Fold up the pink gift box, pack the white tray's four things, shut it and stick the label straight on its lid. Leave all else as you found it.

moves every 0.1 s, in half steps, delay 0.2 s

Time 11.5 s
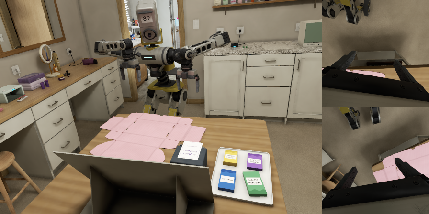C524 R447605599500600500585500448110e397560650 L531624584500600500585500448110e591560623

hold
R500494500 L500494500
R500480500e500482500 L500480500e500482500
R500466500e500464500 L500466500e500464500
R500460500e500458500 L500462500e500458500
R500468500e498466500 L500468500e500464498
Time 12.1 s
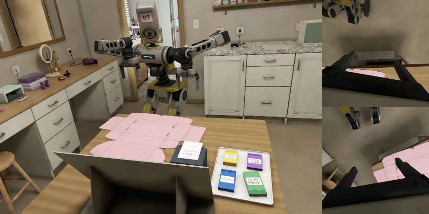C524 R447601599500600500585500448110e397556650 L531620584500600500585500448110e591557623

R500482500e498480500 L500482500e500480500
hold
hold
hold
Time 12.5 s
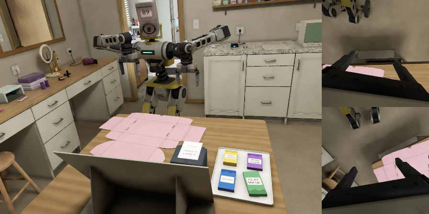C524 R447597599500600500585500448110e397551650 L531616584500600500585500448110e591552623

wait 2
B500500503
B498500512
B497500523
R502500500 B496500533
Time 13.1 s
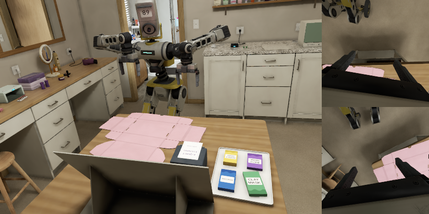C524 R448596598500600500586500448110e398551649 L532616584500600500586500448110e592552625

L502500500 B494500542
B493500551
R502498500 B492499559
B491499566
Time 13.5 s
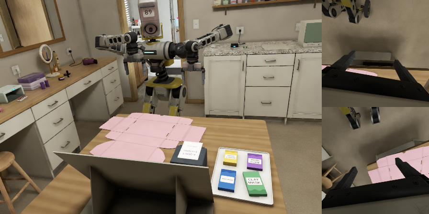C524 R459597596500600500591500458110e405551640 L545616592500600500591500458110e601552641

R502500500 L500500502 B490499571
L502500502 B490500575
B490500577
B490499578
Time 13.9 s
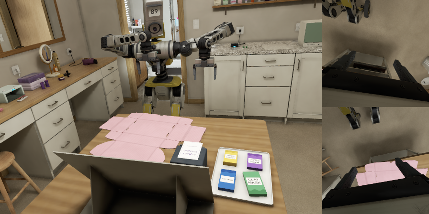C524 R482596597500600500598500478110e420551628 L566616610500600500598500478110e611551671

B490499577
B490499576
B490499573
B491499568
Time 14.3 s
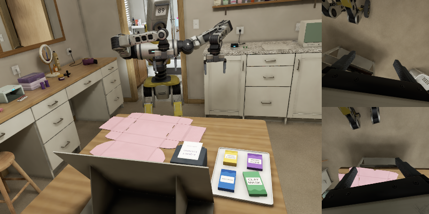C524 R506596602500600500600500502110e439551618 L585616635500600500600500502110e614551705

B492500561
B493500553
B494500545
R498500500 B495500537
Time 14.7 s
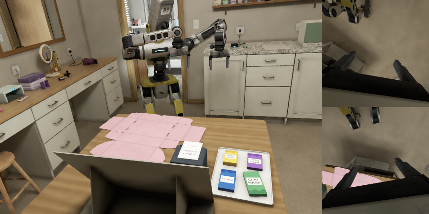C524 R525596612500600500598500522110e456551614 L596616660500600500598500522110e610551732

L498500498 B496500527
R498500498 B498500516
B500500506
R498500498 L500500498 B507500501
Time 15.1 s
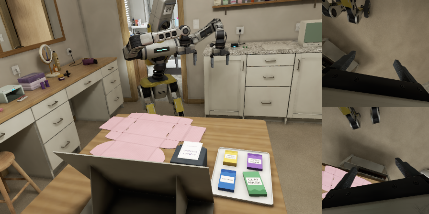C524 R534596618500600500595500532110e463551613 L599616673500600500595500532110e607552744

L500500498 B517500501
B528500503
B537500504
B546500505
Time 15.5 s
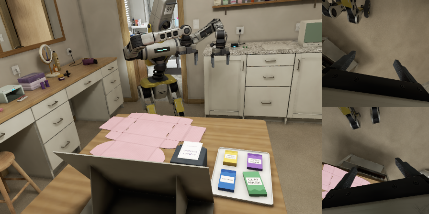C524 R536596614500600500595500532110e466551606 L601616669500600500595500532110e610552738

B554500506
B560500507
B563501507
B565501507
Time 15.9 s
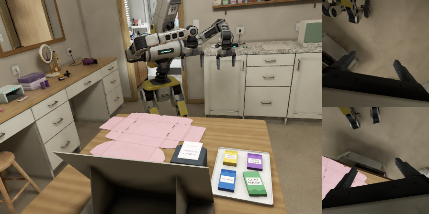C524 R545596594500600500594500534110e475551584 L609616650500600500594500534110e616552719

B565500507
B564500507
B561500507
B555501506
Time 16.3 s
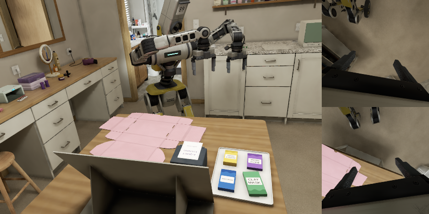C524 R557596568500600500593500536110e487551557 L619616626500600500593500536110e626552694

B548501505
B540500504
B531500504
B520500503
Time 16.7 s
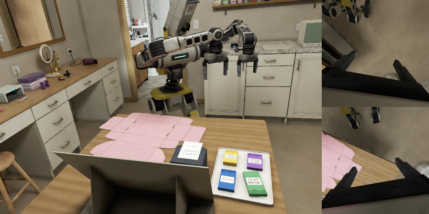C524 R567596547500600500593500537110e497551536 L629616606500600500593500537110e633552676

B510500501
B502500496
B499500487
B499500476
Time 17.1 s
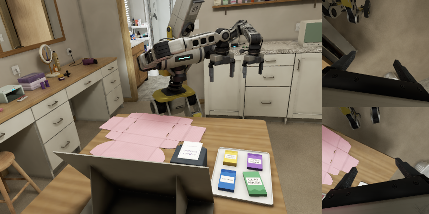C524 R570596540500600500593500538110e499551531 L632616599500600500593500538110e635552671

B500500465
R498500498 L498500498 B501500455
B501500445
L500500498 B501500438
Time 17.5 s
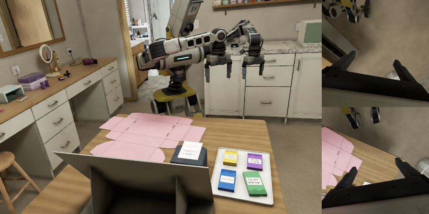C524 R563596537500600500595500530110e489551533 L629616590500600500595500530110e639552659

B500500432
B500500427
R498500500 L498500500 B500500424
B500500423
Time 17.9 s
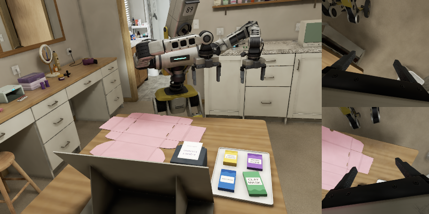C524 R544596529500600500599500511110e470551541 L619616569500600500599500511110e643552633

B500500424
B500500426
B500500430
B500500436
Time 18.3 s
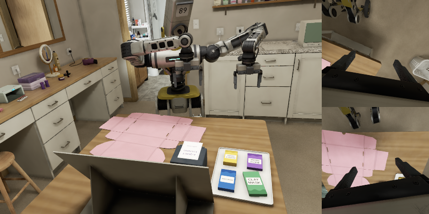C524 R520596526500600500599500487110e452551555 L603616547500600500599500487110e641552603

B500500443
R502500500 B500500451
L502500500 B500500461
R502500500 B500500472
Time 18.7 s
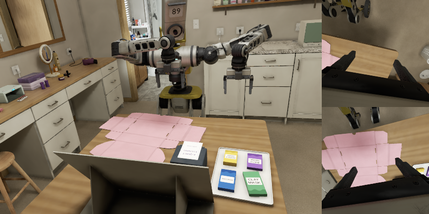C524 R501596528500600500595500469110e440551568 L586616532500600500595500469110e635552582

B500500483
R502500500 L502500502
hold
hold
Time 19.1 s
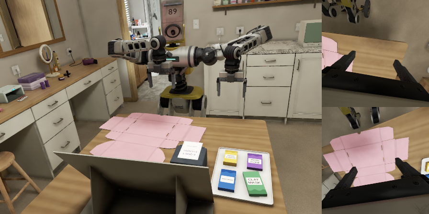C524 R494596529500600500592500461110e437551572 L579616528500600500592500462110e632552576

hold
R498502502
R489508509
R478518517500500500497
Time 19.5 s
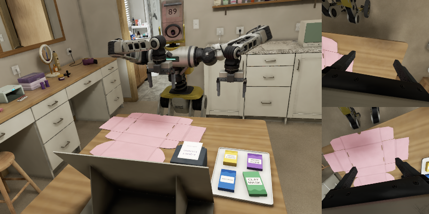C524 R494596529500600500592500462110e437551572 L579616528500600500592500462110e632552576

R460530531
R444542543500502500485
R433550552
R430552553500500500485
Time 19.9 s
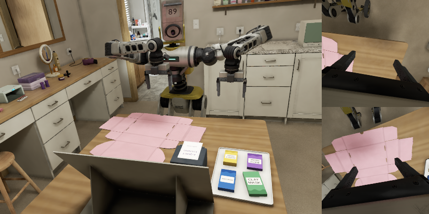C524 R487601535500600500592500461094e426554576 L579616528500600500592500462110e632552576

R430552555
R428554555502502500485
R428554555e435526562
R430552555502502500486e441522567
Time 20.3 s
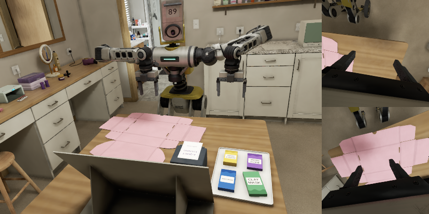C524 R472613546500600499592500461064e409561587 L579616528500600500592500462110e632552576

R430552555
R428554555500500500485
R428554555
R430552553500502500485
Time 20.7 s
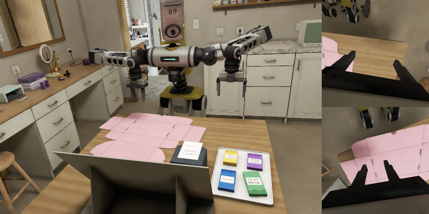C524 R456625559500600500592500460035e396567604 L579616528500600500592500462110e632552576

R435550552
R439546549502500502489
R453534536
R471522522
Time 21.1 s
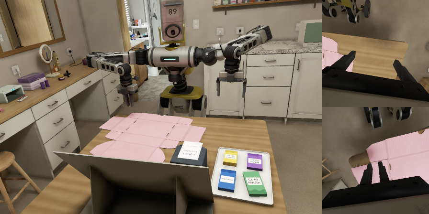C524 R441636570501600500591499459006e389575623 L579616528500600500592500462110e632552576

R487510510500502500500
hold
hold
R500500500500500500495
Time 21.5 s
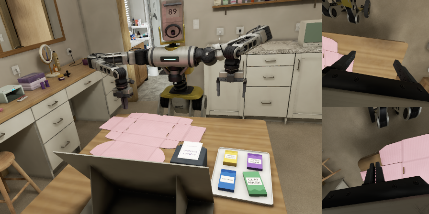C524 R435641575500600500591500459004e388576629 L579616528500600500592500462110e632552576

hold
hold
hold
hold
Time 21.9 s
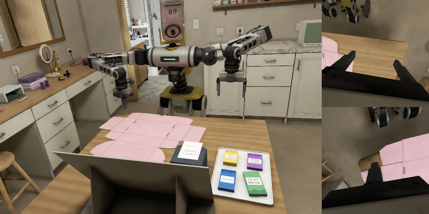C524 R435641575500600500591500459000e388576629 L579616528500600500592500462110e632552576

L498502500500498502500
L496504501501496504500e504512499
L492506501501496506500e508524497
L486508500503494508500e509530493
L480510501504492513500e509536491
L473512503504492515500e509546489
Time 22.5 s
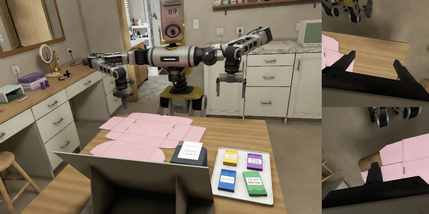C524 R435641575500600500591500459000e388576629 L578617528496600501593504464110e634556575

L467514502504494515500e506550483
L459514503506494515500e501554474
L451512502508494515500e498554467
L445508503508498513500e491550459
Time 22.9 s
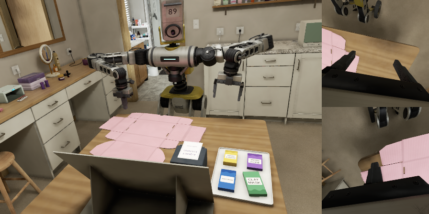C524 R435641575500600500591500459000e388576629 L571620528485599504594515470110e635567572

L441506504509500511500e484546452
L437502504507502509500e478544449
L435498504505506507500
L435494506503508504500e466534437
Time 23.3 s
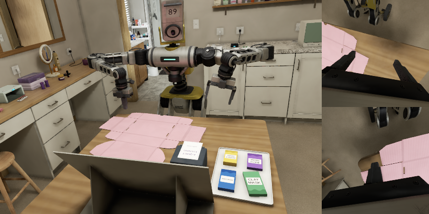C524 R435641575500600500591500459000e388576629 L559621529476597510593526473110e632578561

L439492506502508500500
L443488507501508494500
L449488507499508492500e453492441
L455486506495508489500
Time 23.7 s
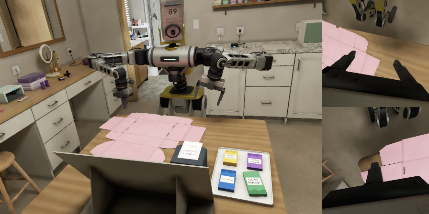C524 R435641575500600500591500459000e388576629 L545620530475596513591528468110e622585547

L463484505494508487500
L469488504492506487500
L476488501490504487500
L482488502490504487500
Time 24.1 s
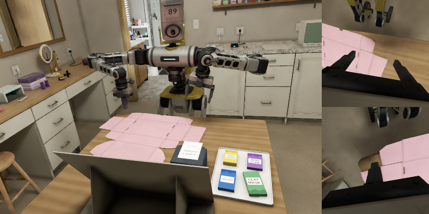C524 R435641575500600500591500459000e388576629 L536617532485598511591518462110e611583536

Re498500500 L486488500490502487500e483390494
L492490497491500489500e492380503
L497488496491498489500e490408503
L499492496493498493500e486458500
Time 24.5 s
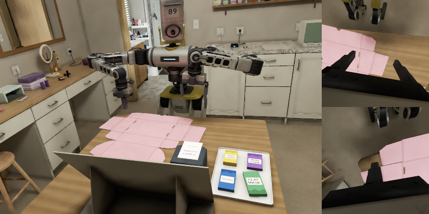C524 R435641575500600500591500459000e388576629 L532615532495600504591506458110e605570532

L498498498497500496500
hold
hold
hold
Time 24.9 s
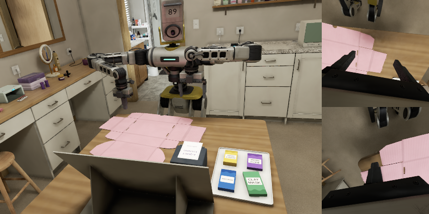C524 R435641575500600500591500459000e388576629 L531613531500600500591500459110e603564532

L500510500
L500522500500500500496
L500540500
L500556500500500502466
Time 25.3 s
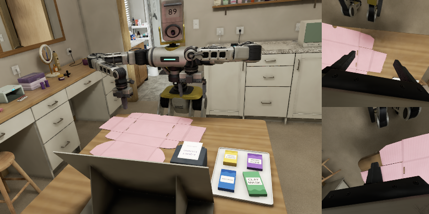C524 R435641575500600500591500459000e388576629 L531615531500600500591500459109e603566531

R500500498 L500568500
L500572500500500500462
L500570500
L500562500500500500465
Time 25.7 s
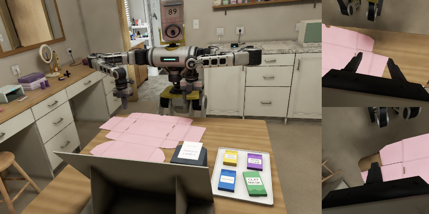C524 R435641575500600500591500459000e388576628 L531628531500600500591500459058e603572531

L500544500
L500528500
L500514500
hold
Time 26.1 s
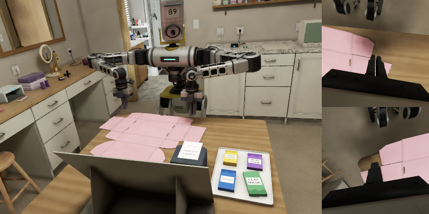C524 R435641574500600500591500459000e388576628 L531640531500600500591500459005e603576530

hold
L500498500500500500495
hold
L500500500
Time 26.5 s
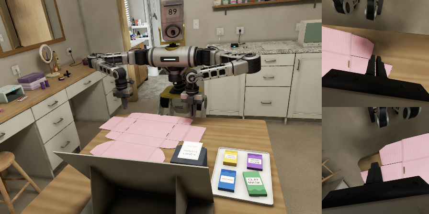C524 R435641574500600500591500459000e388576628 L531641531500600500591500459000e603576530

hold
hold
R500532498 L502530498e500506498
R503558496 L503558496
R503550496 L503552496
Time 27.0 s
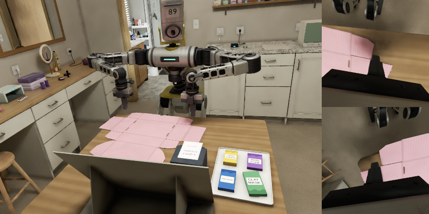C524 R435643574500600500591500459000e388577628 L531643531500600500591500459000e603577530

R500530498 L500530500
R500520500 L498518502
R502518500 L500518500
R500512500 L500512500
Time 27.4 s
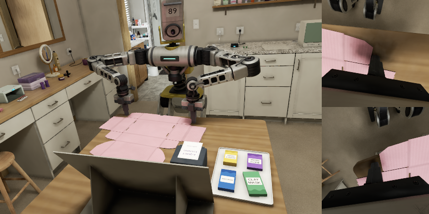C524 R436651574500600500591500459000e389579626 L531651531500600500591500459000e602580529

L500514500500500500500
hold
hold
R504510499 L496510501
R508508497 L492508503
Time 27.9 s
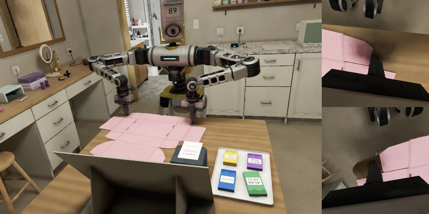C524 R436651574500600500591500459000e389579626 L531651531500600500591500459000e602580530

R513504494 L487506506
R517500492 L485502508
R511490495 L487490506
R506476497 L491478505
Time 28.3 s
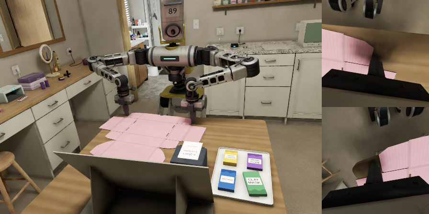C524 R437651573500600500591501459000e389580624 L530651531501600500591499459000e600581529

R511468495 L489468505
R513468496 L487468506
R515470494 L485470508501502504500
R517472492497498496500e503494494 L483472508e494482497
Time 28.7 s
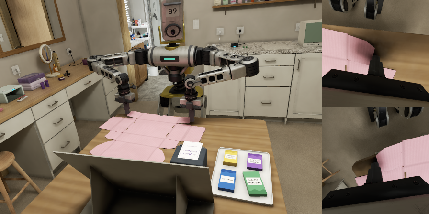C524 R438647573499600501591501458000e389578623 L529647532501600499591499459000e600579528

R519474490495498491500e502486498 L479474509503500508500
R519478490495500489500 L479478509505500511500
R515488492 L483488508
R509498495
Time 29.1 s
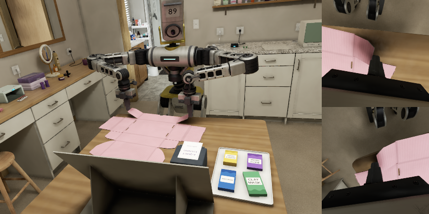C524 R441640572502600499591498459000e389575623 L527640533498600500591502459000e599575528

L494502503501500504500
hold
hold
R491510505500500500500 L508510497500502498500
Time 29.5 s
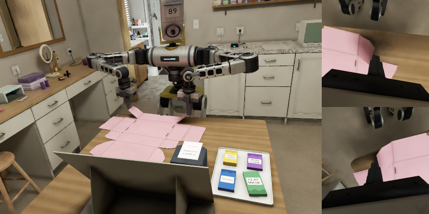C524 R441639571503600499591496459000e389575623 L526639533496600501591504459000e600575528

R479518509501500504500 L519518490499502496500
R476526511 L522528489499500496500
R481532510501500504500 L519534492499498496500
R487536504 L513536496
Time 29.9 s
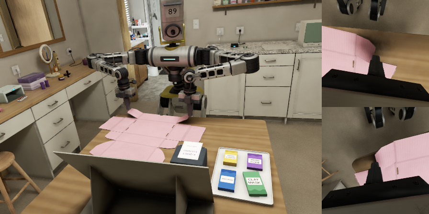C524 R439642573501600499591498459000e389576625 L529642532498600501591502458000e601577529

R494536503 L508534497
R496526501 L504526499
R498514500 L500514500
R506496497 L492496503
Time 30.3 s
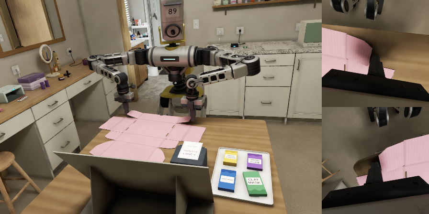C524 R436649574500600500591500459000e389579626 L531649531500600500591501459000e602580530

R517480494 L485480506
R521466491 L481466510
R522462489 L478460511
R530464486499500496500 L468464514501502504500
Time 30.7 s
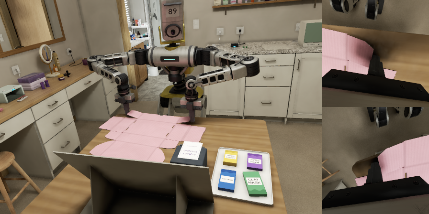C524 R438647573500600500591500459000e389578623 L529647532500600500591500459000e600579528

R541468481495500491500 L459470519503502508500
R549478478492500485500 L453478522506500515500e483488492
R552488474491500479500e504496486 L449488524512500520500
R550488476491500479500 L449488522511502522500
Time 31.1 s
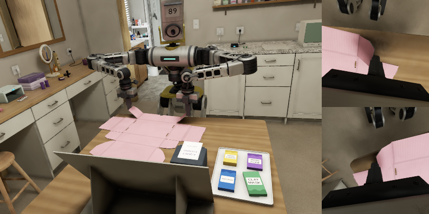C524 R445639570503600498591496459000e390576619 L523639535496600501591504459000e596576526

R549488478489500478500 L450490524509502523500
R549498478489500476500 L451498522511500524500
R549506478489500474500 L453506522511500524500
R547516478489500474500 L453514520511500526500
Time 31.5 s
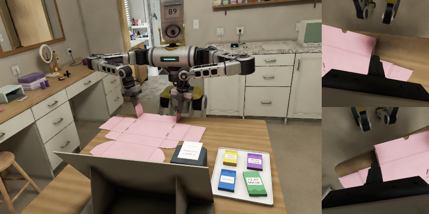C524 R456637565519598491589479460000e391577617 L512637540480598509589522459000e594578525

R543524481489500476500 L457522521511500524500
R537530483490500483500 L463530517508500519500
R530534486494500487500 L470536514504500513500
R521536491 L479538509503500506500
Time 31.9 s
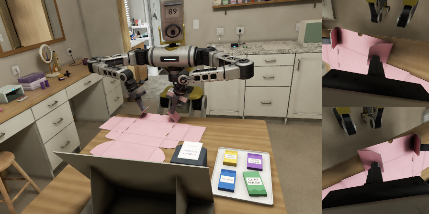C524 R466641561536592484584460462000e391582615 L502641544464592516583540462000e593584525

R513534496 L487534506
R504522499 L494520503
L498508500
R500506500
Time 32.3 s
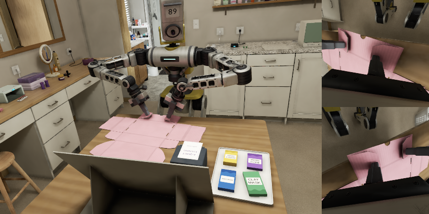C524 R470648559540590482582456463000e392586613 L498648546460590518582544463000e590588525

hold
R500502500 L500502500
R496488501502500502500e498488500 L504488499500500498500
R489466505501500504500e497474504 L511468495499500496500e504474499
R479438509503500508500e496460512 L522438489495500491500e514454498
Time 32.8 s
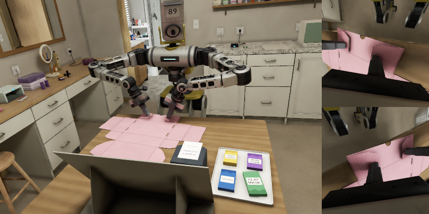C524 R470648559540590482582456463000e392585613 L498648546460590518582544463000e591588525

R466422514506500513500 L533420482494500487500
R452426512508500515500 L540424471494500483500
R439440504510500517500 L544440457492500481500
R425466488510500519500 L541468437490500481500
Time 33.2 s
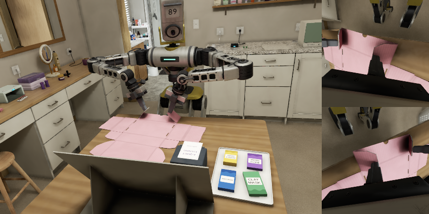C524 R464634561533593485585464462000e391576617 L503634543466593515585537461000e594578525

R415492471509500521500 L535492416491500479500
R411508456509500521500 L527508405493500479500
R412516448510500519500 L517518401492500481500e479492491
R419524439506500515500 L507524400492500485500
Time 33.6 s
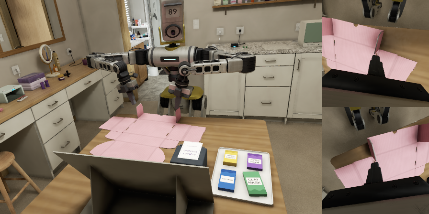C524 R447628557519598491589479460000e391573617 L512628528481598509589521460000e594574526

R426528432504500513500e513502459 L497526399493500489500
R433532427505500511500e519502450 L489530400493500489500
R435532423505500511500e523506445 L487532399493500489500
R435532425503500510500e525512447 L486532403495500491500
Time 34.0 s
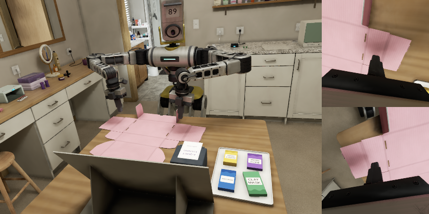C524 R430633543509600497591491459000e394574608 L513633506491600504591510459000e585574523

R439528429503500510500e529508445 L488530410495500493500
R453522445501500508500e526506453 L489522428495500493500
R468516464499500506500e518508468 L492516451
R484510482 L495508477496500497500
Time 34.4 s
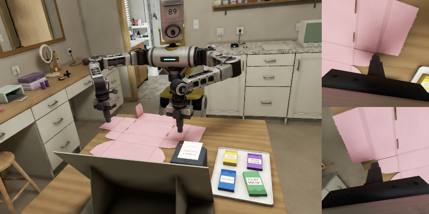C524 R416640528502600500591499459000e400576597 L510640486498600502591502459000e572577520

hold
hold
R500500500500500500500
hold
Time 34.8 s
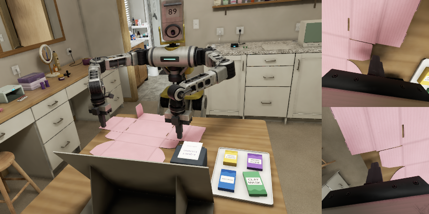C524 R413641524500600500591500459000e401576595 L509641481500600500591500459000e570578520

hold
R502528498 L500528500
R504554499500498500500 L498554502500498500500
R502552498 L498554502
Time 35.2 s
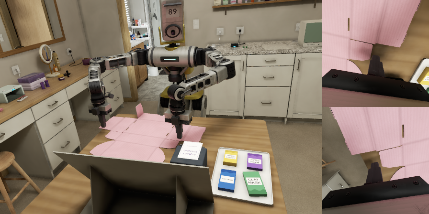C524 R413643524500600500591500459000e401577594 L509643481500600500591500459000e569579520

R502532498 L498532502
R506514499 L496514503
R508506497 L494506503
R509502495 L492502503
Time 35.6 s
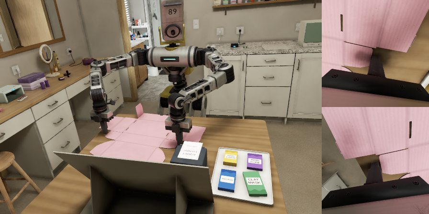C524 R414651524500600500591500460000e402581593 L509651482500600500591500459000e568583520

R509500495 L489500505
R506488497 L492490503
R508476497 L489476505
R511468495 L489468507
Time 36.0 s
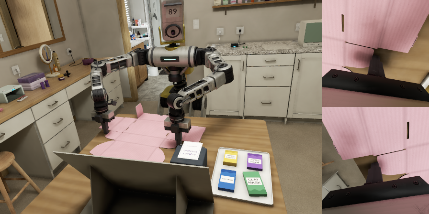C524 R415651523499600500591501459000e402581593 L508651482501600499592499460000e567583520

R513468494 L487468506
R517470492 L483470506501502504500
R519472492499500496500e501494496 L481472510503502506500e496482499
R521472491497500492500e500490500 L478474511505500509500e498486498
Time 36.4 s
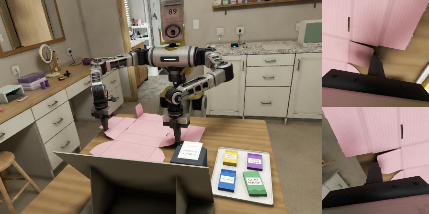C524 R416644523499600500591501459000e402578592 L507644482501600499591499460000e567580520

R521478491495500489500 L478476511505500511500e500494498
R517488494 L485488508e504500501
R511498495499498496500
L494502503
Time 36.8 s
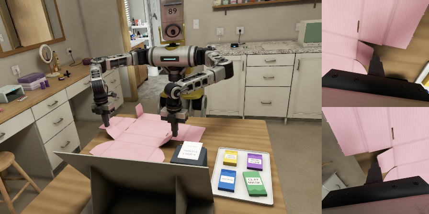C524 R419639521503600498591496459000e402576592 L504639484496600501591505460000e568578520

hold
R504504499 L496504503
R491510505500500502500 L508510497500502498500
R481518510501500504500 L521518493499502494500
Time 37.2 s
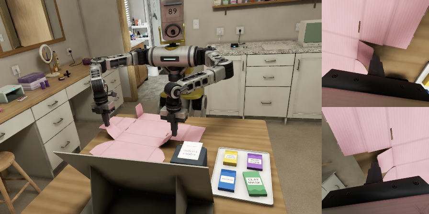C524 R419639521504600498591496460000e402576592 L504639484496600501591505460000e568578520

R476526511503500504500 L523526491497500494500
R481532508501500504500 L517532492
R487536504 L511538493
R492536503 L509536495500500498500
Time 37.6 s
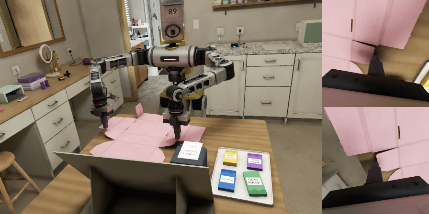C524 R415644523500600500591500460000e402578593 L508644482499600500591501459000e569580520

R496526501 L506526499
R500514502 L500514500
R508496497 L494496503
R517480492 L483478508
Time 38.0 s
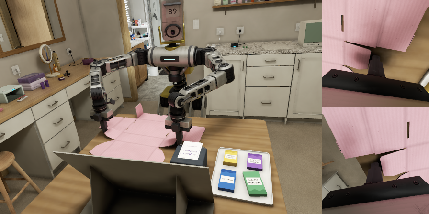C524 R414650524500600500591500460000e402581594 L509650481500600500591500459000e569583520

R521466491 L479466509e488478498
R521462491 L479462509500500502500
R532462486499500496500 L468462514501500506500
R541468481497500492500 L457468519505500509500
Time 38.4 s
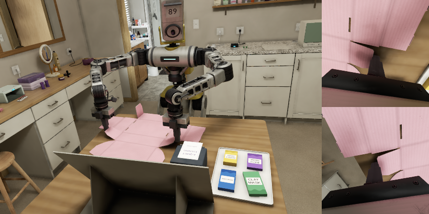C524 R417644522500600500591500459000e403578592 L506644483500600500591500459000e567579520

R549476478494500485500 L451478522508500515500
R553488477493500479500 L446488525510500519500
R551492478491500479500 L449490522509500521500
R549490478489500478500 L449490524509500523500
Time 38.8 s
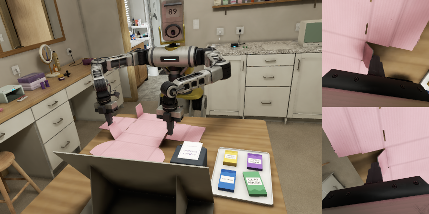C524 R427638518510599496591490459000e404578590 L496638487490599505591511460000e564579520

R549496478489500476500 L451498522509500523500
R549506478489500474500e503514494 L453506522511500524500e500518502
R545516478489500476500 L453514520511500526500e500524502
R543524481489500478500 L455522518511500524500e499528504
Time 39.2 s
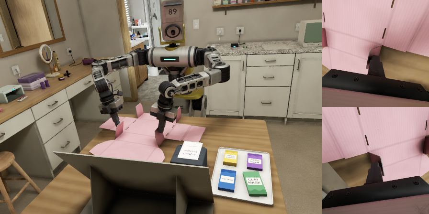C524 R438638513527596488587471461000e405580590 L485638492473596512588529461000e563582520

R537530483492500481500 L461532517508500517500
R530534486496500487500 L470536514504500513500
R521536491497500494500 L481536510
R513534496 L489534505
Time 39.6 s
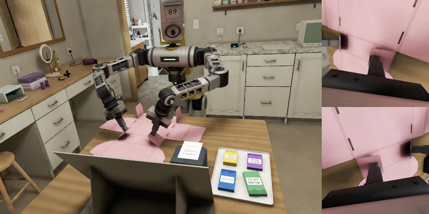C524 R446644510539590483582457463000e406586588 L477644496460590517582543463000e562588520

R504522499 L494522503
L498508500
R500506500
hold
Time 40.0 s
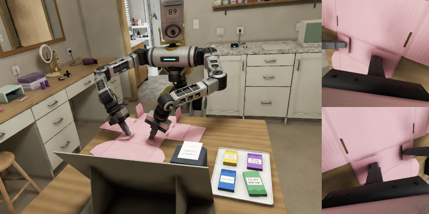C524 R447648509540590482582456463000e407589588 L475648496459590517582544463000e561591521

R500502500 L500502500
R496488501502500502500 L504488499500500498500
R491470505501500504500 L508470497501500496500
R479442509503500508500 L519442490497500494500
R470424514505500511500 L532424486495500489500
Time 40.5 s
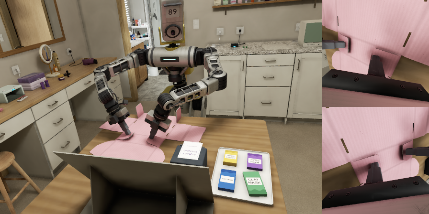C524 R446645509539591483583458463000e406587588 L476645496461590517583543464000e561589521

R459424523506500515500 L546424484494500485500
R449436534508500517500 L558436485492500483500
R443458547510500519500 L574458490490502481500
R440482561510500519500 L588482493491500479500e550468503
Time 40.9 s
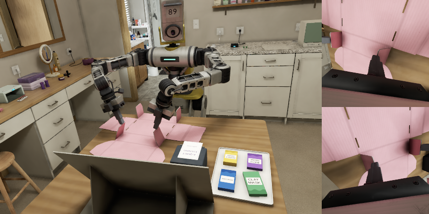C524 R438629514529595487587468461000e403578591 L486629493470595513586532462000e566580520

R436500570510500517500 L595500498492500481500e560472506
R436510574508500517500 L596510503494500483500
R440522575508500517500 L596522507494500483500
R446528576506500513500 L593530510494500485500
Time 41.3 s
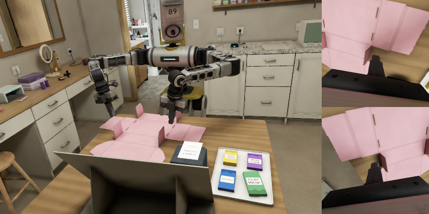C524 R424628529515599493590483460000e396574603 L506628492484598507590517460000e579574521

R448536576507500511500e476500563 L591538512496500487500
R448540576507498511500 L589540512495500489500
R450540572505498511500 L587540511497500490500
R455538569505500509500 L583538513497500490500
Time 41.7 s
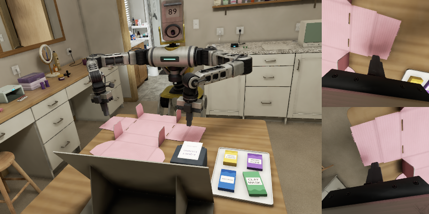C524 R412635546506600497591494460000e390575617 L526636495494600502591507460000e594576526

R465530554503500506500 L563530508497500492500
R477520535503500504500 L542520505
R488510517 L520510503
L506504501
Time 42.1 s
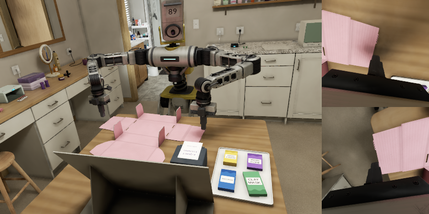C524 R404642558500600500592500460000e388577628 L541642497499600500591501459000e604579531

hold
L500500500
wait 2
R502524500 L498524500
R506546501500502500500 L498546500498502498500e493506495
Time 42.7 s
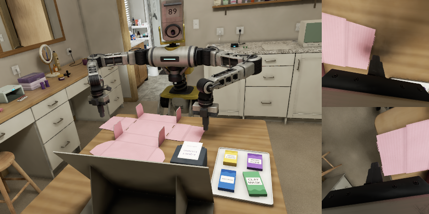C524 R403642558500600500592500460000e388577628 L541643497499600500591501459000e605579531

R506546501 L498544500e491506495
R504530499 L496526499500500500500
R504514499 L496514501
R506504497 L494506503
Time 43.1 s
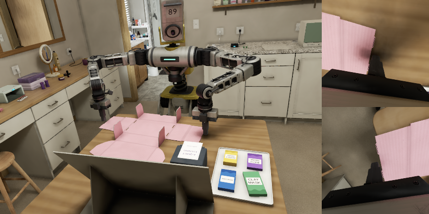C524 R404650558500600500591500459000e388580627 L541650497500600500591500459000e603581530

R508500497 L491502505
R509498495 L489500505
R506488497497500494500 L491490505503500506500
R504476499494500487500 L496478503506500515500
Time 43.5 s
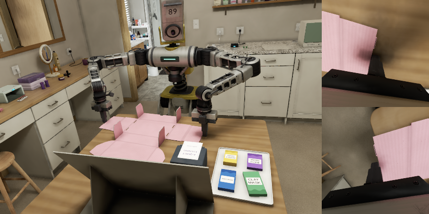C524 R406651558500600500591500459000e389580626 L540651497500600500591500459000e602581530

R506472499489500476500 L494474503511500526500
R506476497484500468500 L494476501514500532500
R507480495483500463500 L494478501515502536500
R506482497483500463500 L492480503515502536500
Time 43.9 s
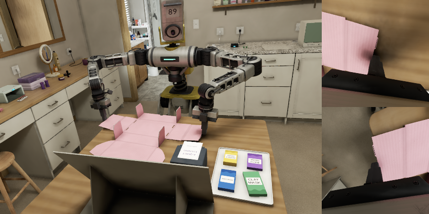C524 R406647558513599495590486459000e388580632 L539647498487599506591514460000e607581533

R506480497482500465500 L492480503515500536500
R509480495484500466500 L491480505517500537500
R511480493484500466500 L489480507516500534500
R515478494486498470500 L485476508514500530500
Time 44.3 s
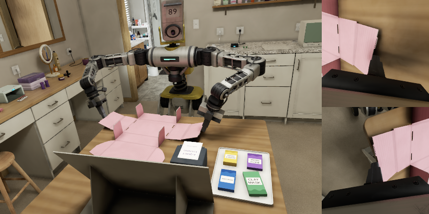C524 R407643557538591482583458463000e388581638 L538643498461591517583542463000e613583537

R526466489492500481500 L472464512508500517500
R536458485 L464458515503500506500
R528470488 L474472513
L489490507
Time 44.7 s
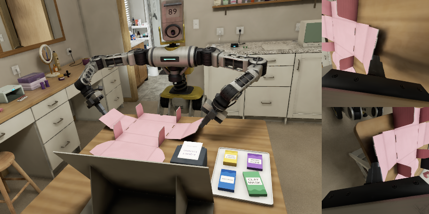C524 R412637555553581476574441466000e388582639 L534636500447581524574558467000e613583538

hold
R500500500498500500500
hold
hold
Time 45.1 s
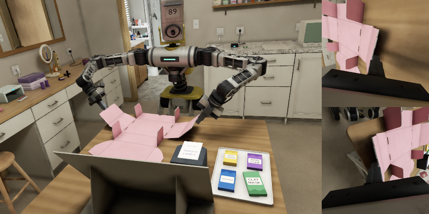C524 R414634554554581476574441467000e388581639 L532634501446581524574559467000e613583538

hold
hold
hold
R500516500 L507502493497500496500
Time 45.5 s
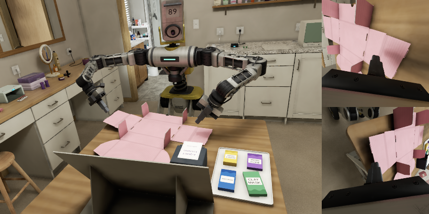C524 R414634554554581476574441467000e388581639 L532634501446581524574559467000e613583538

R500532500500502500500e499500494 L516504488495500489500
R500542500 L522506483492502483500e493486493
R498542500502504502500 L527506479490502481500
R500540502503502506500 L531506478490502481500
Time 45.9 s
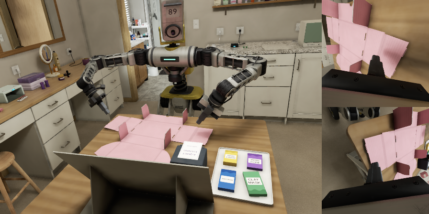C524 R414639554553581475574441466000e388581639 L534635500451584522577554465000e613582537

R500534502503500508500 L531508478491502479500
R500526500506500513500 L529508478491502479500
R498522502510500519500 L527508479491500479500
R496514501513500526500 L522512485489500478500
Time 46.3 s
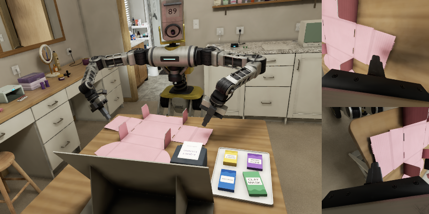C524 R414647554549584477576446464000e388582637 L541636495465592516583539460000e611580536

R496506503514500530500 L517514490489500478500
R496502501514500530500 L513516492490500481500
R496502503514500530500 L513516494490500481500
R494500501516500532500 L513516496491500479500
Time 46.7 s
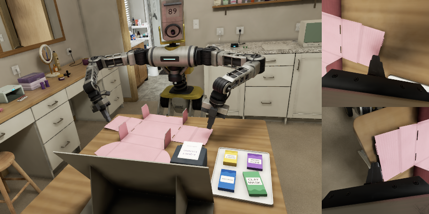C524 R413649555531594485585466460000e388581632 L545639491480598509588522458000e609579534

R494496501516500532500 L513514496491500479500
R496496503512500528500 L511512493492500483500
R496496503509500521500 L507510495494500487500
R498498502506500513500 L504506499
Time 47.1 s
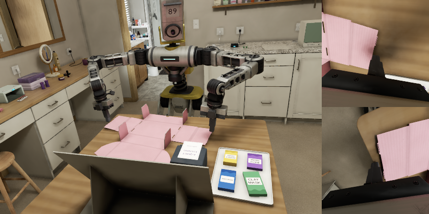C524 R412649555508600496590491457000e389579625 L548642490495600502590505457000e607579533

L502502500498500498500
R500500500
hold
R502496498
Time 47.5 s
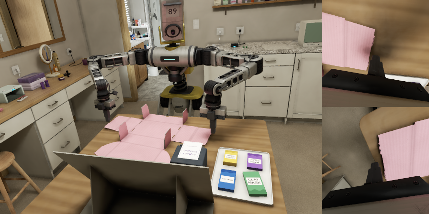C524 R411649556500600500590500457000e389578623 L549643490500600500590500457000e606579532

R515478494 L500504500
R532460488500502500510 L500508500
R558462475500502500507 L500510500
R579474466500500500528 L498512500
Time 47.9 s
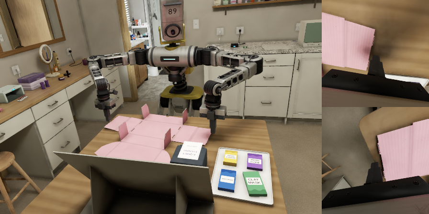C524 R413645555500600500590500457000e389577621 L549644490500600500590500457000e606580532

R586482461e523484430 L498512498
R588484459500500500540 L500512500e498496498
R588492459500500498540 L500510500500502500500
R588502459500500498540 L498510500
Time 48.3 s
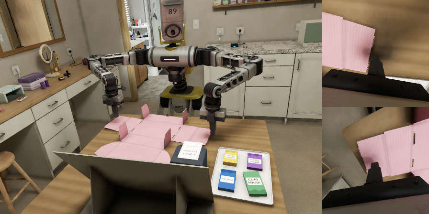C524 R430640547499600500590500457000e394574606 L549647490500600500590500457000e606580532

R588510459500500500526 L500514500
R590510459500500500525 L500514500
R588508459 L498512500
R588508459498500498515 L498512502
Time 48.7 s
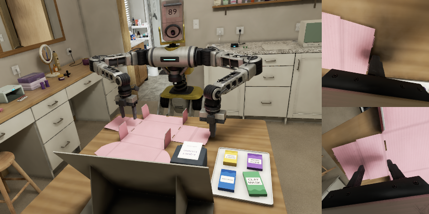C524 R450640538499600500590501457078e405575590 L548649490500600500590500456000e606580532

R584512461 L500510502
R575518463500500500515 L500508500
R548534476
R519548490
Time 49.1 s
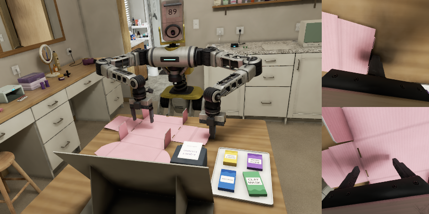C524 R469643529500600500590500456108e418577577 L548651490500600500590500456000e605581531

R502544498
R500530500 L500504500
R500516500 L496504501
L494504503
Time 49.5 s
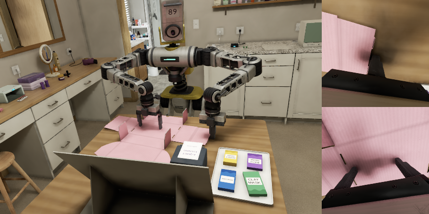C524 R473651527500600500590500456110e421581575 L548651490500600500590500456000e605581531

L489504505
L487504504
hold
hold
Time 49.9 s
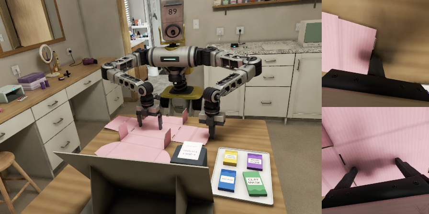C524 R473651527500600500590500456110e421581575 L547651491500600499590499456000e604581531

hold
L494504501
L494500501
L494492501501500504500
L494482501503500506500
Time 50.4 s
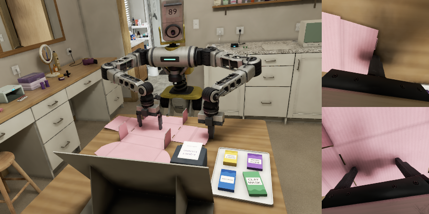C524 R473651527500600500590500456110e421582575 L547651491501600499590499456000e604581531

L494480501510500517500
L494482501514500528500
L494482501516500532500
L494484501516500532500
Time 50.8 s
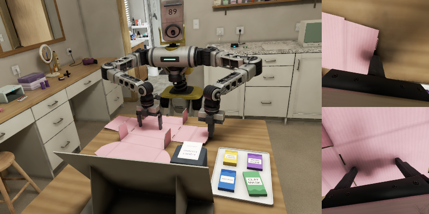C524 R473651527500600500590500456110e421581575 L546648491491600504590509457000e607581533

L494484501514500530500
L494484501514500530500
L494484501516500532500
L494484503516500530500
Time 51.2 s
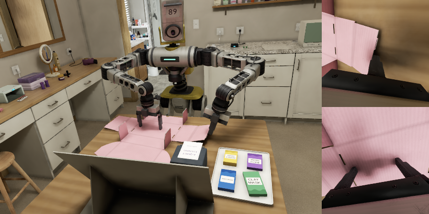C524 R473651527500600500590500456110e421581575 L545644491468594515584535459000e611583536

L489480505513500526500
L485476506510500519500
L477468509505500511500e502488500
L472466512
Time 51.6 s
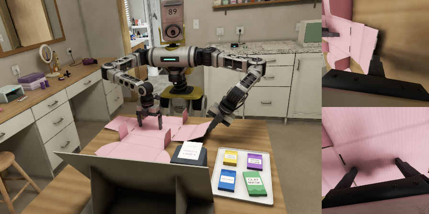C524 R473651527500600500590500456110e421581575 L543640492449583524574556464000e613585537

L481478508
hold
hold
L498502500
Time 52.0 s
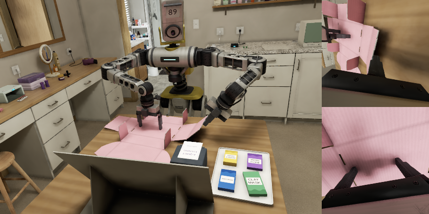C524 R473651527500600500590500456110e421582575 L539634494447581525573559465000e613582537

L500504498500500498500
L511510493495500489500
L522516487491500479500
L528522484486500472500
R498514500 L531528482484500468500
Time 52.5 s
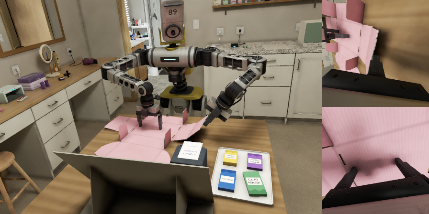C524 R473651527500600500590500456110e421582575 L541635494451584523576554463000e612582537

R498500500 L524534487484500468500
R494482501 L513540492484500468500
R479458509 L507542495486500470500
R459448521498500500491 L506538497488500472500
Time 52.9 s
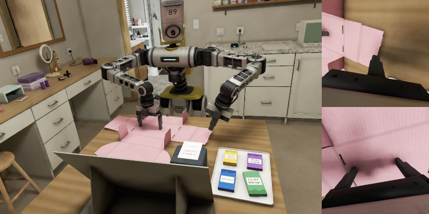C524 R473650527500600501590500456110e421581575 L547642491473595513586530459000e611581535

R433462532 L504534499489500478500
R414482539500500500475e433480562 L502526500492500485500
R407492544 L500516502
R407492544502500500481 L500506500498500498500
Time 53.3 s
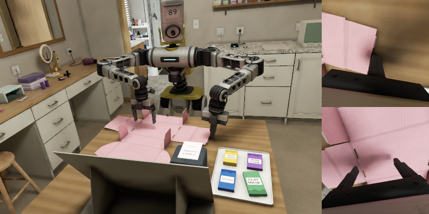C524 R462641533500600499590500456087e409576585 L548650490491600504590510457000e607582533

R407492544
R407492544500500500482
R406500542
R406506542502500500481
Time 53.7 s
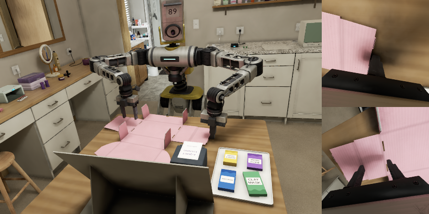C524 R441639542500600500590500456050e396575602 L548651490493600503590507457000e607582533

R408514542
R412520539500500500481
R432534529497500496500e487508555
R457546519495500491493
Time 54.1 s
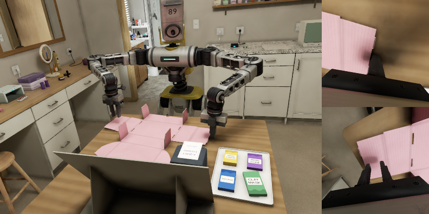C524 R421641552501600500590499457013e390577619 L548651490493600503590507457000e607582533

R481542508497500494500
R496530501499500496500
R502514498
R502504500
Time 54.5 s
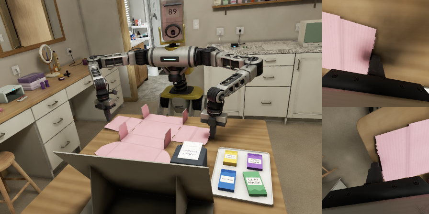C524 R413650555506600497590494457000e389579624 L548651490493600503590507457000e607582533

hold
hold
R508502497 L493500505
R515500494498500498500 L487500508502500502500
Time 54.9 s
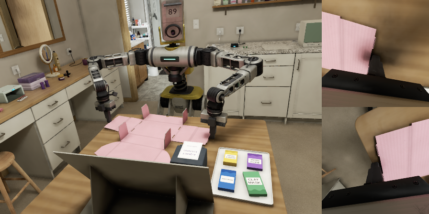C524 R413651555506600497590493457000e389579624 L548651490493600503590507457000e607582533

R513494494494500487500 L487496506508500513500
R507488495487500474500 L492488503513500526500
R509482495484500468500 L491482505516500532500
R511480495482500465500 L487480506516500534500
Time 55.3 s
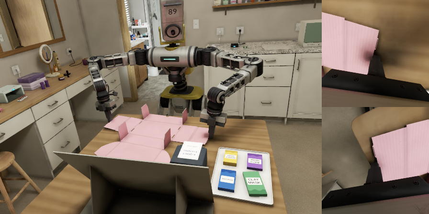C524 R415650554516598493589483457000e388580626 L546650491484598508589518457000e608582534

R513480494482500465500 L485482506516500534500
R515480492484500466500 L483480508516502534500
R522472489484500470500 L476474511516502532500
R528464486485500474500 L470466514514500528500
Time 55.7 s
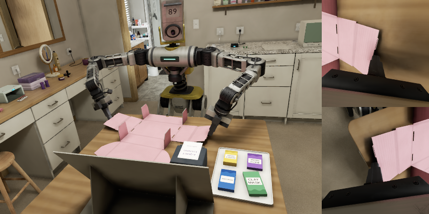C524 R416645553539590481581456461000e388582634 L545645492461590519581543461000e611584536

R539450481492500483500 L459452519508500517500
R545440478 L455440522e495480493
R550434476500500500500 L450432526500500500500
R552436474501500504500 L448436526499500496500
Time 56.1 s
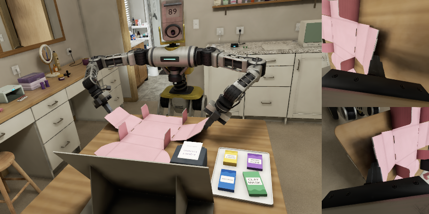C524 R424635550550583476575444464000e388581634 L537635495450583524575556464000e612583536

R558442471505500509500 L442444527497500492500
R562450470506500513500e508468441 L438450530493500489500e484490486
R567462468506500515500e513466431 L433462532494500487500e457474474
R571472465506500513500e520470424 L429472533494502485500
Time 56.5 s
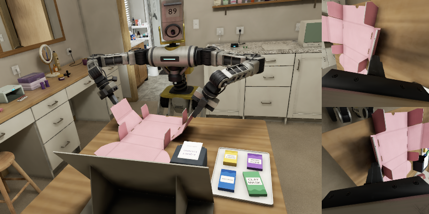C524 R436622544545587479578450462000e389576624 L525622501455587521578550462000e607579533

R573482463506500513500 L425482535492502485500
R569490465506500513500 L431492535494500485500
R543496479505500509500 L457496521
R513500494 L485498506498500498500
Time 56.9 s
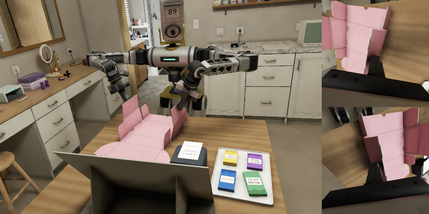C524 R452618536535592483583461460000e395570607 L509618509465592517583538460000e595573526

hold
hold
hold
R476478513502500502500 L526480489498500498500
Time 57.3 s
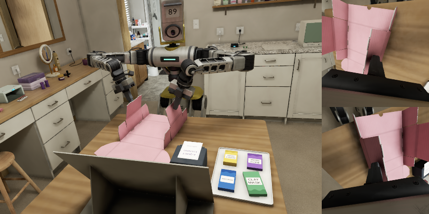C524 R453618536534593484583463459000e396569605 L507617510467593516584537460000e593572525

R452456524503500508500 L549456478497500494500
R452440524506500515500 L550438476494500485500
R468438516509500521500 L538440485491500479500e494458503
R503464496511500522500 L524464513490500481500
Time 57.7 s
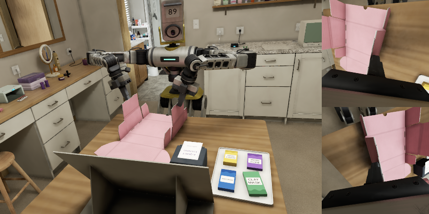C524 R446609539528595486585469458000e394565609 L515609506472595514586531459000e596569527

R539496481510500519515 L516494544492500483512
R567520468510500519500e553474422 L515516567492500483500
R577532464510500519530e566478414 L516526581490500483525
R577550468508500517500e569494416 L512542580492500485500
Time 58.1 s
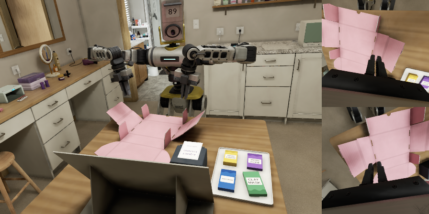C524 R452607536513599494589486457015e402558597 L520606514486599507589516457012e596564528

R572566471506500515534 L507560573493500489503
R560578476505500511500 L505570569493500491500
R547584480503500506528 L506570565493500493504
R532578488 L503560555495500495500
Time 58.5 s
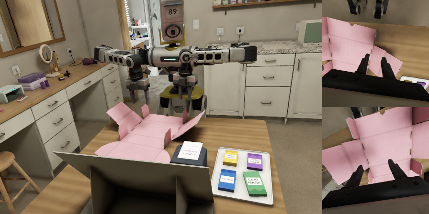C524 R468620530501600499590499456076e416560581 L522618531495600500590504457034e596566528

R519564492500500500510 L502544543497500496500e485506492
R509536495 L503524525
R502512498
hold
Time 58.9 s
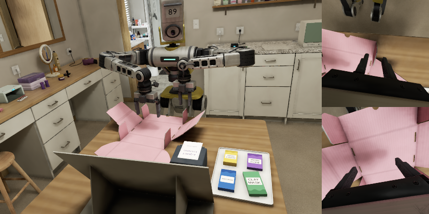C524 R473634528500600501590501456110e421567576 L522628540499600496590500457038e593568526

L498500500500500500503
hold
hold
hold
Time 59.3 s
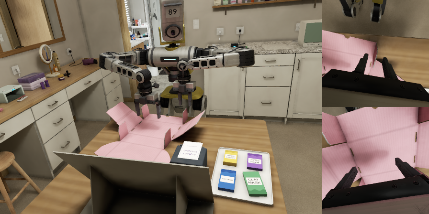C524 R473634528500600500590500456110e421567576 L522628540498600497590500457041e593568526

hold
R498534502 L500520500
R497568504 L498538502500500500496
R497574506 L498546502
R499560504 L498542502
R500546500 L500526502500500500496
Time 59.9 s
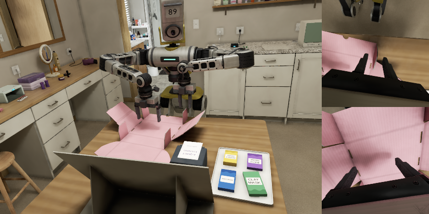C524 R473643528500600500590500456110e421573575 L522634540499600497590500457037e592571525

R500534500
R500518500e502504498 L500500500500500500497
Re502502498
L500502498502500500496
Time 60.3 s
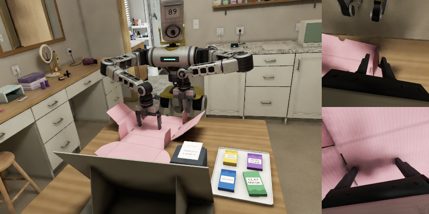C524 R472651528500600500590500456110e421575575 L522638541499600496590500456030e592573525

hold
L498500498500500500496
hold
L500498498500500500496
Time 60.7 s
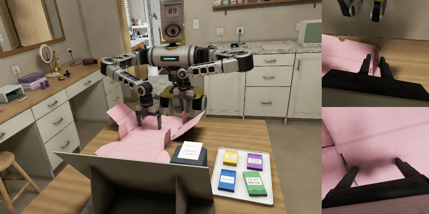C524 R472651528500600500590500456110e421575575 L522638541499600497590500456022e592573525

L500500498
L500500498500500500496
hold
L498500498500500500496
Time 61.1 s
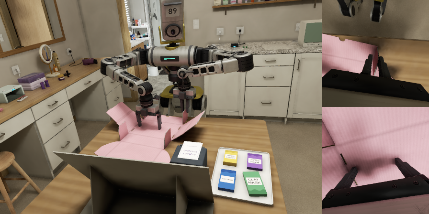C524 R472651528500600500590500456110e421575575 L522638541498600497590500456014e592572525

hold
L500500500500500500497
hold
L500502498500500500497
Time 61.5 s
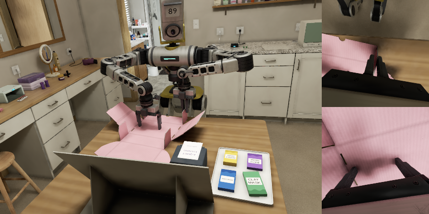C524 R472651528500600500590500456110e421575575 L522638541498600497590500456004e592572525

hold
hold
hold
hold
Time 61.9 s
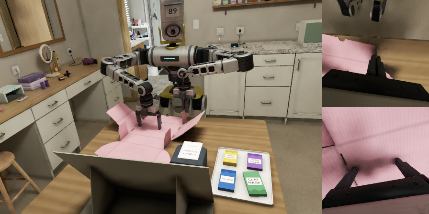C524 R472651528500600500590500456110e421575575 L522638541499600496590499456002e592572525

L493496491515500494505
L490488485528500488500
L490488483532500486500
L490490483530498488500
L488492480530498488505
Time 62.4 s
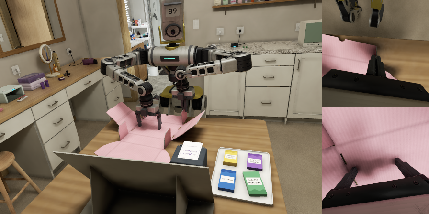C524 R472651528500600500590500456110e421575575 L521636539507599513590499456002e588572524

L489492478532500486500
L487494478532500486500
L487496476528500488500
L482500469519498492500
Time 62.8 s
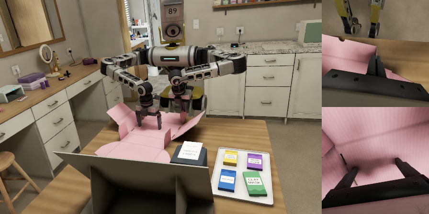C524 R472651528500600500590500456110e421575575 L519633535518592536590499456002e581574521

L477504459508498497500
R502516502500498498500 L474510450500498502505e468502496
L474518448e468500496
L474526450
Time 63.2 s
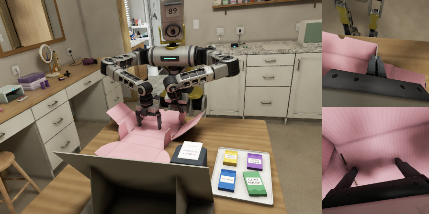C524 R472651528500600500590500456109e421575575 L516632528522587545590499456003e573575520

L476532454
L477540459
L481542463
L489534476
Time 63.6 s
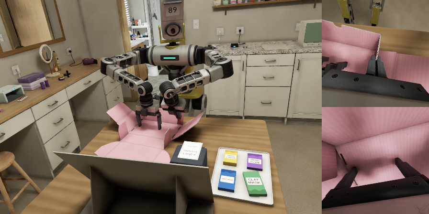C524 R472651528500600500590500456109e421574574 L511637518522586545590500456003e565578520

hold
hold
L500512500
L500512500500500502517
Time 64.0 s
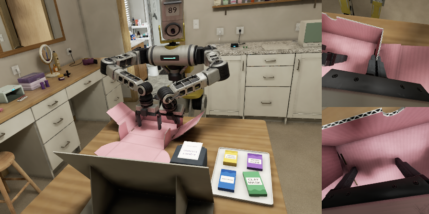C524 R472651528500600500590500456109e421574574 L510640515521587544590500457003e563579520

hold
hold
hold
L500496498
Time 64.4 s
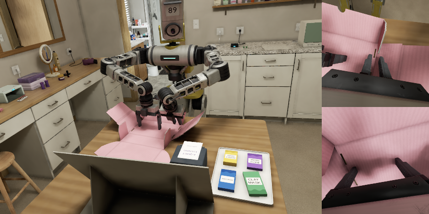C524 R472651528500600500590500456109e421574575 L510641515521587544590500456020e563580520

L497480494
L494460487
L487446476496500501500
L483444461492500503505
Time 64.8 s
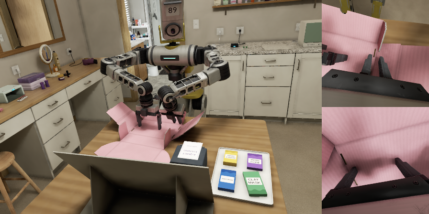C524 R472651528500600500590500456109e421574575 L509636514520588544590501457020e563578520

L473464444485500506500
L465488431476500511505
L463500425472500514500e473484503
L464500421470500514504
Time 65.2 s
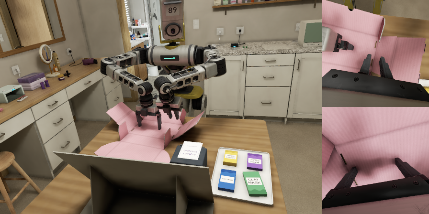C524 R472651528500600500590500456109e421574574 L504628503516593533590500457030e557573520

L462502420470500514500
L462502422470500514504
L468502435474500513500
L476502452481500510500
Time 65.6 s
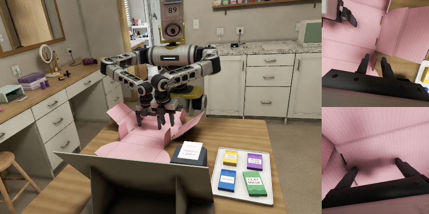C524 R472651528500600500590500456109e421575575 L496628486506599512590500457038e551571521

L488504472
hold
L498502498
L500502500498500500503
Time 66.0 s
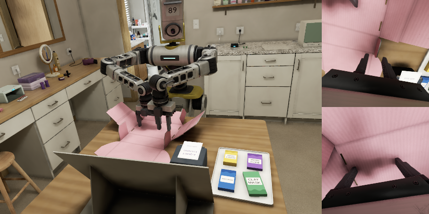C524 R472651528500600500590500456109e421575575 L492628480502600504590500457038e549572522

hold
L500502498500500500500
hold
hold
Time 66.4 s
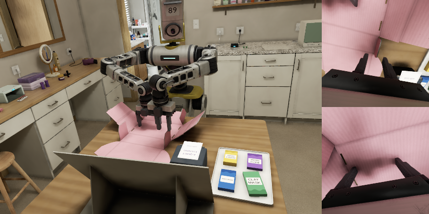C524 R472651528500600500590500456109e421575575 L493628480501600503590500457041e549571522

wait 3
L499504496
hold
L500502498
hold
hold
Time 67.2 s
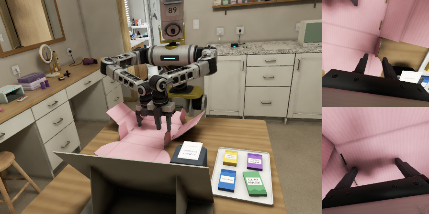C524 R472651528500600500590500456109e421575575 L492628480501600503590500457041e549572522

L500520498
L500540498500500500496
L500548498500502500500
L498542498500502500497e496514501
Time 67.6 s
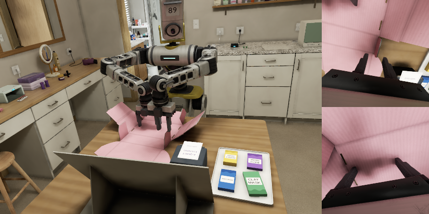C524 R472651528500600500590500456109e421575575 L493631480501600503590500457041e549574521

L500528500
hold
hold
L498500498500500500495
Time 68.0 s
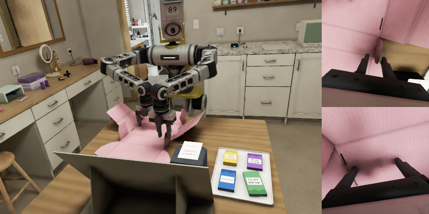C524 R472651528500600500590500456109e421574574 L493638480502600503590500456035e549576521

hold
hold
L500502498502500500496
hold
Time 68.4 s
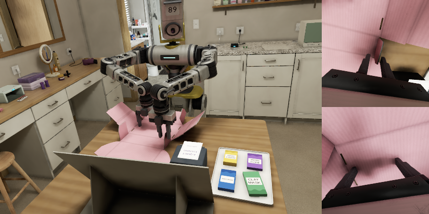C524 R472651528500600500590500456109e421574574 L492638479502600503590500456030e548576522

L500502500500500500496
hold
L500500498500500500496
hold
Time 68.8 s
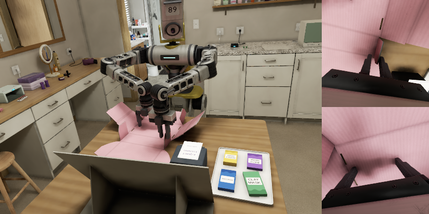C524 R472651528500600500590500456109e421574574 L492638480501600503590500456022e549576522

L498502500500500500496
hold
L500502498500500500496
hold
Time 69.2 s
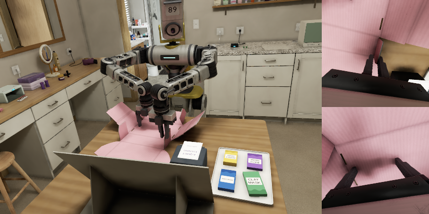C524 R472651528500600500590500456109e421574574 L492638480501600503590500456014e549576522

L500502498500500500497
hold
L500502500500500500497
hold
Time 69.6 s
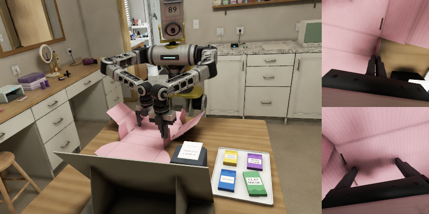C524 R472651528500600500590500456109e421574574 L492638479501600503590500456004e549576521

hold
hold
L501496504487500506500
L505488511474500513505
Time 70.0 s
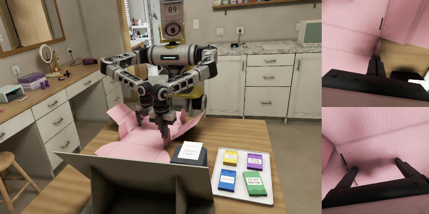C524 R472651528500600500590500456109e421574574 L493638479501600503590500456002e549576521

L508486513470500516500
L508488515470500516500
L510488517470500516505e566476503
L510490519470500514500e558478506
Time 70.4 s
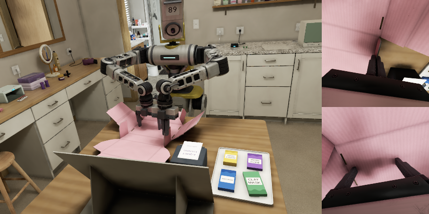C524 R472651528500600500590500456109e421574574 L494635482491598480590500456002e566572520

L510492519470502514500
L509494523474502515500
L514498534485502508500
L516504544
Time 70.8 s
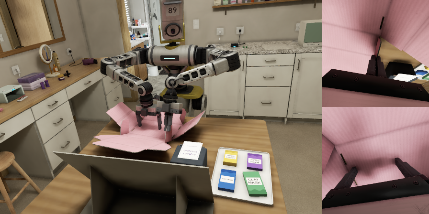C524 R473651528500600500590500457109e421575575 L496633486479588457590500457002e577569521

L520512551506502497505
L521522553513502494500
L521532553521502491505
L520542549530502486500e496502499
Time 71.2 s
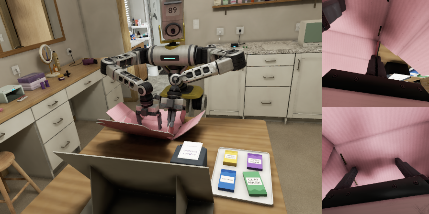C524 R473651528500600500590500457109e421575574 L501633495479587456590500457003e582569522

L518550545532502484500
L515554538530504486500
L509540523521502491500
hold
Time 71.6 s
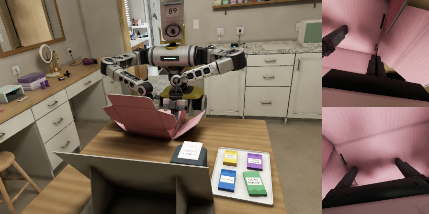C524 R473651528500600500590500457109e421575575 L505640504487595472590500457003e582570522

hold
hold
R498500500
R500478500
R500444500500504500500 L500512500
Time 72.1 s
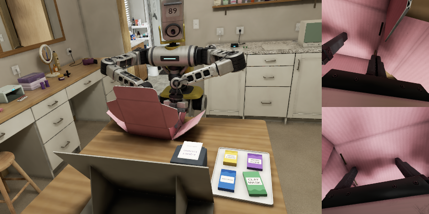C524 R473651528500600500590500457109e421575575 L505641505488596475590500457003e581571522

R500420500500506500500
R496424503500518500500
R491438511500532500496
R488456517500544498500
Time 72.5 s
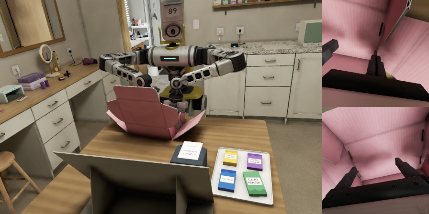C524 R472636529500600500587500451110e420567576 L505641505488596476590500457003e582571522

R485470522500554498492
R483476524500558500500
R483474522502558500492e483472522
R483476524502558500500
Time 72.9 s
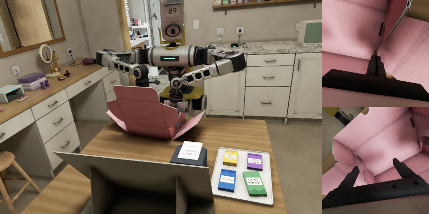C524 R469628534500600499562499422098e415562581 L505641505488596476590500457003e582571522

R484480526500558500492
R484488530500558500500
R485498534502558500495
R485506540502560498500
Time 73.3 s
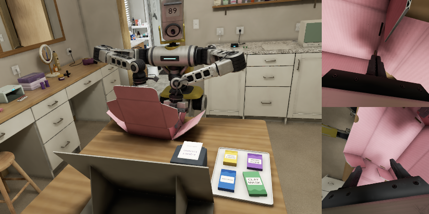C524 R466623540500600499522499402082e411558586 L505641505488596476590500457003e582571522

R486510543500560498495
R486512543500556500500e480488530
R487510541502552500496
R490508531502542500500
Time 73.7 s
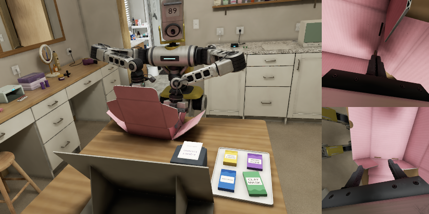C524 R463625549500600499478499402072e406556593 L505641505488596476590500457003e582571522

R493506519500528500500
R497504510500514500500
hold
hold
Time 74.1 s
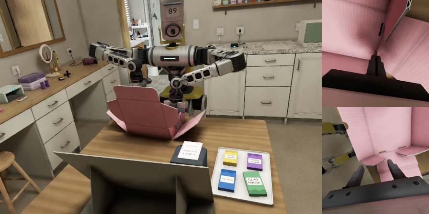C524 R461626554500600499456499410068e404555596 L505641505488596476590500457003e582571522

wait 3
R500502498
hold
hold
R498512500 L500518502494502503500
R498524500500498500500 L501522504483502508500
R496526499 L503524504481502510500
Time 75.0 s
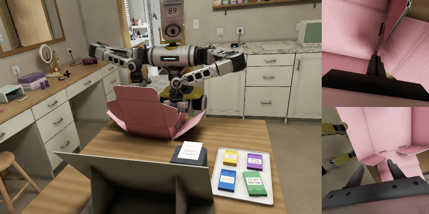C524 R461627554500600500456500410068e404556596 L505642505487595473590500457003e582571522

R495520493500498500500 L501522504483502508500
R488508480 L502516502490500503500
R484498466500498500497 L500510502498500500500
R483496457 L500508500
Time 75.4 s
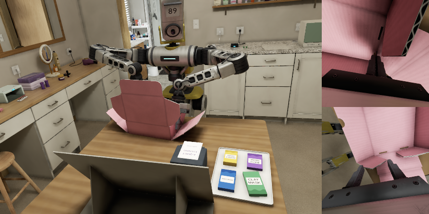C524 R460631553500600500458500409068e404558595 L506644506480589460590500456003e585574522

R484500456
R484506454
R484512454
R484516456
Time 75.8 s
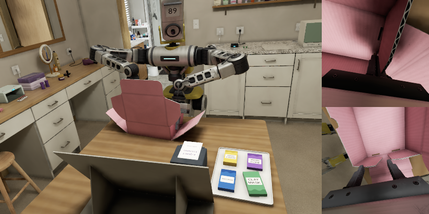C524 R456630543501600501458501409065e405559592 L506644506480589459590500456003e585574523

R483516461
R487514474
hold
hold
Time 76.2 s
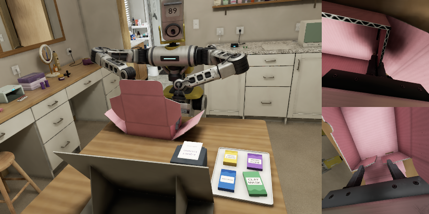C524 R454632536501600501458501409066e407561589 L506644506481589460590500457003e585574523

hold
L498508502502502498513
hold
hold
L500504500
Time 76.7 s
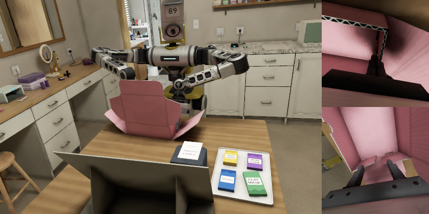C524 R453632536501600501458501409065e407562589 L506645507481590461590500456015e585574522

L503492504
L508472513
L516450514504500501500
L527440510512500502500e540464517
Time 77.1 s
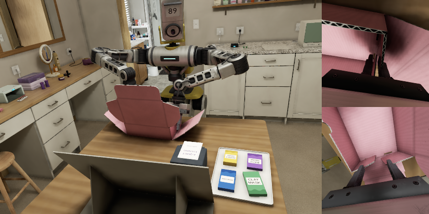C524 R453632536500600500458500409065e407561589 L506643508481590461590500456016e586573523

Re502496498 L540442499520502503500e557470526
L550450486528502504500
L555456477534502504503
L555458477533504506500
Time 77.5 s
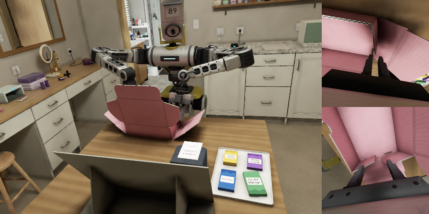C524 R453632536500600499458500409065e407560589 L513631509479593471589506455016e598567528

L555458477533504506500
L555458477536504505500
L549462480532504502500
L538468485526502503500
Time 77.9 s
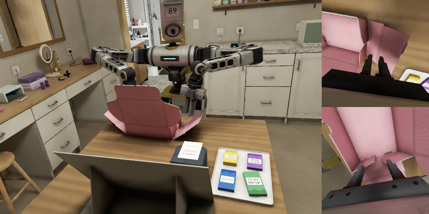C524 R453632536500600499458499409065e407560589 L526621504474596496587522457019e607568534

L525480491516502502503
L511492495
L502500498502500498500
hold
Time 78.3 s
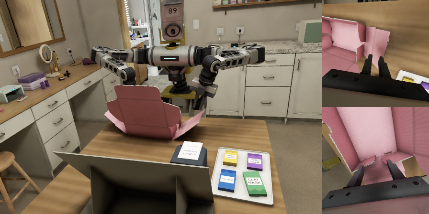C524 R453632536500600499458499409065e407560589 L534615501472595513586531459022e609568535

hold
hold
hold
R500510502506500499500
R501512504510500497497
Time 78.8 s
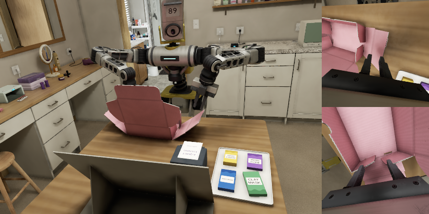C524 R453632536500600499458499409065e407560589 L534615501472595513586531460022e608568534

R501512504511500495500
R501512504511500495496
R501514504513500496500
R501512504511500495496
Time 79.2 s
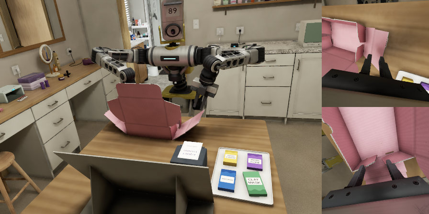C524 R454632536502600505458506409058e408561588 L534615501472595513586531460022e608568534

R501512504506500497500
R500510502
hold
hold
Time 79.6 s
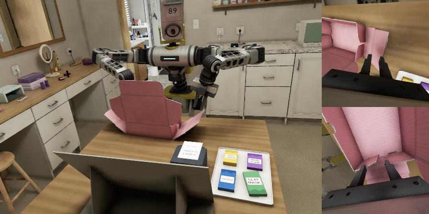C524 R454633537505599511458512410054e409563587 L534615501472595513586531460022e608568534

L521508495500496500500
L544518490500492498500
L556532487498492498500
L554546489498492498500
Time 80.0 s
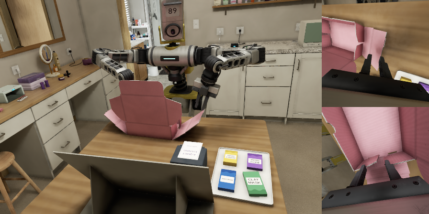C524 R454633537505599511458512410054e409563587 L538617500472595512588530462022e611569536

L535552493e520510517
L508550497
L473532509
L447514519502500502500
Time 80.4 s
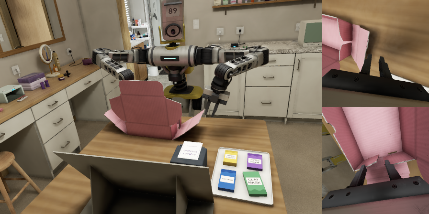C524 R454633537505599511458512410054e409563587 L546627499473596510589529465022e616572540

L436490524506500515500
L438476524512500530510
L443474523514500534500
L443478521513500536511
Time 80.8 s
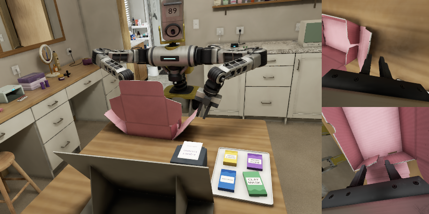C524 R454633537505599511459512410054e409563587 L533626504462591515585541467031e613573537

L439486522513500536500
L439496522515500536511
L436506524515500536500e493520491
L441512522512500530511e489514491
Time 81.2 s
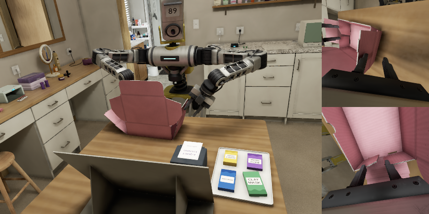C524 R454633537505599511459512410054e409563587 L520623509439576524571565472053e612576537

L457512517501500504500e482500486
L474510511491500479500
L475512509486500466500
L468520512487500462500
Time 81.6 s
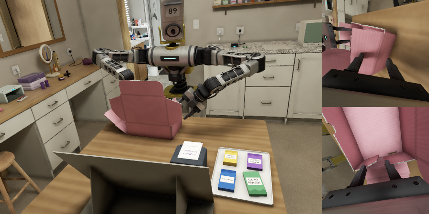C524 R454633537505599511459512410054e409563587 L511625513436572525567569473064e608576534

L468528512487500462500
L472534511485500464500
L481538508485502464500
L492542503487502464497
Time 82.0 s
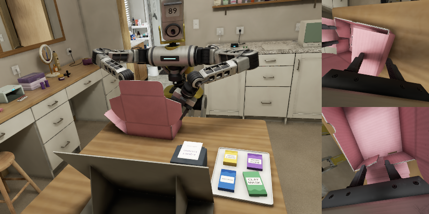C524 R454633537504599511458512410054e409563587 L504630515458589516583545468064e596570527

L502542498487500464500e436474484
L509540495487500464489e437478486
L507542495488500468500e441490488
L507548495488500470496
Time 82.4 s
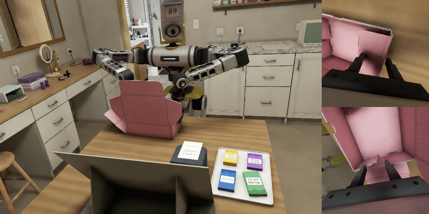C524 R454633537505599511458512410053e409563587 L504639515483598506592518464050e582565523

L513544494488500468500
L517532494488500468500
L513518496492500481500
L504506497497500494500
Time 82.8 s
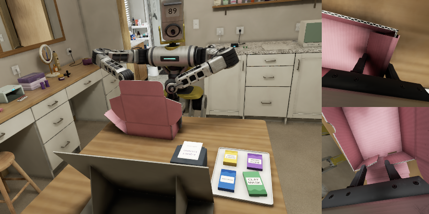C524 R454633537504599511458512410053e409563587 L506647514506600498593493463046e569565521

hold
L500500498500500500492
hold
hold
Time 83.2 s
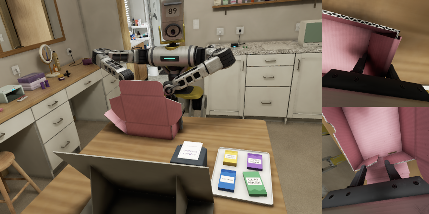C524 R454633537504599511458512410053e409563587 L507648514509600496593490463042e568565521

hold
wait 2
L501500494487500504500
L501498490477502509494
L503498490472502511500
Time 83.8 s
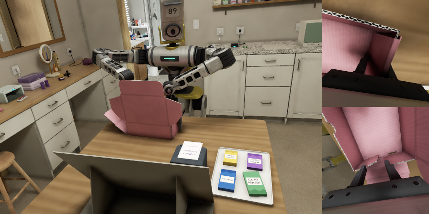C524 R454633537504599511458512410053e409563587 L507648514508599493593490464039e569564521

L504498488472502511490
R500510502504500499500 L504498488472502511500
R500512502504500499497 L504498486472502511492e512488504
R500516502504500499500 L504498486472502511500
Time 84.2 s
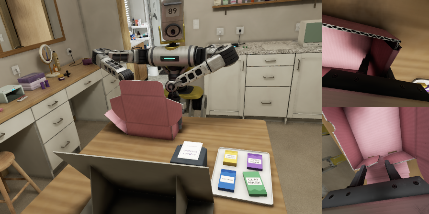C524 R454633537505599512458513410053e409563587 L507647512499596473593491464030e573562522

R500516502504500499500 L504498488472502511500
L503500492483502506496
hold
hold
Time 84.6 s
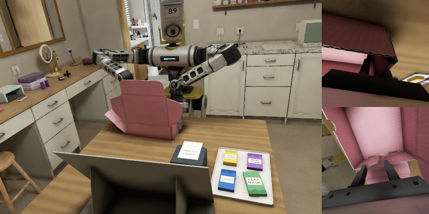C524 R454633537506599513458515410050e409563586 L508646510490590457593493463023e575562522

R499516504502500500493 L503502494498498498490
L503502494498498498490
hold
L500502498
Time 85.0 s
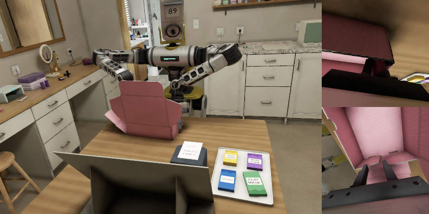C524 R454633537506599514458515410042e409564586 L508646510490590457593493463016e575562522

L500502498498500498492
hold
L500506498499498496500
L500514498
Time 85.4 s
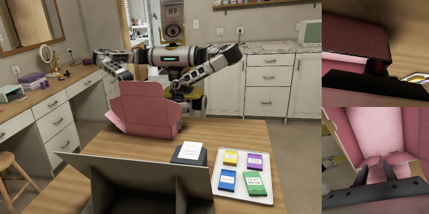C524 R454633537506599514458515410042e409564586 L508646510489590457593494463012e576562522

L500520500499498496495
L500528500
L500530498499498494504
L500528498
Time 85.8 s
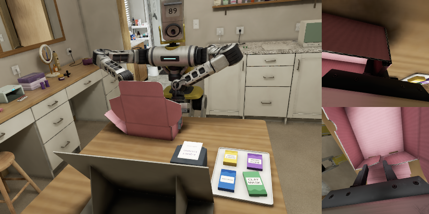C524 R454633537506599514458515410042e409564586 L508647510487589457593495463011e577563522

L500528500497498492510
L500532500497498492508
L498528500
L498528500
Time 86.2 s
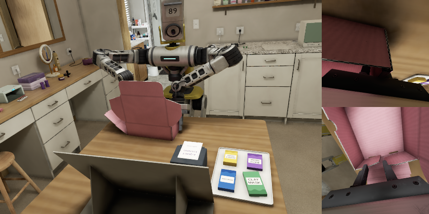C524 R454633537506599514458515410042e409564586 L508648510489590457592493463021e576563522

hold
hold
L496520497
L496510497
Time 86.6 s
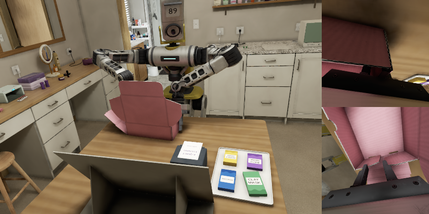C524 R454633537506599514458515410042e409564586 L508648510490590458592493462020e575563522

L496506497494498499497
hold
hold
hold
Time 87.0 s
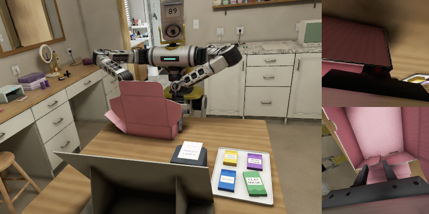C524 R454633537506599514458515410042e409564586 L508648510490590457592492463017e575563522

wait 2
R499498506500496500500
R499482510500492500500
R496462512497480496500
R492454511493466493500
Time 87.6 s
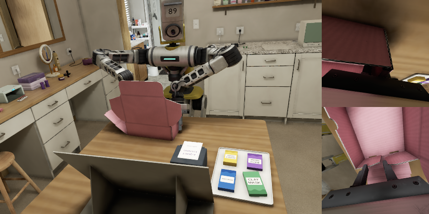C524 R454632538506599514461515409043e409563587 L508648510490590457592492463017e575563522

R488456513489456491500
R488462513489452491497
R482468514489450491500
R476476513489450491500e475496537
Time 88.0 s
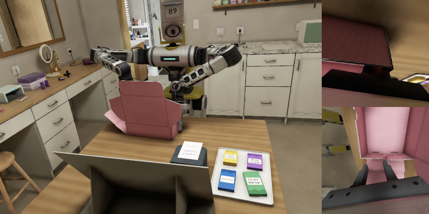C524 R452622541509599509491510401040e404560593 L508648510490590457592492463017e575563522

R470486514489450491500
R466494514487450492496
R462498513487452494500
R460498513487452494496
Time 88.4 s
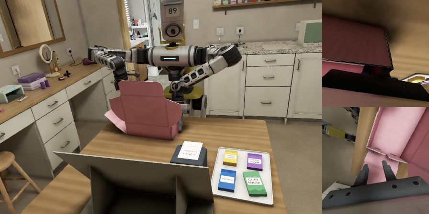C524 R446618544513599504530500405036e398561602 L508648510490590457592492463017e575563522

R458498511487450494500
R457502508486450496497
R455504504484450496500
R453504502484450496496
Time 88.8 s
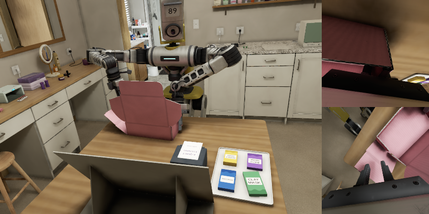C524 R437617547517599499562488423029e393565611 L508648510490590457592492463017e575563522

R452504500484452498500e490506531
R454506498484454500497
R464504499486462500500
R474504499490474499500
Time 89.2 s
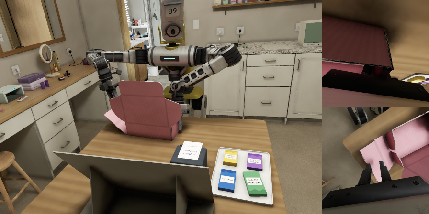C524 R426618547520598493585479452022e391568618 L508648510490590457592492463017e575563522

R486502498496486499500
hold
hold
R479508505
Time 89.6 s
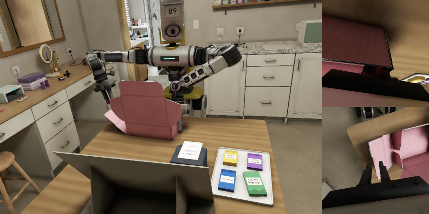C524 R423618547522597492591477465022e390569620 L508648510490590457592492463017e575563522

R460516513500502502500
R449532518
R451546518
R466552512
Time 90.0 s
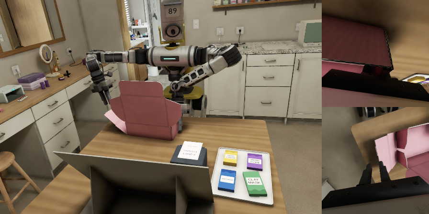C524 R416622549521597491591477464022e389571625 L508648510490590457592492463017e575563522

R490548503
R524534489
R549514478500502498500
R555488477496502487500
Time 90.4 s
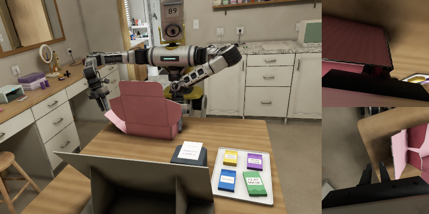C524 R414632550521597491590477464022e389574626 L508648510490590457592492463017e575563522

R551470478491500477503
R551466478488500472500e500498502
R553470477488500470510
R553478477488500468500
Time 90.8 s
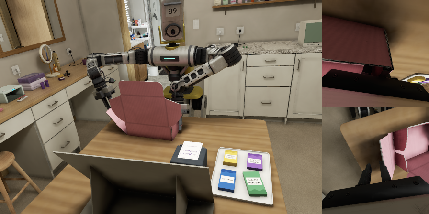C524 R426627545535593486586463465025e389574623 L508648510490590457592492463017e575563522

R553484477486500466510
R555492477486500466500
R556498475486500468510
R558508475486500468500
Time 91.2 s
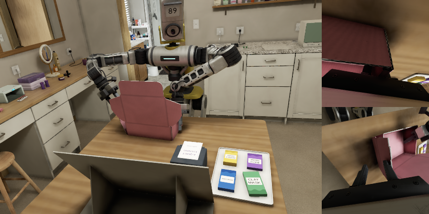C524 R438623540556580477574439470044e389578623 L508648510490590457592492463017e575563522

R553514477488500472510
R539512483499500496500e505502476
R524510487509500521500e507472463
R526512487514500534500 Le490500499
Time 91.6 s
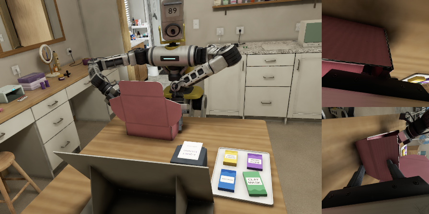C524 R449625536568568472563427474064e390582620 L508648510490590457592492463017e575563522

R530520486515500536500
R532528488515500536500
R530534488515500536500
R519538492516500534500
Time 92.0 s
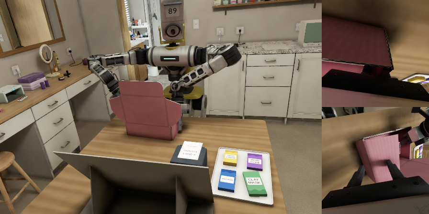C524 R455628533547586480580449468064e394574607 L508648510490590457593492463017e575562522

R506542497516500534497
R496542501515500536500
R492540503515500536488
R492544503512500532500
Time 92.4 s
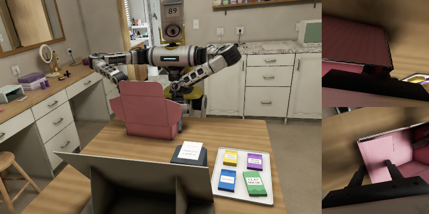C524 R457637532522597491590476463061e402570594 L508648510490590457593492463017e575562522

R492548503512500528497
R487544504514500530500
R483532506512500530500
R487518504508500519500
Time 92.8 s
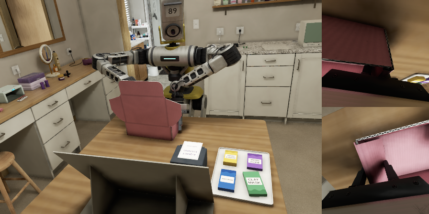C524 R455646533499600500593501462047e410570585 L508648510491590457593492463017e575562522

hold
R498502500502500502500
R500500498500500500492
R500500498500500500500
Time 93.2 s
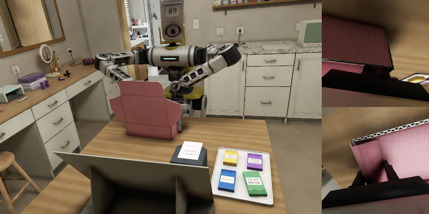C524 R454648534490599504592510462047e413569582 L508648510491590457593492463017e575562522

hold
hold
R494500497489498505500
R491498495477498509494
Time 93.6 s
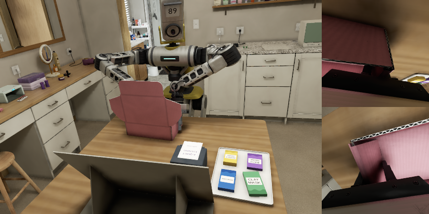C524 R454648534491599504592510462039e413569582 L508648510491590457593492463017e574562522

R489498494472498511500
R487498494472498512490
R485498494472498512493
R485500494472498512490
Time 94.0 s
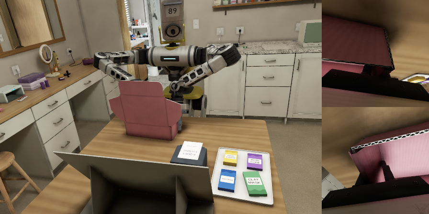C524 R453647533485598485592508463030e410567585 L507648510491590457593492463017e574562522

R487498494472498514490e497488506
R485498494474498515490
R488500496483500510489
R490502499
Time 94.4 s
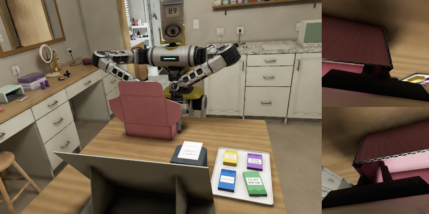C524 R451646532479591464593508464023e409565587 L507648510491590457593492463017e574562522

R494502499499502504495
hold
hold
R494502499502502502491
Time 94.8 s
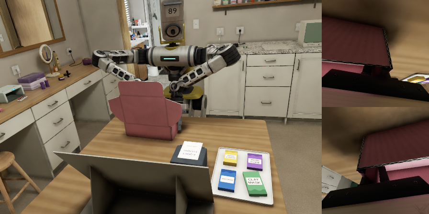C524 R451646532478590462593507463018e408565587 L507648510491590457593492464017e574562522

hold
R496506499501502504500
R496512499501502504495
R496518499
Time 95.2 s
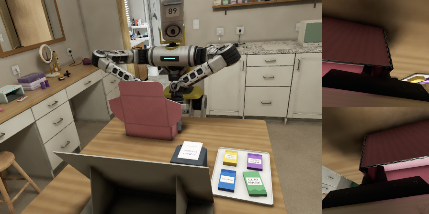C524 R451646531479590462593506463012e408565588 L508648510491590457593492463017e574562522

R496524499
R496530499
R496530499
R496528501503504506510
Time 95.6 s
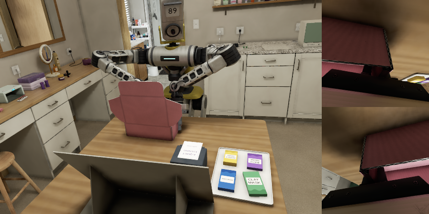C524 R451647531480590460593505464012e407566588 L508648510491590457593492463017e574562522

R496530501505504507508
R498528502
R498526500
hold
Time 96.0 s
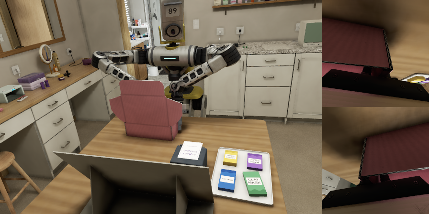C524 R450648532479590462593507464020e408567587 L508648510491590457593492463017e574562522

hold
hold
R498514498
R498506498497502504497
R499504496
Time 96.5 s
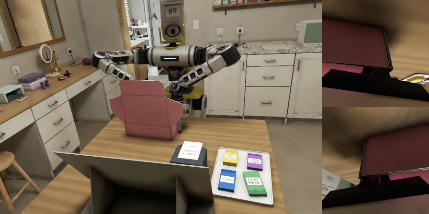C524 R450648532478591463593507464020e408567587 L508648510491590457593492463017e574562522

hold
hold
hold
hold
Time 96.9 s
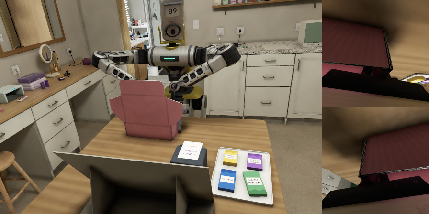C524 R450648532478590463593508463017e408566587 L508648510491590457593492463017e574562522

R503504496495502493500 L498506500503500508500
R507500495492502485483 L494502501506500517483
R506494497 L496496499502500512500
R504490499 L498492500
R500490498 L498490502
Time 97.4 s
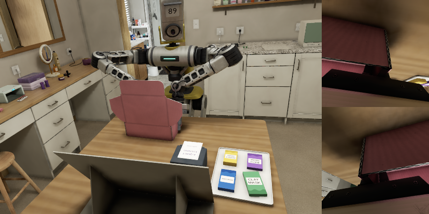C524 R451648531484590460593500463010e406567590 L507648510485590460593499464009e578563522

hold
L498498502500500502500
hold
hold
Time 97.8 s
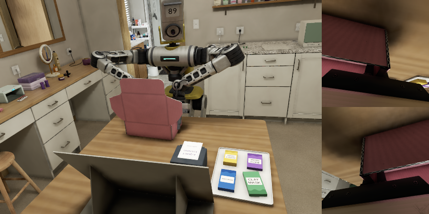C524 R451646531483590460593501463009e405567590 L507646510484590459593500464009e579563522

hold
R500500498500502498500 B504500500
B517500500
B532500500
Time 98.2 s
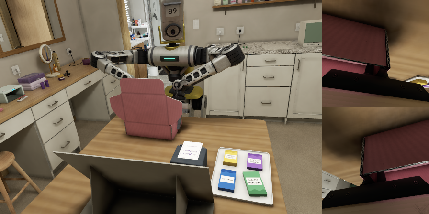C524 R451646531484590459593500463009e405567589 L507646509484590459593500464009e579563522

B543500500
B544500500
B536500500
B520500500
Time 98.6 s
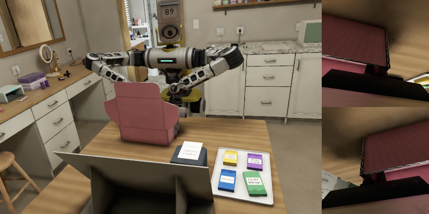C524 R444646515484590460593500463009e399567574 L501646494484590459593500464009e572563507

hold
hold
hold
hold
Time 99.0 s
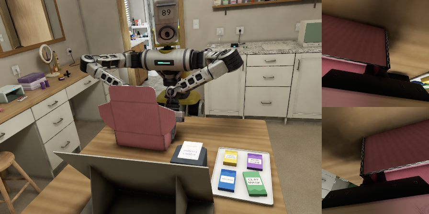C524 R443646511484590459593500463009e397567570 L499646489484590459593500464009e570563502

hold
hold
R489500491500502500500 L488500486500502500500
R477500479500504500500 L473500472500504500500
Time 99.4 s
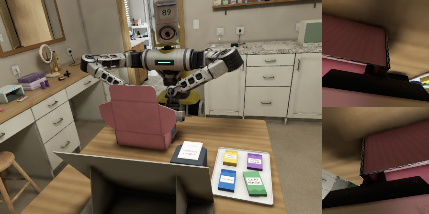C524 R443646511484590459593500463009e397567570 L499646490484590459593500464009e570563502

R467504472500506500500 L464502463500506500500
R467506472500508500500 L463504461500506500500
R478508483 L475508475
R491510493 L491510491500502500500
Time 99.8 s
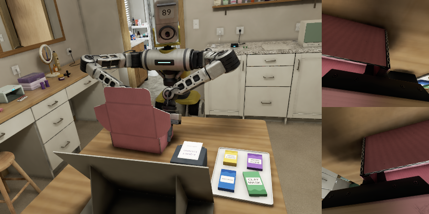C524 R436647505483590460592500460009e396567570 L492647482483590460592500461009e565564501

L498506498
R500504500500502502515 L500506498500500500515
hold
hold
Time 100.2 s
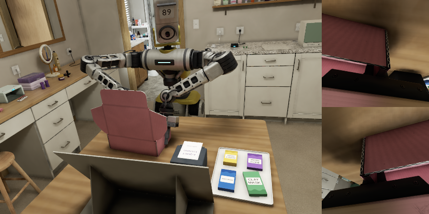C524 R435648505482590461591500459024e396568570 L491648481483590460592500460017e564565501

L500504498
hold
L500504498498500500500
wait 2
R502490500 L502490500500500500500
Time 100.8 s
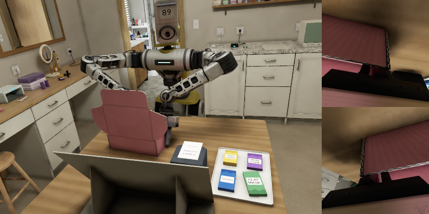C524 R435648505482590461591500459024e396568570 L490648481482590460592500460024e564565501

R502474502 L502472502e507478505
R503450506 L503444506e513462510
R503430510 L507426509e522456513
R500422512499502496500 L520424503502500500500e534460517
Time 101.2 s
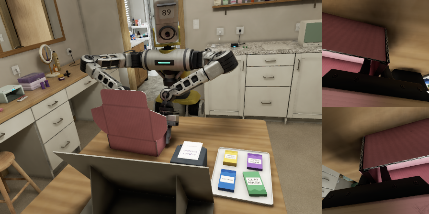C524 R436644505482590461591501459024e396565571 L491643481482590460592500460024e566561502

R496426514499506492500 L535432493504500499500
R490438515502512486500 L555452477508498497500
R486450514503516480503 L573472465511498495507
R480464514503520476500 L587488455513498494500
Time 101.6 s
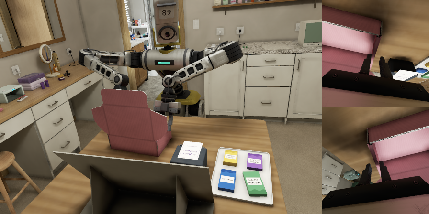C524 R435627508485591460590496456024e393558579 L496628481483591462592501460024e576554506

R476472515503522474500 L591496451513498494511e566512523
R474476515503522474500 L593498450513498494500e557512524
R474476517505524474505 L595498450513498494506e549514523
R476476517505524474500 L595498452513498494500e542516520
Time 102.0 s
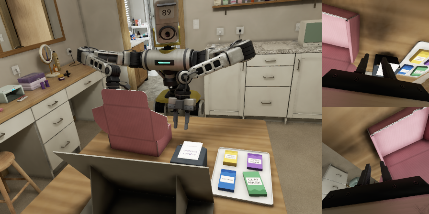C524 R431620511496593464580482443027e388558588 L516625471487595471592501461037e591557511

R474476515507524475500 L595496450513498494506e534514517
R474476515509524475500 L595498450513498494500e524510513
R476476515509524475505 L595500450513498494506
R478478515507522477500 L593500452513498494500
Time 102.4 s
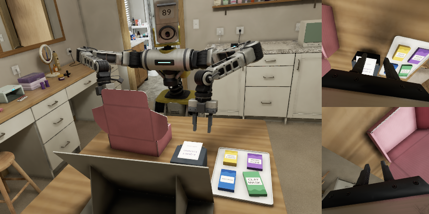C524 R425614515508595468563471428032e384560596 L537624460491598481593501463049e598560515

R480480514507518481503 L591502451513498494506
R485486508506512487500 L591512451513498494500
R491492505505508491500 L589522453511498493505
L578532458511500493500e474512482
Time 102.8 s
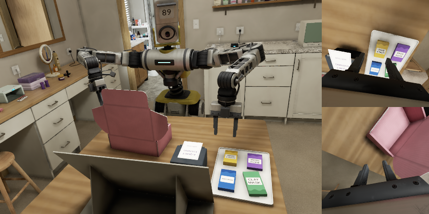C524 R420609518519594472546466418040e383561601 L558625449495599491593501464061e599563514

R498500502 L567536464509500495506
L550528472504498497500
L533520482503498496500
L515510492
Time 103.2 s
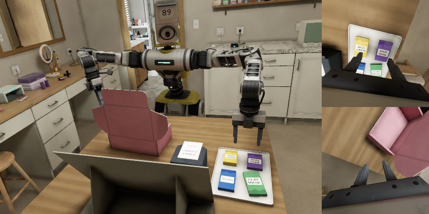C524 R419609518521594473543466416040e383561601 L574632441499600499594501465072e593567510

hold
L500500500500500500500
hold
hold
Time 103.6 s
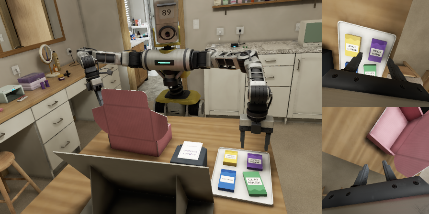C524 R419609519521594473543466416040e383561601 L577633439500600500594500465072e592568509

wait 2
L500498500
R500498502
hold
R500500500
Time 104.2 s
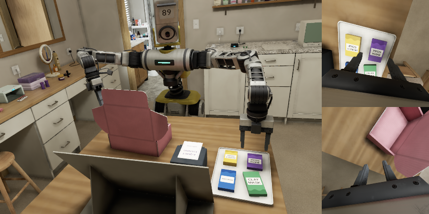C524 R419609518521594473543466416040e383561601 L577633439500600500594500465072e592568509

hold
hold
L504528499
L508554497500500500503
L506560497
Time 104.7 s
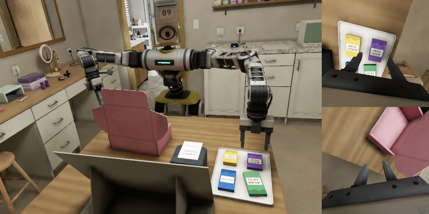C524 R419609519521594473543466416040e383561601 L577635439500600500594500465072e592569509

L504550499
L502540500
L500532500
L500518500
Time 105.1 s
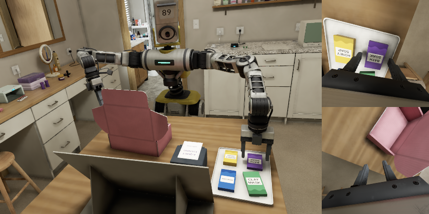C524 R419609519521594473543466416040e383561601 L578647439500600500594500465075e591574508

hold
hold
L500498500500500500460
L500500498500500500460
L500500500500500500460
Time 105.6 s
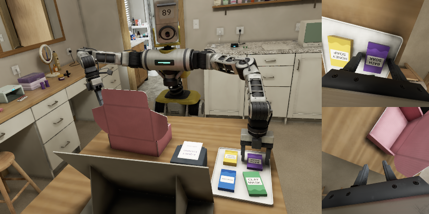C524 R419609519521594473543466416040e383561601 L578649439500600500594500465075e590576508

L500500500500500500490
L500500500500500500490
L500500500500500500490
hold
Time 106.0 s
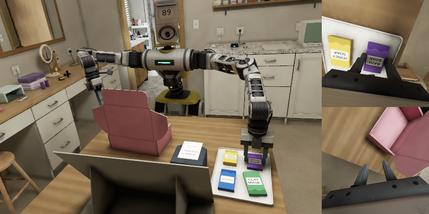C524 R419609519521594473543466416040e383561601 L578649439500600500594500465054e590576507

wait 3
L500490500
L498476500e498482498
L492458503
L483444508
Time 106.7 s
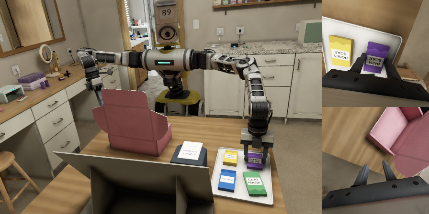C524 R420609519521594473543466416040e383561601 L578647439500600500594500465054e590574508

L468434516
L451432522502502500500
L436438530
L423448534
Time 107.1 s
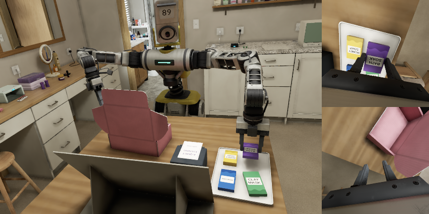C524 R420609519521594473543466416040e383561601 L571633442500600500594500465054e593567510

L416464537500502500500e494470503
L410478541e486476498
L405490544e479482493
L403498544e473486490
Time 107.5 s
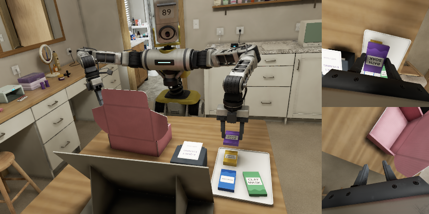C524 R419609519521594473543466416040e383561601 L553625450500600500593500464054e592561510

L403500544500502500500e465486487
L403500544e459486487
L403498544502502502500e455488486
L402498544502502502500e449488485
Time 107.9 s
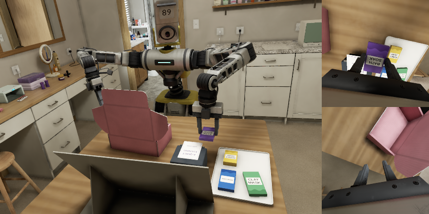C524 R419609519521594473543466416040e383561601 L532624460501600500593499463054e584558508

L403500544e444490485
L403500544500502500500e441490488
L403500544e433492489
L403500544e428492493
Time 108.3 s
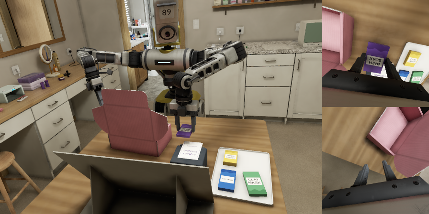C524 R419609519521594473543466416040e383561601 L510624469500600500592500462054e572555504

L403500544500502502500e426494494
L404498542
L412500539500502500500
L425500535
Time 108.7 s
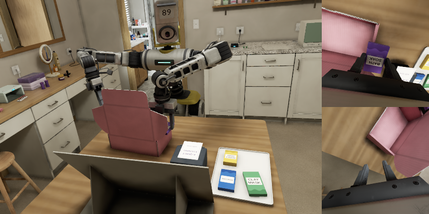C524 R419609519521594473543466416040e383561601 L489624479500600500592500461054e555554503

L444498527
L463500517
L481500508
hold
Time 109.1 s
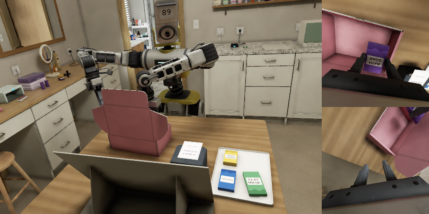C524 R419609519521594473543466416040e383561601 L476624485500600500592500460054e544555504

hold
hold
hold
L500538498e496512497
L500580498e491528495
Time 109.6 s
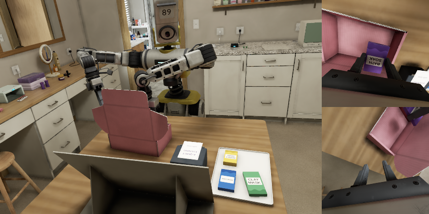C524 R419609519521594473543466416040e383561601 L475624485500600500592500460054e543555504

L500600500
L500594500
L500570498
L500542500
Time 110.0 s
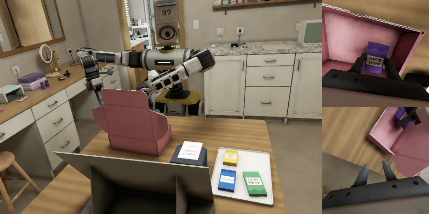C524 R419609519521594473543466416040e383561601 L475643485500600500592500460054e541564502

L500518500
L500506500500500500511
hold
hold
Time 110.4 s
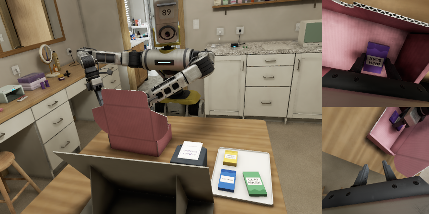C524 R419609519521594473543466416040e383561601 L475649485500600500592500460065e540568502

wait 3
L500484500
L502466500
L502444500e509462505
L502428498
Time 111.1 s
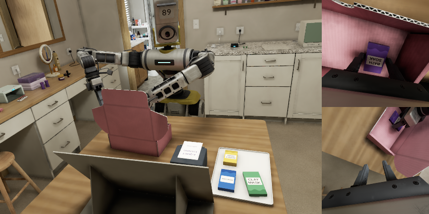C524 R419609519521594473543466416040e383561601 L475647485500600500592500460065e541566502

L515422494498500500500
L534430488496498501500
L557450479494496501500
L576470472492494501500
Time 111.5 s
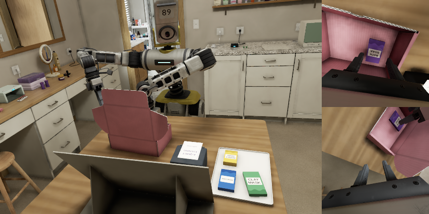C524 R419609519521594473543466416040e383561601 L477632484500600499592500460065e546557503

L589486467492492501500e582482505
L597494464490492501503e586486509
L596496460490494501500e583492513
L593496452490494501500e577500514
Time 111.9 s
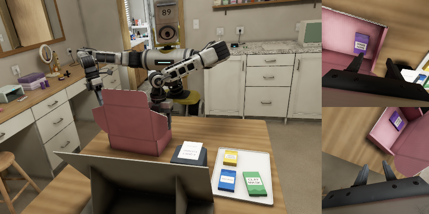C524 R419609519521594473543466416040e383561601 L495626478499600493594499465065e565552504

L586498441490492501500e565508513
L579500434490492503500e553510511
L574500427490492503500
L573500423490492503500
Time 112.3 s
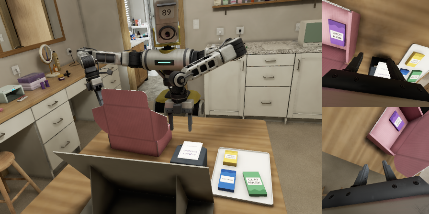C524 R419609519521594473543466416040e383561601 L515625466498599485595497470068e580554507

L573502421490492501500
L573500421490492503503
L571500421490494503500
L571500421490494503500
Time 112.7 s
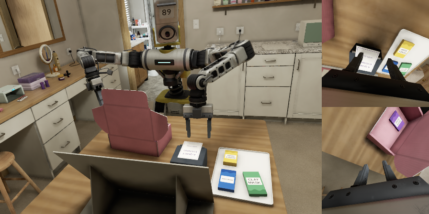C524 R419609519521594473543466416040e383561601 L531625449497597477597497476068e587558509

L571500423490492503500
L573502423488492502500
L571510423488494502500
L566518424489494505503e483526488
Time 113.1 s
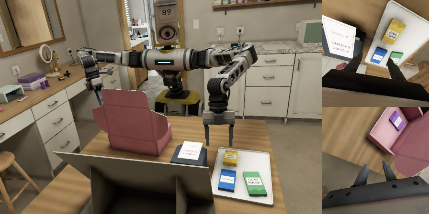C524 R419609519521594473543466416040e383561601 L547625432496595470598498482071e588563508

L559524431489494505500e478528485
L552526440490494503500e474530484
L538522457494496501500
L524516473496498501500
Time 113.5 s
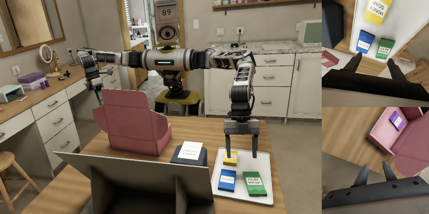C524 R419609519521594473543466416040e383561601 L562630416495592462599500486074e584569505

L510508487
hold
L498500498
hold
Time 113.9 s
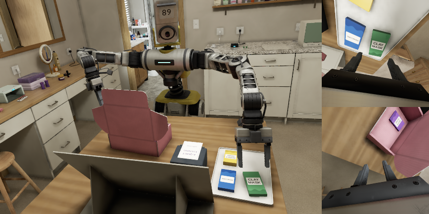C524 R419609519521594473543466416040e383561601 L566632411495591460599500488074e581572504

hold
L502528498
L504556497
L503562496
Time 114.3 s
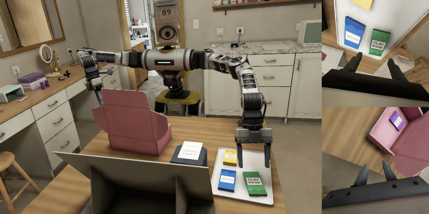C524 R419609519521594473543466416040e383561601 L566633411495591460599500488074e580574503

L502552498
L500540498
L500532498
L500518500
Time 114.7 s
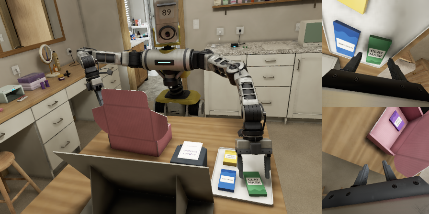C524 R419609519521594473543466416040e383561601 L567646410495591460599500488074e577581502

hold
hold
hold
L500500500500500500460
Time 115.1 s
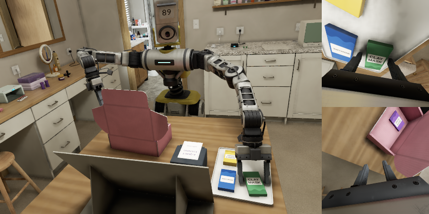C524 R419609519521594473543466416040e383561601 L567649410495591460599500488074e577582502

L500500500500500500460
L500500500500500500460
L500500500500500500490
L500500500500500500490
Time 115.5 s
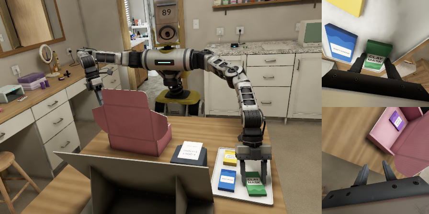C524 R419609519521594473543466416040e383561601 L567649410495591460599500488055e577582502

L500500500500500500490
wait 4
L500490500
L500478502
L495460505
L488446513
L477436525500502500500e536442515
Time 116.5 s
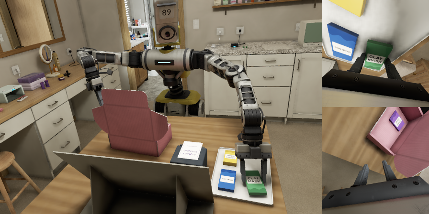C524 R419609519521594473543466416040e383561601 L567645410495591460599500488055e579579503

L467432538
L455438551502504500500
L446448559502506500500
L441462565502506500500
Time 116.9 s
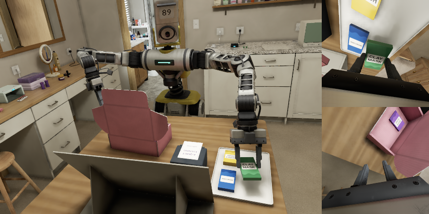C524 R419609519521594473543466416040e383561601 L561631417494591459599500487055e588567507

L436476570502506500500
L432488574500506500500
L430496576500506500500
L430500576502506500500
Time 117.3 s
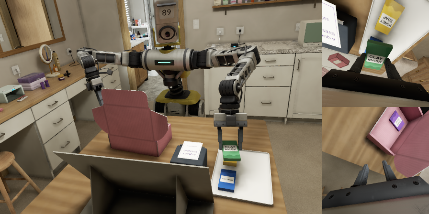C524 R419609519521594473543466416040e383561601 L547624432493591460598500482055e594562511

L430500576502506500500
L430500576500506500500
L430500576500506500500
L430500576502506500500
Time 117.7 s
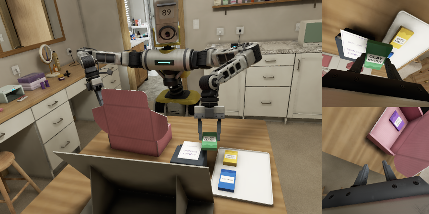C524 R419609519521594473543466416040e383561601 L532624448491591460597500478055e594560512

L430500576502506500500
L428502573500508500500e458484484
L423500567500508500500e448480483
L416500558500506500500e436482480
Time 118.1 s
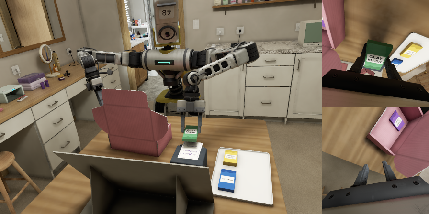C524 R419609519521594473543466416040e383561601 L516624465489592461596500473055e587557509

L411500551502506500500e424484480
L408500542502506500500e418490481
L404500538500506502500e413492487
L404500538500506502500e410494492
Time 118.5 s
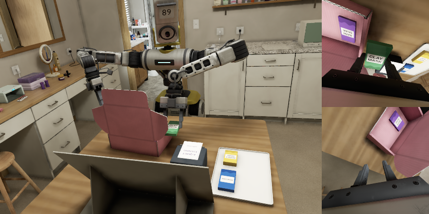C524 R419609519521594473543466416040e383561601 L497624477488592462595500469055e571554505

L404500538500506500500e410498496
L404498538500506500500e409500502
L404498538500506502500e410502508
L413500535500506502500e420506512
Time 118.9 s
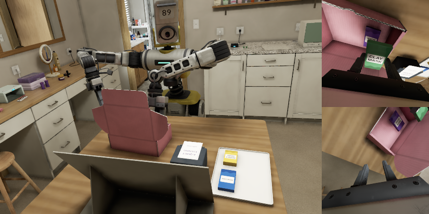C524 R419609519521594473543466416040e383561601 L476624486486592463594500465055e550553504

L424500528498506502500e432506513
L445500521
L464500513500504500500
L483500506
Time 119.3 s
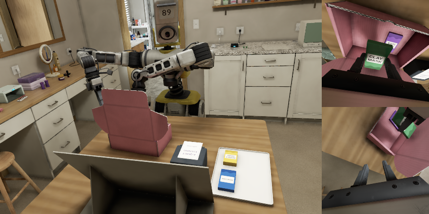C524 R419609519521594473543466416040e383561601 L458624493484591463592500461055e535554507

hold
hold
hold
hold
L500538500
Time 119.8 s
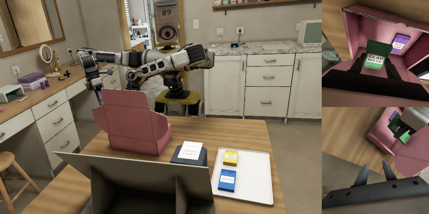C524 R419609519521594473543466416040e383561601 L455624494484591463592500460055e533555507

L500578500
L500598500e483548494
L502592500e480544497
L502570500
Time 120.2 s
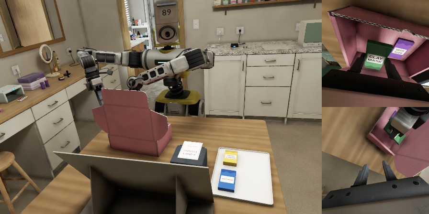C524 R419609519521594473543466416040e383561601 L455638494484592463592500460055e530562506

L500542500
L500518502
L500504500500500500511
L500500500
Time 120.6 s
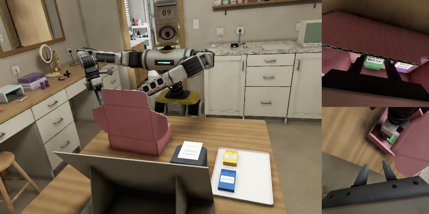C524 R419609519521594473543466416040e383561601 L455649494484591463592500460055e528568506

hold
hold
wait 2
L500486500
L500470500
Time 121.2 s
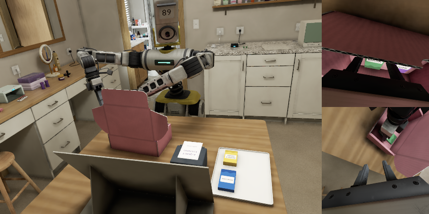C524 R419609519521594473543466416040e383561601 L455649494484592463592500460066e528568506

L502446500
L504428499e518456502
L515426494e526454501
L530434488504498499500e539462497
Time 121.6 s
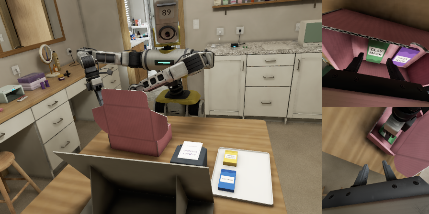C524 R419609519521594473543466416040e383561601 L455638494484591463592500460066e531561506

L553452479506498497500e560474490
L572470471508500497500e574482488
L587486465508500497500
L593496464511498495500
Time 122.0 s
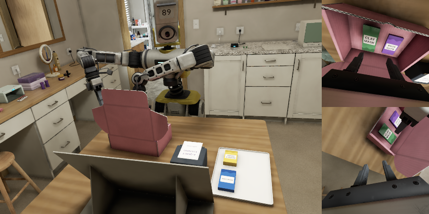C524 R419609519521594473543466416040e383561601 L466627490485593467592500460066e543555504

L596498462511498495500
L598498462511498495500e587504501
L598498462511498495500e584504507
L596498462511498495503e579508510
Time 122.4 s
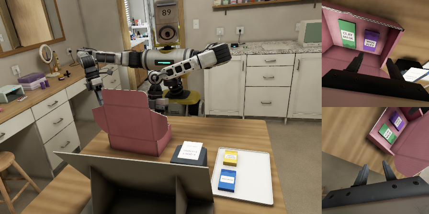C524 R419609519521594473543466416040e383561601 L487626481488596474592501461066e564556503

L596498460511498495500e573510514
L596498458509498495500e566510517
L593498456509498495500e558512518
L591500453511498495500e550514517
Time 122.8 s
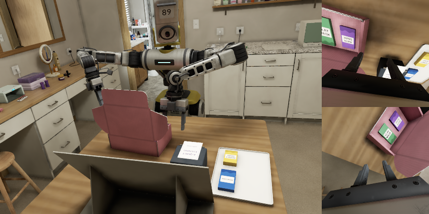C524 R419609519521594473543466416040e383561601 L509625473491598481593501463069e580558506

L591500451511498495500e541514513
L591500449511500493500e533512512
L591500449509500493500e525514509
L589502449509498495500e521514509
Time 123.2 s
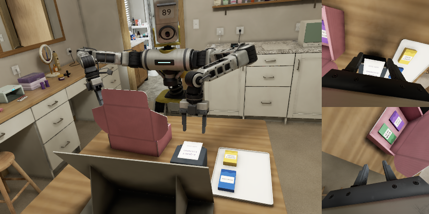C524 R420609519521594473543466416040e383561601 L529625462495599489593501463069e590561509

L587506451509498495500e510510503
L583514454509498495500e502510498
L570524461508498497500e497512496
L556532469506498497500e493516493
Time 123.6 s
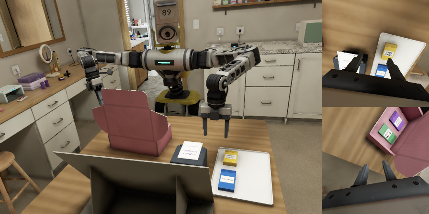C524 R419609519521594473543466416040e383561601 L548626451498600496593501464069e593564510

L537530479503500496500
L520524488
L507514495500500498500
hold
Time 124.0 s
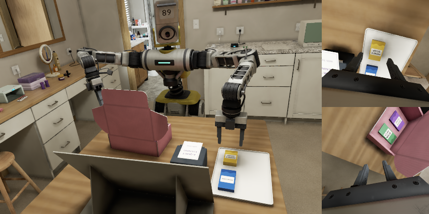C524 R419609519521594473543466416040e383561601 L557633446499600500594500465069e592567509

L500500500
hold
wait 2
L500528500
L500556500500500500503
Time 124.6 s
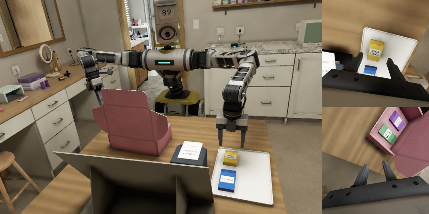C524 R419609519521594473543466416040e383561601 L557633446500600500594500465069e591567509

L500562500
L500552500
L500540500
L500532500
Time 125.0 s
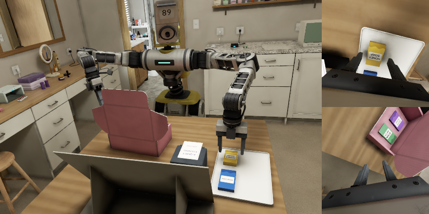C524 R419609519521594473543466416040e383561601 L557644446500600500594500465072e590572508

L500518498
hold
hold
L500498502500500500460
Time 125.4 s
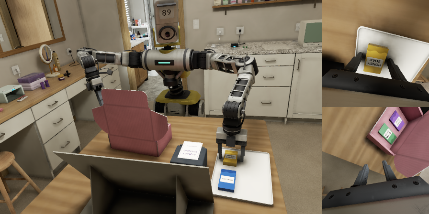C524 R419609519521594473543466416040e383561601 L557650446500600500594500465072e590574507

L500500500500500500460
L500500500500500500460
L500500500500500500490
L500500500500500500490
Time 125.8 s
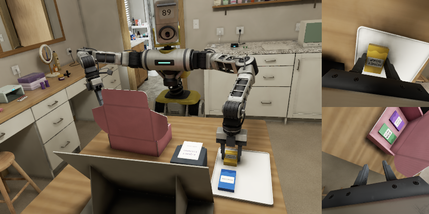C524 R419609519521594473543466416040e383561601 L557650446500600500594500465049e590574507

L500500500500500502490
hold
L500500500500500500500
hold
hold
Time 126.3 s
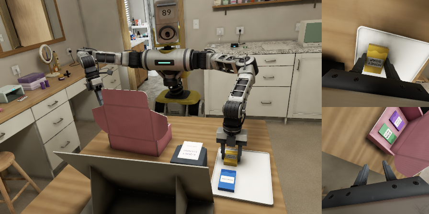C524 R419609519521594473543466416040e383561601 L557650446500600500594500465049e590574507

hold
L500490500
L498476502
L492456503e502476502
L483442508e501466504
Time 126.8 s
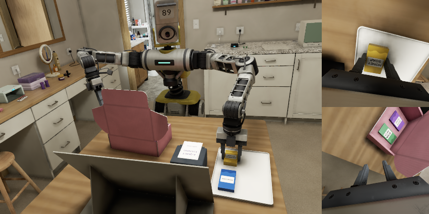C524 R419609519521594473543466416040e383561601 L557648446500600500594500465049e590573508

L466434516
L450432524
L433438532500502500500
L423448536
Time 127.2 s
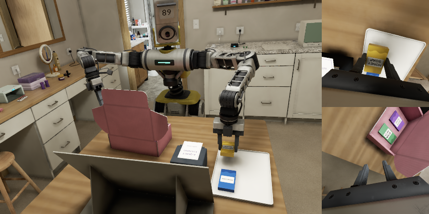C524 R419609519521594473543466416040e383561601 L552635449500600500594500465049e590566508

L414464541502502500500
L410480543502502500500e461480487
L405492544e455482486
L403496546500502500500e451488486
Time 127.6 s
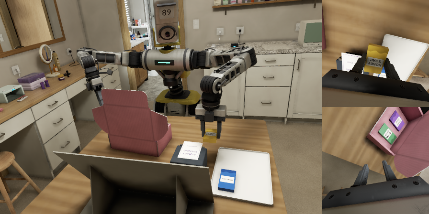C524 R419609519521594473543466416040e383561601 L534625457500600500593500464049e584562507

L403500546e444490485
L403500546500502502500e439490486
L403500546e439490490
L403500546500502500500e431494491
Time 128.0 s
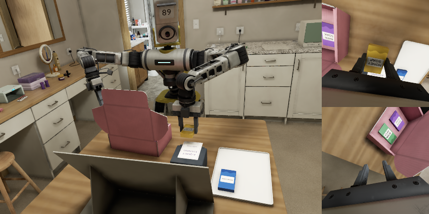C524 R419609519521594473543466416040e383561601 L513625467501600500593499463049e572559503

L401498546500502500500e424494494
L403500546e424496498
L412500541500502502500e427500501
L423500536e435502504
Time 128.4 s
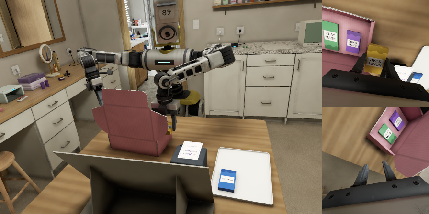C524 R419609519521594473543466416040e383561601 L491625477500600500592500461049e556558502

L442498527500502500500e451502506
L463498517e467498506
L483500508e486502502
Le498502500
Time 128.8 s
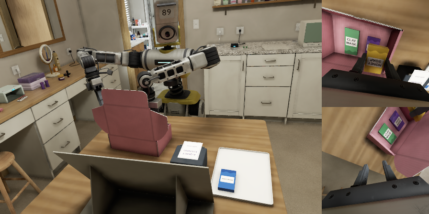C524 R419609519521594473543466416040e383561601 L476625484500600500592500460049e544558503

L500500500
hold
L500506500
L500534500
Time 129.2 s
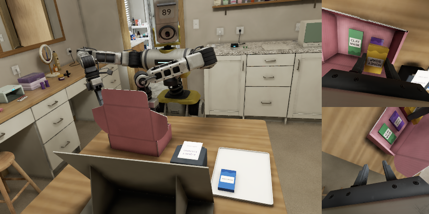C524 R419609519521594473543466416040e383561601 L475625485500600500592500460049e544558503

L502564500
L502580500
L500578500e492532497
L500558500
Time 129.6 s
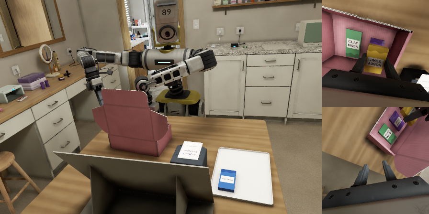C524 R419609519521594473543466416040e383561601 L475634485500600500592500460049e543564502

L500532500
L500514500
L500504500500500500511
hold
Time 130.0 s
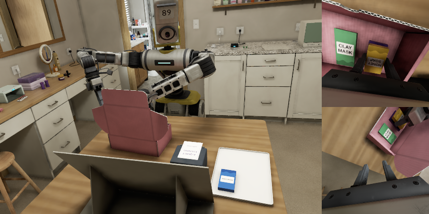C524 R419609519521594473543466416040e383561601 L475645485500600500592500460049e542568502

L500500502
hold
L500500500
hold
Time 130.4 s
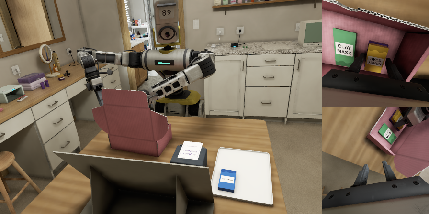C524 R419609519521594473543466416040e383561601 L475646485500600500592500460060e541568502

hold
L500486500
L500470500
L502450498
L508436497
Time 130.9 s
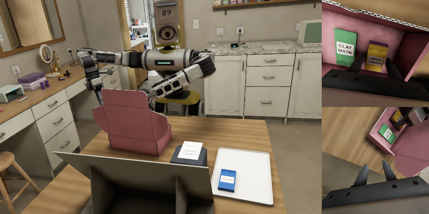C524 R419609519521594473543466416040e383561601 L475643485500600500592500460060e542567502

L523434493498500502500
L540442485496500503500e548460502
L562460476494498503500
L581478470492498503503
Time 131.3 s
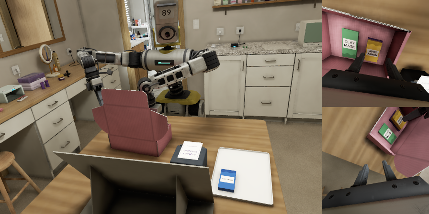C524 R419609519521594473543466416040e383561601 L480629483499600498592500460060e549559502

L591490468490498503500
L593494464490498503500
L590496457490498503500e583498515
L583498448490500503500e572498518
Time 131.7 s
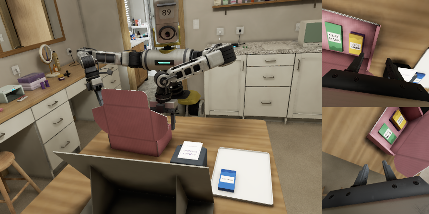C524 R419609519521594473543466416040e383561601 L499625476496599490592500462063e569557503

L573498437489500505500
L566500426489498505503
L561500419489498505500
L556500414490498503500
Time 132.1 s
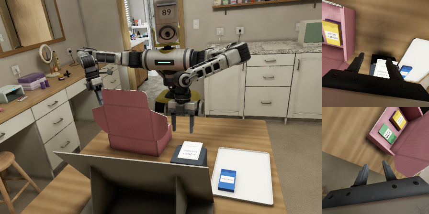C524 R419609519521594473543466416040e383561601 L516625463493598482593500462065e582559506

L556500413488498502500e512512502
L556500414487498504503e510510501
L556500414487498504500e504514499
L556500414489498505500e499518496
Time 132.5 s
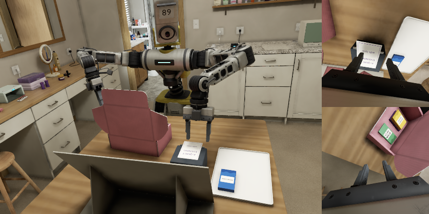C524 R419609519521594473543466416040e383561601 L528625444490596474593500463069e586562507

L553504416489498505500e493522493
L551510420487498504503e485522488
L543522431490498503500
L534528444492498503500
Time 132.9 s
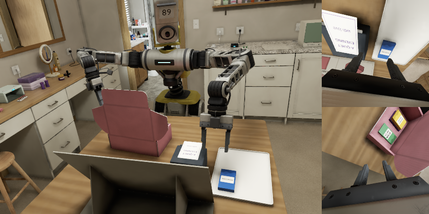C524 R419609519521594473543466416040e383561601 L541626425487593466594500465072e584567505

L521528462494500503500
L511522479
L505512491498500500500
hold
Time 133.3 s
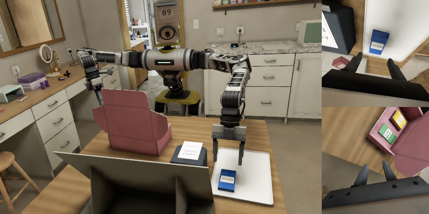C524 R419609519521594473543466416040e383561601 L546632416485592463594500465072e581572504

hold
hold
L500528500
L500556502
L498562502
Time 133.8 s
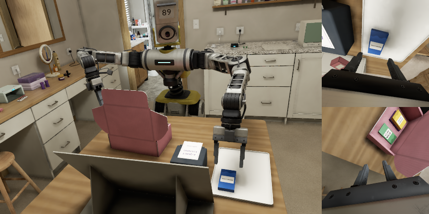C524 R419609519521594473543466416040e383561601 L546633416486591462594500465072e580573503

L498552500
L500540500
L502532500
L500518500
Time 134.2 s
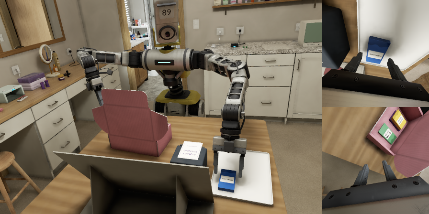C524 R419609519521594473543466416040e383561601 L546646416486591462594500465072e579579503

hold
hold
L500500500500500500460
L500500500500500500460
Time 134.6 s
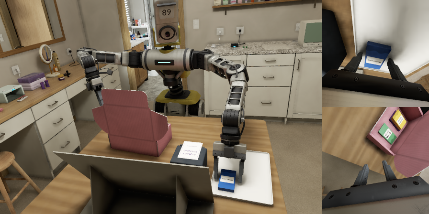C524 R419609519521594473543466416040e383561601 L546649416486591462594500465072e578580503

L500500500500500500460
L500500500500500500490
L500500500500500500490
L500500500500500500490
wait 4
R499496496502504498500 L500490500e502486502
R495492491503510494500 L500476502
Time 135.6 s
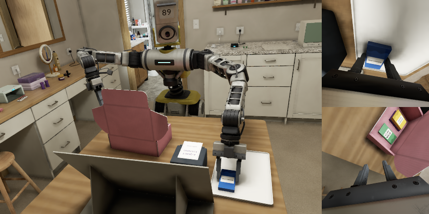C524 R419609519521594473543466416040e383561601 L546649416486591462594500465053e578580503

R492488487505516491500 L498456502
R488484482508520489500 L497442506
R487480476510524487500 L492428515
R486476472510528483500e509488479 L485422524
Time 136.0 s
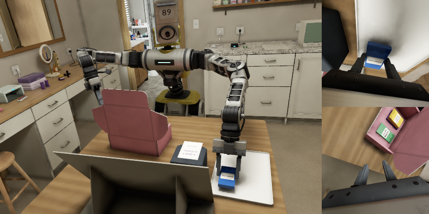C524 R418607516523594474533467412040e383560599 L546642417486591462594500465053e580575503

R484476472510528483500e511486477 L475432539
R482476471512528483503 L465450554500502500500
R484476472512528483500 L457470567e530468518
R484476472512530485500 L449486578e526472518
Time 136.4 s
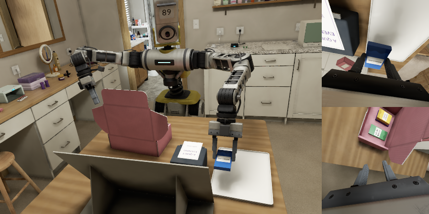C524 R415602510529593476511472405040e386558593 L541627424486591462594500465053e587567507

R484476472514530486500 L445496584e519482513
R484476472514528484500 L444502586502502500500e513488510
R484476472514528484500 L442502585e505486507
R484476472514528486500 L444500587e499486504
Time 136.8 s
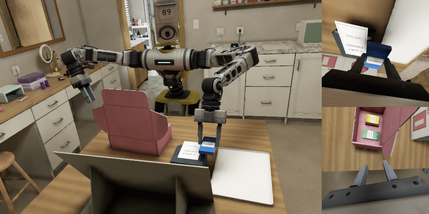C524 R411596504535591479486483403043e389556586 L530624441485591461593500464053e591562510

R485478474514524488500 L444500587e492486499
R489482478511520489503 L442500585500502500500e484484496
R492488483509516493500 L437500581
R493492489505510495500 L432500572502502500500
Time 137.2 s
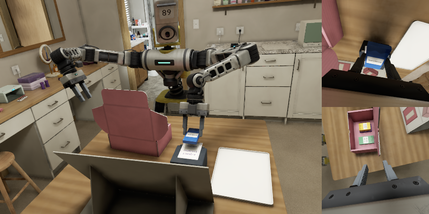C524 R408591498541589481466496406044e394555578 L518624460485591462593500463053e590559510

L423500561
R498500498500502500500 L417500552500502500500e426484478
R500500500 L409500545500502500500e414482481
L404500540e409488484
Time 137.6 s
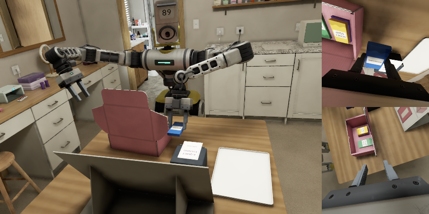C524 R407589496543588481460500408046e395555576 L502624475485591462593500462053e577556506

L404500538e407492490
L404498538500502502500e408496496
R500500500 L404498538e407498502
L407500536500502500500e406502508
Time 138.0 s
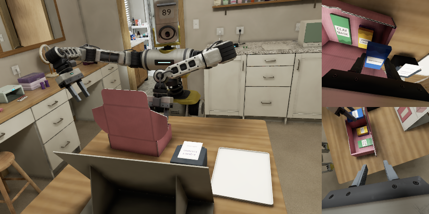C524 R407589496543588481459500409046e395555576 L481624484485591462592500462053e556554503

L413498533e416506511
L425500531e427506515
L445500521500502502500
L464500513
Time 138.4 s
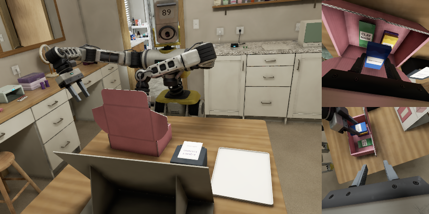C524 R407589496543588481459500409046e395555576 L461624491484592463592500461053e537554506

L483498506
hold
hold
hold
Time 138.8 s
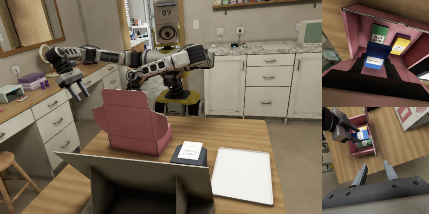C524 R407589496543588481460500409046e395555576 L454624494483591463592500460053e533555507

L500534500
L500568500
L502584500e487538494
L502578500e486536496
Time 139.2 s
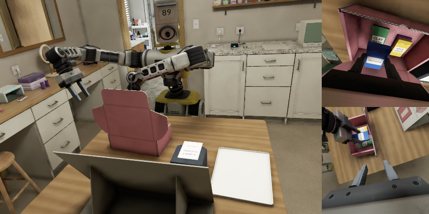C524 R407589496543588481460500409046e395555576 L455631494484591463592500460053e532559506

L500558500e488528498
L500534500e492520499
L500514500
L500504500500500500511
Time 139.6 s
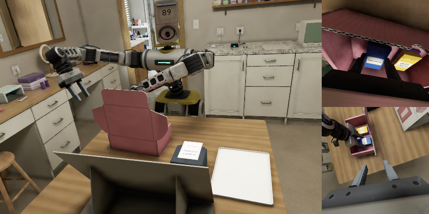C524 R407589496543588481460500409046e395555576 L455644494484591463592500460053e530565506

L500500500
hold
hold
hold
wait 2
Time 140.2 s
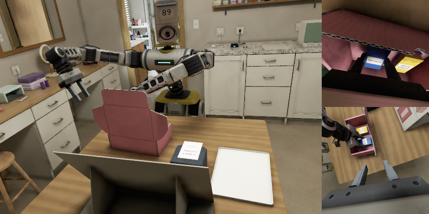C524 R407589496543588481460500409046e395555576 L455645494484591463592500460060e529566505

hold
R506516497 L500482500
R515534492 L500460500
R528556488 L502434500
R536570485 L502416500500504500500e520452505
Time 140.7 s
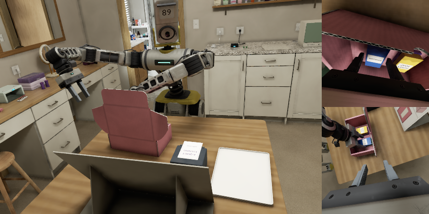C524 R408592496543588481460500409046e395556576 L455642494483591463592500460064e530564506

R534572486 L504414503502512502500e532452502
R530562488 L505418505503520506490e545464498
R522544489 L509426505505528511500e557474493
R513526494 L511430508504532513486
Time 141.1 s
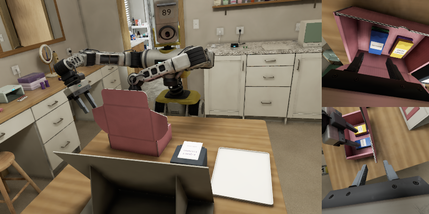C524 R415606493543588481460500409046e394562575 L455624494480591465589502454062e537554506

R506512497500500500500 L511432508502534512500
R502504500500500500464 L511434508502534514486
L511434508500534514500
R498500500500500500465 L509432507500534514486
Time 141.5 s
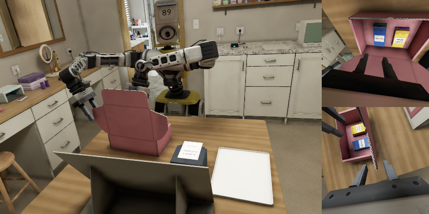C524 R418612491543588481460500408046e394563574 L458609496463589474574511434028e551552504

L501432504500534516500e542498501
R500500500 L494434499498532516488
L473430488496532518500
L452430478496532518500
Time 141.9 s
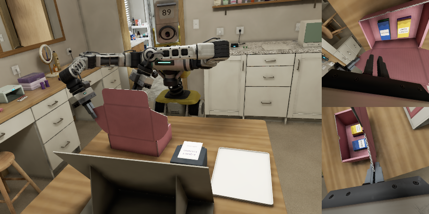C524 R417611491543588481460500409002e394563574 L459594497448584485553518417000e560552504

L441430472495530520500
L435430469493530519500
L436434463493528519500
L439442456494524517500
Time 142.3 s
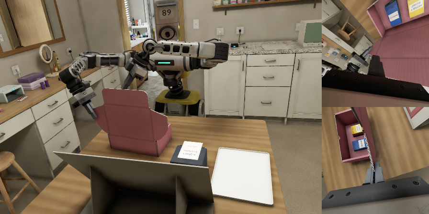C524 R417611491543588481460500409002e394563574 L449578492434575496530521407000e552554503

L447466445494516513500
L457494440495508507500e438506512
L474522452497502504500
L488536472
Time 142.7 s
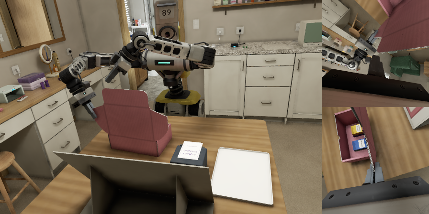C524 R417611491543588481460500409002e394563574 L436568482427568505512520403000e537557505

L496538487
L500530498
L502516502
L502506500500500500500
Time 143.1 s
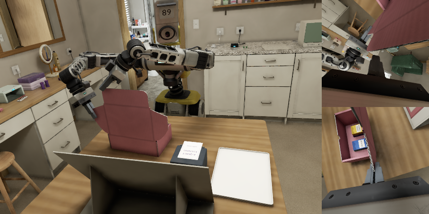C524 R417611491543588481460500409002e394563574 L433575477426567505511519403000e536561504

hold
hold
L509504521499500496500
L520510545499500492500
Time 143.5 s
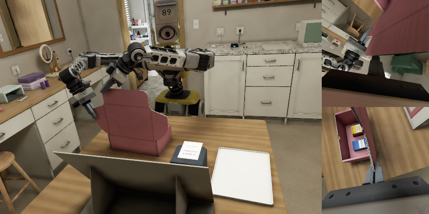C524 R417611491543588481460500409002e394563574 L434576477426567505511519403000e537561504

L523514553497498490500e535484494
L524520551498496488500e531480498
L522528549496492485500e524478501
L518538547492488483500e518478504
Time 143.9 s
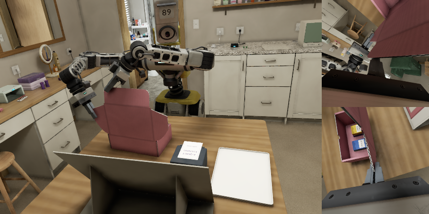C524 R417611491543588480460499408003e394563574 L438578486430571502514517402000e544558503

L515548538492488483500e507480505
L510554530494488483500
L506558517494488483500
L501562504494488481500
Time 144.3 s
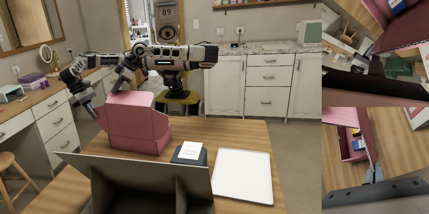C524 R417611491543588480461498408003e394563574 L441586494438578492524509403000e546554504

L497562494496486481500
L494558485498486482500
L495538489
L497518496501498494500
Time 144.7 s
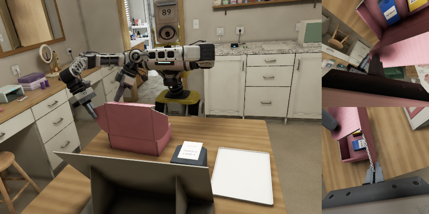C524 R417611491543588480460499408003e394563574 L441598494450585482535501406000e540554505

hold
hold
L514496514502502498500e514488502
L531482526502506498500
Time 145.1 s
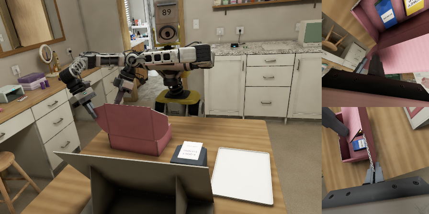C524 R417611491543588481460500408002e394563574 L441601493453586481537499407000e539554505

L553466525502510500500
L570454517502516500500
L583448497502520500500
L586452477502524500500
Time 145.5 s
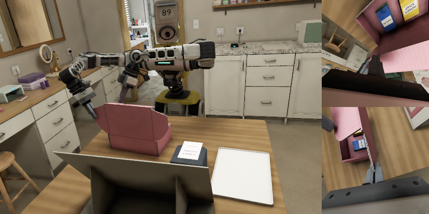C524 R417611491543588481460500408002e394563574 L450595498452587485531500405000e550551505

L586462459502526502500e583514499
L584474446502528502511e573522499
L583482438501528504500e563528500
L581490434501528504524e554528503
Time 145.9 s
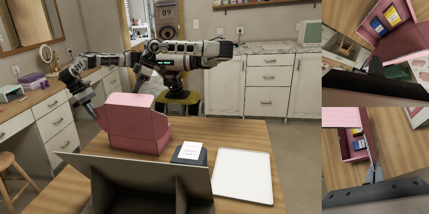C524 R417611491543588481460500408002e394563574 L468586492449586494513501401000e568554504

L582492432501528504500
L580494432499528504514
L570508430499528506500
L557522431499528508507
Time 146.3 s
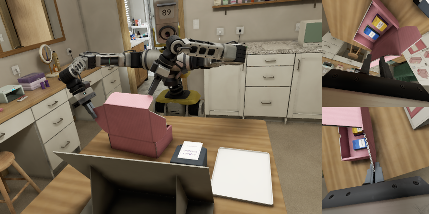C524 R417611491543588481460500409002e394563574 L487583478446584507492503400036e578560505

L546544429501528508500
L533562430499528508500
L513574445499524508500
L496578465499518506500e465530489
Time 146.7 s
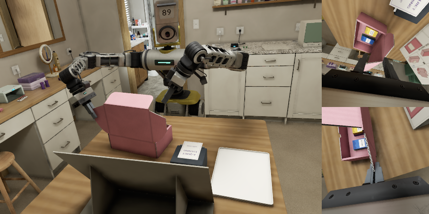C524 R417611491543588481460500409002e394563574 L499590462444581519471502404045e575568502

L481574487498510502500
L471564504
L474546511
L483524508
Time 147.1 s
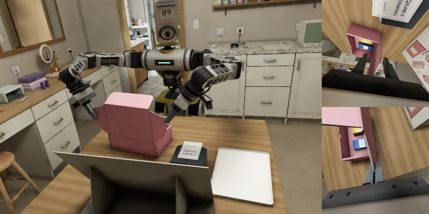C524 R417611491543588481460500408002e394563574 L497606456444579525460500409045e570575501

L492510503
hold
hold
L500500500500500500460
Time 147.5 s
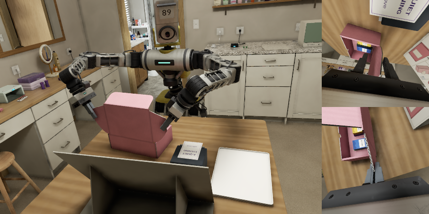C524 R417611491543588481460500409002e394563574 L494612458444579525460500408045e569576500

L500500500500500500460
L500500500500500500467
L500500502
hold
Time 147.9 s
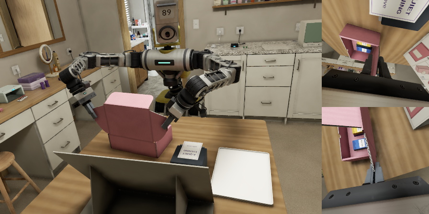C524 R417611491543588481460500408002e394563574 L494612458444579524460500408003e569576501

hold
R502500502500516500500 L499500504500484500500
R503500504500532500500 L499500506500468500500
R505500505500538500500 L499500508500462500500
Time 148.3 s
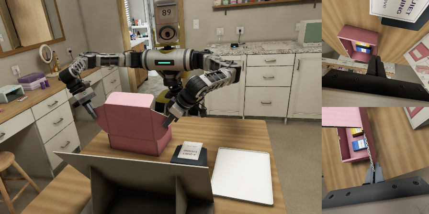C524 R417611491542588479455500410002e394563575 L494612458443579522464500407002e572576501

R506500501500540500500 L497500506500462500500e548490516
R508500501500538500500e493476523 L497500506500462500500
R510500501500538500500e495474520 L495500505500462500500
R510500499502538500500 L493500507500462500500
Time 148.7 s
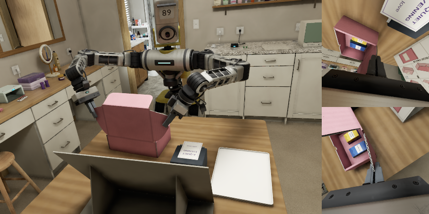C524 R419611492534588468432500427002e391560582 L494612460439579504493500400002e582575504

R510500499502538500500 L493500507500462500500
R512500498500538500500 L491500505500462500500
R512500498500538500500 L489500505500462500500
R513500496500538500500 L487500506500462500500
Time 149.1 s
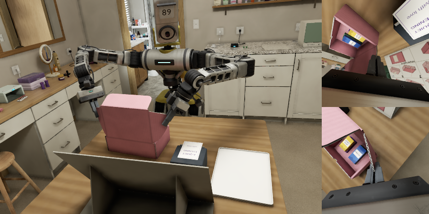C524 R421611492524588459413500450002e390555584 L493611461440579486522500402002e587572506

R513500494500538500500 L487500506500462500500
R513500492502538500500 L485500504500462500500
R513500492502538500500 L486500502500462500500
R513500492500538500500 L484500502500462500500
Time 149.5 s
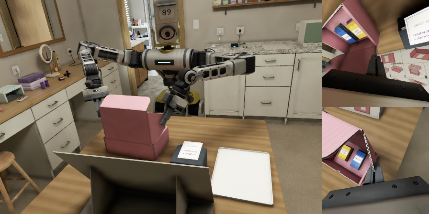C524 R423611491511588454403500478002e394549583 L490611462447579469550500413002e586569506

R515500490502538500500e523484477 L484500502500462500500
R514500486502538500500 L482500502500462500500
R514502486500538500500 L480500499500462500500
R514500486500538500500 L480500499500462500500e455482490
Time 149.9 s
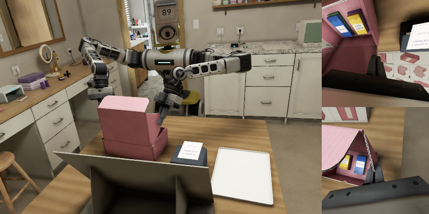C524 R426611489497588453400500507002e399545578 L486611463458579455573500431002e580566504

R512500485500538500500 L480500499500464500500
R512502483500536500500 L478500497500464500500
R512504485496534501500 L482502498496466501500
R510512499485520506500e511498489 L493510507485480508500
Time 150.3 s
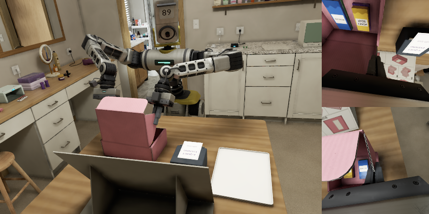C524 R429611486483588456406500535002e407541571 L482611463472579445589500455002e569563502

R510520515472506512500e483510510 L506518519472494512500
R509524523468500516500e468526512 L509524521466498516500
R509526521468500516500e467540504 L510524519466500516500
R508526519468500514500e478538495 L508526517466500514500
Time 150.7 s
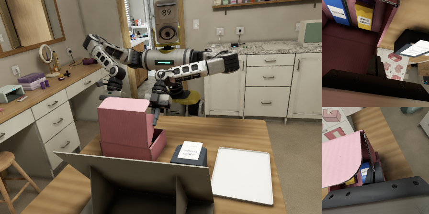C524 R431615488472577442410500543002e406543571 L482615466472564429593501463002e569567501

R508528517468500514500 L508528517466500514500
R506528515468502516500 L506530515466500516500
R506528513470500514500 L506528513468500514500
R505516507483500508500 L503518508483500508500
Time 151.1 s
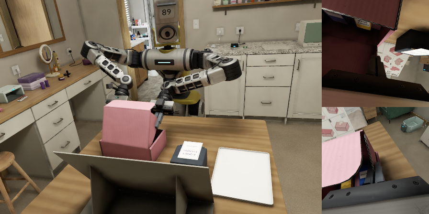C524 R433620492465555424410502543002e403552569 L484620469465539415593501463002e569576500

L501508504
R500500500 L500504502500500500500
hold
hold
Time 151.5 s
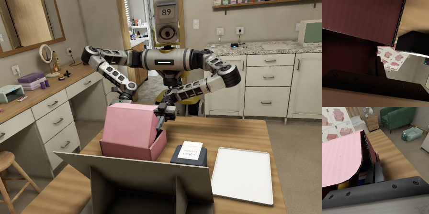C524 R434623493463547420410502543002e403556567 L484622470464530412593502463002e569580500

R500500498502500500520
hold
hold
L500502500
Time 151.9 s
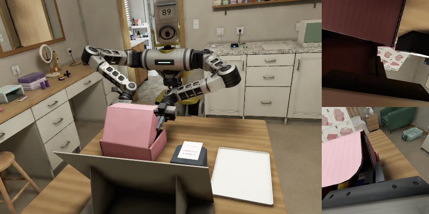C524 R434623492463547420410502543022e403556567 L484622470464530412593502463002e569580500

R501500504
R511494526e501490504
R516488548e499484510 Le498492500
R508482562504496497500e482478532
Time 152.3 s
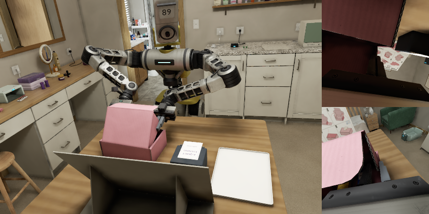C524 R435622495463547420410502543022e403555567 L484622470464530412593502463002e569580500

R488474563511490495500e459474565
R462470547519484492500e429492608
R444468527526480489497e422512631
R450466494526476485500e446518606
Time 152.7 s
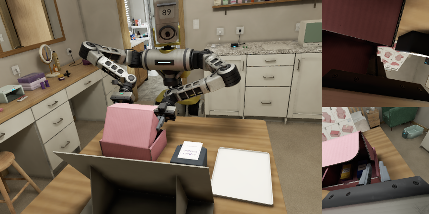C524 R432617507470555422407502536022e394551581 L484622470464530412593502462002e568579500

R466466463524474485495e479504556
R475468446524474487500 L500502500502500500500
R477468443524474487495
R479468443522474487500
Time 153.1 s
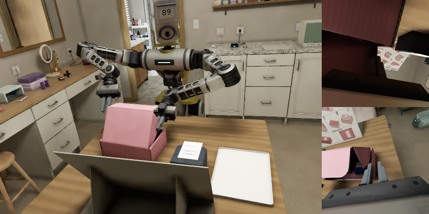C524 R423610501491571431402506519014e387551596 L484622471464530412593502463002e568579500

R483468443522474485500
R499476443522474485500
R521486444518476486491
R553498446516478488500
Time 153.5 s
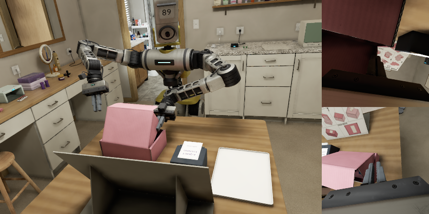C524 R420603489512582444401516502009e391550587 L484622471464530412593502463002e568579500

R577508448516478488500
R590514447514480488500
R589514449514482488500
R575514463511484491500
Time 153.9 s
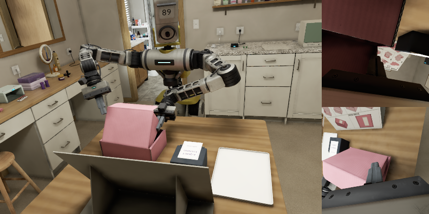C524 R436604477528586458404526489000e400555570 L484622471464530412593502463002e568579500

R559516480507488493500
R534516498503494496500
R517514512 L500502500502500500520
R505510511500500500500
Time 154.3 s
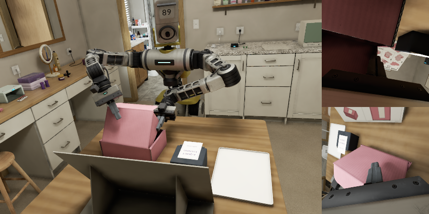C524 R449607472537587466407532481000e409559560 L484622471464530412593502463002e568579500

hold
hold
L501498504
L514492530
L524486562
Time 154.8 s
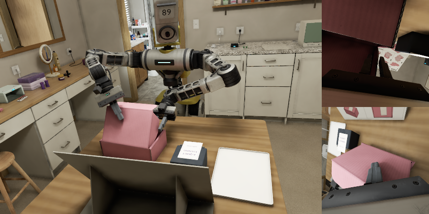C524 R450608473537587466407532481000e408559561 L484623471464531412593502463022e568579500

L520480579506500497500e494494499
L507476586513500492495e474484495
Re500500500 L495474584518502488500e462480495
Re500500500 L486472577522502489492e452478496
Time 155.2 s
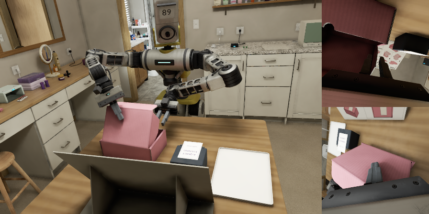C524 R450608473537587466407532481000e408559561 L488619485464535413593502463022e567578500

R500510502 L473460565522500489500e442470496
R500520502 L459448551519500490496
R500532500 L443452537515500494500
R498542498 L436464528509500495495e426468509
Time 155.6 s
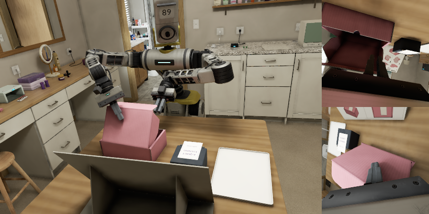C524 R450609474537587466407532481000e407559561 L484611500467550420592500462002e556572500

R497546494 L458478515e455468508
R495544493e505516491 L485492504
R499528494
hold
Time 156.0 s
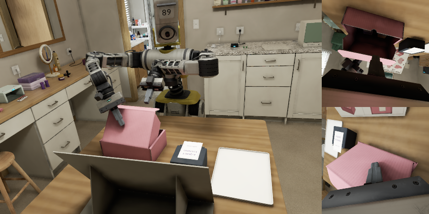C524 R449617473537586466407532481000e408563560 L473605505469556423592499462000e545567501

hold
hold
L475490477502506500500
L451484455502510500500
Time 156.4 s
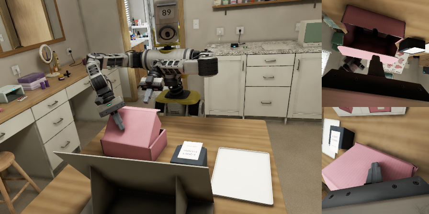C524 R449619472537587466407532482000e408563559 L473605505468556423592500462000e546567501

L463502463500508500500
R500502502 L484524482
R501504504500506500500 L497536494
R503506506500510500500 L500540500
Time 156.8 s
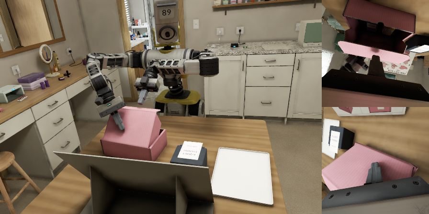C524 R449619472537587466407532482000e408563560 L466605498465556425590500457000e546568501

R503508506 L501542504e498516498
R503510506 L500542502
R501510506 L498540498
R501510506 L497536494
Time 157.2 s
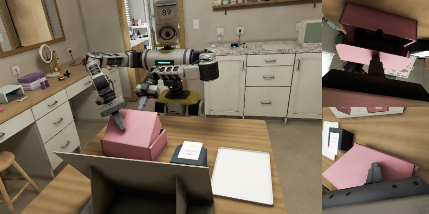C524 R450620473535587464406532486000e407563561 L467613498464556425590500457000e546573500

R503508504 L497532494
R503506504 L495528491
R502506502 L496528487
R500506502 L494526487
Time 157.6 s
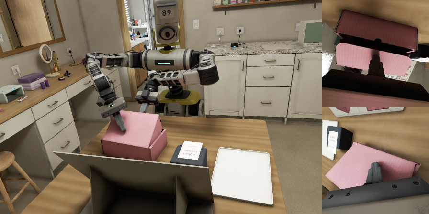C524 R450622474535587464406532486000e406563561 L466620497464556425590500457000e545577500

L497514490
R500506502502500500500 L499506494
hold
hold
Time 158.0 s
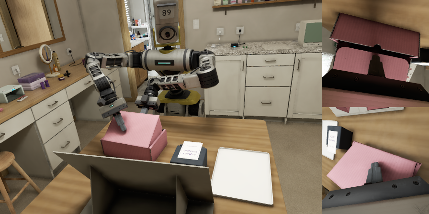C524 R450622475535586464406532486000e406563561 L465625496464556425590500457000e545579500

R504510503502498500500 L498506500500496500500e492500501
R505512505502496500500 L498512502500494500500e486500502
R503514506 L500512502
R501514506 L500506500
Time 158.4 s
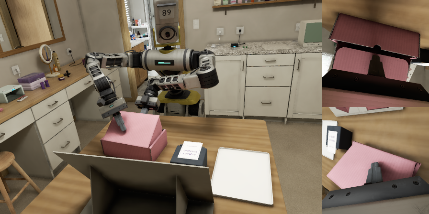C524 R450623475535587464406532485000e406563561 L465626496466556425591500458000e543579501

R503516504 L502502502
R503516504 L503500504
hold
L500500500
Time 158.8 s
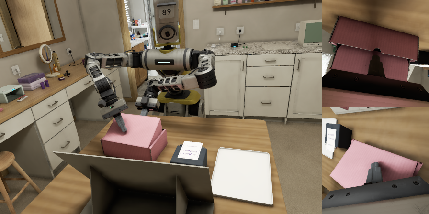C524 R451624476535587465407532485000e406564561 L465627497466556424591500459000e543580501

hold
hold
R502508502 L503498504
L508496515
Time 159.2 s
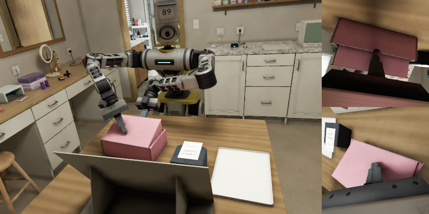C524 R451625476535587465407532484000e406564561 L466627498466556424591500459000e543580501

R502504500 L511494526
R504494503 L514494532
R514476516 L511494526
R524458531 L506496515
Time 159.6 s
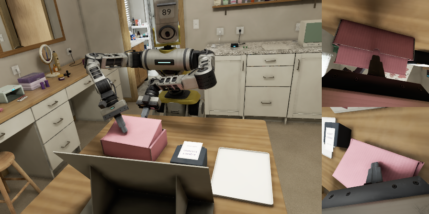C524 R451625476535587465406532485000e406563561 L467626502466556424591500459000e542580501

R536458549
R543474558
R536504551
R523528537
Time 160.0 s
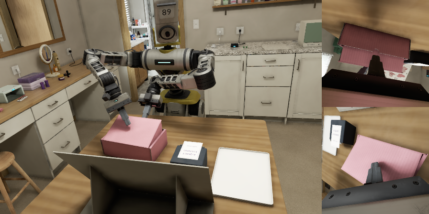C524 R457618485535587465406532485000e403556566 L469626504466556424591500459000e542581501

R513542522
R508548513
R505544509
R501534504 L502500498
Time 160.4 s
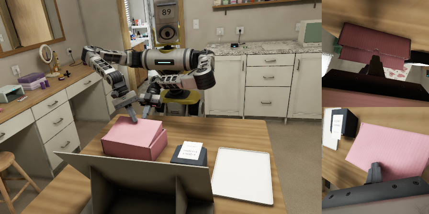C524 R462623491535587465406532485000e402556567 L469626504466556424591500459000e542581501

R502522502 L509498495497504496500
R500510502 L518494488491508491500
R498488500500496500500e500502500 L531492478486512482500e529468494
R496470499500494502500e499488508 L540490469483516476510e539460493
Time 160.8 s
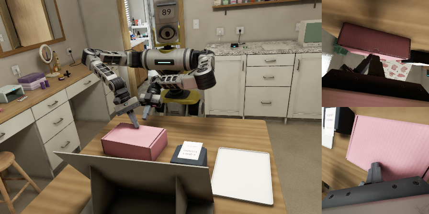C524 R462630492535587465407532485000e402558566 L470625504466555424590497457000e544579500

R487460492497488504500e497490508 L545486466481516473507e547462496
R479464487495478507500e493500507 L547486468481516473508e549464498
R472476486493470509500e494510503 L547488466479516473500e548464500
R468484484493466509510 L547488466479516473504e552464503
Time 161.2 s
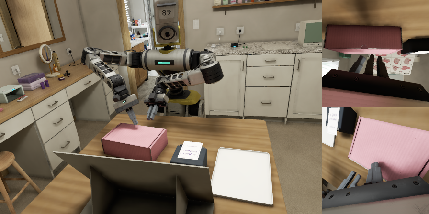C524 R460623491536587467407530477000e401557568 L479623497467551421582475449004e554571500

R468488484493466509507 L547490468482516471500e554468505
R468488484492466511500 L545492468482516471500e549470508
R468488484491466511500 L545498466480514471500e547476508
R468488482491466509504 L545504466480514471505e549496508
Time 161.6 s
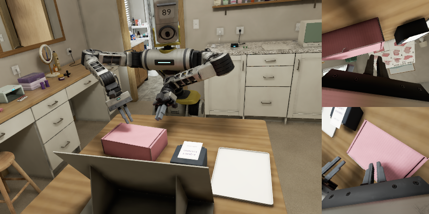C524 R453620488538588471414521453004e400560567 L489620490466546418567451445010e565564501

R466488483493466509500 L545510466480514471500e559518508
R468488484493464509504 L547514466482514471503e563530512
R470486484491464507500 L547516468482512471500e569534513
R468488484491466507503 L547516468480512471503e564538518
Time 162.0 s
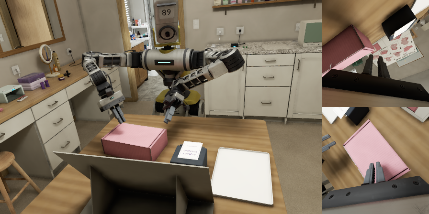C524 R446617484538589476429512431007e401563565 L499622482467541415548430447018e577566503

R468488484491466507500 L547514468480512469500e566534523
R472488484491468507500 L547514466480512469500e565530527
R477490489493474505500 L547514466480510471500e559528528
R485496492496482503500 L547516468482510469505e554530531
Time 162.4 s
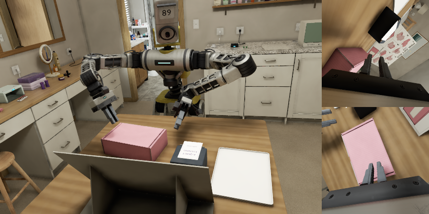C524 R439614481540589480449504414010e404565562 L509625475467536412525414456021e592573508

R493498495 L547514468482510469500e550524533
Re500502500 L544512471482510471503e542520532
L533508478485506478500e529512522
L522508485490504485500e518508514
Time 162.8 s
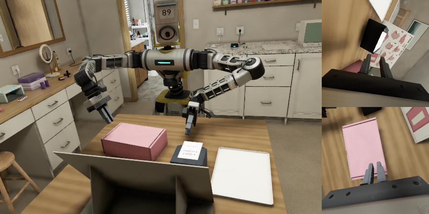C524 R436613479540590482459500409010e406566561 L520628468468530410501405468029e603579515

L511506491e509504507
Le504500503
L500498500500500500500
hold
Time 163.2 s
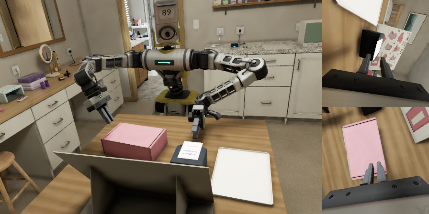C524 R436613479540590482459500409010e406566561 L524629465468528409491404474029e605580517

hold
L494504487e498508498
L489508472e491518495
L488510468e489510491
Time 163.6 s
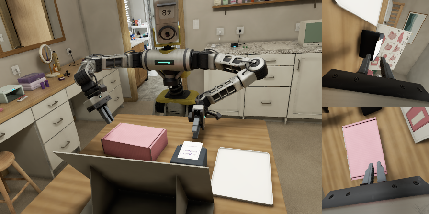C524 R436613479540590482459500409010e406566561 L523629464468528409491404474029e605581517

L490508470
L488508470
L489508472
L494506483
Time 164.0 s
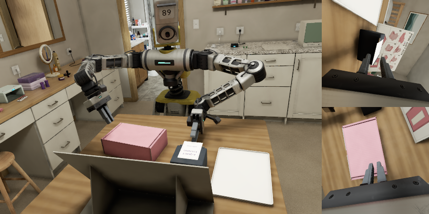C524 R436613479540590482458500409010e406566561 L521631457468528409491404474029e602582515

hold
L500500500
L500500500500500500471
hold
L500500500
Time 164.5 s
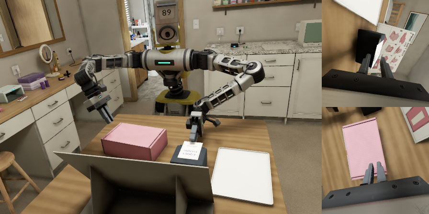C524 R436613479540590482459500409010e406566561 L520632455468528409491404474029e600582514

hold
hold
hold
hold
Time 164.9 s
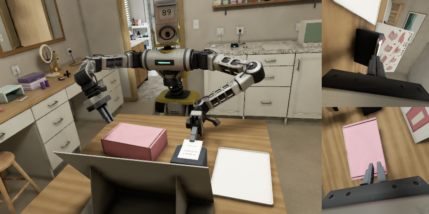C524 R436613479540590482459500409010e406566561 L520631454468526409491403475000e600582514

L500486502
L500462502
L500442502
L502442502
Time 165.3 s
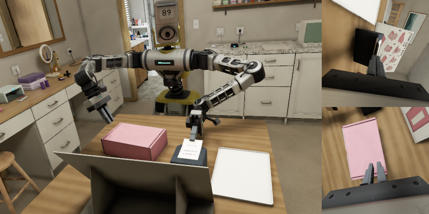C524 R436613479540590482459500409010e406566561 L520627454468527409491404474000e602581515

Re500498500 L500444500e511474509
L500448500e505474507
L500468500e503486504
hold
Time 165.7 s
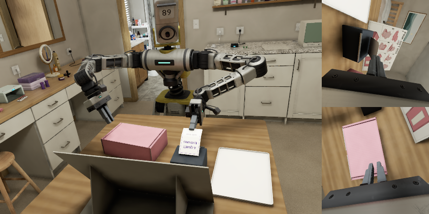C524 R436613479540590482459500409010e406565561 L520615455468528409491404474000e605575517

L500500500
hold
hold
hold
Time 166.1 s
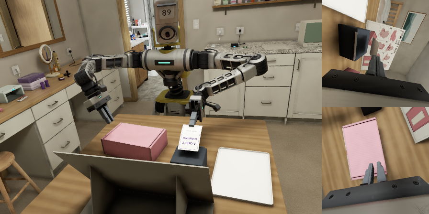C524 R436613479540590482459500409010e406566561 L520613455468528409491404474000e605575517

L483500510
L463502521
L441502537500502500500
L421504546500504500500
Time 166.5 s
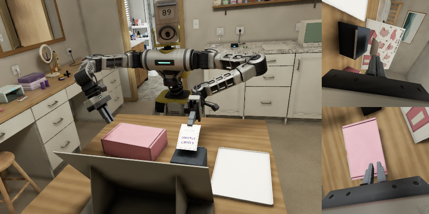C524 R436613479540590482459500409010e406566561 L516613457468528409491404474000e602575515

L410502553500506500500e413502452
L408504557e405502453
L408502557500504500500e398504460
L408504557500506500500e393508470
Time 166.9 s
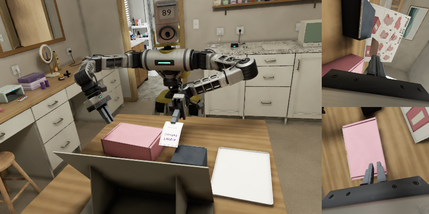C524 R436613479540590482459500409010e406566561 L498614468465528411490404474000e584576505

L408502557500506500500e394512478
L410502557500504500500e395514486
L410504555500504500500e396514494
L415502551500506500500e403510503
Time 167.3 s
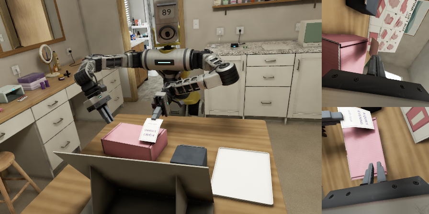C524 R436613479540590482459500409010e406565561 L477615481462528412489404475000e561578499

L434502540
L456500527
L478500513500502500500
L493500505
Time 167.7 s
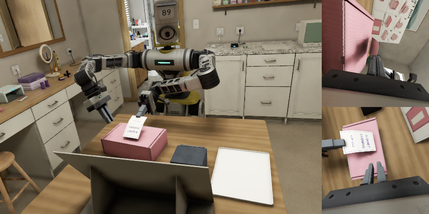C524 R436613479540590482459500409010e406566561 L462615490460528413488404475000e544580501

hold
hold
R509506495 L500518500500502500500
R524512489 L500534502
R549522480 L502534502
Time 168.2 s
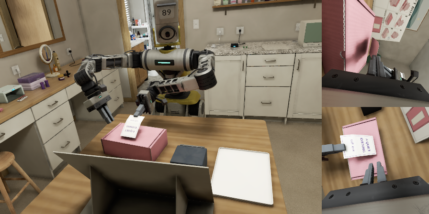C524 R436613479540590482458500409010e406566561 L461615490459528413488404475000e543581501

R570530473500502500500 L502526502
R577534470 L502524502
R566532472500502500500 L500524502
R538518485 L500522502
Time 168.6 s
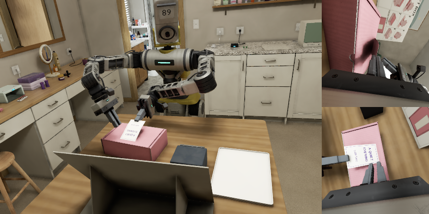C524 R448618475540590482458500409010e414569554 L462622491458528413488404475000e542586501

R513510496 L500520502
R500524500
R500546500 L500504500
R500544500
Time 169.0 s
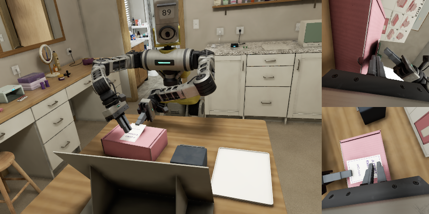C524 R455623472540590481457500410010e417571552 L462627491458528413488404475000e542588502

R500528500
R500516500
R500516500
hold
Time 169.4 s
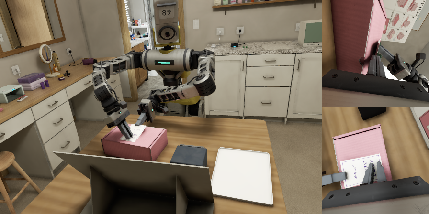C524 R455630472540590481457500410010e417574552 L462627491458528413488404475000e542588502

L500500500
L500492500
L500486500500500500516
L502490502
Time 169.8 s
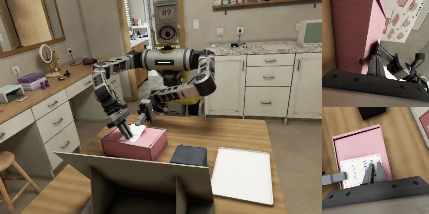C524 R455630472540590481457500410010e417575552 L462627491458528414488404475000e542588501

Le496488499
hold
L498500498
hold
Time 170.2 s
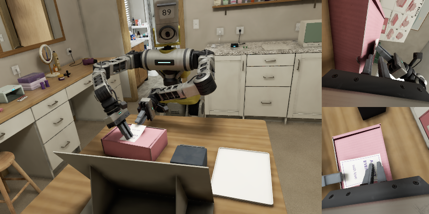C524 R455630472540590481457500410010e417574552 L462625491458527413488404475016e542586501

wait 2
L500500500
L506498513
L513494526
L516494530
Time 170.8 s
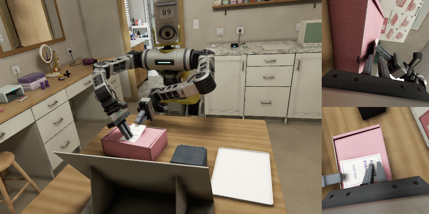C524 R455630472540590481457500410010e417574552 L462625492458527413488404475016e542586501

L516494532
L514494532
R501510504 L518490531
R511496526 L535482527
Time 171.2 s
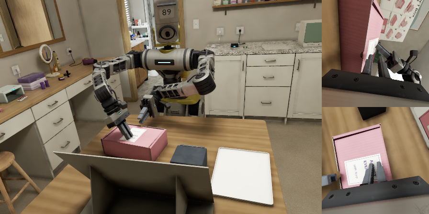C524 R455630472540590481457500410010e417574552 L466623499458528414488404475016e541587502

R522484547 L553474523
R523488543 L561468524
R512508528 L559470524e527482493
R504520513e496498501 L537482513
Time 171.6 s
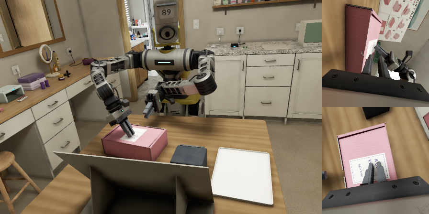C524 R458628478540590481457500410010e411571556 L475619505458528414488404475016e546586501

R501518504
R500510500500500500503
R501508504502500500503
R511494524
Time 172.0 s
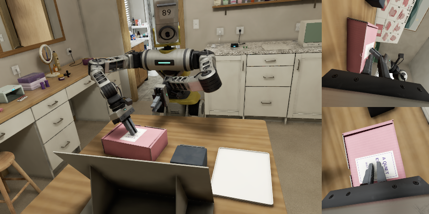C524 R459630480540590481457500410010e410571557 L481615508458528414488404475016e548584500

R522482545
R521486541
R513506526
R504520513
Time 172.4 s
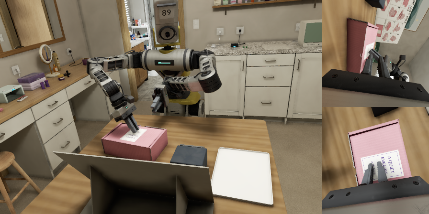C524 R463628487540590481457500410013e406568560 L481615508458528414488404475016e548584500

R501518504
R500510500
hold
hold
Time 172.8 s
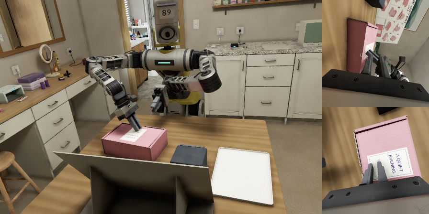C524 R463631489540590481457500410013e406568560 L481615508458528413488404475016e548584500

hold
R498486502 L502500502502498500500
R493464507e498494500 L519494494502488500504e433354517
R475440521e476470527 L543486483500476500500e426320527
R450432540498500500511e462458547 L562478472498464498512e447352537
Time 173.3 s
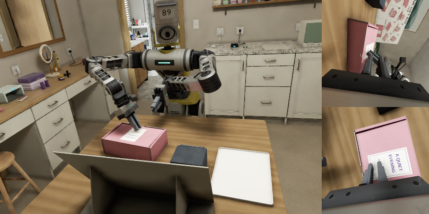C524 R463627489540590482457501410013e405568561 L482616508459529413489404473020e543575501

R439432549 L562480476500464498500e474410533
R435438552502500500514 L557482477500464500512e487438524
R428440555 L555482479500464500500e495450520
R430442553500498500515 L553482481500466500511e502460516
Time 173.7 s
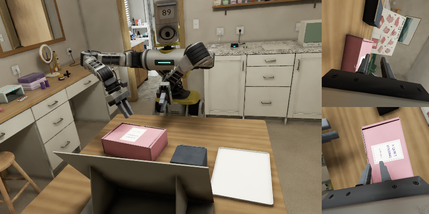C524 R450613499539590481457500410038e395560574 L495611503483528405495404473044e535551508

R446454543500498500500 L542486485500474500500e504472513
R462466531502500500507 L530492490500482500505e503484508
R480482516 L515496494
R493494505
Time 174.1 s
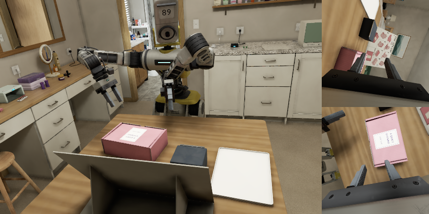C524 R438602509540590481457500410060e389557586 L504608499502528404501404472060e536545510

hold
hold
hold
hold
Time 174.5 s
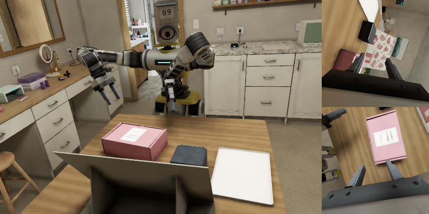C524 R437601510539590482457500410060e389557587 L504608499503528404501404472060e537544510

hold
hold
hold
hold
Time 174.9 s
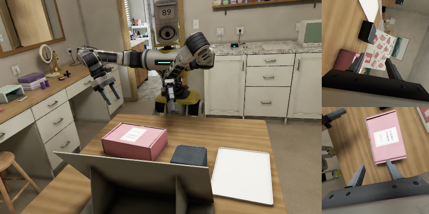C524 R437601510539590482457500410060e389557587 L504608499503528404501404472060e537544510

hold
hold
hold
hold
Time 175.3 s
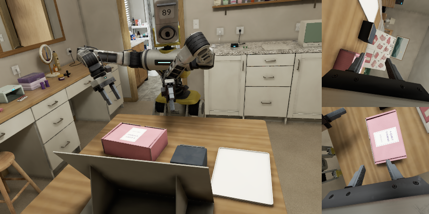C524 R437602510539590482457500410060e389557587 L504608499503528404501404472060e537544510

done
